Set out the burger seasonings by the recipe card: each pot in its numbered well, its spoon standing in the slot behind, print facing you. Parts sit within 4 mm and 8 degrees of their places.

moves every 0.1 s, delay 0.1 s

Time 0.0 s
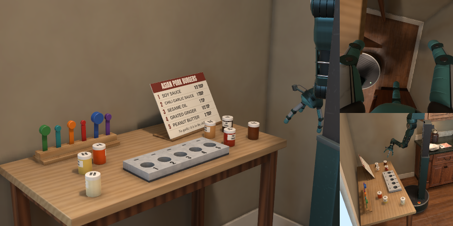C516 R643647740478592533591508540148t500416653i573542653m427542653e642594669

hold
R496498501501499500500t500506500i495497500m505497500
R490494503503498500500t500512500i490494500m510494500
R482489506505496500500t500511500i490494500m510494500
R475485507507494500500t500508500i491495500m509495500
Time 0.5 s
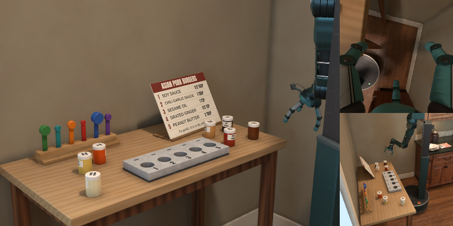C516 R638645741477590536590506543130t500427653i563537653m437537653e640594668

R469483508508493499500t500506500i491495500m509495500
R464482508509493499500t500505500i491495500m509495500
R461482508509493499500t500506500i491495500m509495500
R459484507509493499500t500507500i491495500m509495500
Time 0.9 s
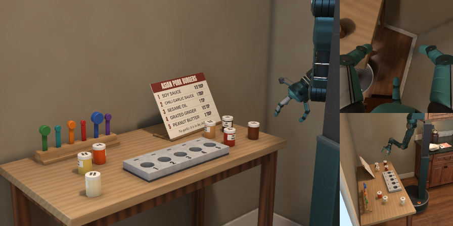C516 R623637745474586545585498552108t500434653i553530653m447530653e635596666

R458485506508493499500t500508500i490494500m510494500
R458486504508493498500t500508500i496498500m504498500
R457487502508493497500t500508500i496498500m504498500
R457488499507493497500t500508500
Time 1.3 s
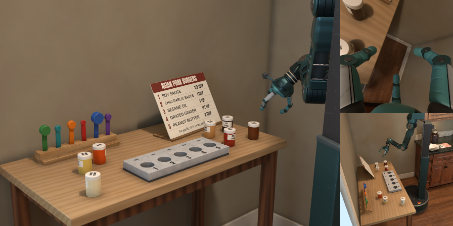C516 R605631747473581552579488560090t500445653i545526653m455526653e629597664

R456489497507494498500t500500499i494496499m506496499
R456491494507494498500t500512499i480488496m520488496
R456492492507494497500t500502500i497499500m503499500
R457492491507495496500t500501500i506503501m494503501
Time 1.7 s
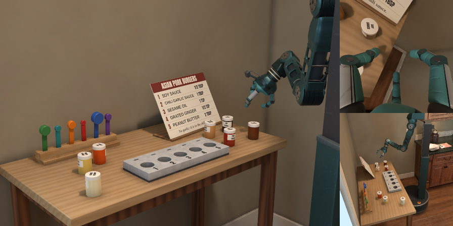C516 R585626745471577558573478565064t500454652i532519651m468519651e623598661

R458492490507495497500
R460492490506496497500
R465494491505496497500
R470497494505496497500
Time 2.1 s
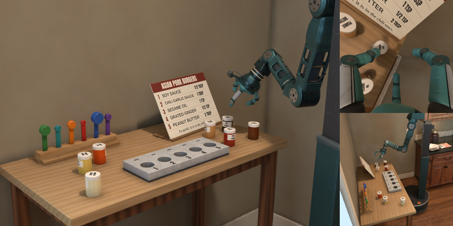C516 R568623741472573563567468567081t500450652i542524653m458524653e618599658

R477502498
R485508501502499499500
R493508501501499500500
hold
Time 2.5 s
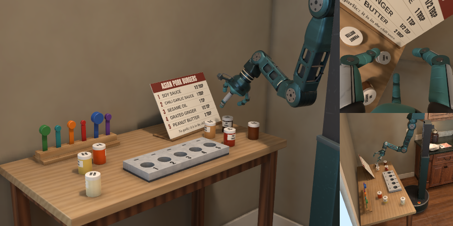C516 R561625741472571565565464567082t500450652i542524653m458524653e616598659

R500500500
hold
hold
R501505500
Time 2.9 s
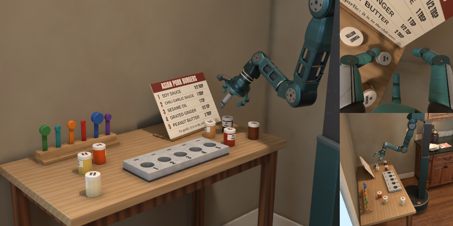C516 R561625741471571565565465568082t500450652i542524653m458524653e616598658

R503512499
R505519497
R506523496
R504521498
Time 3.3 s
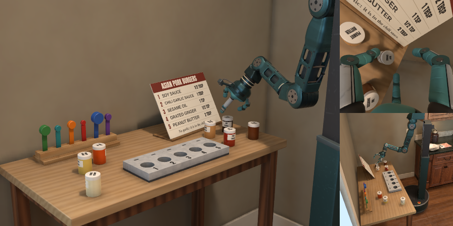C516 R563633740471571564565465568082t500450652i542524653m458524653e617599656

R502517500
R500511502
hold
hold
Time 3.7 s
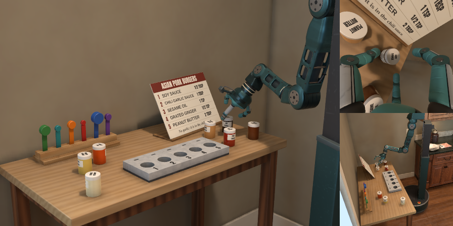C516 R563638740471571565565465568082t500450652i542524653m458524653e618599655

hold
hold
R500502500t500501500i499500500m501500500
R498512504t500505500i496497500m504497500
R496523509
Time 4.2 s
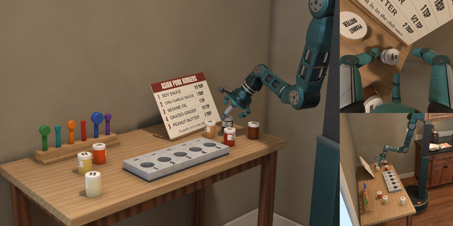C516 R563640741471571564565465568079t500452652i541524653m459524653e617599655

R495524510t500505500i496497500m504497500
R497520507t500505500i495497500m505497500
R498513504t500505500i495497500m505497500
R499508503t500505500i495497500m505497500
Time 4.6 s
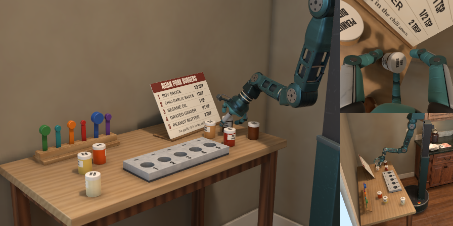C516 R561649744471571564565465568066t500459652i536521653m464521653e616598658

Rt500505500i495497500m505497500
Rt500505500i495497500m505497500
Rt500505500i495497500m505497500
Rt500505500i495497500m505497500
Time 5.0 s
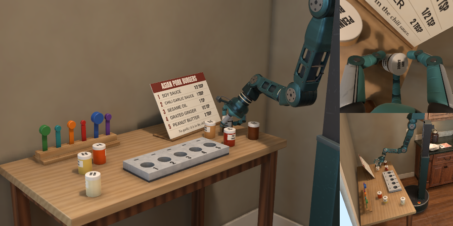C516 R561649745471571565565465568053t500465652i530517653m470517653e616598659

Rt500505500i499500500m501500500
Rt500503499i495497498m505497498
Rt500505498i491495497m509495497
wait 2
R500496500
R500490499
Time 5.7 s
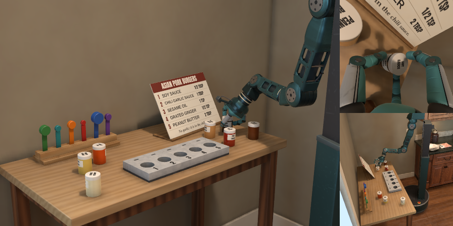C516 R561649745471571564565465568050t500467652i529517653m471517653e616598659

R498480498500499500500i493496498m507496498
R494471493500496500500
R488462484500493500500
R483458474500490500500
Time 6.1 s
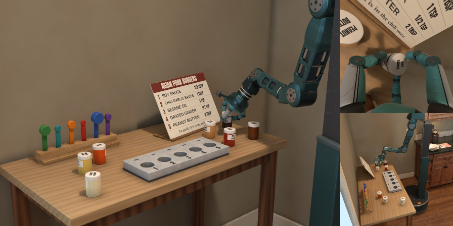C516 R559639742469571563562465570050t500466652i528516653m471517653e616598658

R477463463501487500500
R471472456501486500500
R466484453500486500500
R463496453500486500500
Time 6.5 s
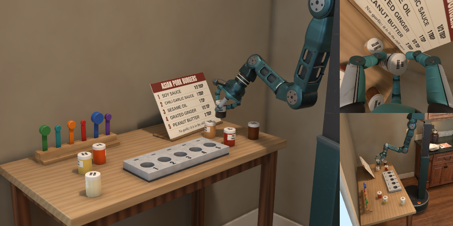C516 R548625726458570557548464580050t500466652i528516653m471517653e614599653

R460503452499486500500
R460506453499487501500
R461507453499487501500
R463506452500487500500
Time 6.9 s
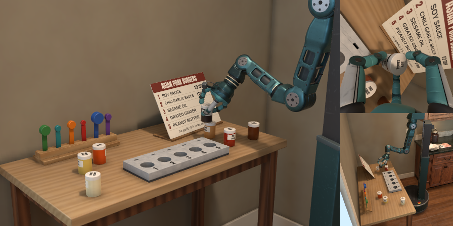C516 R531627705447571547531465588050t500466652i528516653m471517653e612600649

R462505451500487500500
R463506451499487500500
R464505451499487501500
R465505450500487501500
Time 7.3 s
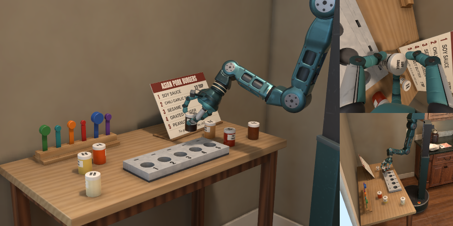C516 R514629683440571536514465593050t500466652i528516653m471517653e606599647

R465506449500487500500
R465506449499487500500
R466506449499487501500
R466506450499488501500
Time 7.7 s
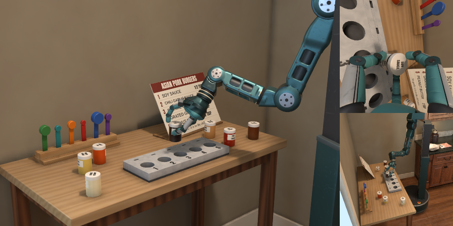C516 R500632663435571526498465593050t500466652i528516653m471517653e599597645

R466504450499489500500
R467503451500489500500i494496498m507495498
R472504455500490500500i494496498m507495498
R478506462500492500500i494496498m506495498
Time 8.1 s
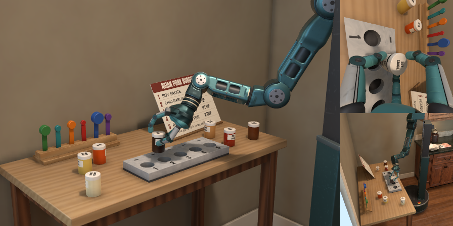C516 R484634638431571513481465591050t500466652i528516653m471517653e585591640

R485508474500494501500i494496498m506495498
R492511484i494496498m506495498
R497508493499498500500i494496498m506495498
Ri494496498m506494498
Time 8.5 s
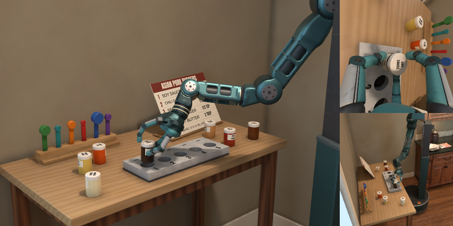C516 R478639628430571508475464590050t500466652i528516653m471517653e580589637

R500499501500500500500i494496498m506494498
Ri494496498m506494498
Ri494496498m506494498
Ri494496498m506494498
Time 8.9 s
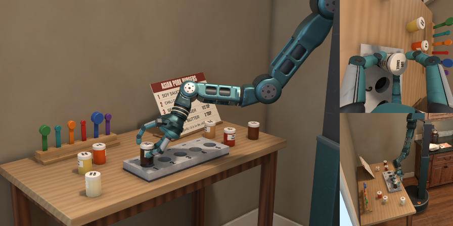C516 R478639628430571508474465590050t500466652i528516653m471517653e580588637

R500501501501500499500i494496498m506494498
R500503501501500497500i495496498m506494497
R500504500i495496498m506494497
R499503500t500506498i495496498m506494497
R499502501i495496498m506494498
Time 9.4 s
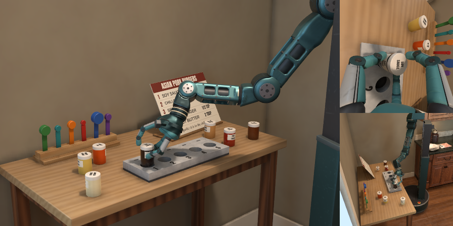C516 R478640628432573508473465590050t500466652i528516652m471517652e578587637

R500503501i495496498m506494498
R501504501i495496498m506494498
R500504500i495496498m506494498
R500506500i495496498m506494498
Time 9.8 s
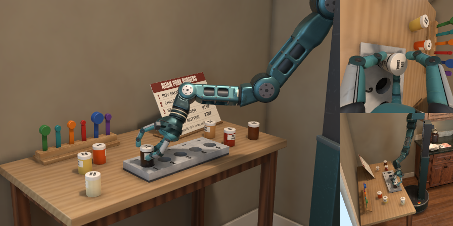C516 R478641628431572508473465590050t500466652i528516652m471517652e578587637

R499506500i495496498m506494498
R500506500i495496499m506494498
R501505500i495496499m506494498
R501505500i495496499m506494498
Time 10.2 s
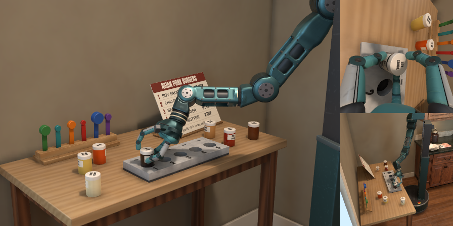C516 R477644628432573508473465590050t500466652i528516652m471517652e578587637

R500505500i495496498m506494498
R500504500i495496498m506494498
R500502500i495496498m506494498
Ri495496498m506494498
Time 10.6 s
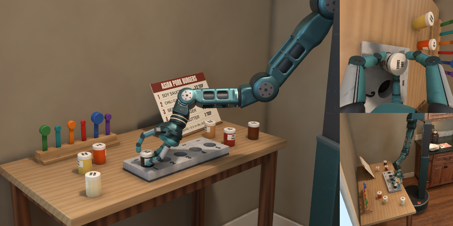C516 R477646628432572508473465590050t500466652i528516652m471517652e577587637

Ri495496498m506494498
Ri495496498m506494498
R500500500t500504499i497497499m504496499
R500502500t500501500i499499500m501499500
R500503500t500499500i501500500m499500500
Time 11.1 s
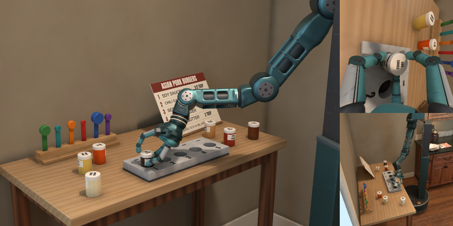C516 R478647628432572508473465590050t500466652i528516652m471517652e577587637

Rt500499500i501501500m499501500
R501500500t500498500i502501500m498501500
R501498500t500497500i502501500m498501500
R503494500t500493500i506504500m494503500
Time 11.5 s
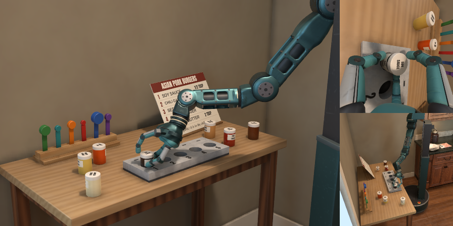C516 R478647628432572508473465590054t500464652i530517652m469518653e578587637

R506486500t500488500i511506500m490506500
R508478499i510506500m490506500
R511471499
R515470501
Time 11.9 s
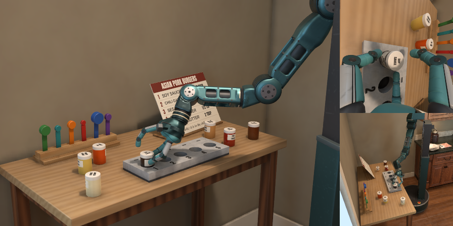C516 R480641628432572508473465590075t500453652i539523653m461523653e581589637

R521476511499502500500t500499500
R528484522499504501500
R533493530499506501500
R536500534499507500500
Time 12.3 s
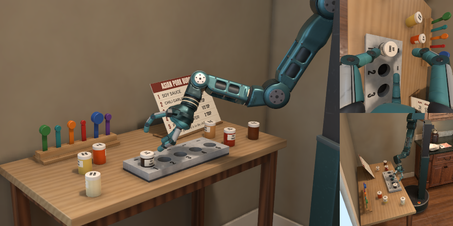C516 R491631634431572510477465591081t500451652i542524652m458524653e593595639

R537502535499507500500
R537501535500507501500
R537501535500507500500
R537501535500508500500
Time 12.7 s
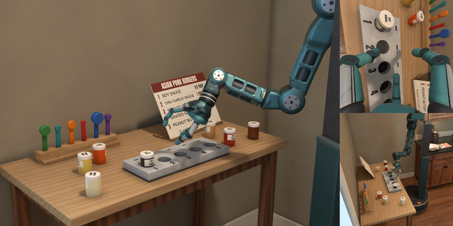C516 R507631649432572516487466593081t500451652i542524652m458524653e608600641

R537501535500508500500
R537501534500508499500
R537501533500508499500
R538501533500509499500
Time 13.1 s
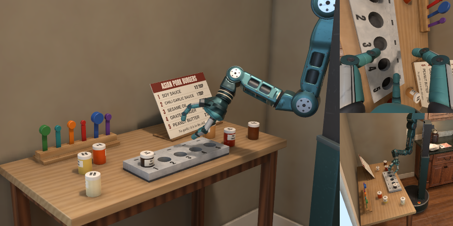C516 R521631663434572522496467594081t500451652i542524652m458524653e616601640

R539501533500509499500
R539501532501509499500
R538501532501509498500
R538502532500510498500
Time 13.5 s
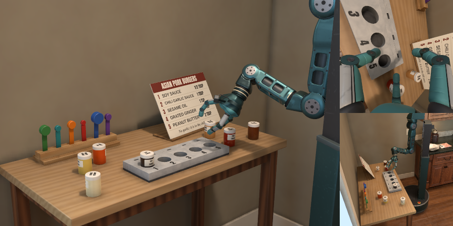C516 R541632679439573531509467594081t500451652i542524652m458524653e626602636

R537502532500510498500
R535503530500509498500
R530505526500508498500
R523508521500507498500
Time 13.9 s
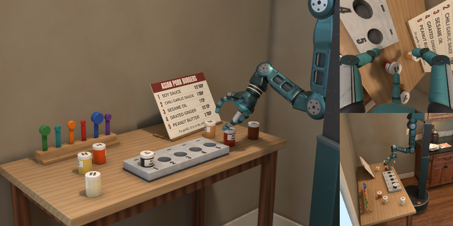C516 R555632691445574538520468593081t500451652i542524652m458524653e627602634

R513511515500505498500
R505512510
R501507505
hold
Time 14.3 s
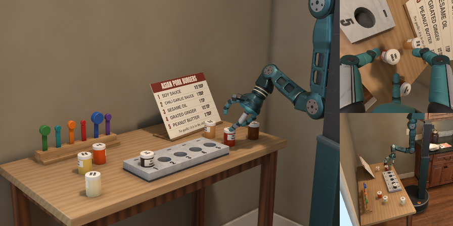C516 R562637698449576541525467591081t500451652i542524652m458524653e627602634

hold
R497512502t500501500i499499500m501499500
R493524505t500505500i496497500m504497500
R493525506500499500500
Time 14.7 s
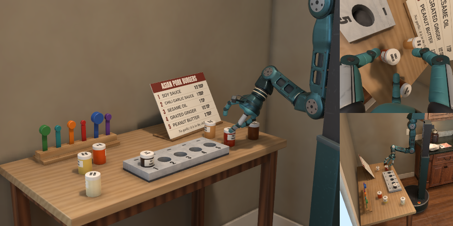C516 R561641699449576541525467591080t500452652i541524652m458524653e626602635

R494519505t500505500i496497500m504497500
R496513504t500505500i496497500m504497500
R498508502t500505500i496497500m505497500
Rt500505500i496497500m505497500
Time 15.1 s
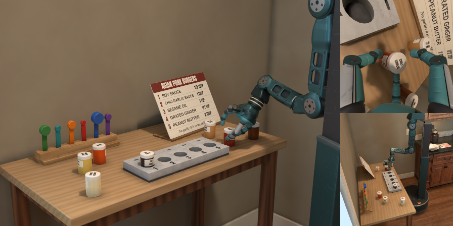C516 R558648701449576541524467591067t500459652i536521653m464521653e626602637

R500501500t500505500i496497500m505497500
Rt500505500i495497500m505497500
Rt500505500i495497500m505497500
Rt500505500i495497500m505497500
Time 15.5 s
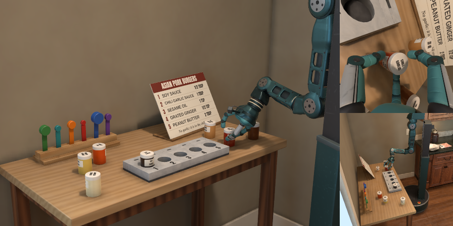C516 R558649701449576541524467591054t500465652i531518653m470518653e625602637

Rt500501500i499499500m501499500
Rt500503499i495497498m505497498
Rt500505498i492495497m508495497
Rt500506498
Ri493496498m507496498
R500499500
R500495500
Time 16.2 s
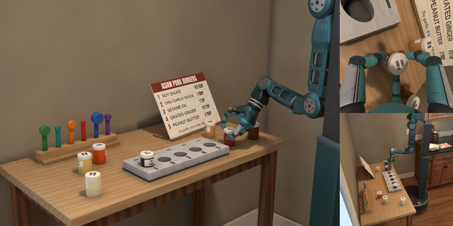C516 R558649701449576541524467591050t500467652i529517652m471516652e625602637

R499490500
R496484498
R492478494500499500500
R482474486500498500500
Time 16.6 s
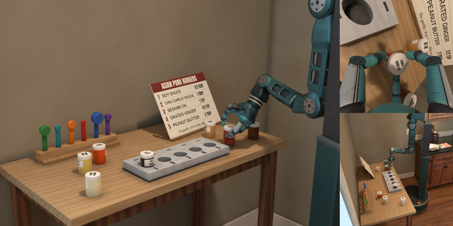C516 R558645701449576541524467591050t500467652i529517652m471516652e625602637

R473474478500497500500
R466479472500497501500
R462485469500497501500
R460492467500497500500
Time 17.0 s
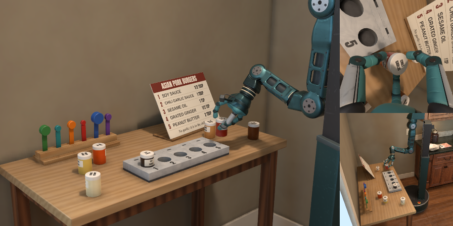C516 R545634691447576539521467592050t500467652i529517652m471516652e623602639

R460497466500496500500
R461500465
R461500464499497501500
R462501464499496501500
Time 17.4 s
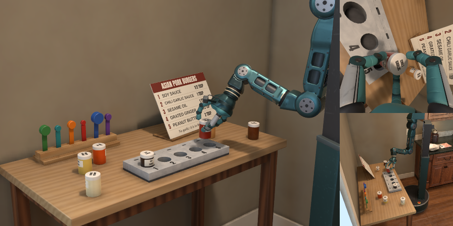C516 R527633675446576537517467593050t500467652i529517652m471516652e617601641

R462501464
R463502463500497500500
R463502463
R464501463499498500500
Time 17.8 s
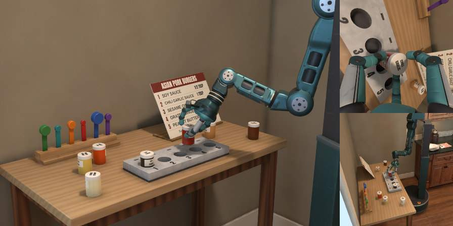C516 R511634659445576535513467593050t500467652i529517652m471516652e606599640

R465500465
R470502469500498501500
R476504474
R484508482
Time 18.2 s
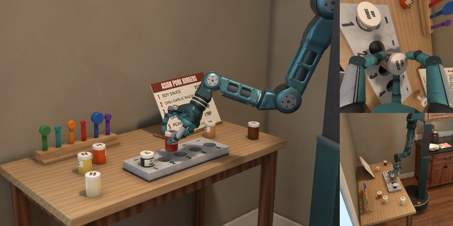C516 R496635645444575534512467594050t500467652i529517652m471516652e595596637

R491511490
R497508496
hold
hold
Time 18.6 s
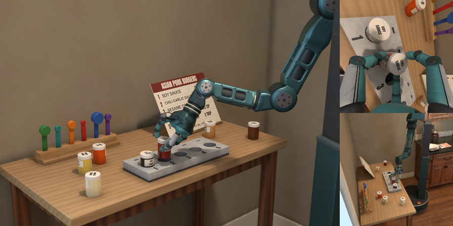C516 R492638641443575533511467594050t500467652i529517652m471516652e593595637

hold
R500500500
R500502499500500499500
R500503498500500498500
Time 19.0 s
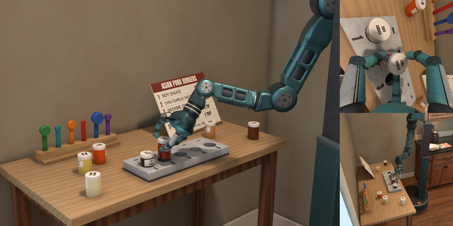C516 R493639641443575533511467594050t500467652i529517652m471516652e593595637

R500504499
R500504500
R500503501
R501503501
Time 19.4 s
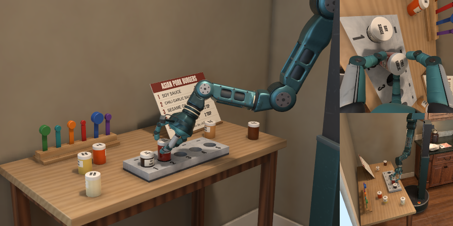C516 R492640640445576533511467594050t500467652i529517652m471516652e592595637

R501504501
R501505500
R500505500
R500505499
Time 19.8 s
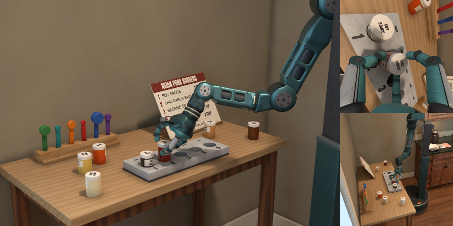C516 R493642641445576533511467594050t500467652i529517652m471516652e593595637

R500505500
R500505500
R500505500
R500505500
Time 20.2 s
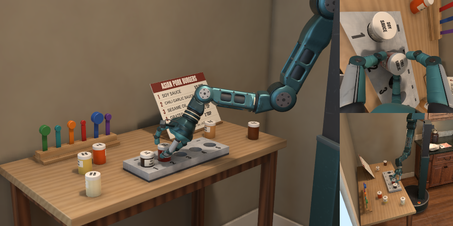C516 R493645641445576533511467594050t500467652i529517652m471516652e593595637

R501505500
hold
hold
R500501500t500505499i495496498m506495498
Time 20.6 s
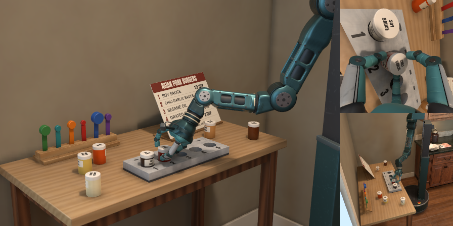C516 R493647641445576533511467594050t500467652i529517652m471516652e593595637

R500502500t500502499i498498499m503498499
R500502500t500499500i501500500m499500500
R500500500
R501498499t500498500i501501500m498501500
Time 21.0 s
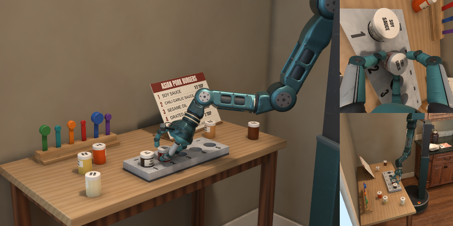C516 R492647641444576533511467594052t500466652i530517652m471517653e593595637

R502495499t500498500i502501500m498501500
R504488498t500496500i503502500m497502500
R507480496t500491500i508505500m492505500
R509472495t500489500i510506500m490506500
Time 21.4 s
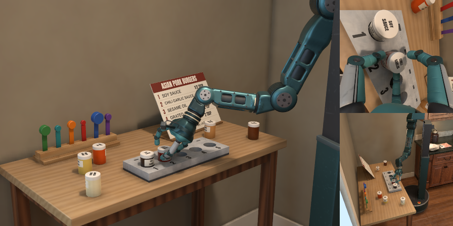C516 R494643640444576533511467594059t500462652i533519652m468519653e594596636

R511469497501499500500
R515475509505492499500
R519485524509485499500
R520495534511480499500
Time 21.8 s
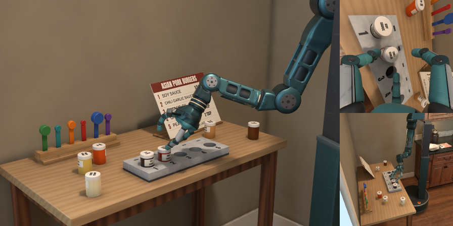C516 R498633640443575533506464593078t500452652i541524652m459524653e597597637

R520501538512477499500
R520505538513476499500
R520505536513477500500
R520504536512477500500
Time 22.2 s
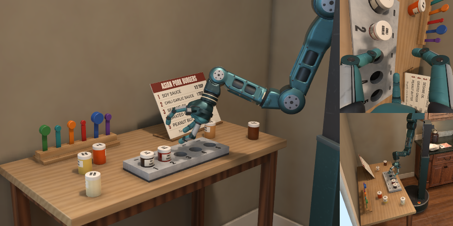C516 R508632658433570524472447580079t500452652i542524652m459524653e605599642

R519503537512478500500
R519504538512478500500
R520505538511478499500
R520504538511478499500
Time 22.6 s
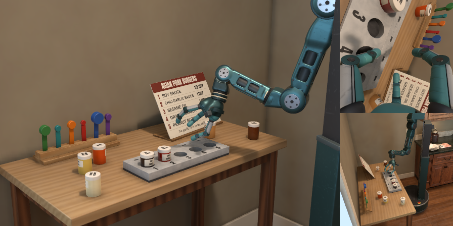C516 R517634673427567512449435556079t500452652i542524652m459524653e607599647

R520504537511479500500
R521504535510479500500
R523505534510478499500
R524505534509477498500
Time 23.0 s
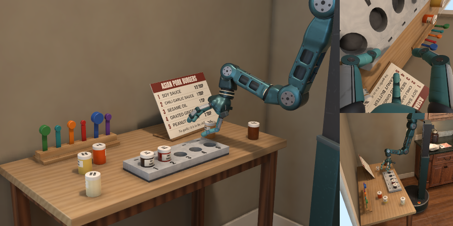C516 R526636689425566497436428527079t500452652i542524652m459524653e606598654

R525505534508477498500
R527504534507476496500
R528503534507476494500
R529501534506475492500
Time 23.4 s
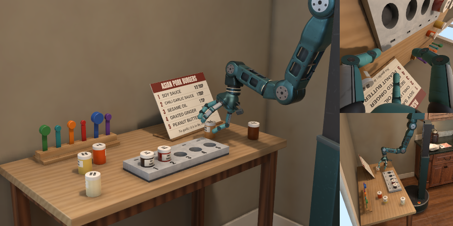C516 R538638704432571479429430494079t500452652i542524652m459524653e604594665

R530499533504475490500
R531496532503475488500
R533494530502475486500
R536493525500476483500
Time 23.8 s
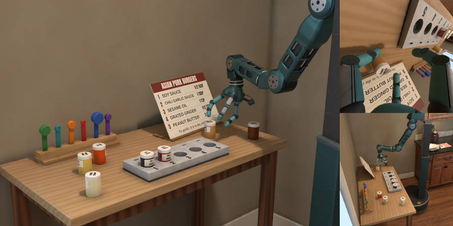C516 R552637717455581462427442463079t500452652i542524652m459524653e599585679

R539493520498477482500
R541494515497478481500
R541495511496480480500
R537497507496482482500
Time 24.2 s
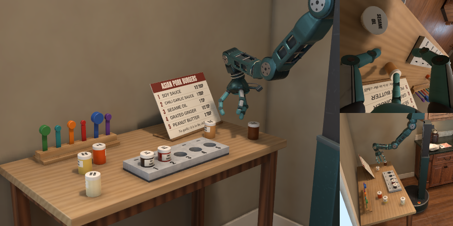C516 R570635726493586450430460441079t500452652i542524652m459524653e595577688

R531500503496485485500
R523505499497490489500
R515508498498494492500
R508506498499497496500
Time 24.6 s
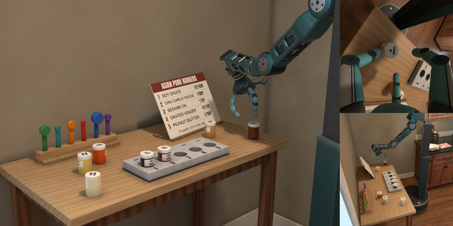C516 R583635726520582446435469430079t500452652i542524652m459524653e594575689

hold
hold
hold
R502513497t500505500i496498500m504497500
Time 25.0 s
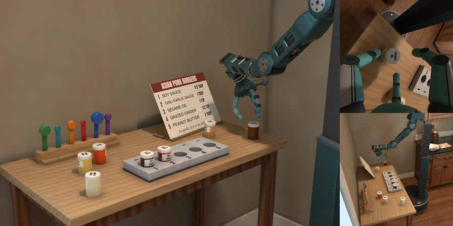C516 R585636726523581446436471429079t500452652i542524652m459524653e594576689

R503525494
R504526493t500505500i496498500m504497500
R503520494t500505500i496498500m504497500
R502514495t500505500i496498500m505497500
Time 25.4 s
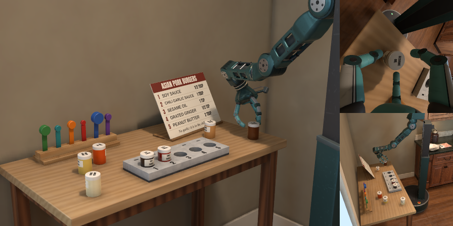C516 R586645724523581446436470429070t500457652i538522652m463521653e595576688

R500508497t500505500i496497500m505497500
R500504499t500505500i496497500m505497500
Rt500505500i496497500m505497500
Rt500505500i496497500m505497500
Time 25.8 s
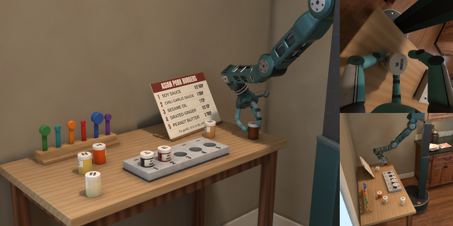C516 R586649723523581446436470429055t500465652i533519653m469518653e595577688

Rt500505500i496497500m505497500
Rt500502500i496497500m501500500
Rt500501500i499500500m502499499
Rt500504499i495497499m506496498
Rt500506498i493496498m510494497
Rm509495497
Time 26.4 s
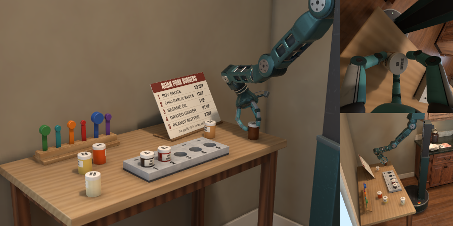C516 R586649723523581446436471429049t500468652i529517653m472516653e595577688

Rt500506498
R500499500
R500495500
R498491499
R491486497500503500500
R481483494499507500500
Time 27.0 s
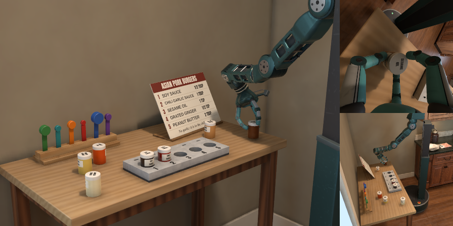C516 R586647723522581446436471429049t500468652i529517653m472516653e595578687

R466485489499513500500
R453488485499517500500
R448489482499520501500
R446489481499522501500
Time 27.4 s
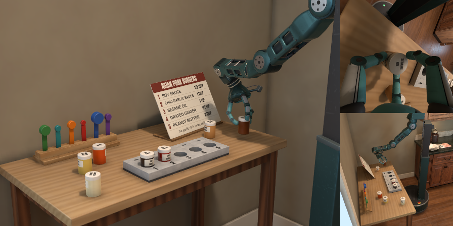C516 R569640717510581442423470444049t500468652i529517653m472516653e586569690

R446489481500523502500
R446488482501524504500
R446490483501525504500
R447492483501525504500
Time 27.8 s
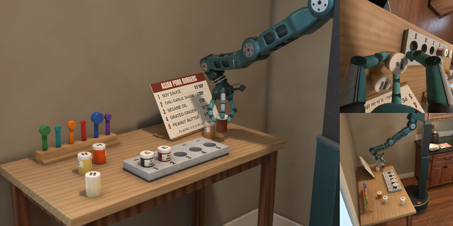C516 R545636709487581443409467474049t500468652i529517653m472516653e576559691

R448494482500526503500
R450498479499527502500
R452500477499528501500
R455503475499529500500
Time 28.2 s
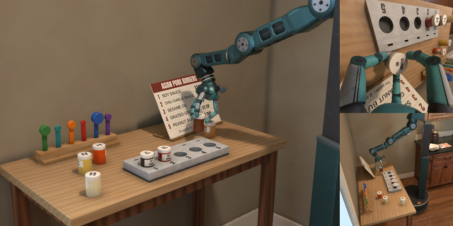C516 R524633702466580451407464506049t500468652i529517653m472516653e572557689

R459502474498529499500
R463502472497528499500
R468501471497527500500m507495497
R473499468498527501500m507495497
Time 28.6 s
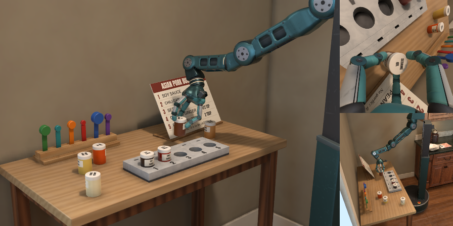C516 R506634691450580467417467544049t500468652i529517653m472516653e570565679

R483497464498526501500i494496498m507495498
R493496459498524501500m507494498
R505497455499523500500i494496498m507494498
R514499452499522499500i494496498m507494498
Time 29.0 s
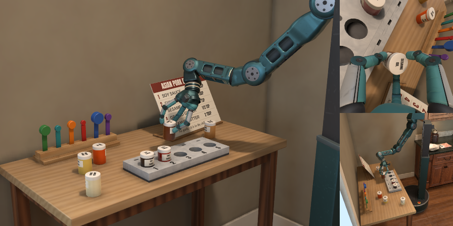C516 R497633674440580489443468576049t500468652i529517652m472516653e581586659

R519501456499519499500i494496498m507494498
R520503464499516499500i494496498m507494498
R516508475499511499500m507494497
R511512485499507500500i494496498m507494497
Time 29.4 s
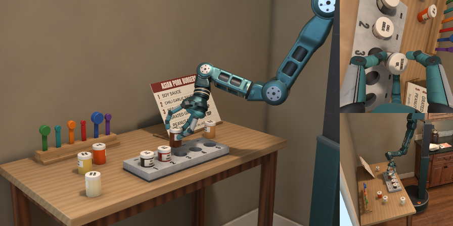C516 R505635656441581504464470589049t500468652i529517652m472516653e595595647

R506509493i494496498m507494497
Ri494496498m507494498
Ri494496498m507494498
Ri494496498m507494498
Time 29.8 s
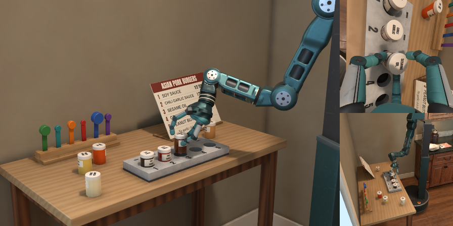C516 R507638653441581506468471590049t500468652i529517652m472516653e598597645

Ri494496498m507494497
R500501500500500499500i494496498m507494497
R500503500i494496498m507494497
R500504500500500499500i494496498m507494497
R500504500i494496498m507494498
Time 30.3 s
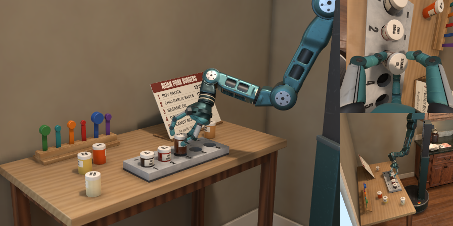C516 R507639653442581506468471590049t500468652i529517652m472516653e597596645

R499503500i494496498m507494498
R500503500i495496498m507494498
R500503500i495496498m507493497
R500505500i495496498m507493497
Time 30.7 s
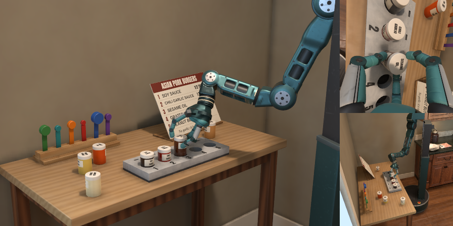C516 R507640653443582506468471590049t500468652i529517652m472516653e597596645

R500505500i495496498m507493497
R501505500i495496498m507493497
R501505500i495496498m507493497
R500506500i495496498m506493497
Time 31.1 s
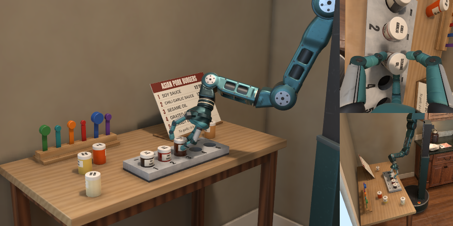C516 R507643653443582506468471590049t500468652i529517652m472516653e597596645

R500506500i495496498m506493497
R501505500m506493497
R501504500t500506498i495496499m507493498
Ri495496499m507493498
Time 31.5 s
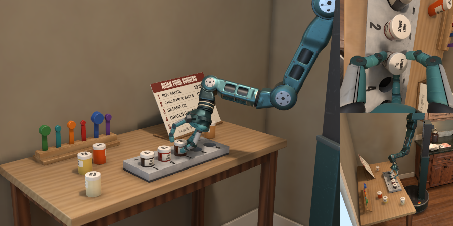C516 R507645653443582506468471590049t500468652i529517652m472516652e598597645

R500501500i495496499m507493498
Rm507493497
Ri495496498m507493497
Rt500504499i496497499m505495498
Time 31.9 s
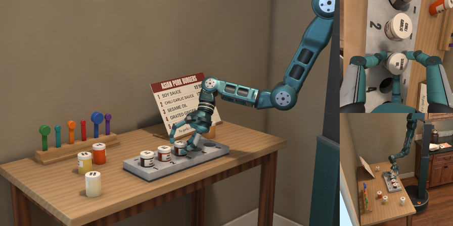C516 R507646653443582506468471590049t500468652i529517652m472516653e598597645

R500501500t500501500i499499500m501499500
R500502500t500499500i501500500m499500500
Rt500499500i501501500m499501500
Rt500498500i502501500m498501500
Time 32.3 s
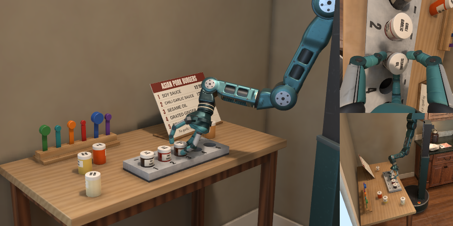C516 R507646653443582506468471590052t500466653i530517652m471517653e597597645

R501498500t500498500i502501500m498501500
R503494500t500494500i505503500m494503500
R505486500t500489500i510506500m490506500
R507479499i508504500
R509472499m495503499
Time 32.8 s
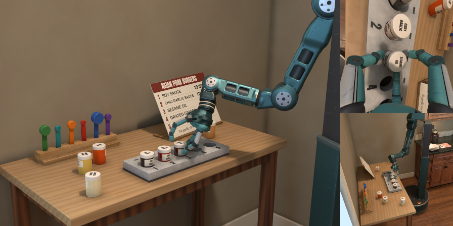C516 R509642653443582506468471590069t500457653i537522653m463521653e599597645

R511469500500501500500
R518474505500504503500
R525483511499507506500
R532492515499510508500
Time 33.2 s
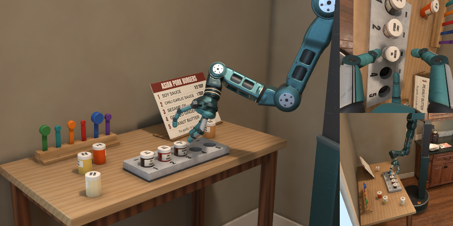C516 R515631655440580508472470591075t500454653i540523652m460523652e606599644

R534499517499512508500
R532502516499511507500
R526503514499510506500
R519502510500508505500
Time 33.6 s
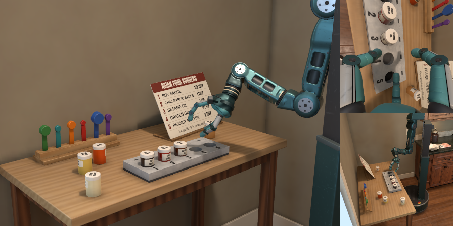C516 R529630662434573516491470595075t500454653i540523652m460523652e622602638

R513502507500506503500
R507501504
hold
hold
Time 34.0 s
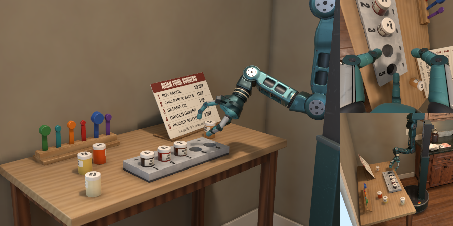C516 R534630665432571521499470595075t500454653i540523652m460523652e626602636

hold
R500497500
R500491500e500491500
R500484500e500482500
R500483500e501480500
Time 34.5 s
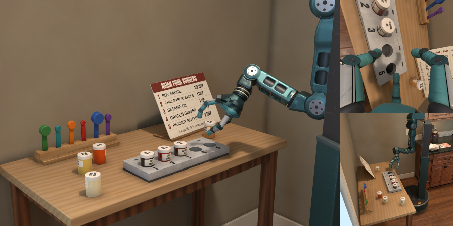C516 R534627665433571521498470595075t500454653i540523652m460523652e626598636

R500489499e501487500
hold
hold
hold
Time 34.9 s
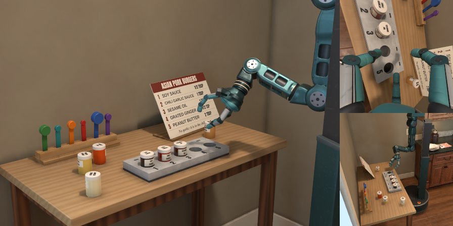C516 R534623664433571521498470595075t500454653i540523652m460523652e626595636

hold
hold
B500500503
B500500508
B500500516
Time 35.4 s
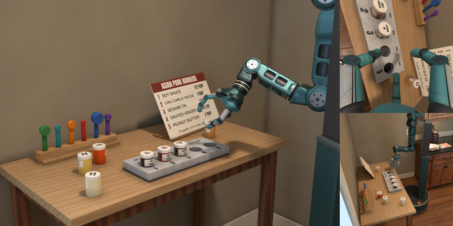C516 R534623664433571521498470595075t500454653i540523652m460523652e626595636

B500500523
B500500530
B500500536
B500500542
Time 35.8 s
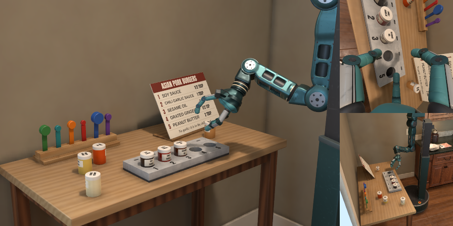C516 R530623656431571516491470595075t500454653i540523652m460523652e625595635

B500500548
B500500553
R500500499 B500500559
B500500564
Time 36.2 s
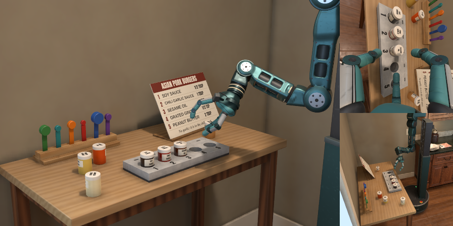C516 R526623641430571505477470593075t500454653i540523652m460523652e622595633

B500500568
B500500572
B500500576
B500500578
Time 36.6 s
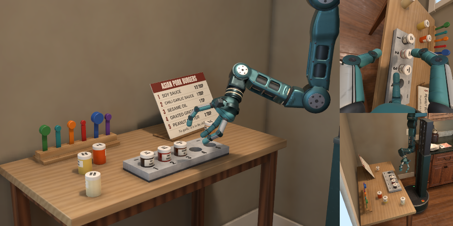C516 R523623617430571490458470586075t500454653i540523652m460523652e619595631

B500500581
B500500583
B500500584
B500500584
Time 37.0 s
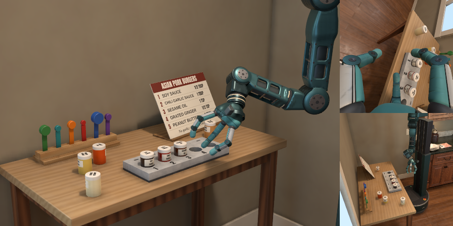C516 R526623591435571473438470573075t500454653i540523652m460523652e616595627

B500500585
B500500585
B500500583
B500500582
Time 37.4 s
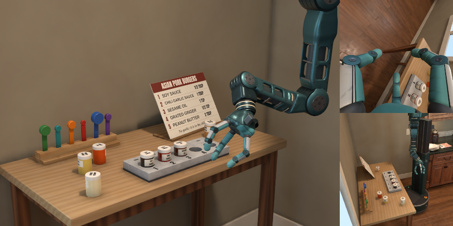C516 R536623564443571458422470555075t500454653i540523652m460523652e614595622

B500500579
B500500576
B500500573
B500500569
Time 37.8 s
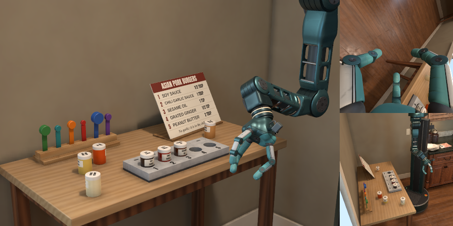C516 R552623543455571446411470535075t500454653i540523652m460523652e613595618

B500500564
B500500559
B500500555
B500500549
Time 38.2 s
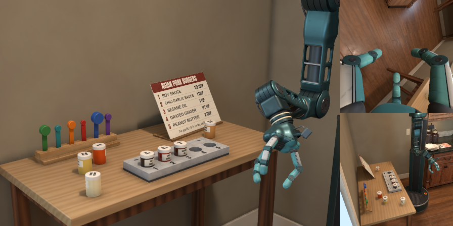C516 R565623530465571439406470519075t500454653i540523652m460523652e613595615

B500500543
B500500537
B500500530
R499500500 B500500523
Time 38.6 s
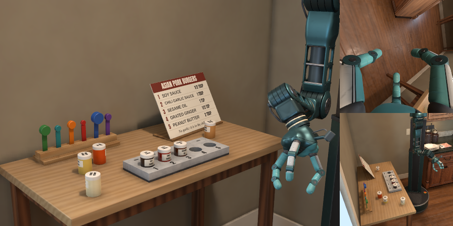C516 R579623522474571434405470505075t500454653i540523652m460523652e614595612

B500500516
B500500510
B501500503
B506500494
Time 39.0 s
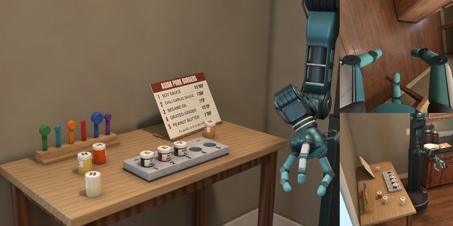C516 R583623519477571433405470501075t500454653i540523652m460523652e614595611

B514500484
R498500500 B523499473
R496501500 B532499464
R495501500 B540498457
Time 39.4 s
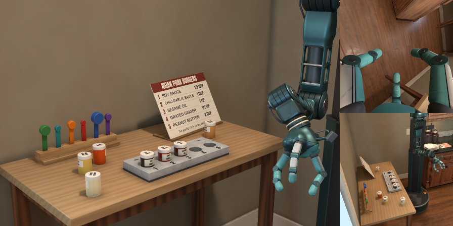C516 R571623520473571435405470507075t500454653i540523652m460523652e605595610

B547498449
B553497442
R499500501 B558497437
B562496432
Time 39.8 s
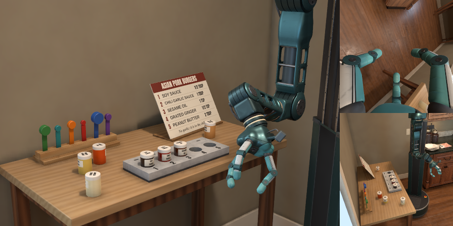C516 R540623525464571439407470520075t500454653i540523652m460523652e589595609

B566495427
B569495424
R498500502 B570495426
B570495425
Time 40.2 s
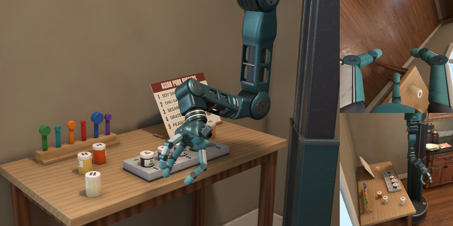C516 R489623545451571450414470542075t500454653i540523652m460523652e553595615

B568495426
B566495429
B562495433
B558496438
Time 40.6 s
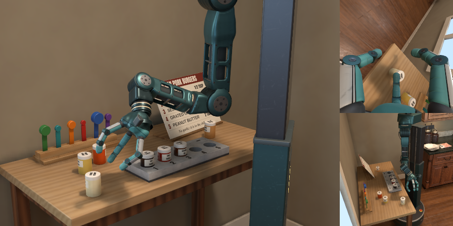C516 R451623569442571460424470558075t500454653i540523652m460523652e532595624

B553496444
B547497450
B539498459
R502499498 B531498468
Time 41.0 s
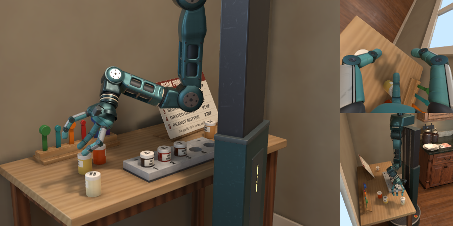C516 R420623600435571472437471572075t500454653i540523652m460523652e509595639

B523498476
B514499486
R502499498
hold
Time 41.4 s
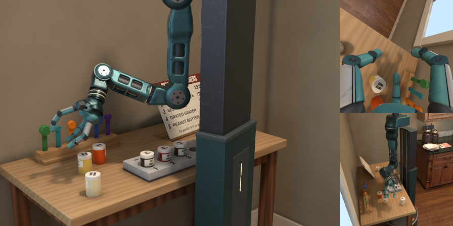C516 R411623611434571476442471576075t500454653i540523652m460523652e503595643

hold
hold
hold
hold
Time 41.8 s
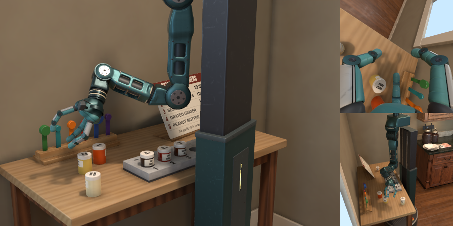C516 R412623610433571476442470575075t500454653i540523652m460523652e503595643

hold
hold
R501500499
hold
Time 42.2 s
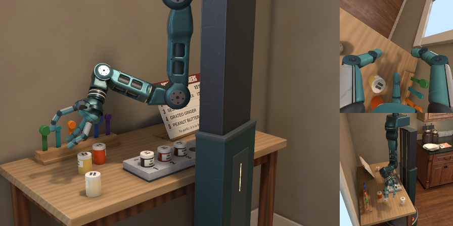C516 R412623611433571477442470576075t500454653i540523652m460523652e503595643

R501500501t500497500i502501500m498501500 B500500500
R504502506501503499500
R510505511501507498500t500498500
R516509517502510497500
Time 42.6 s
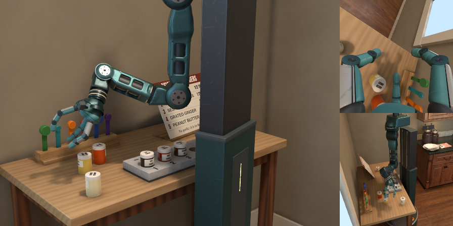C516 R413623612433571478443470577079t500452653i541524652m459524652e504595643

R521510521502512496500
R524512524503514495500
R523513524503515494500
R519513522503513494500
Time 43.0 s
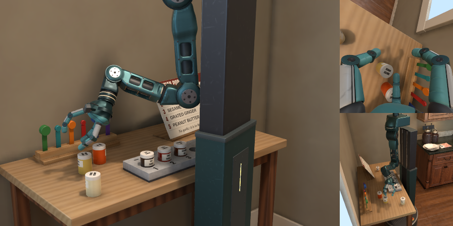C516 R422629622436576494457471586080t500452653i542524652m458524652e517594643

R515512518503510495500
R508514511502506496500
R501515505501503498500
R499511502500502499500
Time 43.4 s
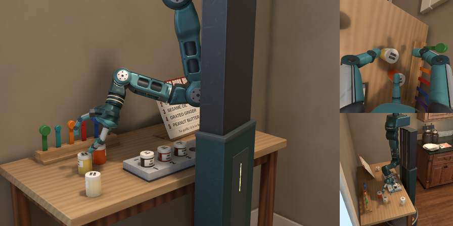C516 R428634629441580504466470589080t500452653i542524652m458524652e521593643

hold
R500500500500500500500
hold
R499502500t500503500i498499500m502499500
R495512500t500505500i496498500m504498500
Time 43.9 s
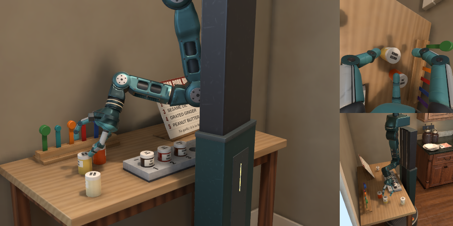C516 R427637629441581505467471590080t500452653i541524652m458524652e521593643

R491522500t500505500i496498500
R491524500t500505500i496497500m504498500
R493520500t500505500i496497500m504498500
R496513500t500505500i496497500m504498500
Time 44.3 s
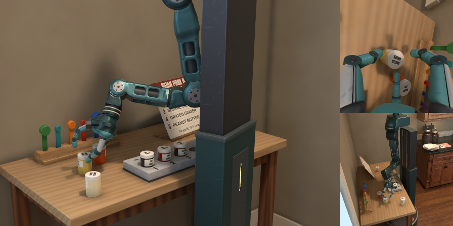C516 R424644630441581505467470590070t500457653i538522653m462522652e519594643

R498508500t500505500i496497500m504498500
Rt500505500i496497500m504498500
R500501500t500506500i495497500m504498500
Rt500505500i495497500m504498500
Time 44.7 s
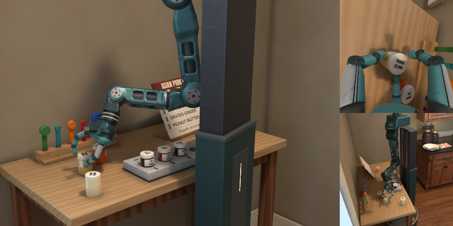C516 R423648630441581505467470590059t500464653i533519653m466519652e517594643

Rt500506500i496497500m504498500
Rt500503500i495497500m504498500
Ri498499499m501499499
Rt500505498i494496498m505497498
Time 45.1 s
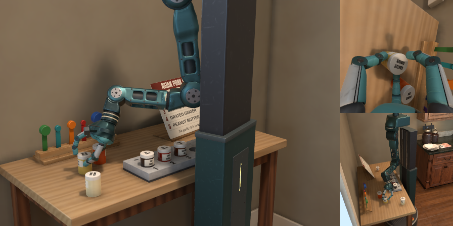C516 R423648630441581505468471590050t500469653i529517653m470517653e517594643

Rt500506498i492495497m507496498
hold
hold
R500495500
R499490501
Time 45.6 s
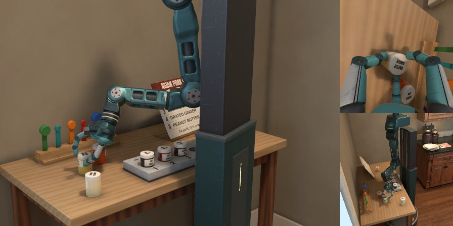C516 R423648630442581505467471590048t500469653i528516652m470517652e517594643

R495482503500499500500
R489475508500498500500
R482470520500497501500
R479470533501495501500
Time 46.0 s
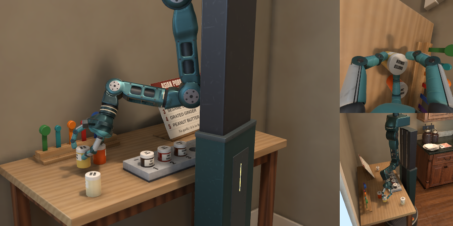C516 R420640632441581504465471589048t500469653i528516652m470517652e512594642

R485476545503494502500
R494484554506493504500
R508495554508493506500
R520504551509493507500
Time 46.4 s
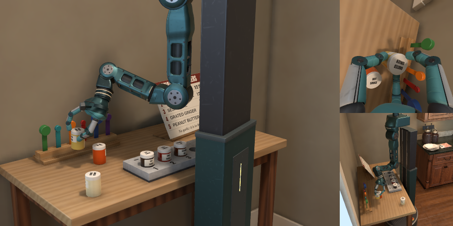C516 R415630652437578502459464584048t500469653i528516652m470517652e504595642

R529511544511491507500
R532515537513489506500
R534515530514488504500
R535515526514486503500
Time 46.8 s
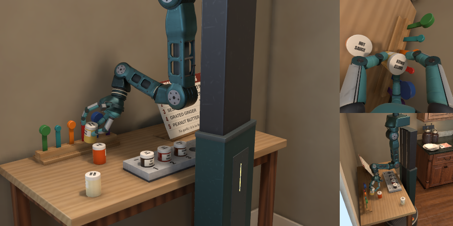C516 R427635671429570504452447570048t500469653i528516652m470517652e509595637

R536514521514484502500
R538513517514482500500
R540511512514481498500
R540509508513480496500
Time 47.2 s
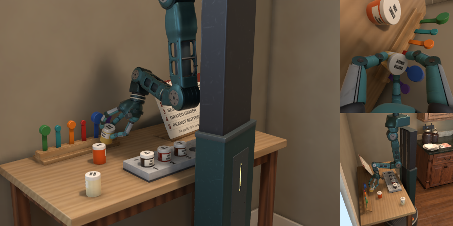C516 R440639679426568500441435548048t500469653i528516652m470517652e510594633

R541507505513478495500
R542504503512477494500
R544500502511477492500
R545497500510477490500
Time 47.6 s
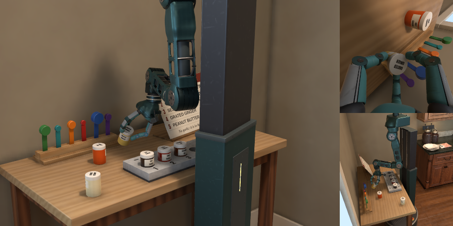C516 R461642682433574489425434510048t500469653i528516652m470517652e508593628

R546494499509477489500
R547491498508477488500
R549488497506477486500
R550487495504478485500
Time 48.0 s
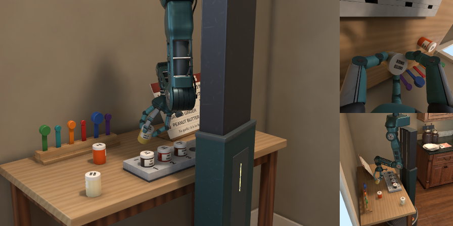C516 R481639681452585479419447476048t500469653i528516652m470517652e506593625

R551488491500479483500
R551489488497480482500
R549491484492481482500
R546495481487483482500
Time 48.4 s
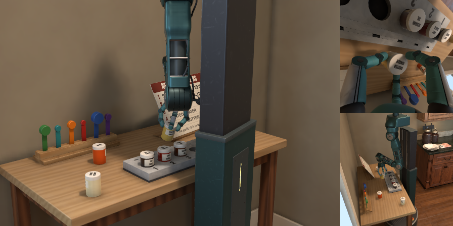C516 R501634678477592469419464454048t500469653i528516652m470517652e504593624

R538500481485485484500
R530505483485488487500
R520511487488492491500
R512514492492496494500
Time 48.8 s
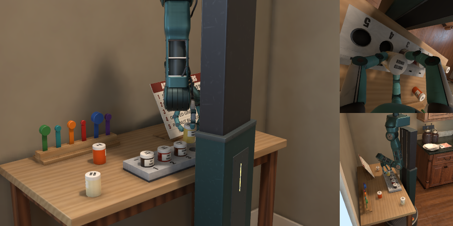C516 R520634668508584446423471443048t500469653i528516652m470517652e504593624

R505510496496498497500
hold
R500500500
hold
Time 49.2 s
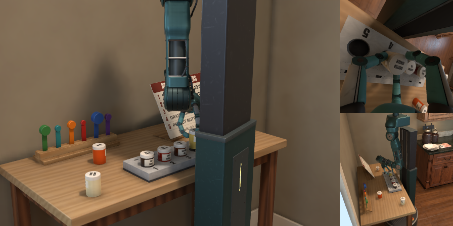C516 R522638667512581442423471443048t500469653i528516652m470517652e504593624

hold
R501501501501500501500
R501503501
R500504500501500501500
R500504500t500506498i493497498m506496498
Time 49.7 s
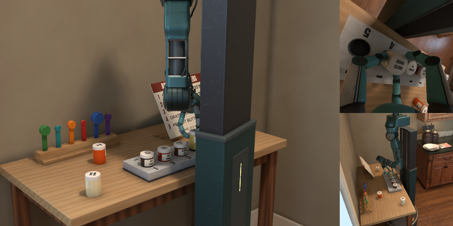C516 R522639667511582443424470442048t500469653i528516652m470517652e503593624

R500503500
R499503500
R499504500
R500505500
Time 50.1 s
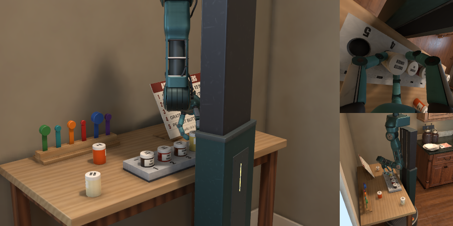C516 R522640667511582443424470442048t500469653i528516652m470517652e503593623

R500505500
R500506500
R500506500
R500505500
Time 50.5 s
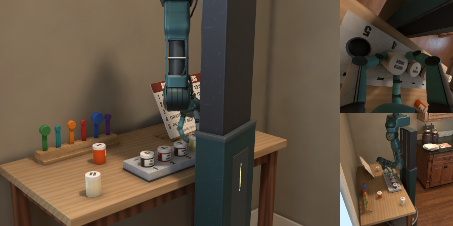C516 R522643667511582443424470442048t500469653i528516652m470517652e503593623

R500505500
R500505500
R500505500
hold
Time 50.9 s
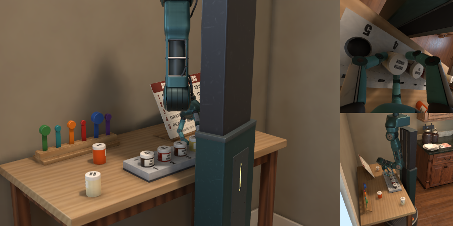C516 R522646667511582443424470442048t500469653i528516652m470517652e503593623

hold
hold
R500501500t500504499i496498499m504497499
R500502500t500501500i499500500m501499500
R500502500t500499500i501500500m499500500
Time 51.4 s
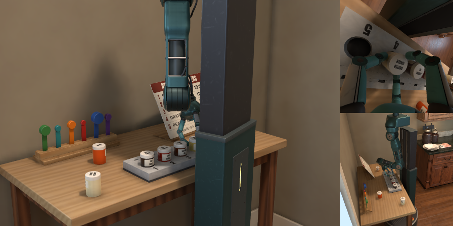C516 R522646667511582443424470442048t500469653i528516652m470517652e503593623

Rt500498500i501501500m499501500
R500498501t500498500i501501500m498501500
R500494502t500497500i502501500m498501500
R499487504t500492500i505503500m494503500
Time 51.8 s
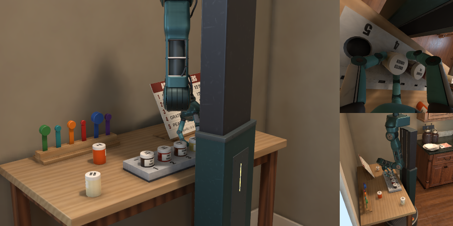C516 R522646667511582444424470442053t500467653i530517653m468518652e503593623

R499480506t500488500i510506500m490506500
R499472509m492505500
R499470513m496502500
R501480527498497499500
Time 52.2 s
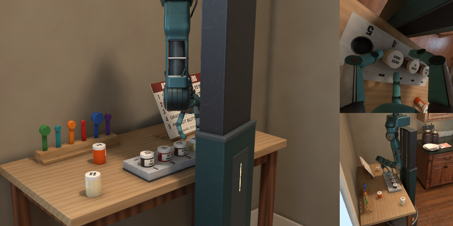C516 R522636670511582444424470442074t500455653i539522653m460523653e503594628

R504492542496495499500
R505496551497495499500
R504496552499495499500
R504496546501495500500
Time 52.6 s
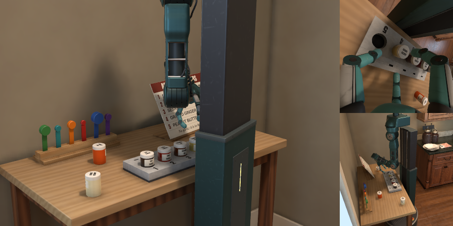C516 R523632685515580442427469439076t500454653i540523653m460523653e503595644

R503496538502496500500
R502496529502497500500
R501497521502498500500
R501498511
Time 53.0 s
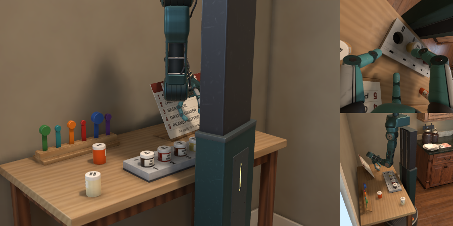C516 R524630704519581444431470434076t500454653i540523653m460523653e503593661

hold
R500500500
hold
B499500500
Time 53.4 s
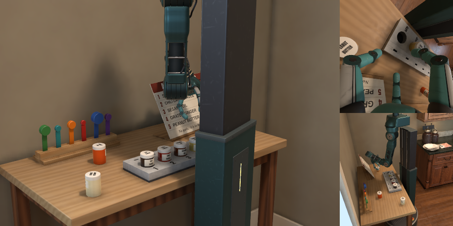C516 R525630706519581445431471434076t500454653i540523653m460523653e503593662

B491500500
B478500500
B468500499
B469500499
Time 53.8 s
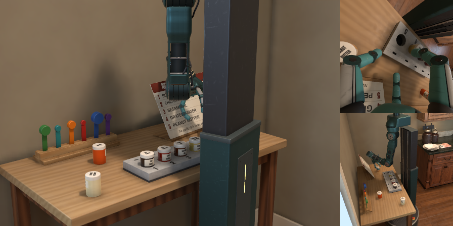C516 R530630702520581444431471434076t500454653i540523653m460523653e509593657

R504499497501500501500 B482500499
hold
hold
hold
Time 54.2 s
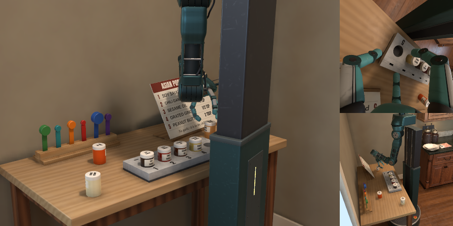C516 R536630698518582445431471434076t500454653i540523653m460523653e513593654

hold
hold
hold
hold
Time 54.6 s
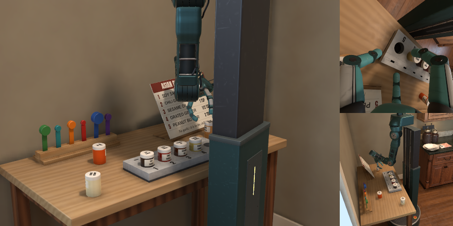C516 R535630698519581445431471434076t500454653i540523653m460523653e513593654

hold
hold
R499501511499499499500t500499500
R502502520498498499500t500497500i502501500m499501500
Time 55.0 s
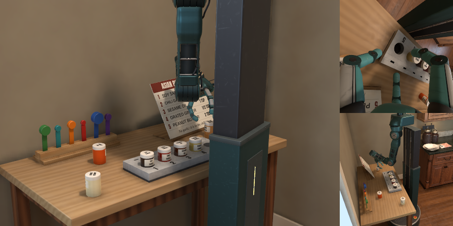C516 R535630699519581445431471434076t500454653i540523653m460523653e513593654

R503503531498496500500
R503503540498495500500
R502504546499495499500
R501505546500495500500
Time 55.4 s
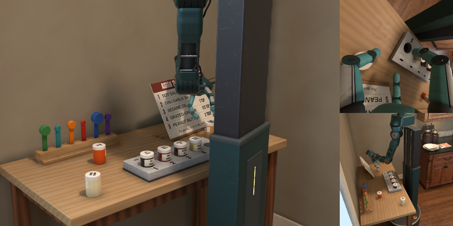C516 R536631714523579443435469431079t500452653i542524653m459524653e513589667

R501505541502496501500
R502505533503497501500
R503509518503497500500
R503513506
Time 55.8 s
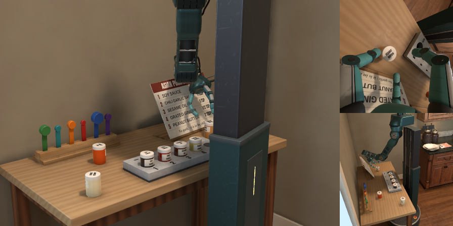C516 R537634731526580446439470426079t500452653i542524653m459524653e513581683

R501510500
hold
hold
hold
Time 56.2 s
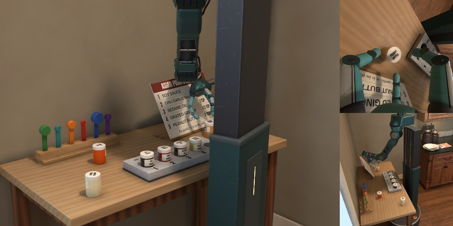C516 R537637731526581447440471426079t500452653i542524653m459524653e513581683

R504512495500500501500t500503500i497499500m502499500
R507523491500501501500t500505500i496497500m504497500
R506525491t500505500
R503520494t500506500i495497500m504497500
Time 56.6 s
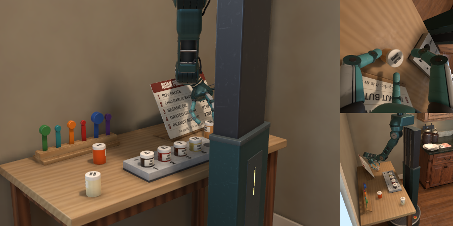C516 R539644728525581447439470426072t500456653i538522653m462522653e514582681

R501514496t500506500i495497500m504497500
R501508497t500506500i495497500m504497500
R501503499t500506500i495497500m505497500
Rt500506500i495497500m505497500
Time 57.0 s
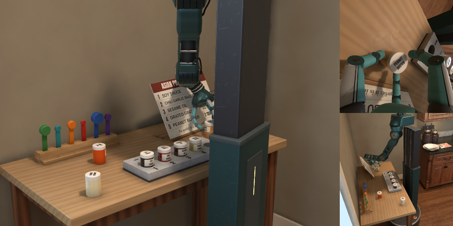C516 R540648727525581447439470426059t500463653i533519653m467519653e514583680

R500500500t500506500i495497500m505497500
Rt500506500i495497500m505497500
Rt500501500i499500500m505497500
Rt500503499i497498499m502499499
Rt500506497i492495497m506497497
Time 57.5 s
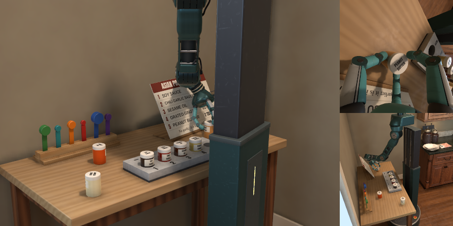C516 R540648727525581447439470426051t500467653i530518653m471516653e514583680

Rt500508497i490494496m507496497
Ri491495497
hold
R500499500
R499496500
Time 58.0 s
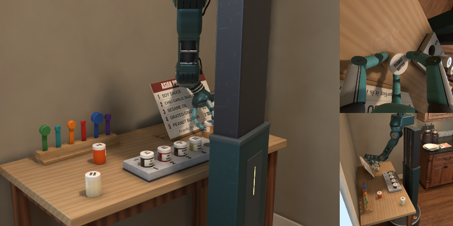C516 R540648727525581447439470426049t500469652i529517652m472516652e514583680

R499491500500501500500
R499486500500507501500
R500484499500514501500
R499485499501521502500
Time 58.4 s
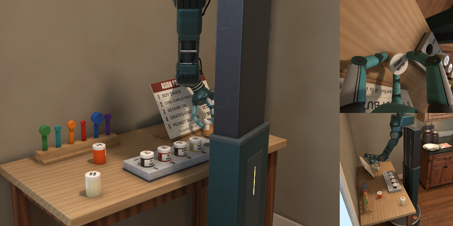C516 R539644727521581445434470431049t500469652i529517652m472516652e515582681

R498489499502527503500
R499492499503531503500
R499494500503533503500
R499496501503533503500
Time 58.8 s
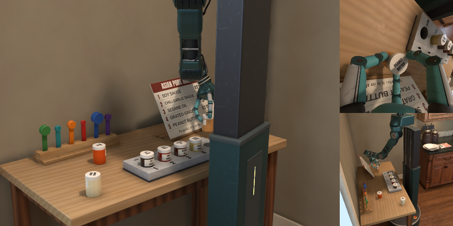C516 R538640726494583445413469462049t500469652i529517652m472516652e520578686

R499497503504532503500
R500499504505532504500
R501501505506532504500
R501503506507531505500
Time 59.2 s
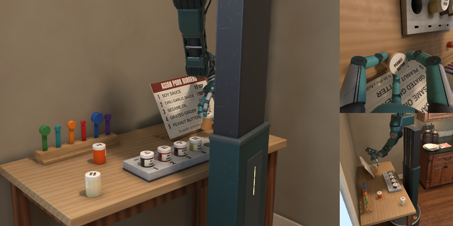C516 R537639728466586461407465505049t500469652i529517652m472516652e526577687

R500504506508531506500
R500504506509531507500
R500504506509531507500
R499503506509531507500
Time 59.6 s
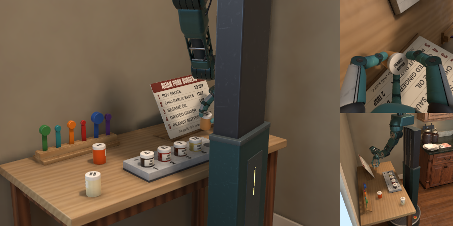C516 R536641732446584493422454541049t500469652i529517652m472516652e531581680

R497502505508531507500
R496502504507531507500
R496501503506531507500
R495500500505532507500
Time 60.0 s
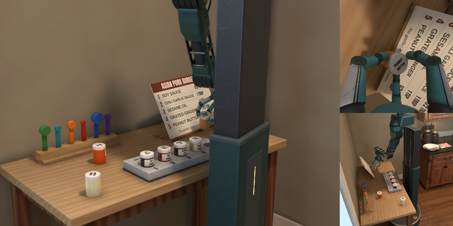C516 R535642735443577529453441565049t500469652i529517652m472516652e530587669

R494500498503532508500
R493500495500531508500
R493500492499531508500
R493500489497531509500
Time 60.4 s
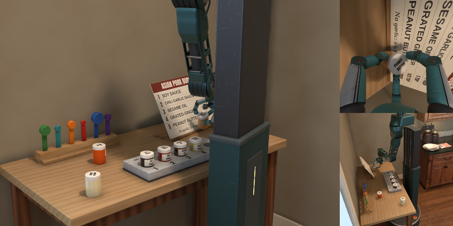C516 R533642735456570556494436576049t500469652i529517652m472516652e525592656

R493499485496531509500
R494498482495530509500
R495497479494529510500
R496494477493529510500
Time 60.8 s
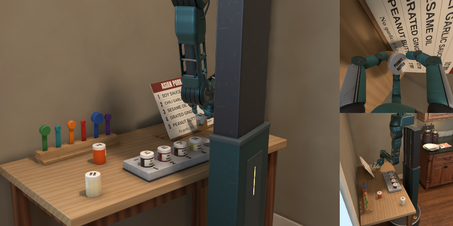C516 R531642730473570567532441574049t500469652i529517652m472516652e519594647

R497492475493530509500
R498489472493530509500
R500487469494530509500
R502487467495531508500
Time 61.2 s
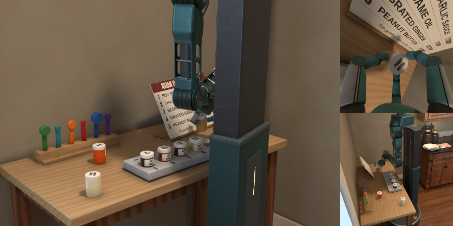C516 R530637717496575566573458553049t500469652i529517652m472516652e510595630

R503488466496531506500
R505490464496532505500
R506493463497532505500
R506498462499532504500
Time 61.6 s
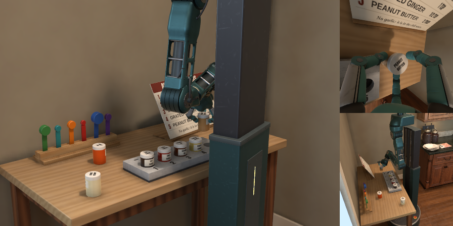C516 R532633701518580558593468515049t500469652i529517652m472516652e499591616

R505502462499531502500
R504504465499527501500
R504506469500522500500
R503510477500516499500
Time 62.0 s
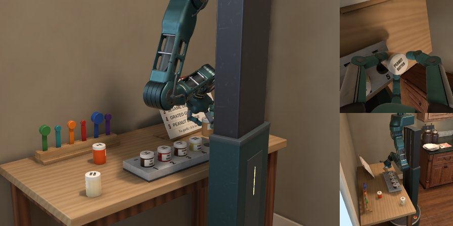C516 R535634685538581544592471474049t500469652i529517652m472516652e486584603

R502512485500510499500
R501509493500505500500
hold
hold
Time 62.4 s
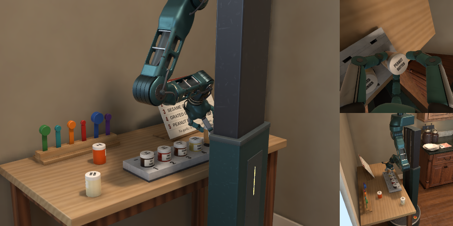C516 R536638680544581539588471462049t500469652i529517652m472516652e483581601

hold
R500500500
R499503500499500500500
R499504500
R500504500
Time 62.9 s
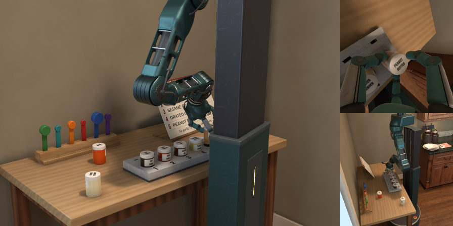C516 R536639680544581538588470462049t500469652i529517652m472516652e484581600

R501503500
R501503500
R500504499
R500505499
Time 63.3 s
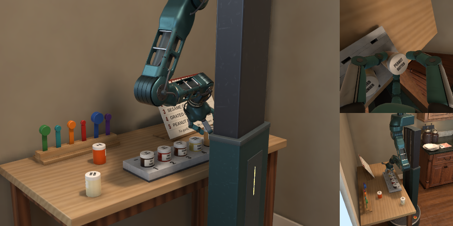C516 R536640680544581538588470462049t500469652i529517652m472516652e483581601

R500505500
R500505501
R500505500
R500505499
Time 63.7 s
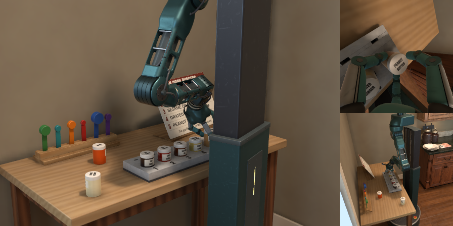C516 R536642680544581538588470462049t500469652i529517652m472516652e484582601

R500505500
R500505500
R500505500
R500504500
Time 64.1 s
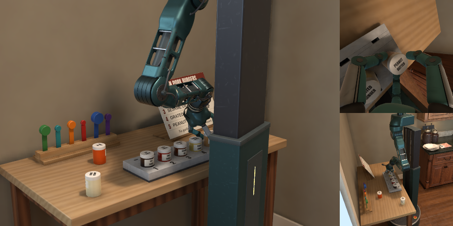C516 R536645679544581538588470462049t500469652i529517652m472516652e484582601

hold
hold
R499501500t500506499i493496498
R499503500t500503499i497498499m503498499
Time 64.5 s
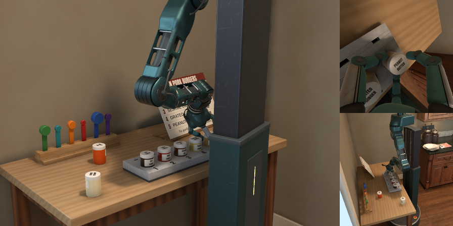C516 R536646680544581538588470462049t500469652i529517652m472516652e484582601

Rt500499500i501500500m499500500
R500500499
R500498499t500498500i501501500m498501500
R499494499t500498500i502501500m498501500
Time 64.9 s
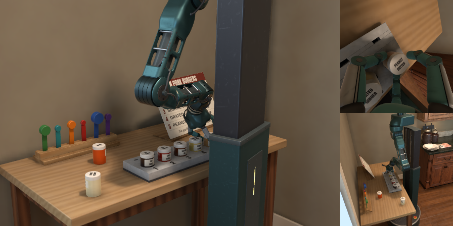C516 R536647679544581538588470462051t500467653i531518653m471517652e484582601

R497487498t500496500i503502500m497502500
R495480496t500490500i508504500m492505500
R493472494t500486500i512507500m488507500
R491468494500498499500t500488500i509505500
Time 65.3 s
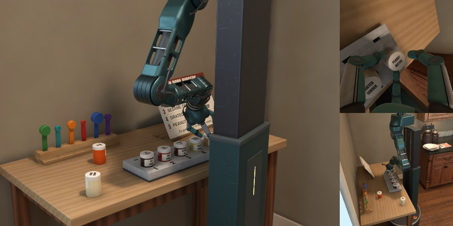C516 R535641679544581538588470462061t500462653i534520653m467519652e483580599

R487472499500489497500
R483480504500478494500
R480488509500471492500
R479494512501468492500
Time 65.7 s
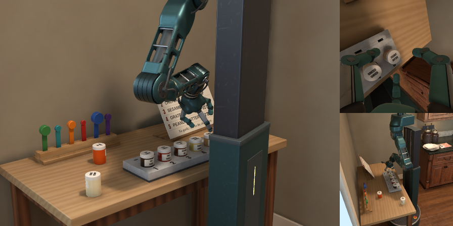C516 R528629678539579547592465482083t500450653i543525653m457525652e487578592

R479497513502468492500
R479499512502468492500
R479499512502467492500
R479499512503467492500
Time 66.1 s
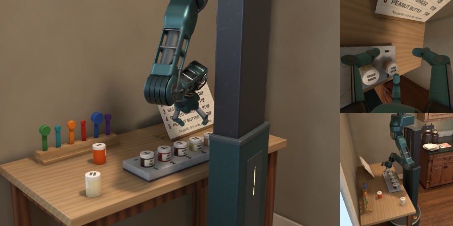C516 R518627684521573565585453525083t500450653i543525653m457525652e494580592

R479499513503468493500
R479500512503468493500
R479500512504468492500
R480499512505468492500
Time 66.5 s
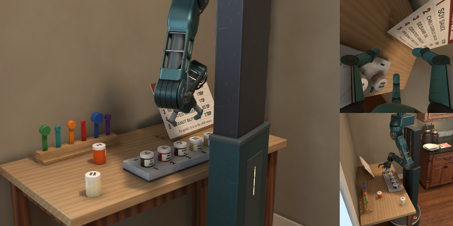C516 R508627690495569572557442558083t500450653i543525653m457525652e502584596

R480498512505468492500
R479499512505468492500
R479499511506468492500
R478499511506468491500
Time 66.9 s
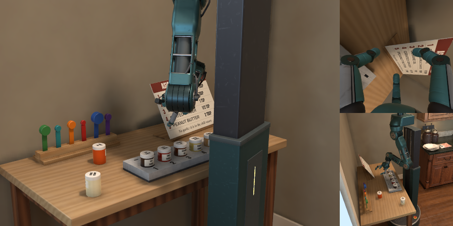C516 R499627694472566570523433571083t500450653i543525653m457525652e507588602

R477499509507468491500
R475499508507468492500
R474500507508469492500
R473500507508469491500
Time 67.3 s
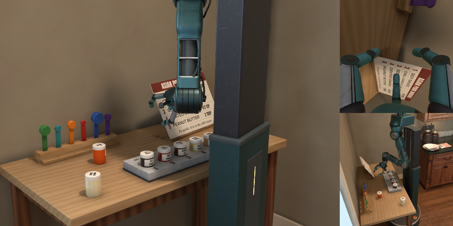C516 R487626698447564555475426562083t500450653i543525653m457525652e514592614

R472499506508469491500
R472498505509469491500
R471498504509469491500
R471498503509469491500
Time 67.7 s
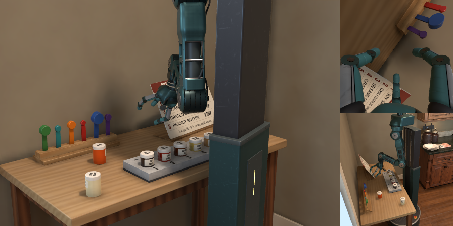C516 R474626700434566535441425531083t500450653i543525653m457525652e516594625

R471497503509469491500
R470496503509469491500
R469496503508470491500
R469496503508470491500
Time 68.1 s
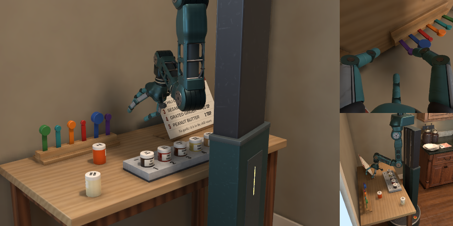C516 R461625701433573513426433490083t500450653i543525653m457525652e513595637

R469495503508469491500
R468494502509469490500
R468494502509470490500
R468494501508470489500
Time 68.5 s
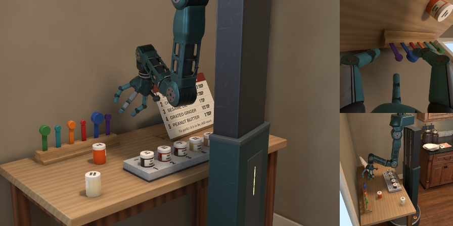C516 R448623701443582493432448448083t500450653i543525653m457525652e503593649

R469494500508470489500
R469493500508471489500
R472495500507475490500
R476497499505479492500
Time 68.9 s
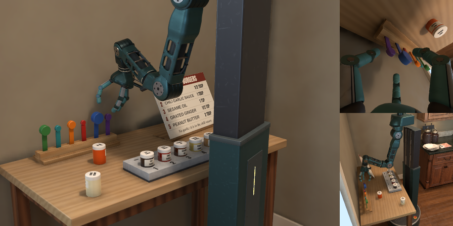C516 R435620701464591482455466418083t500450653i543525653m457525652e490589657

R481502497504484494500
R486506497503489496500
R493506498502495498500
hold
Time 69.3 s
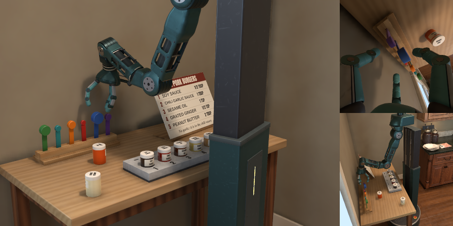C516 R428622700476595480471474408083t500450653i543525653m457525652e485587658

R501500500500500500500
hold
hold
R496511497t500503500i498499500m502499500
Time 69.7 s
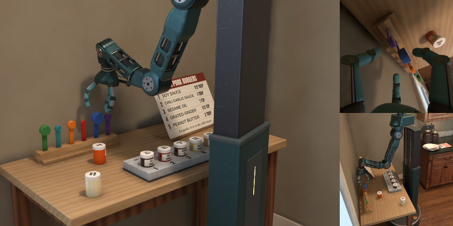C516 R428622700476595481471474408083t500450653i543525653m457525652e485587658

R493523495500499501500t500505500i496497500m504498500
R491532494t500505500
R491534494500500500500t500505500i496497500m504498500
R492529495t500505500i496497500m504498500
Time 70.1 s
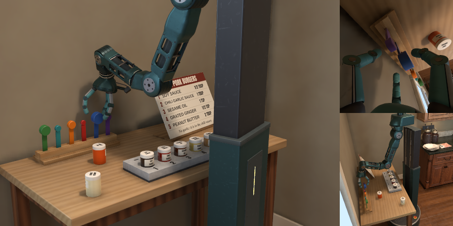C516 R425633698476595480472474408074t500455653i539523653m460523652e486588656

R493522496t500505500i496497500m504498500
R496514498t500506500i495497500m504498500
R498509499t500506500i495497500m504498500
Rt500506500i495497500m504498500
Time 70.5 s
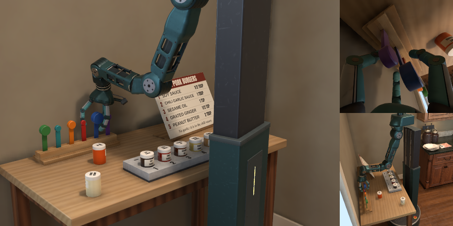C516 R422641697476595480472474408063t500462653i534520653m464521652e486588655

Rt500506500i495497500m504498500
Rt500506500i495497500m504498500
Rt500506500i495497500m504498500
Rt500506500i495497500m504498500
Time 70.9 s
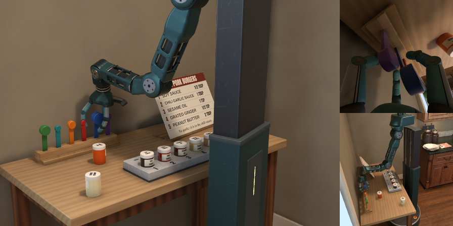C516 R422642697476595480472474408049t500470653i528516653m469518652e486588655

Rt500506500i495497500m504498500
Rt500506500i495497500m504498500
Rt500506500i495497500m504498500
Rt500506500i495497500m504498500
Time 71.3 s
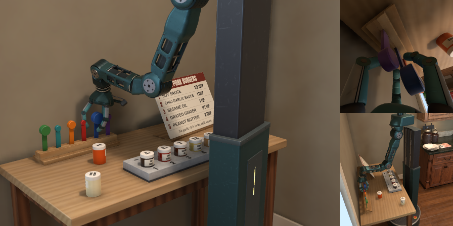C516 R422642697476595480472474408036t500477653i522513653m474515652e486588655

Rt500506500i495497500m504498500
Rt500506500i495497500m504498500
Rt500506500i495497500m504498500
Rt500506500i495497500m504498500
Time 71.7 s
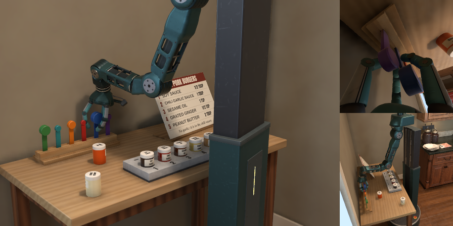C516 R422642697476595480472474408023t500485653i516509653m478513652e486588655

Rt500506499i495497499m504498500
Rt500506499i495497499m504498500
Rt500501500i499499500m504498500
Rm504498500
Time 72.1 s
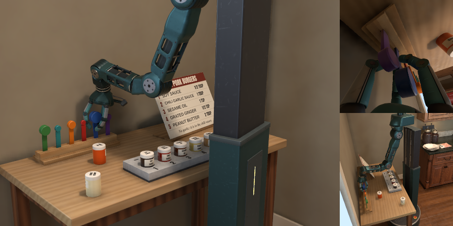C516 R422642697476595480472474408013t500491653i513507653m483510652e486588655

Rm504498500
Rm504498500
Rm504497500
Rm504497500
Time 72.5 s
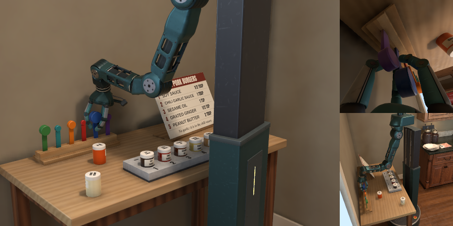C516 R422642697476595480472474408010t500490653i513507653m487508653e486588655

Rm505497500
Rm503499500
Rt500505497i493496496m504498497
Rt500510495i487492493m508495494
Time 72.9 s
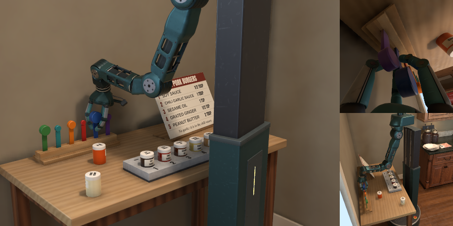C516 R422642697476595480472474408008t500490653i513508653m490506653e486588655

Rt500512494i484490490m512493492
R499500500t500510495m510494494
hold
R500499500i485491491
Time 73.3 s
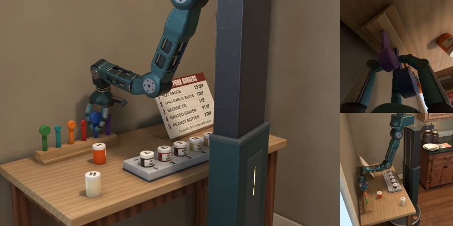C516 R422642696476595480472474408003t500493652i512507653m493504651e485588655

R500494500
R500489500
R500482500
R500475499
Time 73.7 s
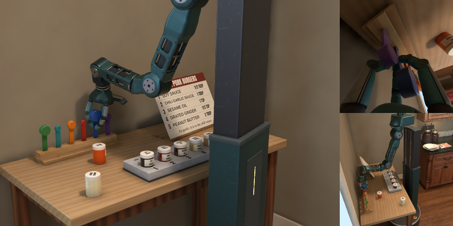C516 R422639696476595480472474408003t500493652i512507653m493504651e485588655

R498469496501501501500
R500467492501501503500i485490491m509496495
R518472489501503503500t501509495i485490491m509496495
R538478488502505502500t501509495i485490491m509496495
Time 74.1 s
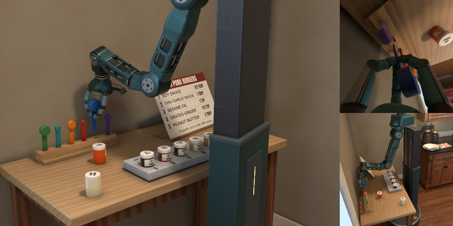C516 R422625694473595482472474408003t500493652i512507653m493504651e487589653

R547481489503506502500t501509495i485490491m509497495
R548483491503506503500t501509495i485490491m509497495
R543486494502505503500t501509495i485489491m509497495
R536488496502504502500t501509496i485489491m509497495
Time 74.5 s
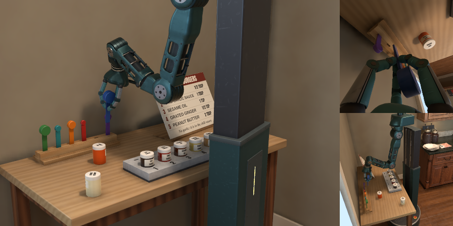C516 R442617690467594489464477409003t500493651i512507653m493504651e501593646

R527491497502503502500t501509495i485489490m509497495
R519494497502502501500t501509495i485489490m509497495
R511497498t501509495i485489490m509497495
Rt501509495i485489490m509497495
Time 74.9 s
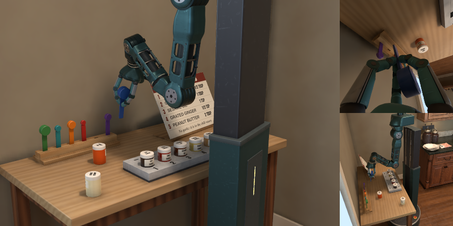C516 R452613689464593493461479410003t500493652i512507653m493504651e507595642

Rt501509495i485489490m509498495
Rt501509495i485489490m509498495
Rt501509496i485489491m509498496
Rt501508495i485489490m508498496 B497500504
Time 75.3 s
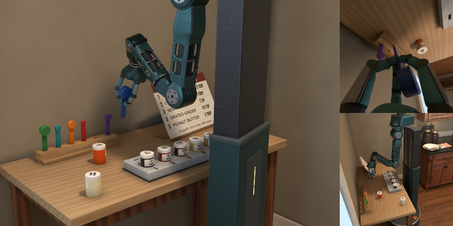C516 R453613689465593493461479410003t500493652i512507653m493504651e507595642

Rt501509495i485489490m508498496 B493500511
Rt501509495i485489490m509498496 B488500519
Rt501509495i485489490m508498496 B483500526
Rt501508495i485489490m508498496 B478499534
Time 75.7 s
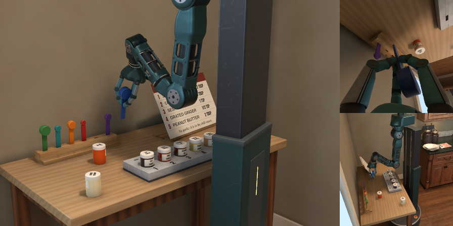C516 R453614684465593492465479409003t500493651i512507653m493504651e510595638

R501499499t501508495i485488490m508499496 B474499542
R500499499t501509496i485488490m508499496 B470499548
Rt501509496i485488490m508499496 B466498553
Rt501509496i485488490m508499497 B463498559
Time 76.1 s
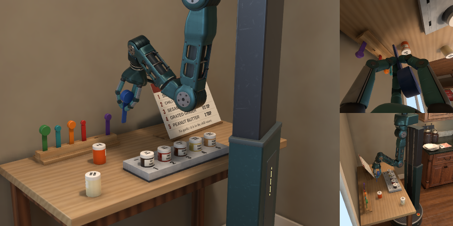C516 R456613667467593487477479405003t500493652i512507653m493504651e519594629

Rt501509496i485488490m508499497 B459498563
Rt502509495i485488490m508499497 B456497568
Rt502509495i485488490m508499496 B453497574
Rt502508495i485488490m508499496 B452496576
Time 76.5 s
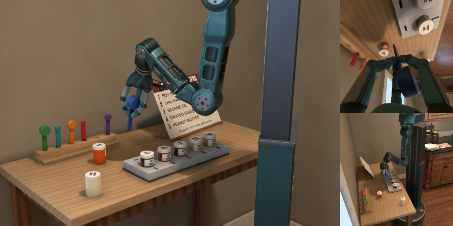C516 R465613643470593481497479402003t500493652i512507653m493504651e535594618

R501500500t502508495i485488489m508500496 B450496579
Rt502508495i485488489m507500496 B448496580
Rt502508496i485488490m507500497 B447496581
Rt502508496i485488490m507500497 B447495583
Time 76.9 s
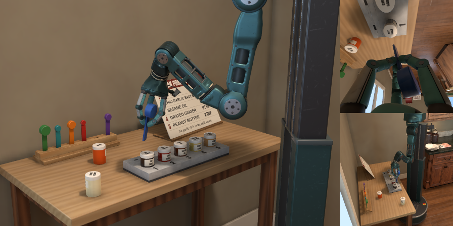C516 R480613620474593475517479404003t500493651i512507652m493504651e551595611

Rt502508496i485488490m507500498 B447495583
Rt502509495i485488489m508500497 B447495580
Rt502509496i485488490m508500497 B448496579
Rt502509496i485488490m508500497 B450496577
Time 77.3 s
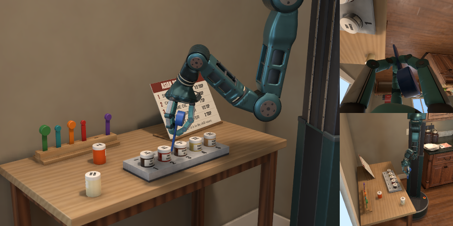C516 R508613594482593469544479412003t500493652i512507652m492504651e581595606

Rt502508496i485488490m508500497 B452496575
Rt502508495i485487490m508501497 B455496571
Rt502508495i485487490m508501497 B457496566
Rt502508495i485487489m508501497 B460497561
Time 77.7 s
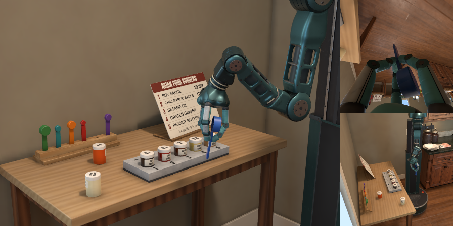C516 R534613581490593466562479425003t500493652i512507652m492504651e602595608

Rt502508495i485487489m508501497 B464497555
Rt502508496i485487490m508501497 B467497550
Rt501508496i485487489m508501497 B471498543
Rt501508496i485487489m508501497 B475498534
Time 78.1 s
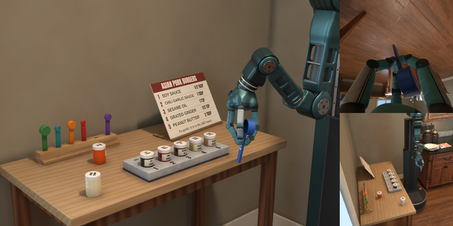C516 R555613574496593464575479437003t500493651i512507652m492504651e617595613

R498500500t501509495i485487489m507501497 B480498528
Rt501509495i485487489m507501497 B485499522
Rt501508495i485487489m507502497 B490499514
R498501500t501508495i485487489m507502497 B494499508
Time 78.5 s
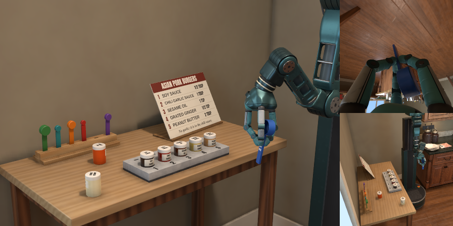C516 R566613573499593464580479443003t500493651i512507652m492504651e623594616

Rt501508496i485487489m508502497 B498499501
Rt501508496i485487489m507502498 B501499490
Rt501508496i485487489m507502498 B501499477
Rt501508496i485486489m507502498 B500499464
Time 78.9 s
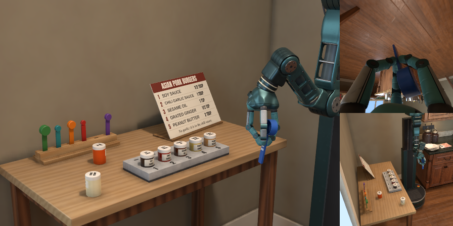C516 R566613575499593464579479442003t500493651i512507652m492504651e623595617

Rt501508496i485486489m508502498 B500499451
R500499502t501508496i485486489m508502498 B500499439
Rt501508496i485486489m508502497 B500499432
Rt501508496i485486489m508502497 B499499428
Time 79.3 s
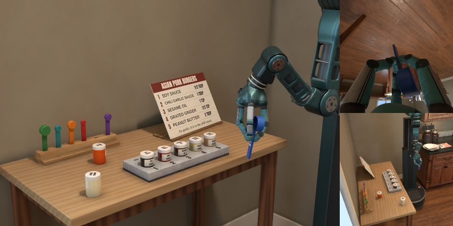C516 R556613589493593465568479430003t500493651i512507652m492504651e620594621

Rt501508496i485486489m508502497 B499499427
Rt501508495i485486489m507502497 B499499427
Rt501508495i485486489m507502497 B500499430
Rt501508496i485486489m507502498 B499499438
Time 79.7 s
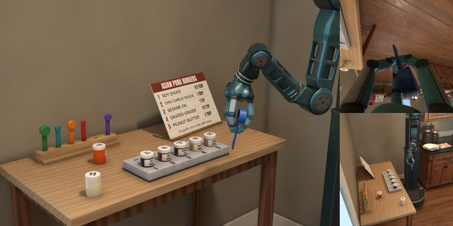C516 R548613609485593467551479417003t500493651i512507652m492504651e617594627

Rt501508496i485486489m507502498 B499499447
Rt501508496i485486489m508502498 B499499457
Rt501508496i485486489m508502497 B499499470
R500500499t501508496i485486489m508502497 B499499484
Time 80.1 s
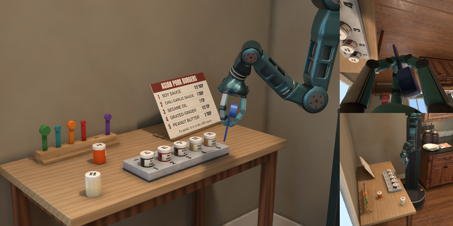C516 R545613623481593470539479410003t500493651i512507652m492504651e616594630

R500500498t501508496i485486489m508502497
Rt501508496i485486489m507502498
Rt501508496i485486489m507502498
Rt501508496i485486489m508502497
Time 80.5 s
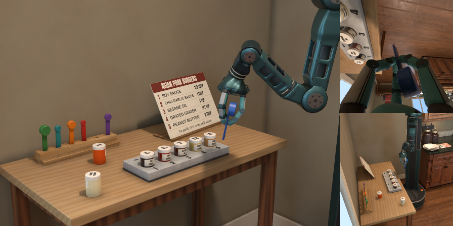C516 R545613626480593470537479409003t500493651i512507652m492504651e616594631

Rt501508496i485486489m508502497
Rt501508496i485486489m508502497
Rt501508495i485486489m508502497
Rt501508495i485486489m508502497
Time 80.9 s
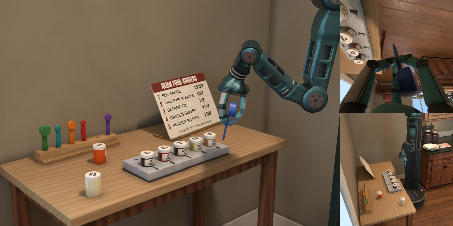C516 R545613626480593470537479409003t500493651i512507652m492504651e616594631

Rt501508496i485486489m508502497
Rt501508496i485486489m507502497
R498501503499503500500t501508496i485486489m507502497 B500500500
R493503509498510501500t501508496i485486489m508502498
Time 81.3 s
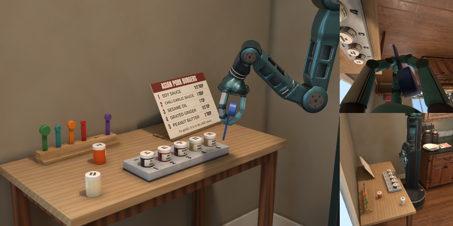C516 R545613626480593470536479409003t500493651i512507652m492504651e616594631

R488505516497517501500t501508496i485486489m508502498
R483507523495524502500t501508496i485486489m508502498
R479509528494529503500t501508496i485486489m508502497
R478509532494531504500t501508496i485486489m508502497
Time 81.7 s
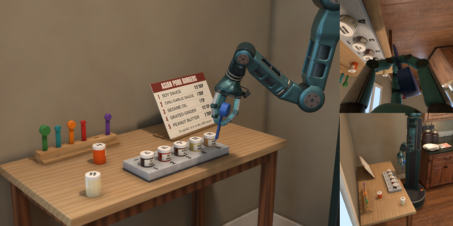C516 R537616635467590473504472404003t500493651i512507652m492504651e613594632

R478509533494532504500t501508496i485486489m508502497
R477508533494532505500t501508496i485486489m508502497
R477507532493532505500t501508496i485486489m508502497
R477507530493532506500t501508495i485486489m508502497
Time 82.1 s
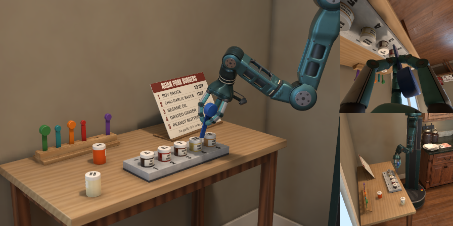C516 R527620650450585483462461416003t500493652i512507652m492504651e607593635

R478507529493532506500t501508495i485486489m508502497
R479508527492532506500t501508496i485486489m508502497
R482508525491531506500t501508496i485486489m508502497
R485509523491531506500t501508496i485486489m508502497
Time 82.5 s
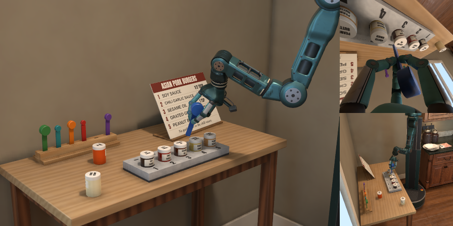C516 R517623662439579500433448447003t500493651i512507652m492504651e601591638

R487510522491531505500t501508496i485486489m508502497
R489511520491531504500t501508496i485486489m508502497
R493512518491532504500t501508496i485486489m508502497
R495512516491532503500t501508496i485486489m508502497
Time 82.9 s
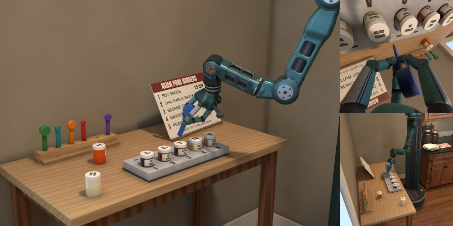C516 R513628671438576516422440484003t500493651i512507652m492504651e597590640

R497511515491532502500t501508496i485486490m508502498
R498509514491532502500t501508496i485486490m508502498
R499507513491532502500t501508496i485486489m508502497
R500504512492532501500t501508496i485486489m508502497
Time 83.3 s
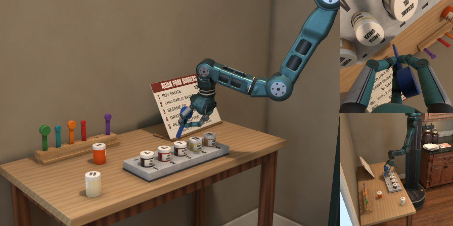C516 R512632678447578534428438530003t500493652i512507653m492504651e592588643

R501502511492532500500t501508496i485486489m508502497
R501500511491532500500t501508496i485486489m508502497
R502498511491532499500t501508496i485486489m508502497
R505498510491532498500t501508496i485486489m508502497
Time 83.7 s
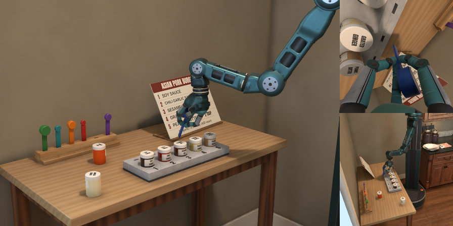C516 R513633683470584545455445571003t500493652i512507652m492504651e584583647

R508498510491531497500t501508496i485486489m508502497
R510497510490531497500t501508496i485486489m508502497
R512498510490532495500t501508496i485486489m508502497
R514499509490531494500t501508496i485486489m508502497
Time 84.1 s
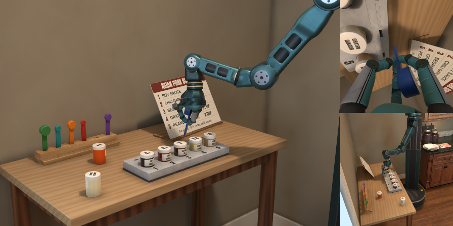C516 R518632687496591541492459591003t500493652i512507652m492504651e579578653

R515500508491528494500t501508496i485486489m508502497
R514501506491525494500t501508496i485486489m508502497
R512505504493520495500t501508496i485486489m508502497
R508509503495513496500t501508495i485486489m508502497
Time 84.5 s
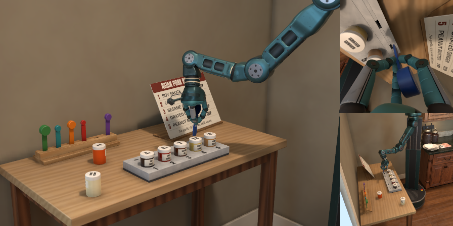C516 R524633690517595527524470592003t500493652i512507652m492504651e577574659

R505509501497508497500t501508495i485486489m508502497
R502504500t501508496i485486489m508502497
Rt501508496i485486489m508502497
Rt501508496i485486489m508502497
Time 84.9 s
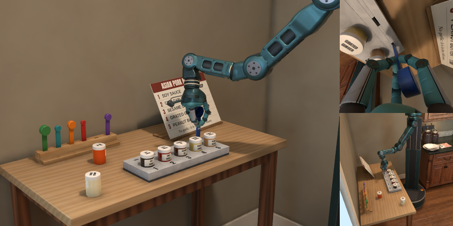C516 R526636690521595523530472591003t500493652i512507652m492504651e576574660

Rt501508496i485486489m508502497
R499501499500499500500t501508496i485486489m508502497
R497502498501498498500t501508496i485486489m508502497
R497503498502498498500t501508496i485486489m508502497
R499503499501498499500t501508496i485486489m508502497
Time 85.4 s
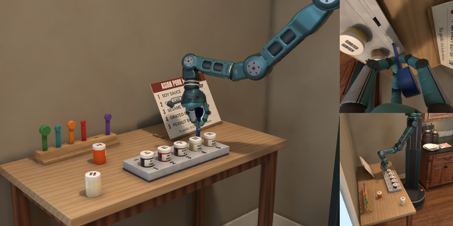C516 R525636689522594524527470591003t500493652i512507652m492504651e575573660

R501503500t501508496i485486489m508502497
R503503501500500500500t501508496i485486489m508502497
R503504501t501508496i485486489m508502497
R501505501t501508496i485486489m508502497
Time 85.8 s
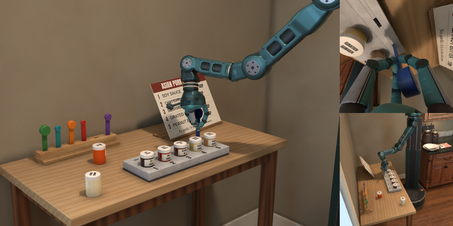C516 R526638689523594525526470592003t500493652i512507652m492504651e575573660

R499505500t501508496i485486489m508502497
R499505500t501508496i485486489m508502498
R500506499t501508496i485486489m508502498
R500506500t501508496i485486489m508502497
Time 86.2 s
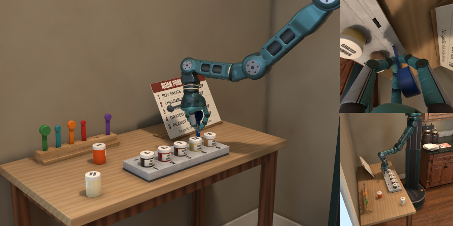C516 R526640690523594525526470592003t500493652i512507652m492504651e575573660

R500505500t501508496i485486489m508502497
R500505500t501508496i485486489m508502497
R500505500t501508496i485486489m508502497
R500504500t501508496i485486489m508502497
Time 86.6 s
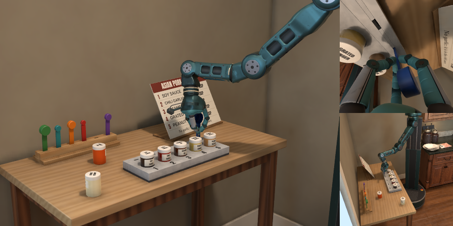C516 R526643690523594525526470592003t500493652i512507652m492504651e574572660

R500502500t501508495i485486489m508502497
Rt501508495i485486489m508502497
Rt501508496i485486489m508502497
Rt501508496i485486489m508502497
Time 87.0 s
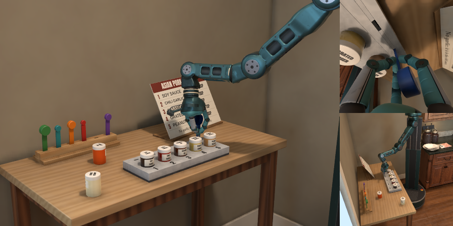C516 R526644690523594525526470592003t500493651i512507652m493504651e574572660

R500501500t501505498i491492495m504501499
R500502500t500501500i499499500m501500500
R500502500t500499500i501500500m499500500
Rt500498499i501501499m499501499
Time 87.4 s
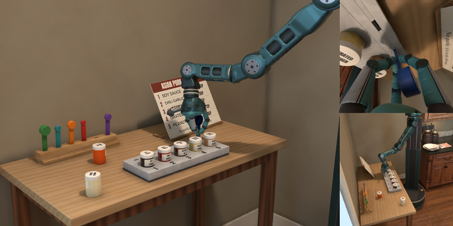C516 R526644690522594525526470592004t500492652i513507653m492505652e574572660

Rt500497499i501501499m498501499
Rt500497500i501501499m497502500
R499500500t500490501i506504500m492505501
R499498499t500485501i510506500m488507501
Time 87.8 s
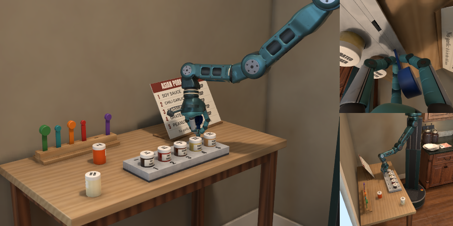C516 R526644690523594525526470592009t500489651i515508652m490506651e574572660

R499495499t500482501i514508500m485509501
R499493498t500482500i515509500m483510501
R497488497t500482500i516509500m483510501
R494481495t500487500i511506500
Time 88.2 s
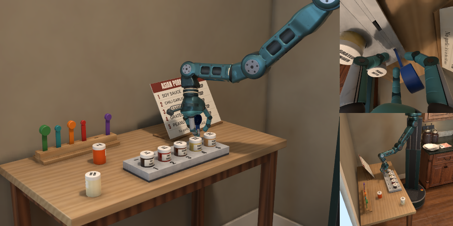C516 R525642689523594525526470592051t500466652i531518653m472516652e574572660

R493473493i505503500m493504500
R491466492
R489470485502496502500
R488485472507488506500
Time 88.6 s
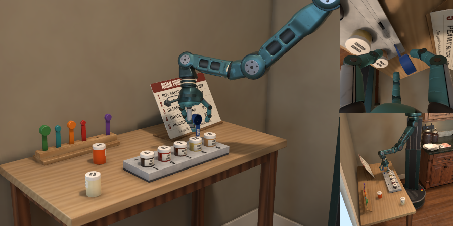C516 R521630686522594525526469592071t500457653i538522653m463522653e573572657

R491500461511480508500
R495508456513476510500
R500510454512474510500
R505508455512472510500
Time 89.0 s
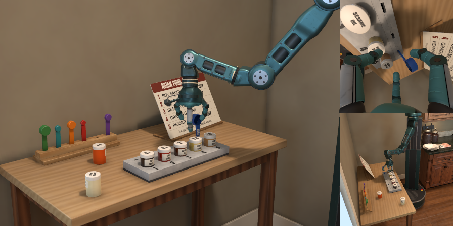C516 R517630670499590544503457590071t500456653i538522653m462522653e583583642

R509505457511471509500
R512504458510470506500
R514502459510470504500
R516501460509469503500
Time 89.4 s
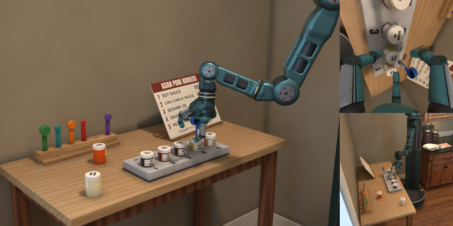C516 R521631651467580550471441576071t500456653i538522653m462522653e600591632

R518500461508469502500
R519500462508469500500
R519500462508469500500
R519500462508469500500
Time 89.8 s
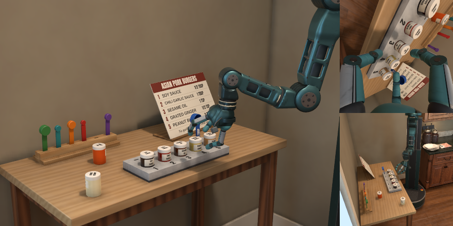C516 R528631633444573539443432547071t500456653i538522653m462522653e615594630

R519500463508469499500
R519499463508469500500
R520498462508469501500
R520498462508469501500
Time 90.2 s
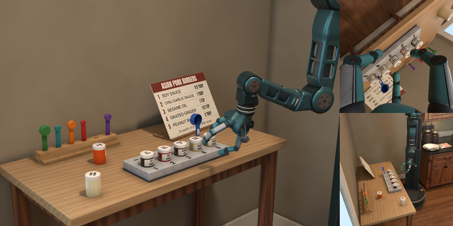C516 R536631616430570518430428507071t500456653i538522653m462522653e624595631

R520497463508469501500
R520496464508469501500
R521496464508469502500
R522496464508469502500
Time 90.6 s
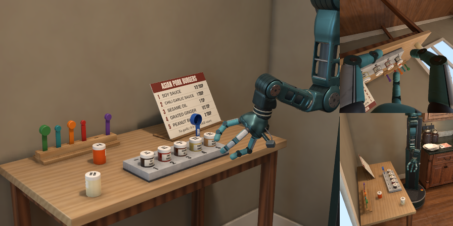C516 R544629601427568496436429471071t500456653i538522653m462522653e628595634

R522495464508469502500
R522494464508469502500
R522495464508469501500
R522495464508469501500
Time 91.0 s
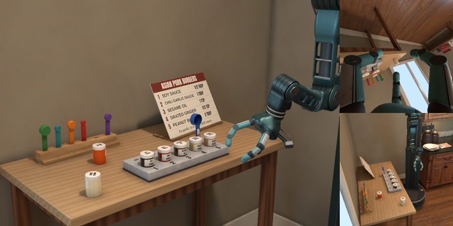C516 R554627585432567471460433438071t500456653i538522653m462522653e630595636

R522494463508469502500
R523494463508469502500
R523494462508469502500
R523494461508469503500
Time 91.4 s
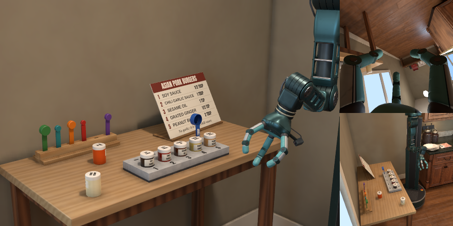C516 R565624566452572450501443418071t500456653i538522653m462522653e626595633

R524494461508470503500
R524493462508471503500
R523493465508472503500
R521494470507475503500
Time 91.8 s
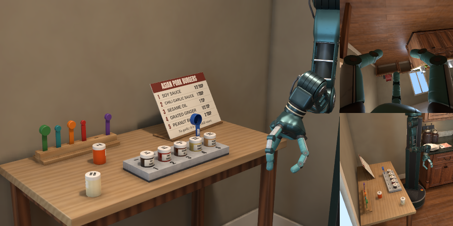C516 R576622549473577442540454421071t500456653i538522653m462522653e622595624

R517494475505480503500
R513495481504485502500
R509496488503491501500
R504498495501496500500
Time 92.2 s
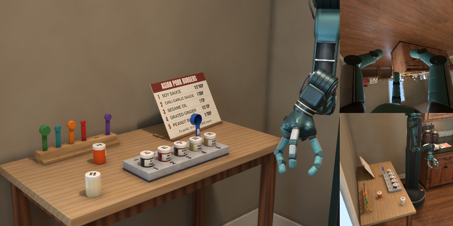C516 R584620539486581443562462432071t500456653i538522653m462522653e621594617

hold
R500500501
hold
hold
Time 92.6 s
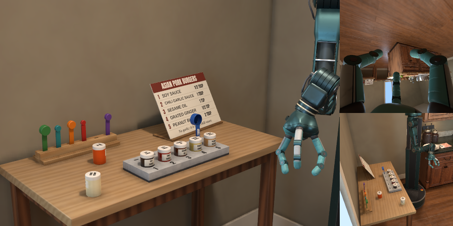C516 R584619539487581443564463433071t500456653i538522653m462522653e621594617

hold
B500500508
B500500522
B500500538
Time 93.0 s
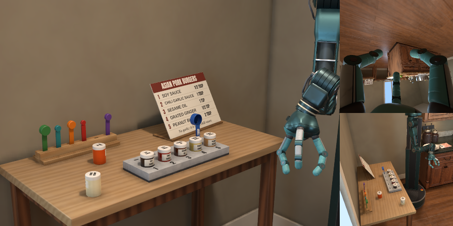C516 R587619537489581442565462434071t500456653i538522653m462522653e621594617

R501500499 B500500552
B500500562
B500500568
R501500500 B500500570
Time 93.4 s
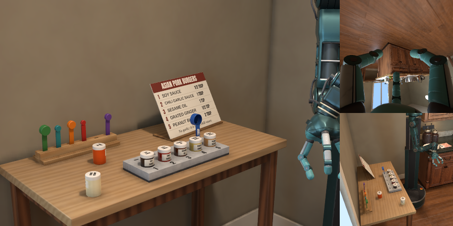C516 R606619528499581441576462447071t500456653i538522653m462522653e625594613

B500500567
B500500560
B500500549
R499500500 B500500535
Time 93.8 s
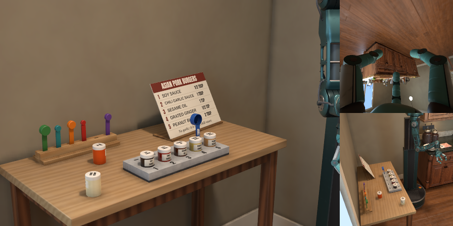C516 R626619523510581442584463462071t500456653i538522653m462522653e630594609

B500500518
B501500503
R498499501 B504500493
B509500485
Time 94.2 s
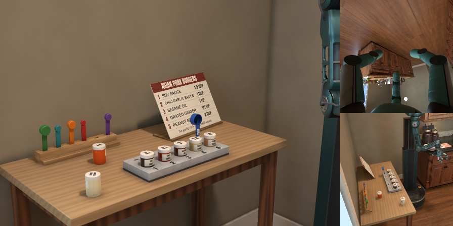C516 R629619522511581442585463464071t500456653i538522653m462522653e630594609

B514500478
B518499471
B522499465
R498501499 B526499459
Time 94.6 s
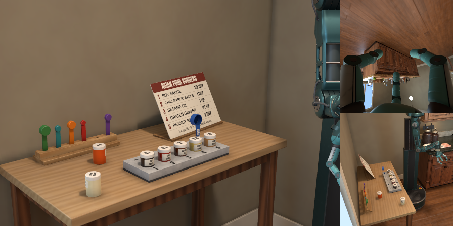C516 R615619520507581442583463458071t500456653i538522653m462522653e624594607

B530499453
B533498447
B537498441
B540498437
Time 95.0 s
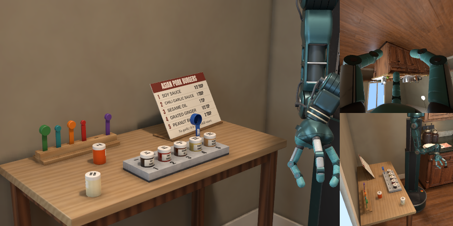C516 R582619519497581441574463444071t500456653i538522653m462522653e605594603

B543497432
R498500501 B545497427
B548497424
B549496423
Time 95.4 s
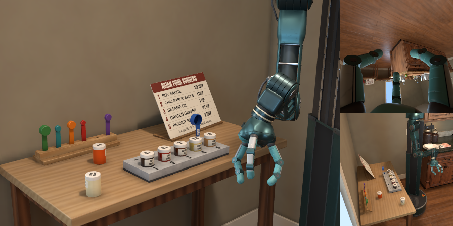C516 R541619526484581443560463430071t500456653i538522653m462522653e581594603

B550496419
B551496419
B552496418
B553496416
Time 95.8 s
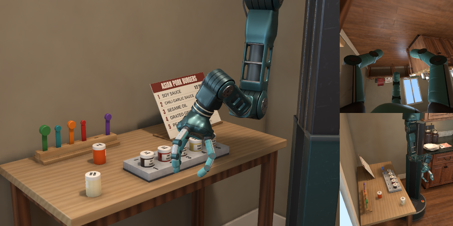C516 R497619544471581449541462417071t500456653i538522653m462522653e556594609

B552495417
B552495418
B550496422
B548496425
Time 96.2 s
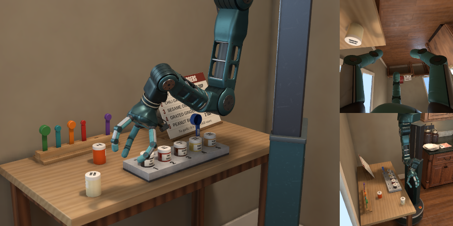C516 R459620573459581458519462409071t500456653i538522653m462522653e532594621

B547496425
B545496429
B543496434
B539497439
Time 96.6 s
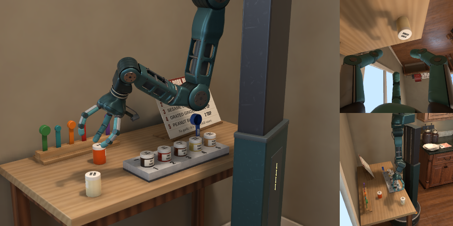C516 R432619607451581468498462407071t500456653i538522653m462522653e514594637

B536497444
R502499499 B533497449
B529498456
B525498464
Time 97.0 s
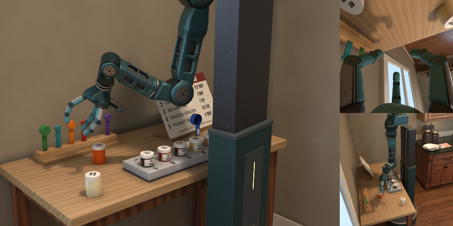C516 R419619632447581476484462409071t500456653i538522653m462522653e505594648

B521498470
B517499476
R501500498 B512499483
B508499489
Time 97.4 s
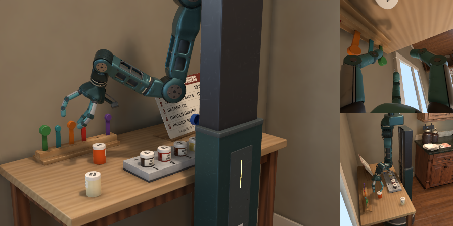C516 R412619649444581481475462411071t500456653i538522653m462522653e498594658

R501499498 B504499494
hold
hold
hold
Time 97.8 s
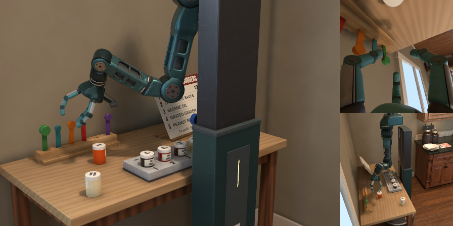C516 R412619650444581482475462411071t500456653i538522653m462522653e498594659

hold
hold
hold
hold
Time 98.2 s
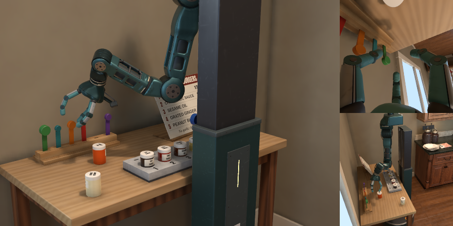C516 R412619651444581482474462411071t500456653i538522653m462522653e498594659

hold
R492499503500499499500 B500500500
R482499506500499497500
R473498509500499495500
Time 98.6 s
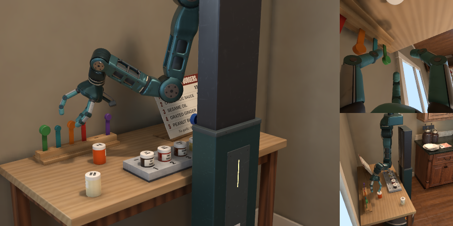C516 R408619652446582481475463411071t500456653i538522653m462522653e494593659

R466497512500498494500
R461497515501497492500
R460497515501496489500
R466500512501497488500
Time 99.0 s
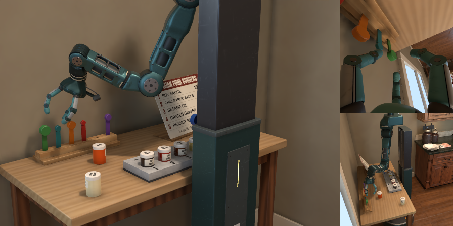C516 R393618657458588480474467409071t500456653i538522653m462522653e474586659

R473503509502498488500
R481505506502499489500
R487507504501500491500
R492511502501500494500
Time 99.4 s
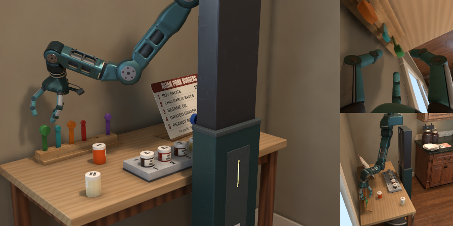C516 R384620660472594481471472408071t500456653i538522653m462522653e461577659

R496512500
R499508500
R500502500500500500500
R500500500
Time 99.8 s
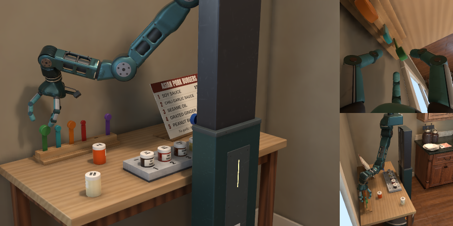C516 R383624661476595481470474408071t500456653i538522653m462522653e457574659

hold
R500502500t500503500i497499500m503499500
R498510499t500505500i496497500m504497500
R497520498500499500500t500505500
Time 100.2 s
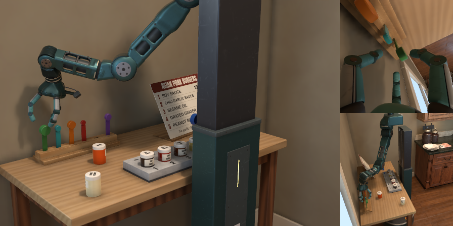C516 R382626660476595481470474408066t500459653i536521653m464521653e457574659

R496528497t500505500i495497500m505497500
R495531497t500505500i495497500m505497500
R496527498t500505500i495497500m505497500
R497520499t500505500i495497500m505497500
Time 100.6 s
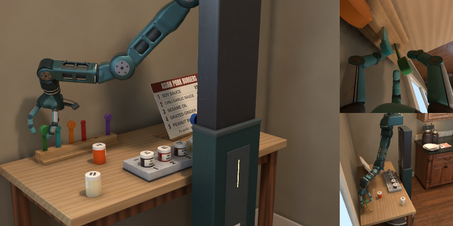C516 R380638659476595481471474408053t500465653i530518653m470517653e455572659

R498513499t500505500i495497500m505497500
R499508500t500505500i495497500m505497500
R500504500t500505500i495497500m505497500
Rt500505500i495497500m505497500
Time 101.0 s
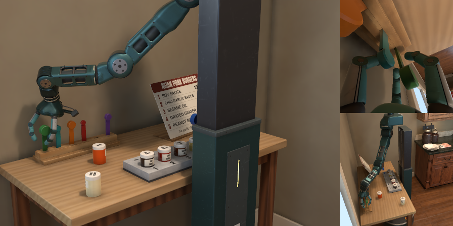C516 R380642659476595481471474408042t500471653i525515653m475514653e454571659

Rt500505500i495497500m505497500
Rt500505500i495497500m505497500
Rt500505500i495497500m505497500
Rt500505500i495497500m505497500
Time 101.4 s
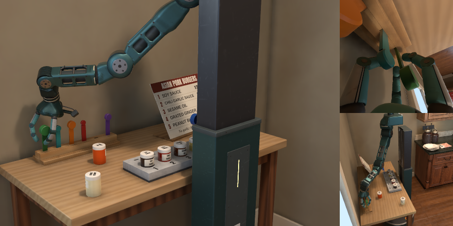C516 R380642659476595481471474408026t500478653i519511653m482511653e453571659

Rt500505500i495497500m505497500
Rt500505500i495497500m505497500
Rt500505500i495497500m505497500
Rt500505500i495497500m505497500
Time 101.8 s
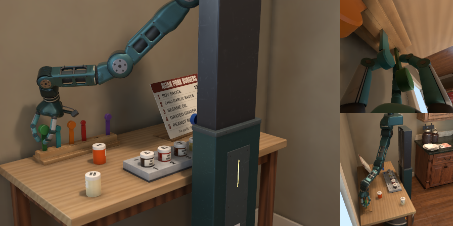C516 R380642659476595481471474408015t500484653i514508653m487508653e453571659

Rt500505500i495497500m505497500
Rt500503500i499499499m501499499
Rt500504498i493496496m506496496
Rt500507495i488493492m511494492
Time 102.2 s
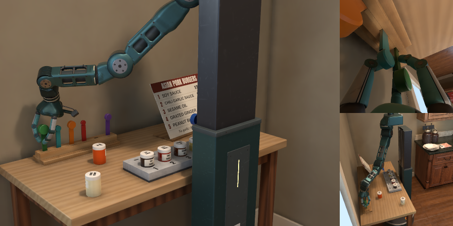C516 R380642659476595481471474408008t500488653i512507653m490506653e453571659

Rt500509494i484491490m515492491
Rm513493492
Rt500506497
Rm512494493
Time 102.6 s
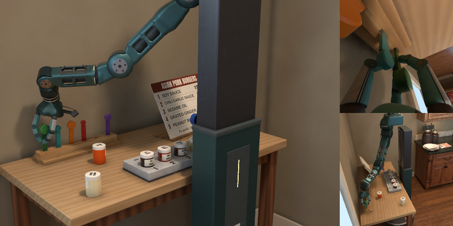C516 R380642659476595481471474408004t500491650i511506653m492505651e453571659

Rm512494493
Rm512494493
Rm512495493
Rm512495493
Rm512495494
Rm512495494
R500499501m513495494
R500495500m513496493
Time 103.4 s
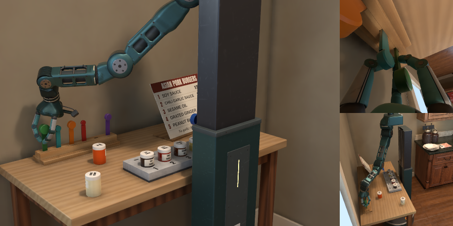C516 R380642659476595481471474408004t500491651i511506653m492505652e453571659

R501489500i484492491m513496493
R500481499i484492491m513496493
R500476499499501501500i484492491m513496493
R498474494498508503500t501505498i483492490m513496493
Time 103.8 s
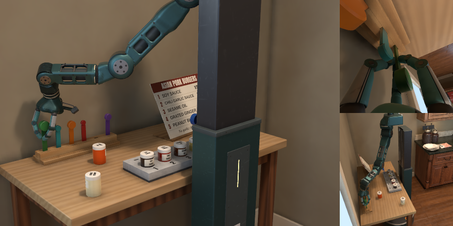C516 R380638659476595481471474408004t500491651i511506653m492505652e454572659

R496476490496516506500i483492490m513497493
R496482485494522508500t501505498i483492490m513497493
R499490484492526509500t501505498i483492490m513497493
R504498485491528509500t501504498i483492490m513497493
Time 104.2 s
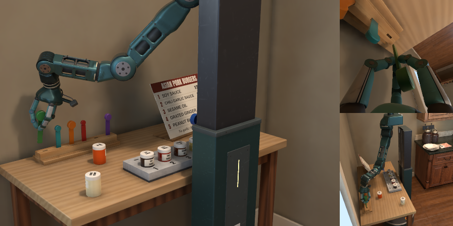C516 R378628655464592482455466417004t500491651i511506653m492505652e457574657

R509504487490529508500t501504497i483492489m513497493
R515510489489529506500t501504497i483492489m513498493
R521514490489528505500t501504498i483492490m513498494
R526515491489528504500i483492490m513498494
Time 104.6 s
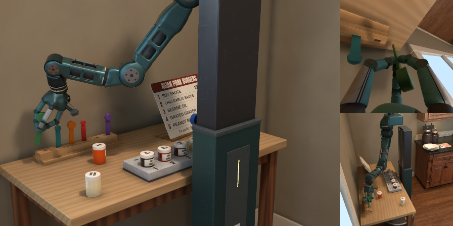C516 R382629649446583490429448453004t500491650i511506652m492505651e468582656

R530515492489528504500i483491490m513498494
R532512494489528503500t501504498i483491489m513498493
R533508495488528503500t501504498i483491489m513498493
R533502496488528502500t501504498i483491489m513498493
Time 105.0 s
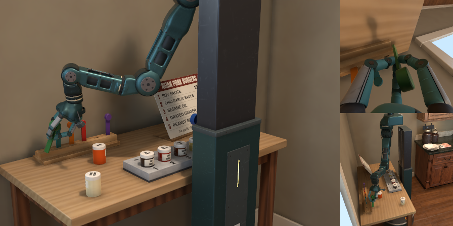C516 R394635646440580500421440489004t500491651i511506652m492505652e479588656

R534498496489528502500t501504499i482491490m513499494
R534493496489528501500t501503499i482491490m513499494
R534490497489528501500t501503498i482491489m513499494
R536488497489528500500t501504498i482491489m513499494
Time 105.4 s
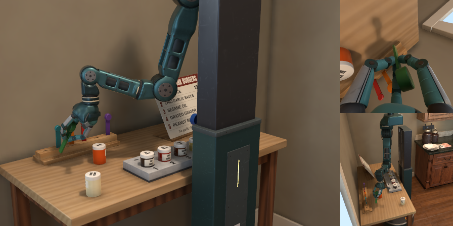C516 R410633644440579513429440538004t500491651i511506653m492505651e496593659

R537487498489528499500t501503498i482491489m513499494
R539487499490527497500t501503498i482491489m513499494
R541488499490527496500t501503499i482491489m513499494
R542490501491527495500t501503499i482491489m513499494
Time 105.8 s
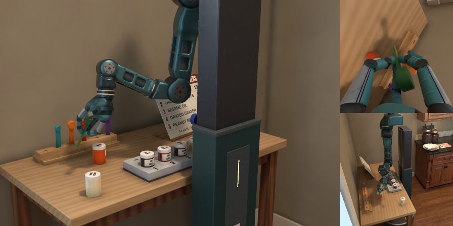C516 R427628643450583523451450571004t500491651i511506653m492505651e507595661

R543492503491528494500t501503499i482491489m513499494
R544495505492528492500t501503498i482491488m513499494
R545499507493527490500t501503498i482491488m513499494
R546503509494526488500t501503498i482491488m513499494
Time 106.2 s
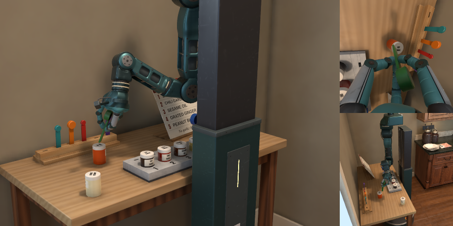C516 R447625645470591529481464591004t500491651i511506652m492505651e518595665

R547507510495526487500t501503499i482491489m513499494
R546510510496526486500t501503499i482491489m513499494
R544512509497524486500t501503499i482491489m513499495
R539513507497521487500t501503499i482491489m513499495
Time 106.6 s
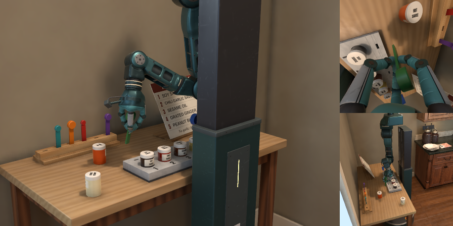C516 R467628649499596528511472595004t500491651i511506652m492505651e530593668

R533514505498517489500t501503498i481491488m513499494
R523515503499512492500t501503499i481491489m513499494
R514515502499507495500t501503499i481491489m513499494
R507509501500503497500t501503499i481491489m513499494
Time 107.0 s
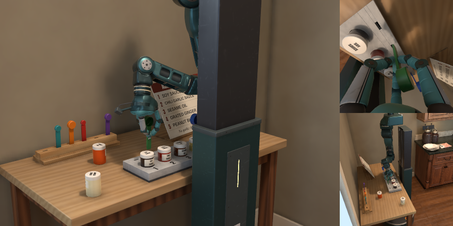C516 R481635651520595523528472592004t500491651i511506653m492505652e537591669

R502503500500501499500t501503498i481491488m513499494
Rt501503498i481491488m513499494
Rt501503498i481491488m513499494
Rt501503499i481491488m513499494
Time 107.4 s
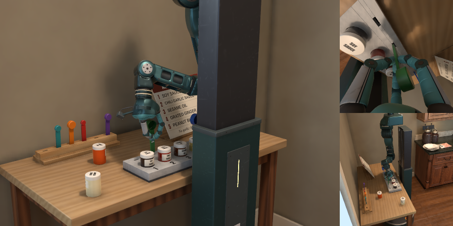C516 R482636651521595523530472591004t500491651i511506653m492505652e538591669

R500502502498498502500t501503499i481491488m513499494
R500504502496496503500t501503499i481491488m513499494
R501504502t501503499i481491488m513499494
R501503501t501503498i481491488m513499494
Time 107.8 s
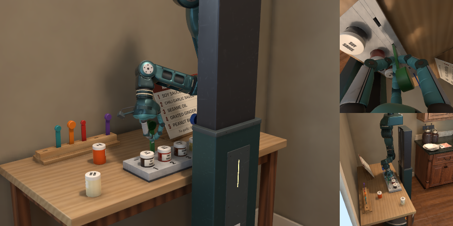C516 R482637651518596520527475593004t500491651i511506653m492505652e540590668

R502503501t501503498i481491488m513499494
R502504501t501503498i481491488m513499494
R501505501t501503499i481491488m513499494
R500505500t501503499i481491488m513499494
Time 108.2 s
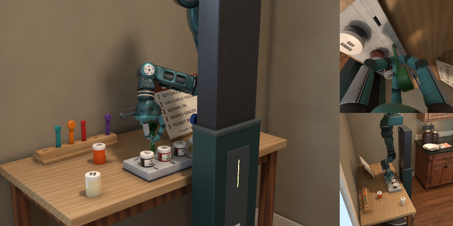C516 R483639652518596520527476593004t500491651i511506653m492505652e541590668

R499505500t501503499i481491488m513499494
R499506500t501503499i481491488m513499494
R499506500t501503499i481491488m513499494
R500506500t501503498i481491488m513499494
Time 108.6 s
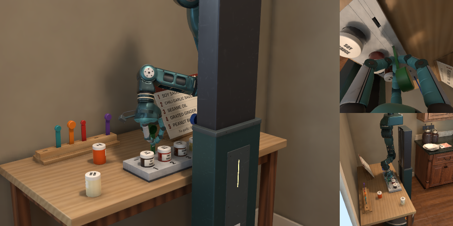C516 R482641652518596520527475593004t500491651i511506653m492505652e541590668

R501505500t501503498i481491488m513499494
R500505500t501503498i481491488m513499494
R500505500t501503499i481491488m513499494
Rt501503499i481491488m513499494
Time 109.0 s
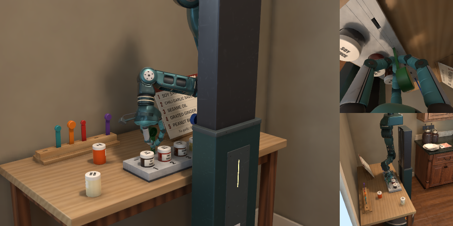C516 R483643652518596520527475593004t500491651i511506653m492505652e542590668

Rt501503499i481491488m513499494
Rt501503498i481491488m513499494
Rt501503498i481491488m513499494
R500500500t501502499i487494493m508499496
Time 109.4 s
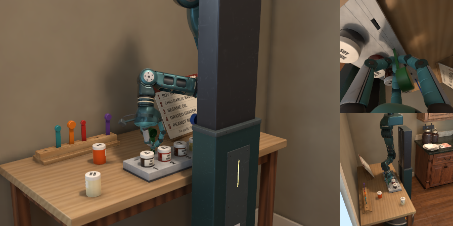C516 R483644652518596520527475593004t500491651i511506653m492505652e542590668

R500502500t500501500i497499498m502500499
R500503499t500499500i501500500m499500500
Rt500498500i501500500m499501500
Rt500497500i501501500m498501500
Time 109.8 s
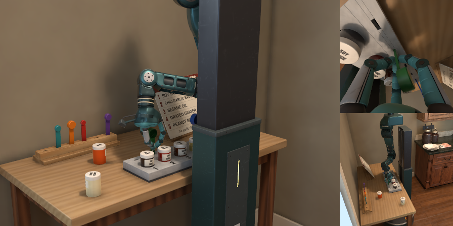C516 R483645652518596520527475593007t500490651i513507653m491505652e542590668

Rt500497501i501501500m498501500
Rt500493501i505503499m493504500
R499498500t500487501i509505499m488507500
R499496500t500483501i513508500m485509501
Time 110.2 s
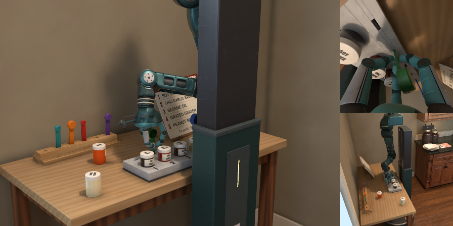C516 R483645652518596520527475593021t500481652i517510652m484509652e542590668

R499493500t500482500i515509500m484509500
R499488499t500485500i513508500m486508500
R498481499m491505500
R498474498
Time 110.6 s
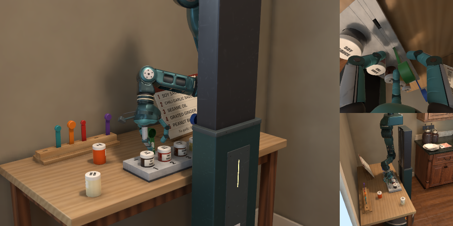C516 R482639651518596520527476593060t500462652i533519652m467519652e541590668

R497466498
R494465494501497501500
R488475485503487505500
R483486478505478509500
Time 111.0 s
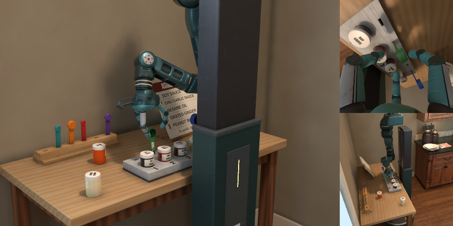C516 R479626648512596523520475595063t500460652i535520652m466520652e533592669

R481492477506473512500
R480495482506472513500
R479499492506471512500
R478503503507472511500
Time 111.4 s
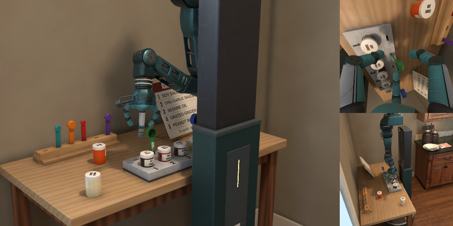C516 R469624641483593531486466593063t500460652i535520652m466520652e526593672

R477505512509473510500
R477507518509474509500
R477508521510475508500
R478507522510475507500
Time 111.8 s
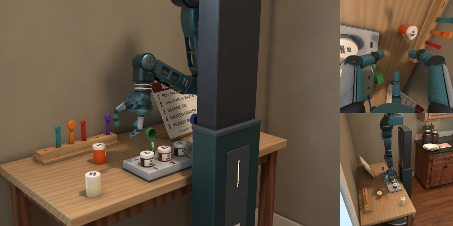C516 R459626648458585532458451576063t500460652i535520652m466520652e529593672

R479507522510475505500
R480506522510476504500
R480505521511476504500
R479504520511476504500
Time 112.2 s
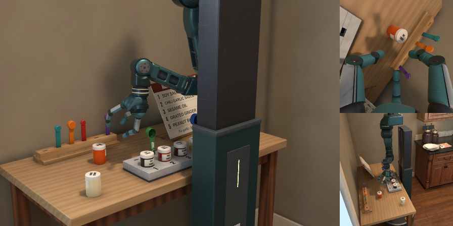C516 R449629657442577526438438548063t500460652i535520652m466520652e532592669

R479503519511476502500
R478501518511476501500
R477500518511476501500
R477499519511476501500
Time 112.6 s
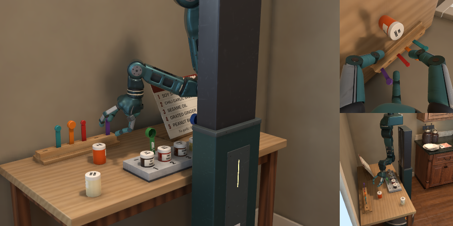C516 R439630665433572515429431513063t500460652i535520652m466520652e529593664

R476497520511476500500
R476495520511475498500
R476494521511475497500
R476493522511475497500
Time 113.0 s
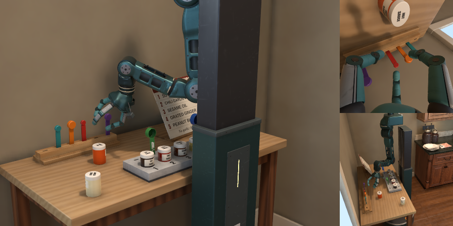C516 R429628674431572501430433476063t500460652i535520652m466520652e519595662

R476492522511475496500
R477491521511474495500
R478492518510473493500
R479493514509472492500
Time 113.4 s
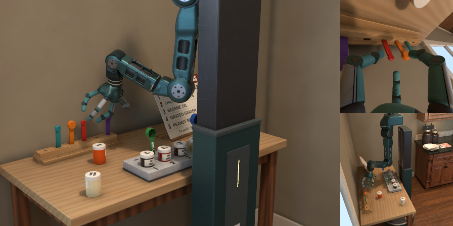C516 R419624683439578487442445440063t500460652i535520652m466520652e503594665

R480494509509472491500
R482496504508473490500
R484498499506477491500
R486501496505481492500
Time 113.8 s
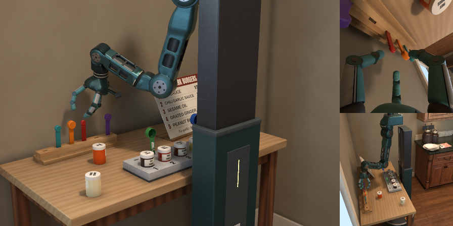C516 R411623685458587475464459416063t500460652i535520652m466520652e488591669

R488506494503486494500
R491509494502491497500
R496506497501496499500
R499502499
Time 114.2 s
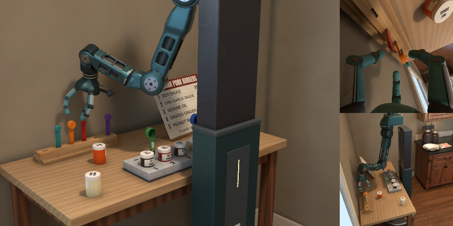C516 R408626683468591473475464410063t500460652i535520652m466520652e483589669

hold
hold
R496510497t500503500i497498500m503498500
R491522494500499500500t500505500i496498500m504498500
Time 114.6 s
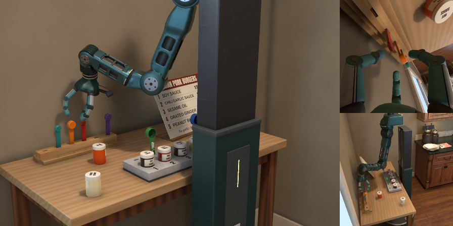C516 R407627682468591473474464410062t500461652i534520652m466519652e483589669

R488529492i496498500m504498500
R487530492t500504500i496498500m504498500
R490527493t500504500i496498500m504498500
R493521494t500504500i496498500m504498500
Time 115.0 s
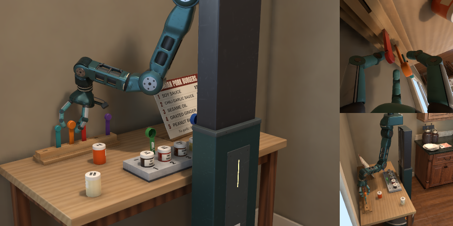C516 R402640679468591472475464410050t500467652i529517652m471517652e481589668

R495513496t500504500i496498500m504498500
R497508498t500504500i496498500m504498500
Rt500504500i496498500m504498500
R500501500t500504500i496498500m504498500
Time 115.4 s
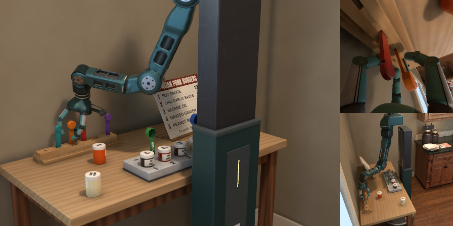C516 R401644678468591472475464410041t500472652i525515652m475514652e480588668

Rt500504500i496498500m504498500
R500500500t500504500i496498500m504498500
Rt500504500i496498500m504498500
Rt500504500i496498500m504498500
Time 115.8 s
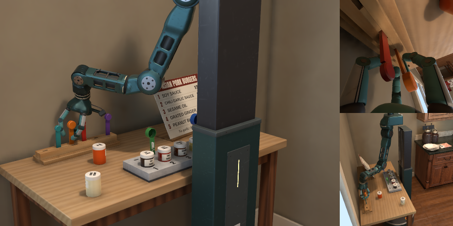C516 R401644678468591473475464410029t500477652i520512652m480511652e480588668

Rt500504500i496498500m504498500
Rt500504500i496498500m504498500
Rt500504500i496498500m504498500
Rt500504500i496498500m504498500
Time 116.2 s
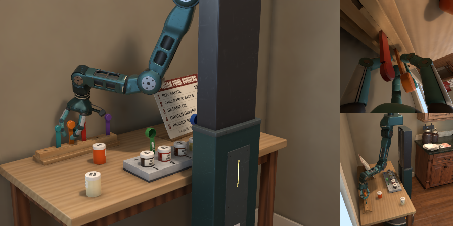C516 R401644678468591473475464410020t500482652i516509652m484509652e480588668

Rt500504500i496498500m504498500
Rt500504500i496498500m504498500
Rt500504500i496497500m504498500
Rt500504500i500500499m504497500
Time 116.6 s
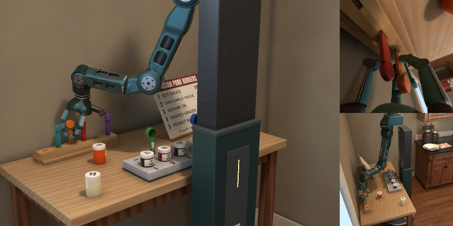C516 R401644678468591472475464410010t500488652i512507653m489506653e480588668

Rt500504500i500500499m501500499
Rt500501499i495497498m503498498
Rt500504497i489494495m508495495
Rt500508495i485491492m513493493
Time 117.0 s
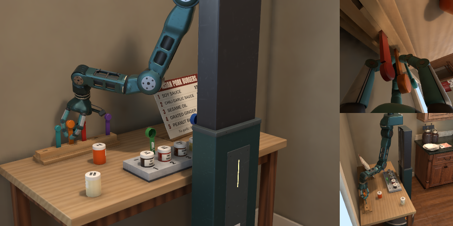C516 R401644678468591472475464410007t500490652i512507653m491505652e480588668

Rt500509495i485491491m513493492
Rt500507496m511493493
R500499500m510494494
R500494500t500506497
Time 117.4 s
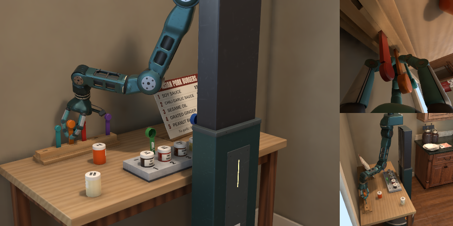C516 R401644678468591472475464410003t500492650i512507652m493504651e480588668

R500489500
R500482500
R499475500500501501500
R491469500500507503500
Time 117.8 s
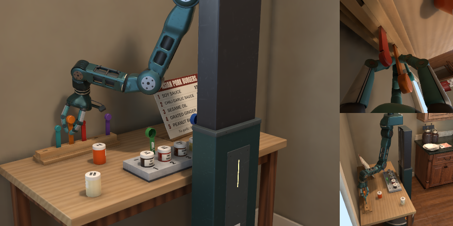C516 R400637678467590473475464410003t500492650i512507652m493504651e480588668

R483467499500513506500
R477470495499520510500i484490490
R475475490497525513500
R478481484495527513500
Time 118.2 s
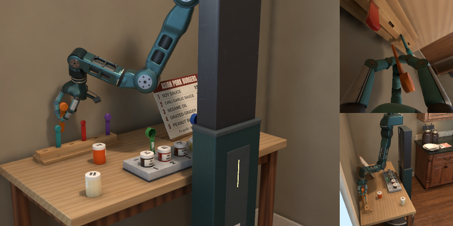C516 R391623676449584483456458421003t500492650i512507652m493504651e476587666

R484487478493526512500
R491494473490526511500
R497499470489525509500
R503504470488525507500
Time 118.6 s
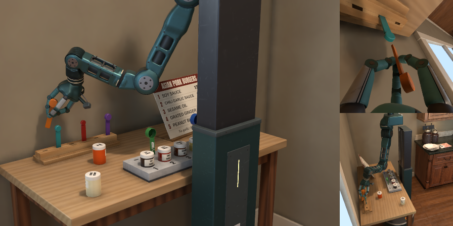C516 R386620667433574495440442444003t500492650i512507652m493504651e476587662

R508507470487525506500
R514511472487525504500
R519513474487526502500t500505498i484489490m509495495
R524514478486526500500
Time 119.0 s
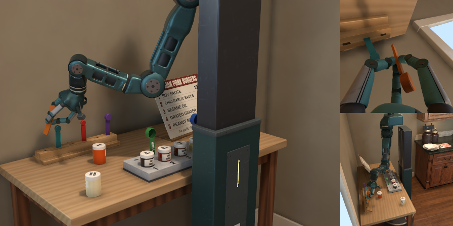C516 R390623654428569509431431481003t500492650i512507652m493504651e481589658

R527514481487526499500
R529515485487527498500i484489490m509495495
R531514487488527497500i483489490
R534513489489527496500i483489489m509496495
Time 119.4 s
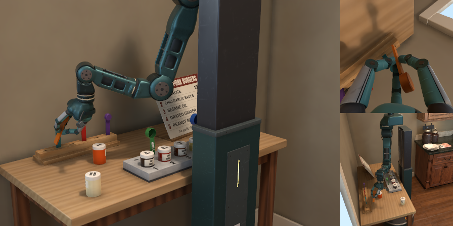C516 R404631646438574524431433528003t500492651i512507653m493504651e489591656

R536511489489528496500i483489489
R537508490490528495500i483489489
R539506490491528494500i483489489
R539503490492528494500i483489489m509496495
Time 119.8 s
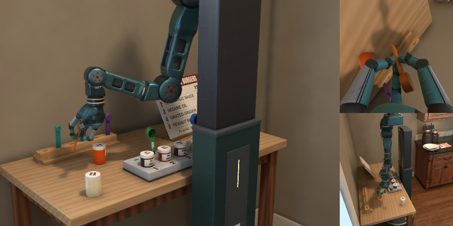C516 R419634642453582534443443559003t500492651i512507653m493504651e495593656

R540500491493529494500i483488489m509496495
R541498493494529493500i483488489m509496495
R541498494494528493500t501505497i483488489m509496495
R541498497495529492500t501505497i483488489m509496495
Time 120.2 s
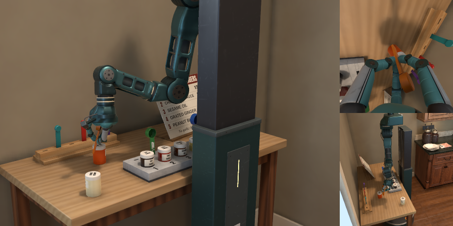C516 R439634638480589540473456586003t500492651i512507653m493504651e503594658

R541498499496530491500t501505497i483488488m509496495
R540499501497530490500i483488488m509496495
R538500502497528489500i483488488m509496495
R533501502497525490500i483488488m509496495
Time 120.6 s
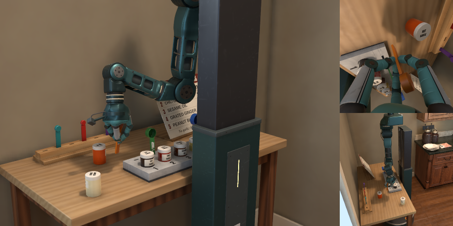C516 R457634638511592537507462592003t500492651i511507652m493504651e509595661

R527504501498522491500t501505498i483488488m509496495
R519509501499516493500t501505498i483488488m509496495
R512511500500510496500t501505498i483488488m509496495
R507508500500505498500t501505497i483488488m509496495
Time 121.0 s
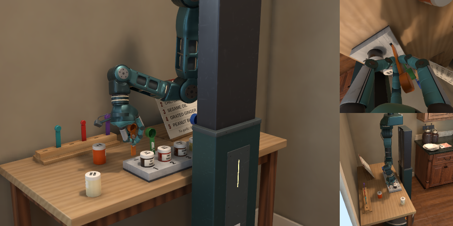C516 R467637638529591531526462589003t500492651i511507652m493504651e513595663

R502503500t501505497i483488488m508496495
Rt501505497i483488488m508496495
Rt501505498i483488489m508496496
Rt501504498i483488488m508496496
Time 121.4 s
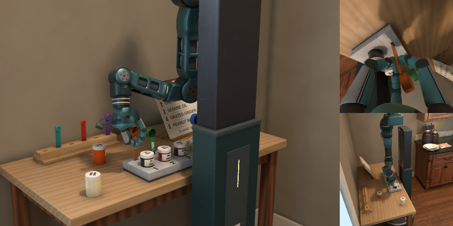C516 R468638638530591530527462589003t500492651i511507652m493504651e514595663

R499502500499500501500t501505498i483488488m508496496
R498504500498500503500i483488488m508496495
R500504501i483488488
R502504501t501505497i483488488
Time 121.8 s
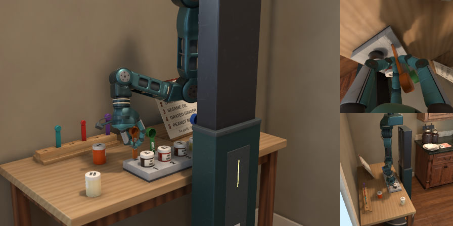C516 R467639638527592528528464589003t500492651i511507652m493504651e515595664

R503504501t501505497i483488488m508496496
R503503501t501504498i483488488m508496496
R501504501t501504498i483488488m508496496
R499505500t501504498i483488488m508496496
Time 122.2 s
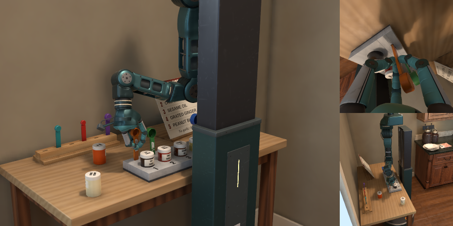C516 R468641639527592529527464589003t500492651i511507652m493504651e516595664

R499506500t501505498i483488488m508496496
R499505499t501505498i483488488m508496496
R500505500t501505498i483488488m508496496
R500506500t501504498i483488488m508496496
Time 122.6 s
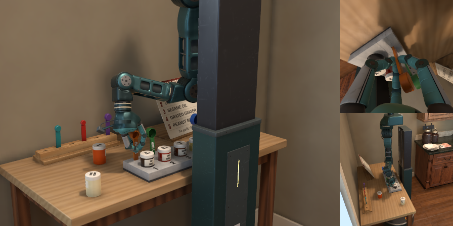C516 R468643638527592529528464589003t500492651i511507652m493504651e516595664

R500506500t501504497i483488488m508496496
R500506500t501504497i483488488m508497496
R500505500t501505498i483488488m507497496
R500503500t501505498i483488488m507497496
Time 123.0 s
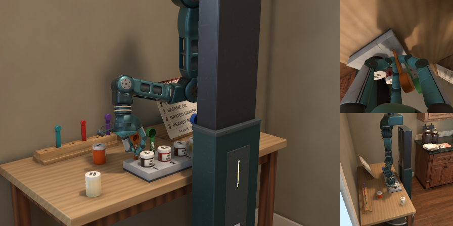C516 R468646639527592529527464589003t500492651i511507652m493504651e517595665

Rt501505498i483488488m507497496
Rt501504498i483488488m507497496
Rt501504498i483488488m507497496
Rt501503498i488491492m505498497
R500501500t500501499i496497498m502499499
R500502500t500499500i501500500m499500500
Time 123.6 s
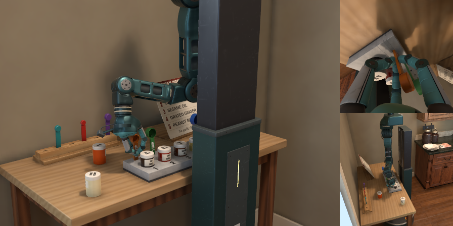C516 R468646639527592529528464589004t500492651i512507652m493504651e517595665

R500502500t500499500m499501500
Rt500498500i501501499m498501500
R500500500t500497500i501501499m498501500
R499498500t500492501i505503500m493504501
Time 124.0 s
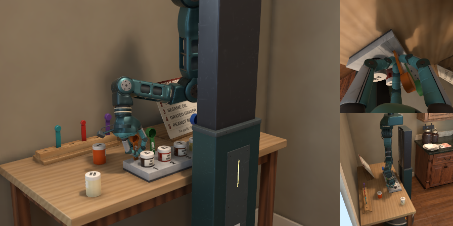C516 R468647638527592529528464589008t500490651i514508653m491505651e517595665

R498494499t500486501i510506500m488507501
R497490497t500483501i513507500m485509501
R495484495t500482501i514508500m484509501
R493477493i509505500
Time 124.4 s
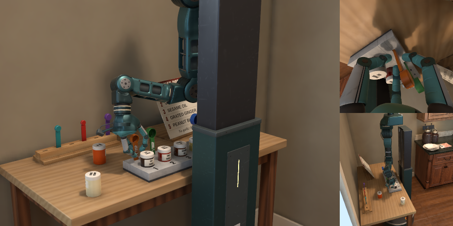C516 R467643638527592529527464589037t500473652i525514652m478513652e515595664

R490469491
R488467488500498501500
R485475483501490507500
R483486479502482512500
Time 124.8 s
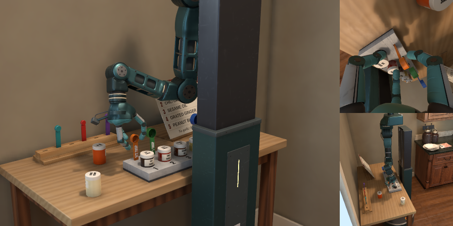C516 R463632634526592528527465590055t500464653i531518652m470517653e509595661

R483496481503476515500
R482502487504472516500
R481504496505471514500
R479503503506471512500
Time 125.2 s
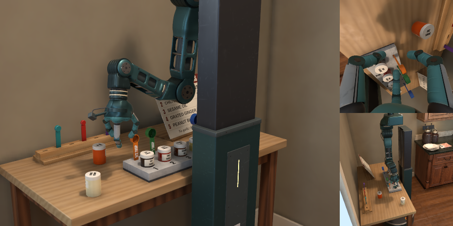C516 R454629627495593536503464593055t500464653i531518652m470518653e507595659

R477503510507471509500
R475503516509472507500
R475503520509472506500
R476503521509472505500
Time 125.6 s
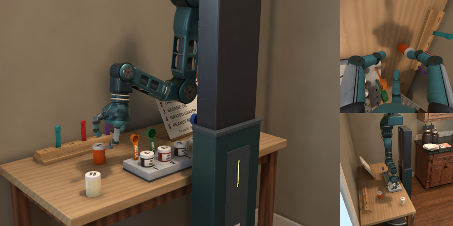C516 R442630631463585537467450580055t500464653i531518652m470518653e509595660

R476502521510473504500
R476502521510473503500
R476501520510473503500
R476501519510474503500
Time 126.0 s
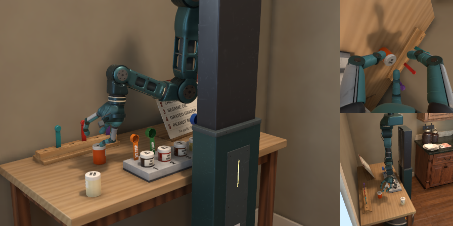C516 R431631641444578529442438553055t500464653i531518652m470518653e509595661

R476500518511474503500
R476499517511473502500
R477498517511473501500
R478496517510474501500
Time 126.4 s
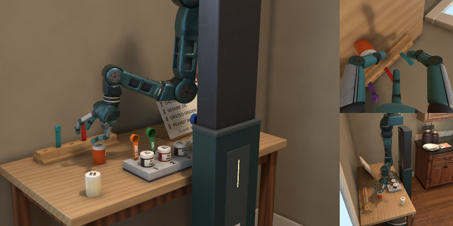C516 R422631647434573518431431522055t500464653i531518652m470518653e508595661

R478495517510474501500
R478495517511474500500
R478494517511473498500
R479493518511474497500
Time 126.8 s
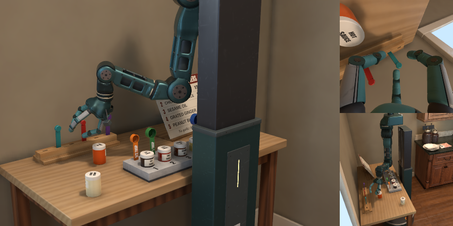C516 R412629654429570502430430483055t500464653i531518652m470518653e503594661

R479493518511474495500
R480494518511474493500
R481495517511474492500
R483496516512473490500
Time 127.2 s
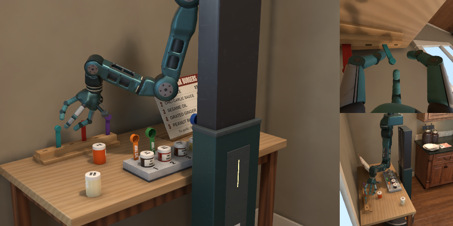C516 R403627662437576486440441447055t500464653i531518652m470518653e492592662

R485496515511474488500
R487496514510476486500
R489498512509479487500
R491501509508482489500
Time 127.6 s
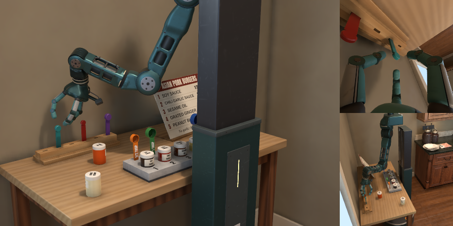C516 R396625669462590479460463416055t500464653i531518652m470518653e473585665

R493505505506487491500
R495507501503492494500
R498505500501496497500
hold
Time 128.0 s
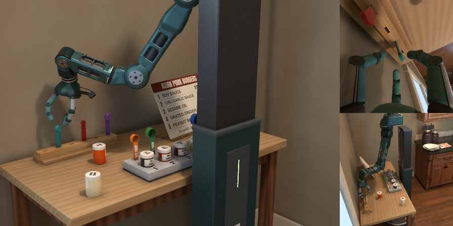C516 R394628671476595480472473408055t500464653i531518652m470518653e467582665

hold
R500501500t500501500m501499500
R498508498t500505500i496498500m505497500
R496517497
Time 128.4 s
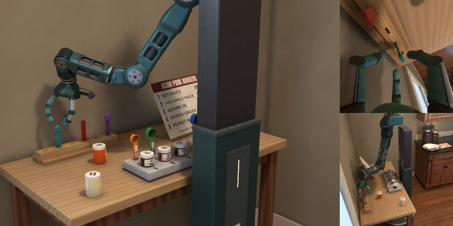C516 R394628671477595480472473408054t500465653i531518652m470517653e467582665

R494522496t500505500i496498500m505497500
R493524495t500505500i496498500m505497500
R494521496t500505500i496498500m505497500
R496517497t500505500i496498500m505497499
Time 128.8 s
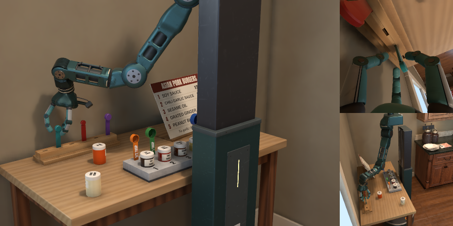C516 R391638669477595479472473408041t500472653i526515652m477514653e466581664

R498511498t500505500i496498500m505497499
R499506498t500505500i496498500m505497500
R499502499t500505500i496498500
Rt500505500i496498500m504498500
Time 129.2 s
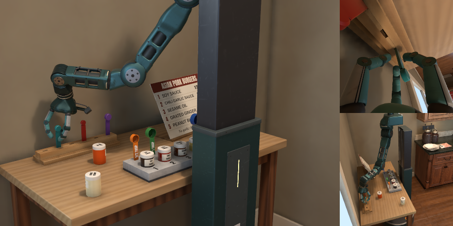C516 R390642668477595480472473408027t500479653i521512652m483510653e465580663

Rt500505500i496498500m505497500
Rt500505500i496498500m505497500
Rt500505500i496498500m505497500
Rt500505500i496497500m505497500
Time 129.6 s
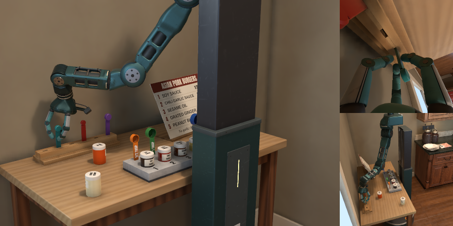C516 R390642668477595480472473408017t500485653i517510652m487507653e465580663

Rt500505500i496497500m505497500
Rt500505500i496497500m505497500
R500500500500499500500t500505500i495497500m505497500
Rt500506499i500500499m501499499
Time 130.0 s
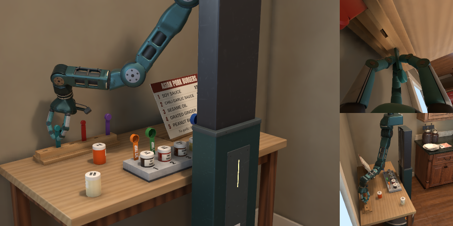C516 R390642668477595479472473408006t500491653i514508653m493504654e465580663

Rt500504498i494497497m506496496
Rt500507495i489494493m511494492
Rt500510493i485491491m515491490
hold
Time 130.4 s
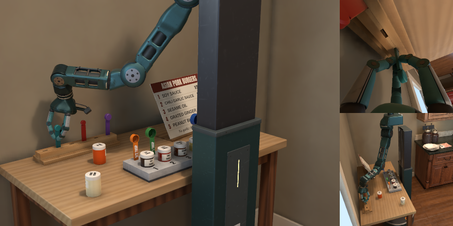C516 R390642668477595479473473408003t500493652i513507652m494504652e465580663

Rt500509495
Ri486492493
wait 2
R500494500
R500488500i486492492
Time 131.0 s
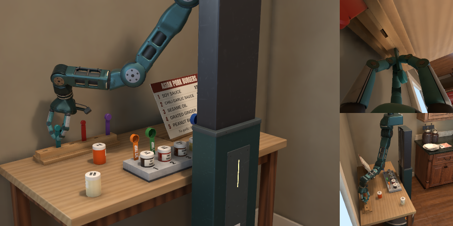C516 R390642668477595479473473408002t500493652i512507652m494503652e465580663

R500481500
R500476499
R497473493500502502500
R493473485499505503500
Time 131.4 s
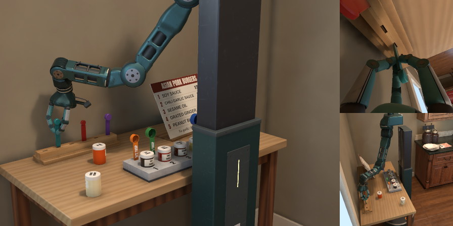C516 R390635668477595479473473408002t500493652i512507652m494503652e465580663

R490476479499507504500
R489481476499507504500
R490487479499506504500
R491491485499505503500
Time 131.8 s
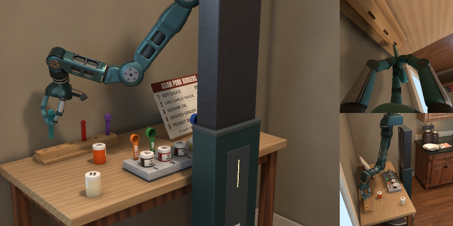C516 R386624659469593481465470411002t500493652i512507652m494503652e462578659

R495496492
R499499498
hold
hold
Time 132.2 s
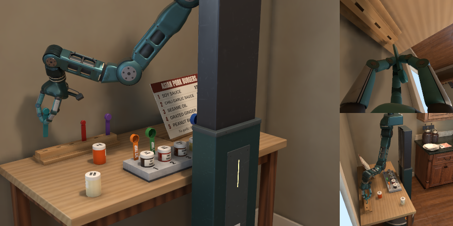C516 R384622656466592482463469412002t500493652i512507652m494503652e461577658

B499500502
B495500508
B488500517
B482500526
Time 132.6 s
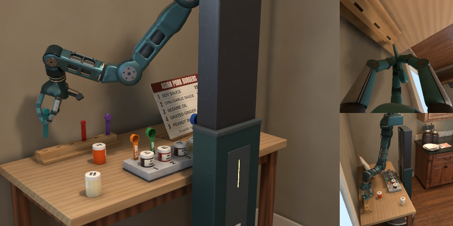C516 R384622653467592481464469412002t500493652i512507652m494503652e462577655

R502499497 B476499535
B471499543
B466498549
R501499499500500501500 B461498556
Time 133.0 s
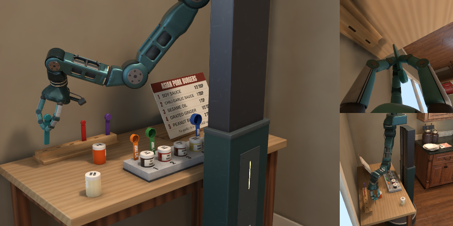C516 R393622629469592477474469408002t500493652i512507652m494503652e471577638

B457498562
B454497567
R502499499 B450497573
B448496576
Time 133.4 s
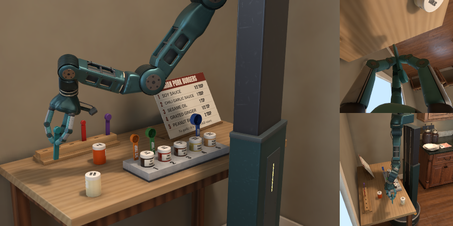C516 R413622591474592472493469405002t500493652i512507652m494503652e489578614

B446496579
B444496581
B443496580
B443495582
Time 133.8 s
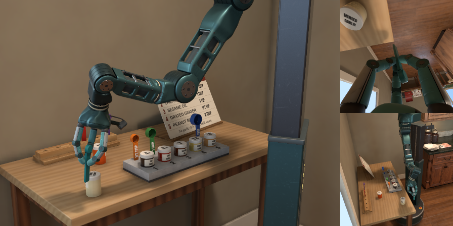C516 R448622549481592466516469406002t500493652i512507652m494503652e517578590

B445495581
B446495577
B448496573
B450496570
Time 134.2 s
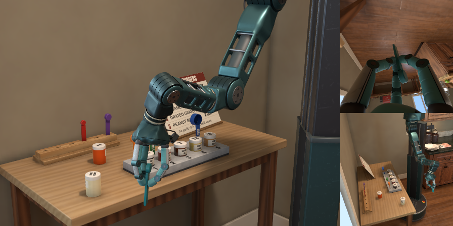C516 R494622517490592463538469413002t500493652i512507652m494503652e549578574

B454496566
B457497561
B461497553
R498500501 B466498547
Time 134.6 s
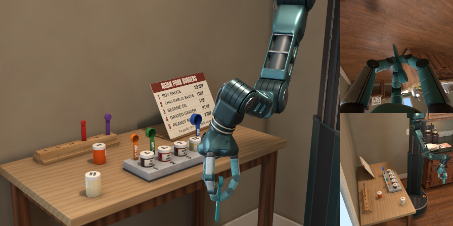C516 R531622502496592461553469421002t500493652i512507652m494503652e571578568

B472498541
B477498533
B483499525
B489499515
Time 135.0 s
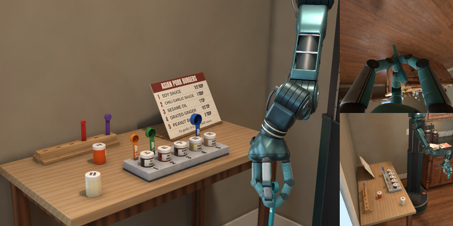C516 R561622494502592461564469430002t500493652i512507652m494503652e593578565

R497500501 B495499508
hold
hold
hold
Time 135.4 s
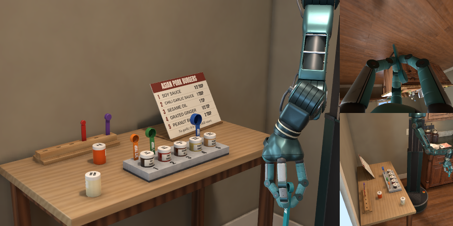C516 R565622494503592461565469431002t500493652i512507652m494503652e595578566

hold
R501500500
hold
hold
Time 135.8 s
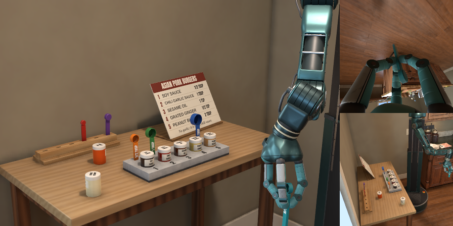C516 R565622494503592461565469431002t500493652i512507652m494503652e595578566

hold
R491503504499506500500 B500500500
R482507509498513500500
R473510515498520500500
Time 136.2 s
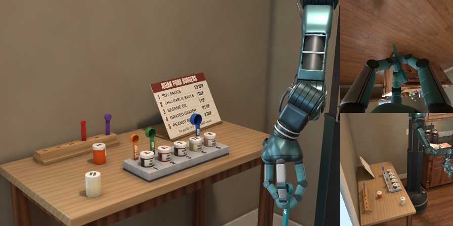C516 R562623495500592460561468427002t500493652i512507652m494503652e594578567

R467511519497525500500
R462512522497528500500
R460512524497530500500
R460511526497531501500
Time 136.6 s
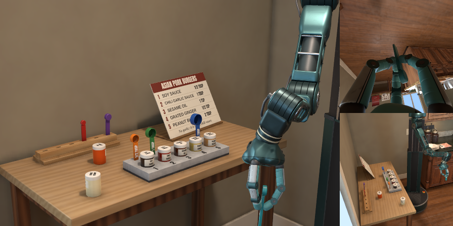C516 R549627502487590459535465413002t500493652i512507652m494503652e590579570

R461510527497531501500
R462508527497531501500
R463506527497531501500
R464505527498531501500
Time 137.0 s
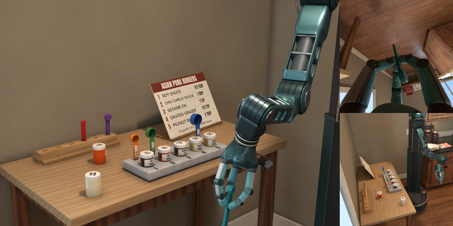C516 R530632515466588466487460409002t500493652i512507652m494503652e583579574

R464503527498532501500
R465501528498532501500
R467501530498532501500
R469500532499532500500
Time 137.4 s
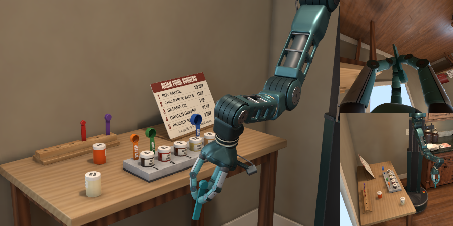C516 R514633528453587483447457427002t500493652i512507652m494503652e574576574

R471499533499532500500
R474499536500532499500
R478500538500532498500
R481499540501532498500
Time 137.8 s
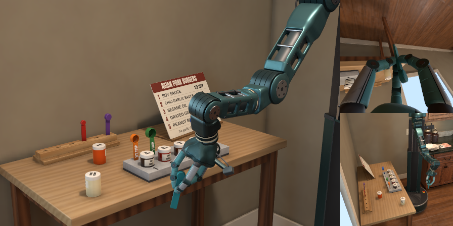C516 R502633544451587506419457460002t500493652i512507652m494503652e564570576

R484499542501532497500
R487498544501531496500
R489497545502531496500
R491496546503531496500
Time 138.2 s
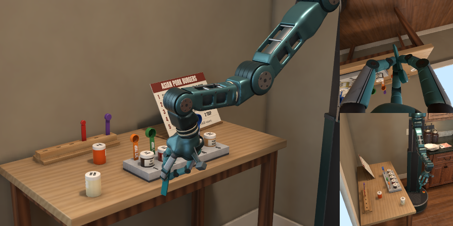C516 R496633563464589529407462502002t500493652i512507652m494503652e554565582

R492494548503530496500
R493491550503530496500
R494488551504530496500
R494484551505528496500
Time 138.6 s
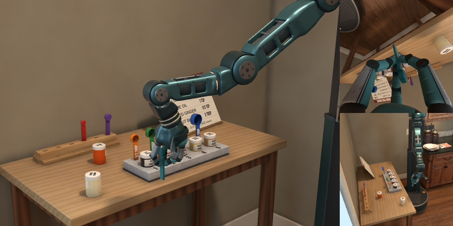C516 R493630585487589545416466542002t500493652i512507652m494503652e545558591

R495482552505527497500
R496480553504526497500
R497480554504525497500
R497479555505524498500
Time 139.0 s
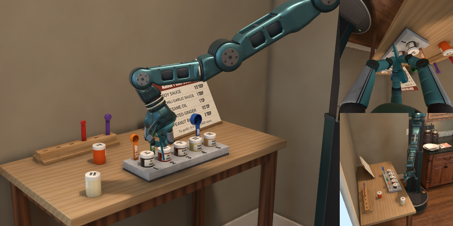C516 R491622608511586551437467570002t500493652i512507652m494503652e536550604

R500480556505523499500
R502482557504523500500
R504486557502523501500
R507491559501522502500
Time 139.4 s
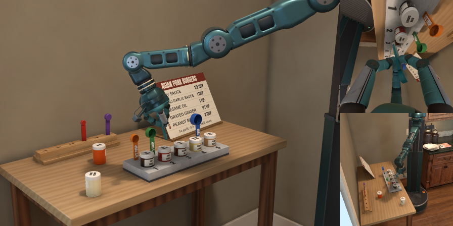C516 R492614629528582549461463584002t500493652i512507652m494503652e533545615

R510497559501521504500
R513506557500520506500
R518514555498519508500
R522521550497517511500
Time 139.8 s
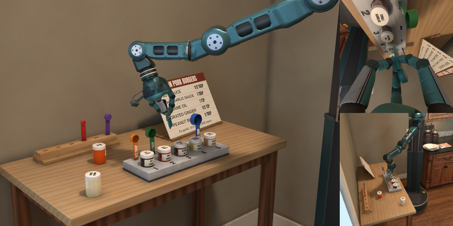C516 R497614657538585537496462592002t500493652i512507652m494503652e539550637

R525525544497515513500
R526524533498512513500
R525521524498509512500
R521516515499506509500
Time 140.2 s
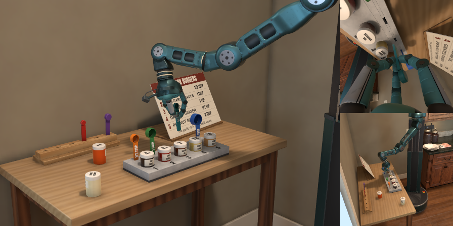C516 R508624674528593525522468592002t500493652i512507652m494503652e556567645

R516511508500504507500
R508506503
R503502501
R500500500500500500500
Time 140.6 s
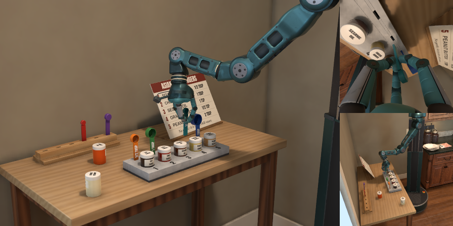C516 R513628677521595523529471591002t500493652i512507652m494503652e562573645

hold
R499501500
R497507500
R496514499
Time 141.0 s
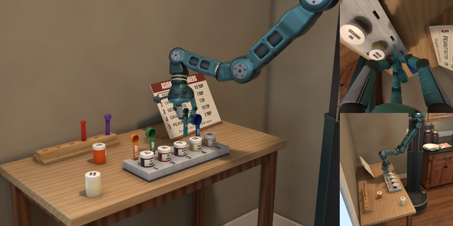C516 R513629677521595523530471591002t500493652i512507652m494503652e562572645

R496517499
R497515500
R498509500
hold
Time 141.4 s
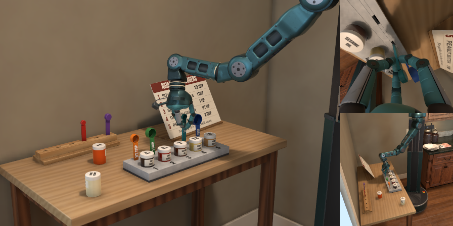C516 R512636677521595523529471591002t500493652i512507652m494503652e561571645

hold
hold
R500501500
R498503499499501499500
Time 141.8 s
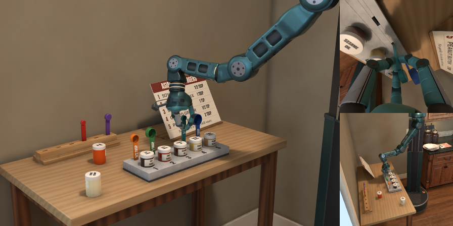C516 R511636677521595523529471591002t500493652i512507652m494503652e561571645

R497504499499502498500
R498504499499502499500
R501503500
R503503501
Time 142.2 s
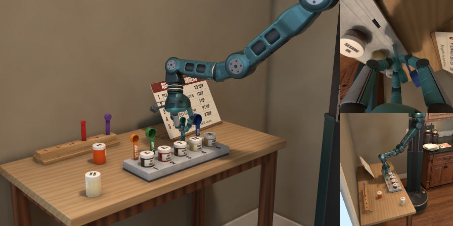C516 R511638677523595521531472591002t500493652i512507652m494503652e559569646

R503503501
R502505500
R500507500
R499500500
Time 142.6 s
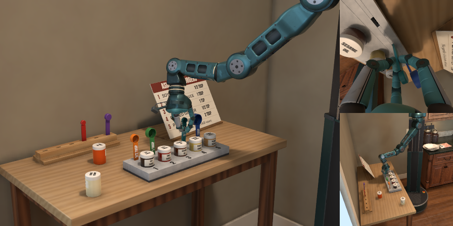C516 R511639677523595522531472591002t500493651i512507652m494503652e559569647

hold
hold
hold
hold
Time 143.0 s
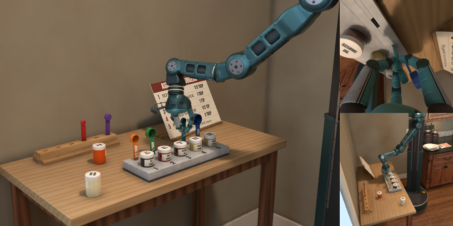C516 R511639677523595521531472591002t500493652i512507652m494503652e559570647

hold
hold
R500499499
R500497499
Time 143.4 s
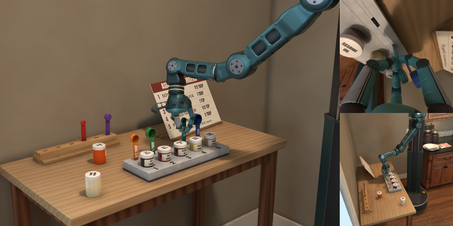C516 R511638677523595521531472591002t500493652i512507652m494503652e559570646

R499496499
R499497498501500500500
R500499498
R502502499501500500500
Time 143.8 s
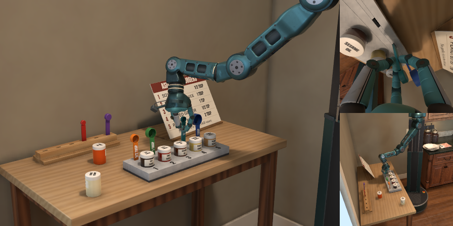C516 R511637676523595522531471591002t500493652i512507652m494503652e560570646

R502503501
R502504501
R501504501
R500505500
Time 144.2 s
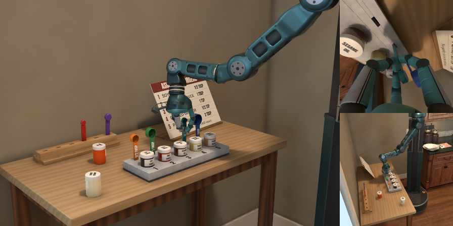C516 R512639677523595523531471590002t500493652i512507652m494503652e560571646

R500505500
R500506499
R500506500
R500505500
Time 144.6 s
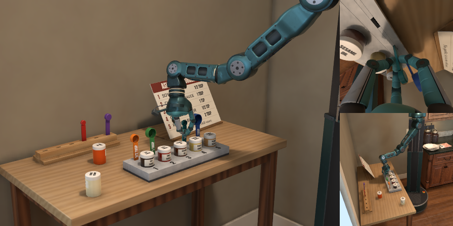C516 R512641677523595523531471590002t500493652i512507652m494503652e560570646

R500505500
R500505500
R500505500
R500504500
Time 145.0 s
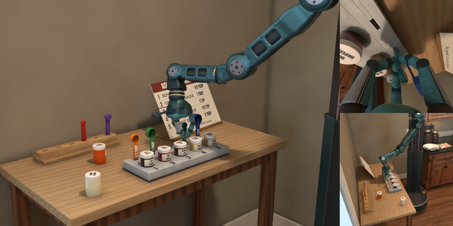C516 R512644677523595523531471590002t500493652i512507652m494503652e559570646

hold
hold
hold
R500501499t500507496i488493493m512493492
R500502499t500497499i496498497m501499497
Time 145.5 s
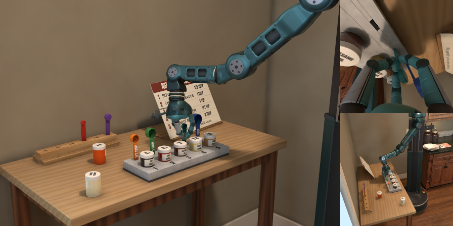C516 R512644677523595523531471590002t500493652i512507652m494503652e559570646

R500502500t500485501i507504500m488507500
Rt500482501i511507501m482510501
R500499500t500483501i512507501m481511501
R499497499t500492500i507504500m490506500
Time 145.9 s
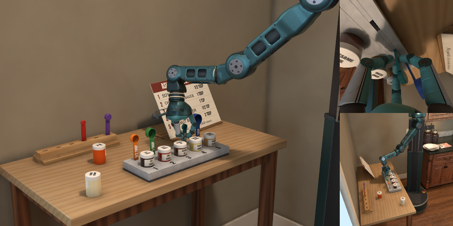C516 R512645677523595523531471590028t500477652i520511652m482510652e559569646

R499495499m497502500
R498491498
R496484496
R493477495
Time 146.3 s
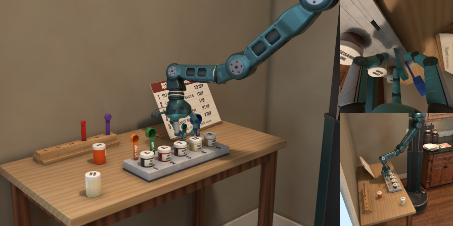C516 R511642676523595523531471590040t500472652i524514652m476514652e559570645

R491469493
R490466490501498500500
R489477481506490502500
R490493471511482505500
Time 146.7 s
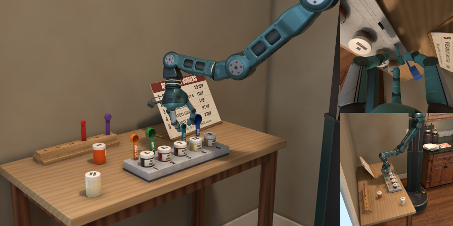C516 R507629673521594525529470591039t500472652i524514652m476514652e558571641

R494504463514476507500
R498508460515472507500
R502507460514471507500
R506505461513470506500
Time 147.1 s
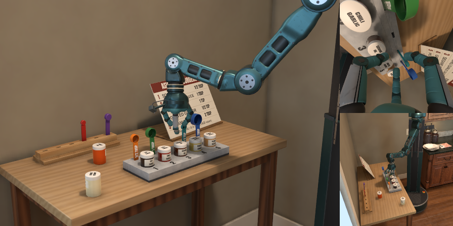C516 R504630659502589545503455589039t500472652i525514652m476514652e566581629

R510503462513470505500
R512502462512470505500
R514501463511469503500
R516500463511469502500
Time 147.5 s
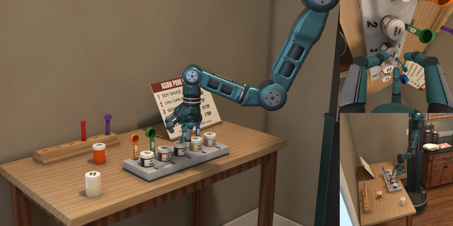C516 R507631643471578555470437572039t500472652i525514652m476514652e582590617

R518499463510469501500
R518498464509469499500
R518498464509468499500
R518498464509468499500
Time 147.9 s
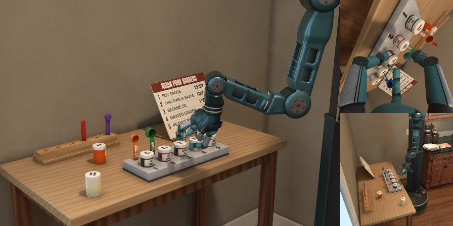C516 R514630624442569544441427536039t500472652i525514652m476514652e603595613

R518497464510469498500
R518496464510469498500
R518496464510468499500
R518495465510468499500
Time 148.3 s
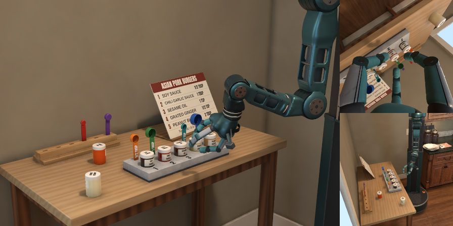C516 R522628608427565523432427494039t500472652i525514652m476514652e613595615

R519494465510469499500
R520493466510469499500
R520493466510468500500
R521493466509468500500
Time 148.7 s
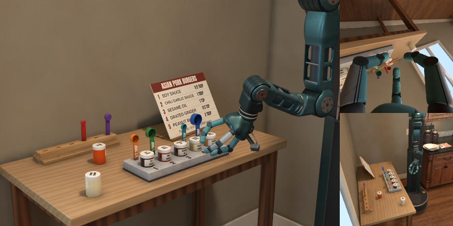C516 R531625592424564497444432453039t500472652i525514652m476514652e619594620

R522492467509469501500
R523492469510469501500
R523491469510468502500
R523491470509468502500
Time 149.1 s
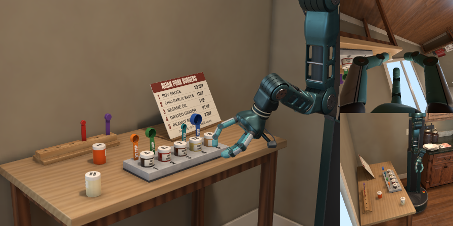C516 R539622578429566474471439426039t500472652i525514652m476514652e621594624

R524492470509468502500
R525492471509468502500
R526492472508468503500
R527492471508468503500
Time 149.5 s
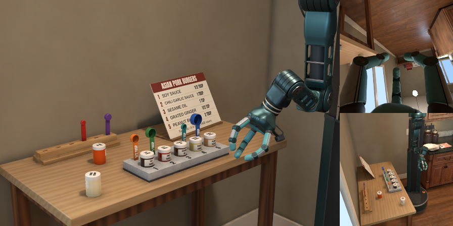C516 R552618563447569451517452414039t500472652i525514652m476514652e620593628

R527493471507468504500
R528493471507468504500
R529494472507468505500
R529494472506468505500
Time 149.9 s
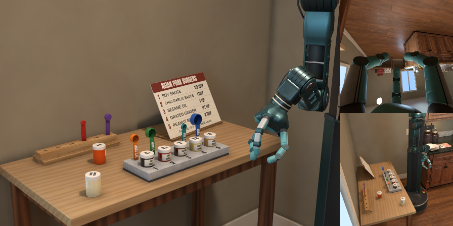C516 R565615550470573439559464428039t500472652i525514652m476514652e617594628

R530494473506468505500
R529494475505469506500
R527495478504473506500
R523495482503477505500
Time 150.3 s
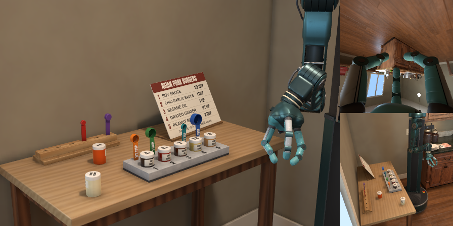C516 R578613539493577437588476460039t500472652i525514652m476514652e614594624

R518496487502482504500
R513497491501487503500
R507499495500493502500
R502500498
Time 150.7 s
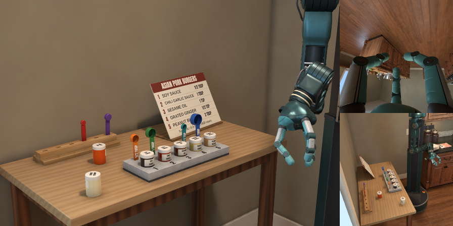C516 R585612534503579439596482481039t500472652i525514652m476514652e613595623

hold
hold
B501500498
B504500493
B507500486
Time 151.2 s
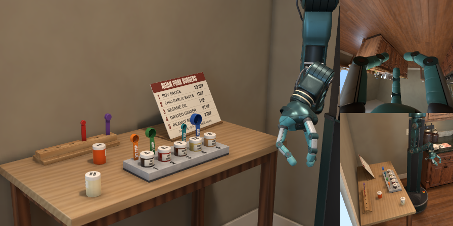C516 R585611534503579439597482482039t500472652i525514652m476514652e613595623

B511500478
B515500470
R498500500 B520499462
B523499455
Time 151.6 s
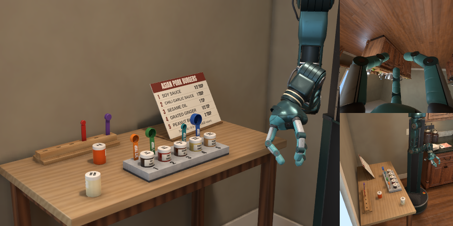C516 R574611536498579439595482475039t500472652i525514652m476514652e606595622

B526499450
B529499445
R499500501 B532498439
B534498433
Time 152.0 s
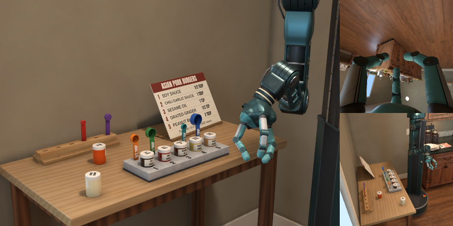C516 R550611543489579440590482460039t500472652i525514652m476514652e595595623

B536497429
B538497426
B540497424
B542497421
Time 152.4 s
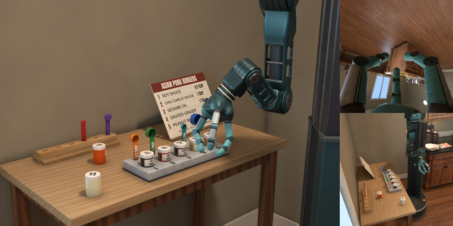C516 R518611559476579444579482442039t500472652i525514652m476514652e580595628

B542497418
B543496417
B543496417
B543496418
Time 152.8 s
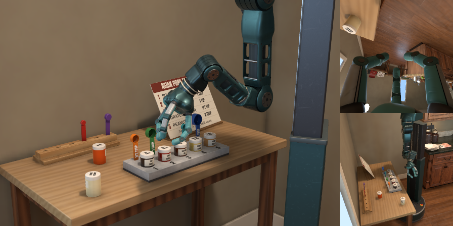C516 R488612585463579451562482424039t500472652i525514652m476514652e565595636

B542496420
B541497422
B540497424
B539497426
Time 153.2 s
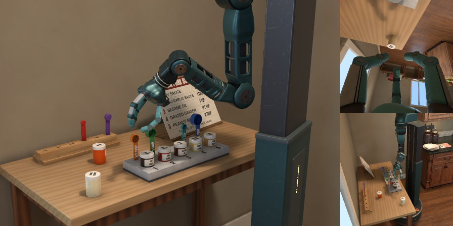C516 R468612613453579460544482412039t500472652i525514652m476514652e556595645

B537497429
B534497434
B531497440
B529498446
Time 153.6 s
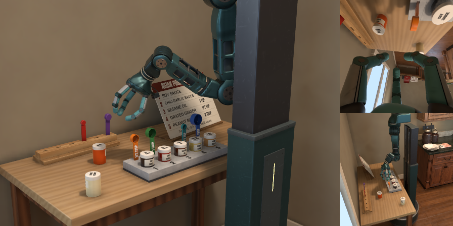C516 R454612646446579472524482404039t500472652i525514652m476514652e547595657

B526498452
B522498457
B519498463
B516499471
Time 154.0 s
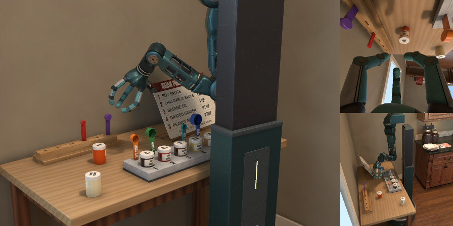C516 R449612672441579481507482402039t500472652i525514652m476514652e542595668

B512499479
R500500498 B507499485
B503499491
hold
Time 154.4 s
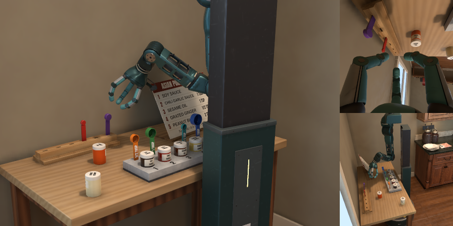C516 R448612681441579485502482402039t500472652i525514652m476514652e541595672

hold
hold
hold
hold
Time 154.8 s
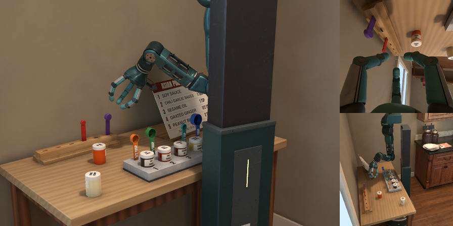C516 R448612681440579485501482402039t500472652i525514652m476514652e541595672

hold
hold
hold
R495503507500502497500t500496500i503502500m496502500 B500500500
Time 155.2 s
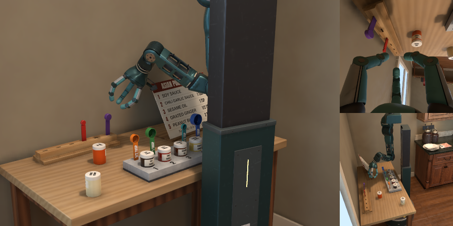C516 R448612682440579485501482402039t500472652i525514652m476514652e541595672

R489507516499504494500t500490500i508505500m491505500
R483511526499506491500
R479514532499507488500
R478515535499507485500
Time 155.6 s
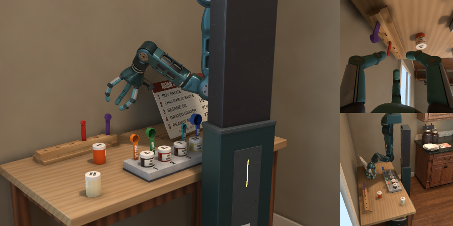C516 R443615690448584488493481402057t500463652i531518652m468518652e527595673

R479514534499506483500
R483512529499506483500
R487510522500505483500
R492507514499505485500
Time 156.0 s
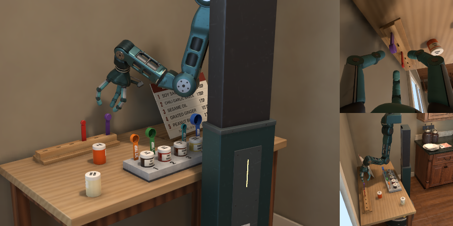C516 R435622703469595490479483404059t500462652i533519652m467519652e506591678

R495505507499505487500
R497508502499503491500
R497511500500502495500
R499508500500501497500
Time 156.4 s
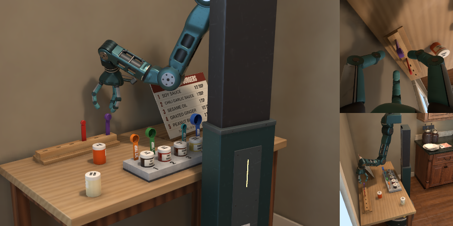C516 R433625706485598489471485405059t500462652i533519652m467519652e497587680

hold
hold
R499510499500501501500t500502500i498499500m502499500
R498522498t500504500i496498500m504498500
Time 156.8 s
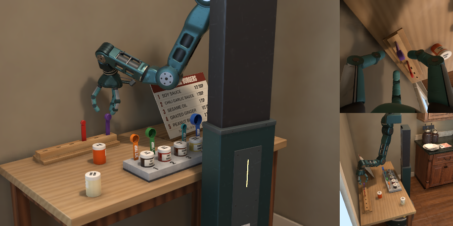C516 R433627706487599489470486406059t500462652i533519652m467519652e497587680

R498529498t500504500
R498530499t500504500i496498500m504498500
R498526500t500504500i496498500m504498500
R498520500t500504500m504498500
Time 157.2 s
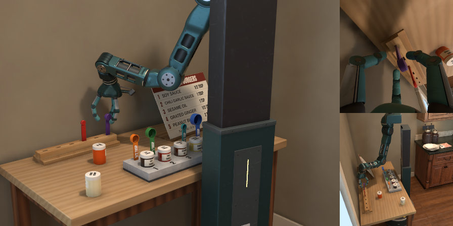C516 R432638705486598489470486406050t500467652i529517652m471517652e499588680

R499513500t500504500i497498500m504498500
R499508499t500504500i497498500m504498500
R500504500t500504500i497498500m504498500
R500501500t500504500i497498500m504498500
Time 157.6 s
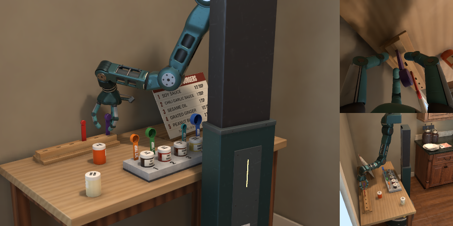C516 R432644705486598489470486406040t500472652i525514652m475514652e499588680

Rt500504500i497498500m504498500
Rt500504500i497498500m504498500
Rt500504500i497498500m504498500
Rt500504500i497498500m504498500
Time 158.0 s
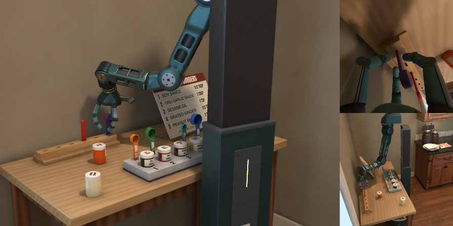C516 R432645705486598489470486406030t500477652i521512652m480512652e499588680

Rt500504500i497498500m504498500
Rt500504500i497498500m504498500
Rt500504500i496498500m504498500
Rt500504500m504498500
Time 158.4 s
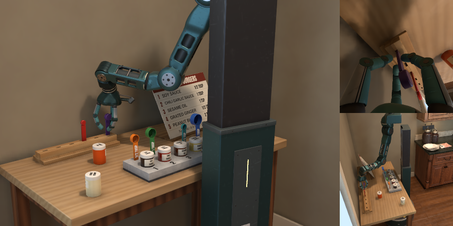C516 R432644705486598489470486406020t500483652i517510652m485509652e499588680

Rt500504500i496498500m504498500
Rt500504500i496498500m504498500
Rt500504500i496498500m504497500
Rt500504500i496498500m504497500
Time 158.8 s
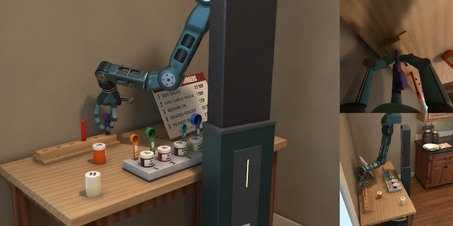C516 R432644705486598489470486406010t500488652i513508652m489506653e499588680

Rt500502500i501500500m505497500
Rt500502499i496498498m504498498
Rt500505496i490494494m508495494
Rt500509495i486492492m512493491
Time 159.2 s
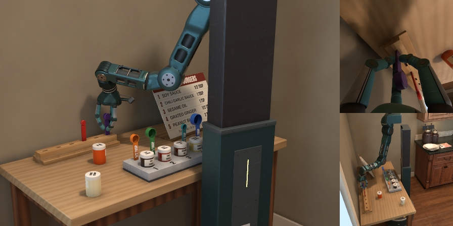C516 R432644705486598489470486406006t500490652i513508653m492504653e499588680

Ri486492492
hold
R500499500i486492492
R500494500
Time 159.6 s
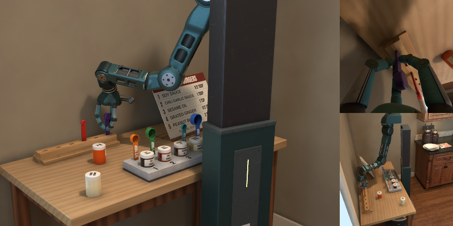C516 R432645705486598489470486406003t500492651i512507652m494504651e499588680

R500489500
R500482500
R502477499500501501500
R509478496498507506500
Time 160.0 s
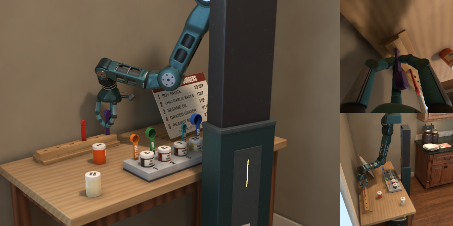C516 R432639705486598489470486406003t500492651i512507652m494504651e499588680

R519484492496515510500
R529493488495522514500
R535502485493526515500
R537508483492528514500
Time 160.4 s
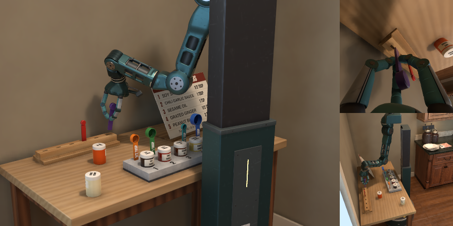C516 R440633701467594490451474417003t500492651i512507652m494504651e516593676

R537511483492528512500
R535514482491528509500
R534515482490529507500
R532514483490529505500i485492492m510495494
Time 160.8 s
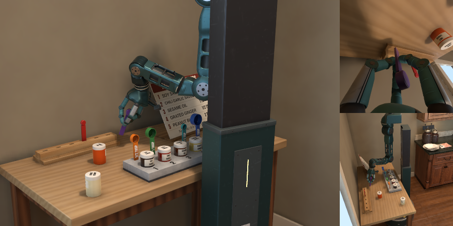C516 R456638694449586497427455448003t500492651i512507652m494504651e537595671

R530513483491529504500
R528510483490529503500
R526507483490529503500
R523504484490529502500
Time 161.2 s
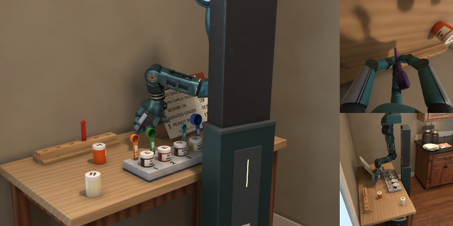C516 R469643686445583508417446490003t500492651i512507652m494504651e552593669

R521502484490529501500
R520500485490529500500
R520497485490529499500
R519495486490529498500i485492491m510495494
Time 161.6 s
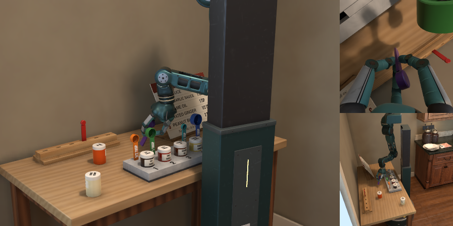C516 R478643680450584520423446534003t500492651i512507652m494504651e560590670

R517494487490529497500
R516492487490530497500
R515490488490530496500
R513489489490530495500i485492491m510496494
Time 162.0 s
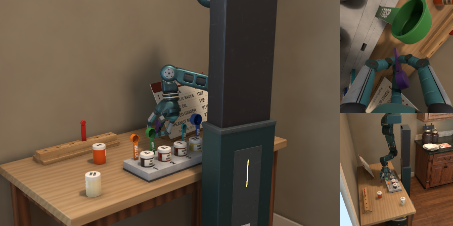C516 R485641675462589526441455567003t500492651i512507652m494504651e562590672

R512489489491530495500i484492491m510496494
R510490490491530494500i484492491m510496494
R510491491491531493500i484492491m510496494
R510493492492531493500i484492491m510496495
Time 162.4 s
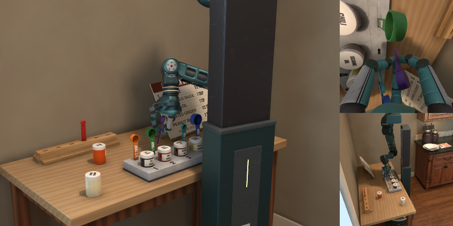C516 R491636669484595525479472594003t500492651i512507652m493504651e561590672

R510496492493530493500t500506497i484492491m510496495
R509499492494527493500i484492491m510496495
R507502492495523493500i484492491m510496494
R504507494496517495500i484492491m510496494
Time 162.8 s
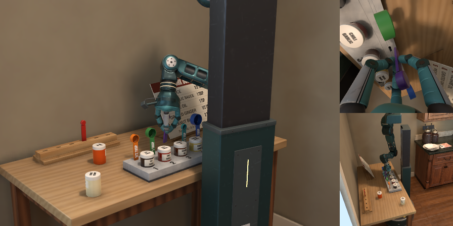C516 R496635666502598519514481597003t500492651i512507652m493504652e561590672

R503511497497511497500i484492491m510496494
R502509499i484492491m510496495
R501503500500501500500i484492491m510496495
R500500500500500500500i484492490m510496494
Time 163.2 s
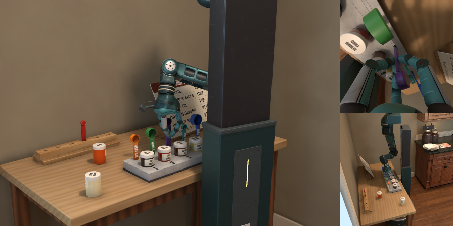C516 R497638664510598514531484594003t500492651i512507652m493504652e562590671

Ri484493490m510496494
Ri484493490m510496494
R499502501498502500500i484493491m510496495
R498504501497503500500i484493491m510496495
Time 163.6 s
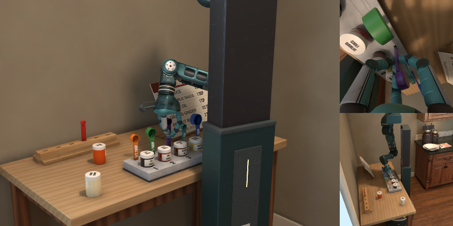C516 R497638664511599513531484594003t500492651i512507652m494504651e562590670

R499504501498502500500i484493491m510496495
R501504501i484493490m510496494
R503504501i483493490m510496494
R502504501i483493490m510496494
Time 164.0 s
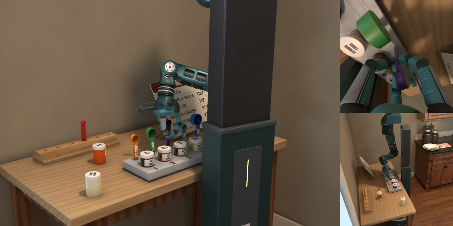C516 R497640664511599511534486593003t500492651i512507652m493504652e562590669

R501504501i483493491m510497495
R500505500i483493491m510497495
R500505500i483493491m510497495
R500505500i483493490m510497494
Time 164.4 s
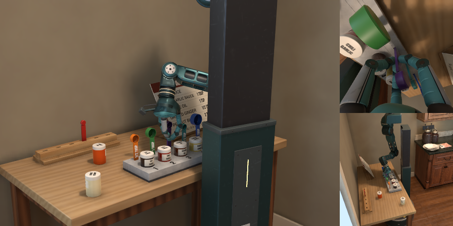C516 R498642665511599511534486593003t500492651i512507652m493504652e563589669

R500506500i483493490m510497494
R500506500i483493490m510497495
R500506500i483493490m510497495
R500505500i483493490m510497495
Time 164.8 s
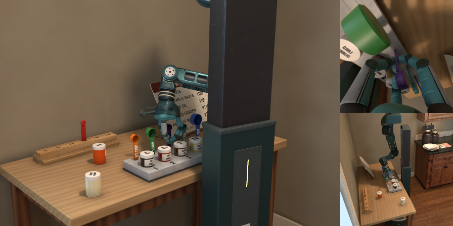C516 R497644665511599511533486593003t500492651i512507652m493504651e563589669

R500505500i483493490m510497495
Ri483493490m510497495
Ri483493490m510497495
R500500500i483493490m510497495
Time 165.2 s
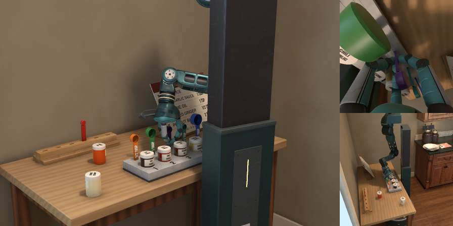C516 R498646665511599511533486593003t500492651i512507652m493504652e563589669

Ri483493490m510497495
Rt500505498i487495493m508498496
R500501500t500502499i495498498m503499499
R500503500t500499500i501500500m499500500
Rm499501500
Rt500498500i501501500m498501500
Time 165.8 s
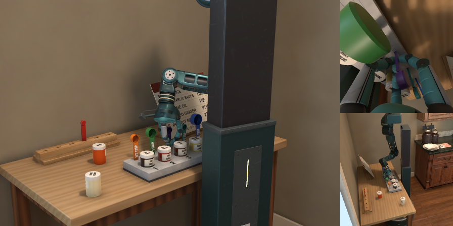C516 R497647665511599511534486593005t500492651i513508652m493504652e563589669

R500499500t500497500i501501500m498501500
R500498500t500493500i505503499m493504500
R500494500t500487501i510506500m488507501
R499490499t500483501i513508500m484509500
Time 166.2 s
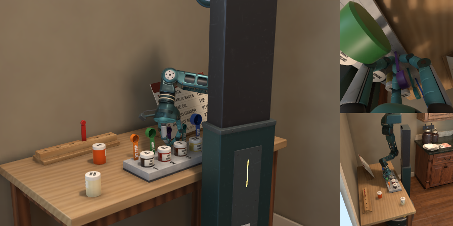C516 R498647665511599511533486593012t500488651i515509652m490506652e563589669

R499483499t500481501i515509501m483510501
R498476500t500482500i516509500m483510500
R497468500t500483500i515509500m484509500
R496463497499501499500i509505500
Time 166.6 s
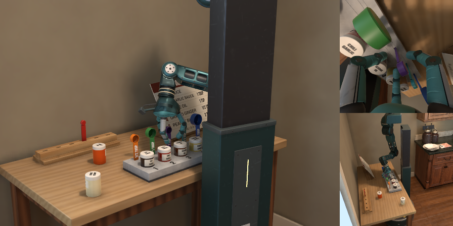C516 R497638664511599511533486593060t500462652i535520653m468519653e561590669

R491468489494507497500i503502500
R484475483488514494500
R475477488484519495500
R468476498484522497500
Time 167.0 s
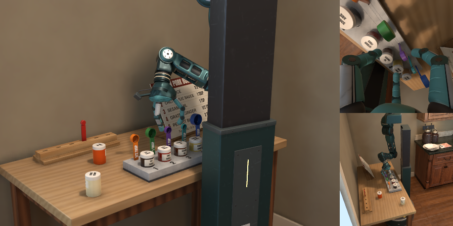C516 R493626660515599500543493590076t500454652i540523653m460523652e553592670

R467476508489520501500
R470477513495515505500
R477481512499511507500
R484486509501507506500
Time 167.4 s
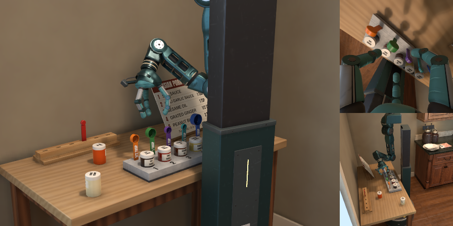C516 R478614662509597479567509573076t500454652i540523653m460523652e538595670

R491493505501503503500
hold
hold
hold
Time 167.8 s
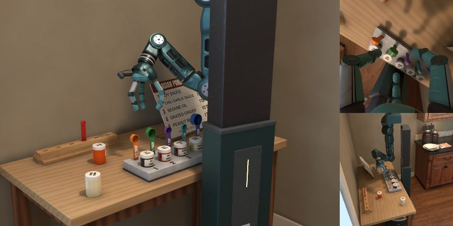C516 R475612664505598480570511570076t500454652i540523653m460523652e536595671

hold
hold
hold
hold
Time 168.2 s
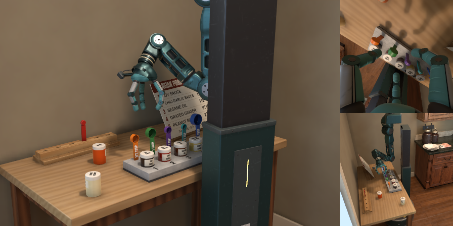C516 R475612664505598480570511570076t500454652i540523653m460523652e536595671

hold
hold
hold
hold
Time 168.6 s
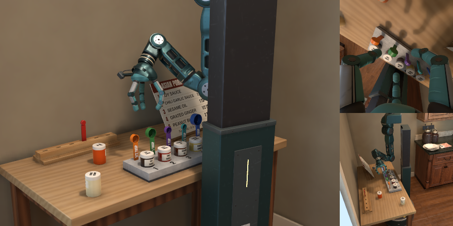C516 R475612664505598480570511570076t500454652i540523653m460523652e536595671

done
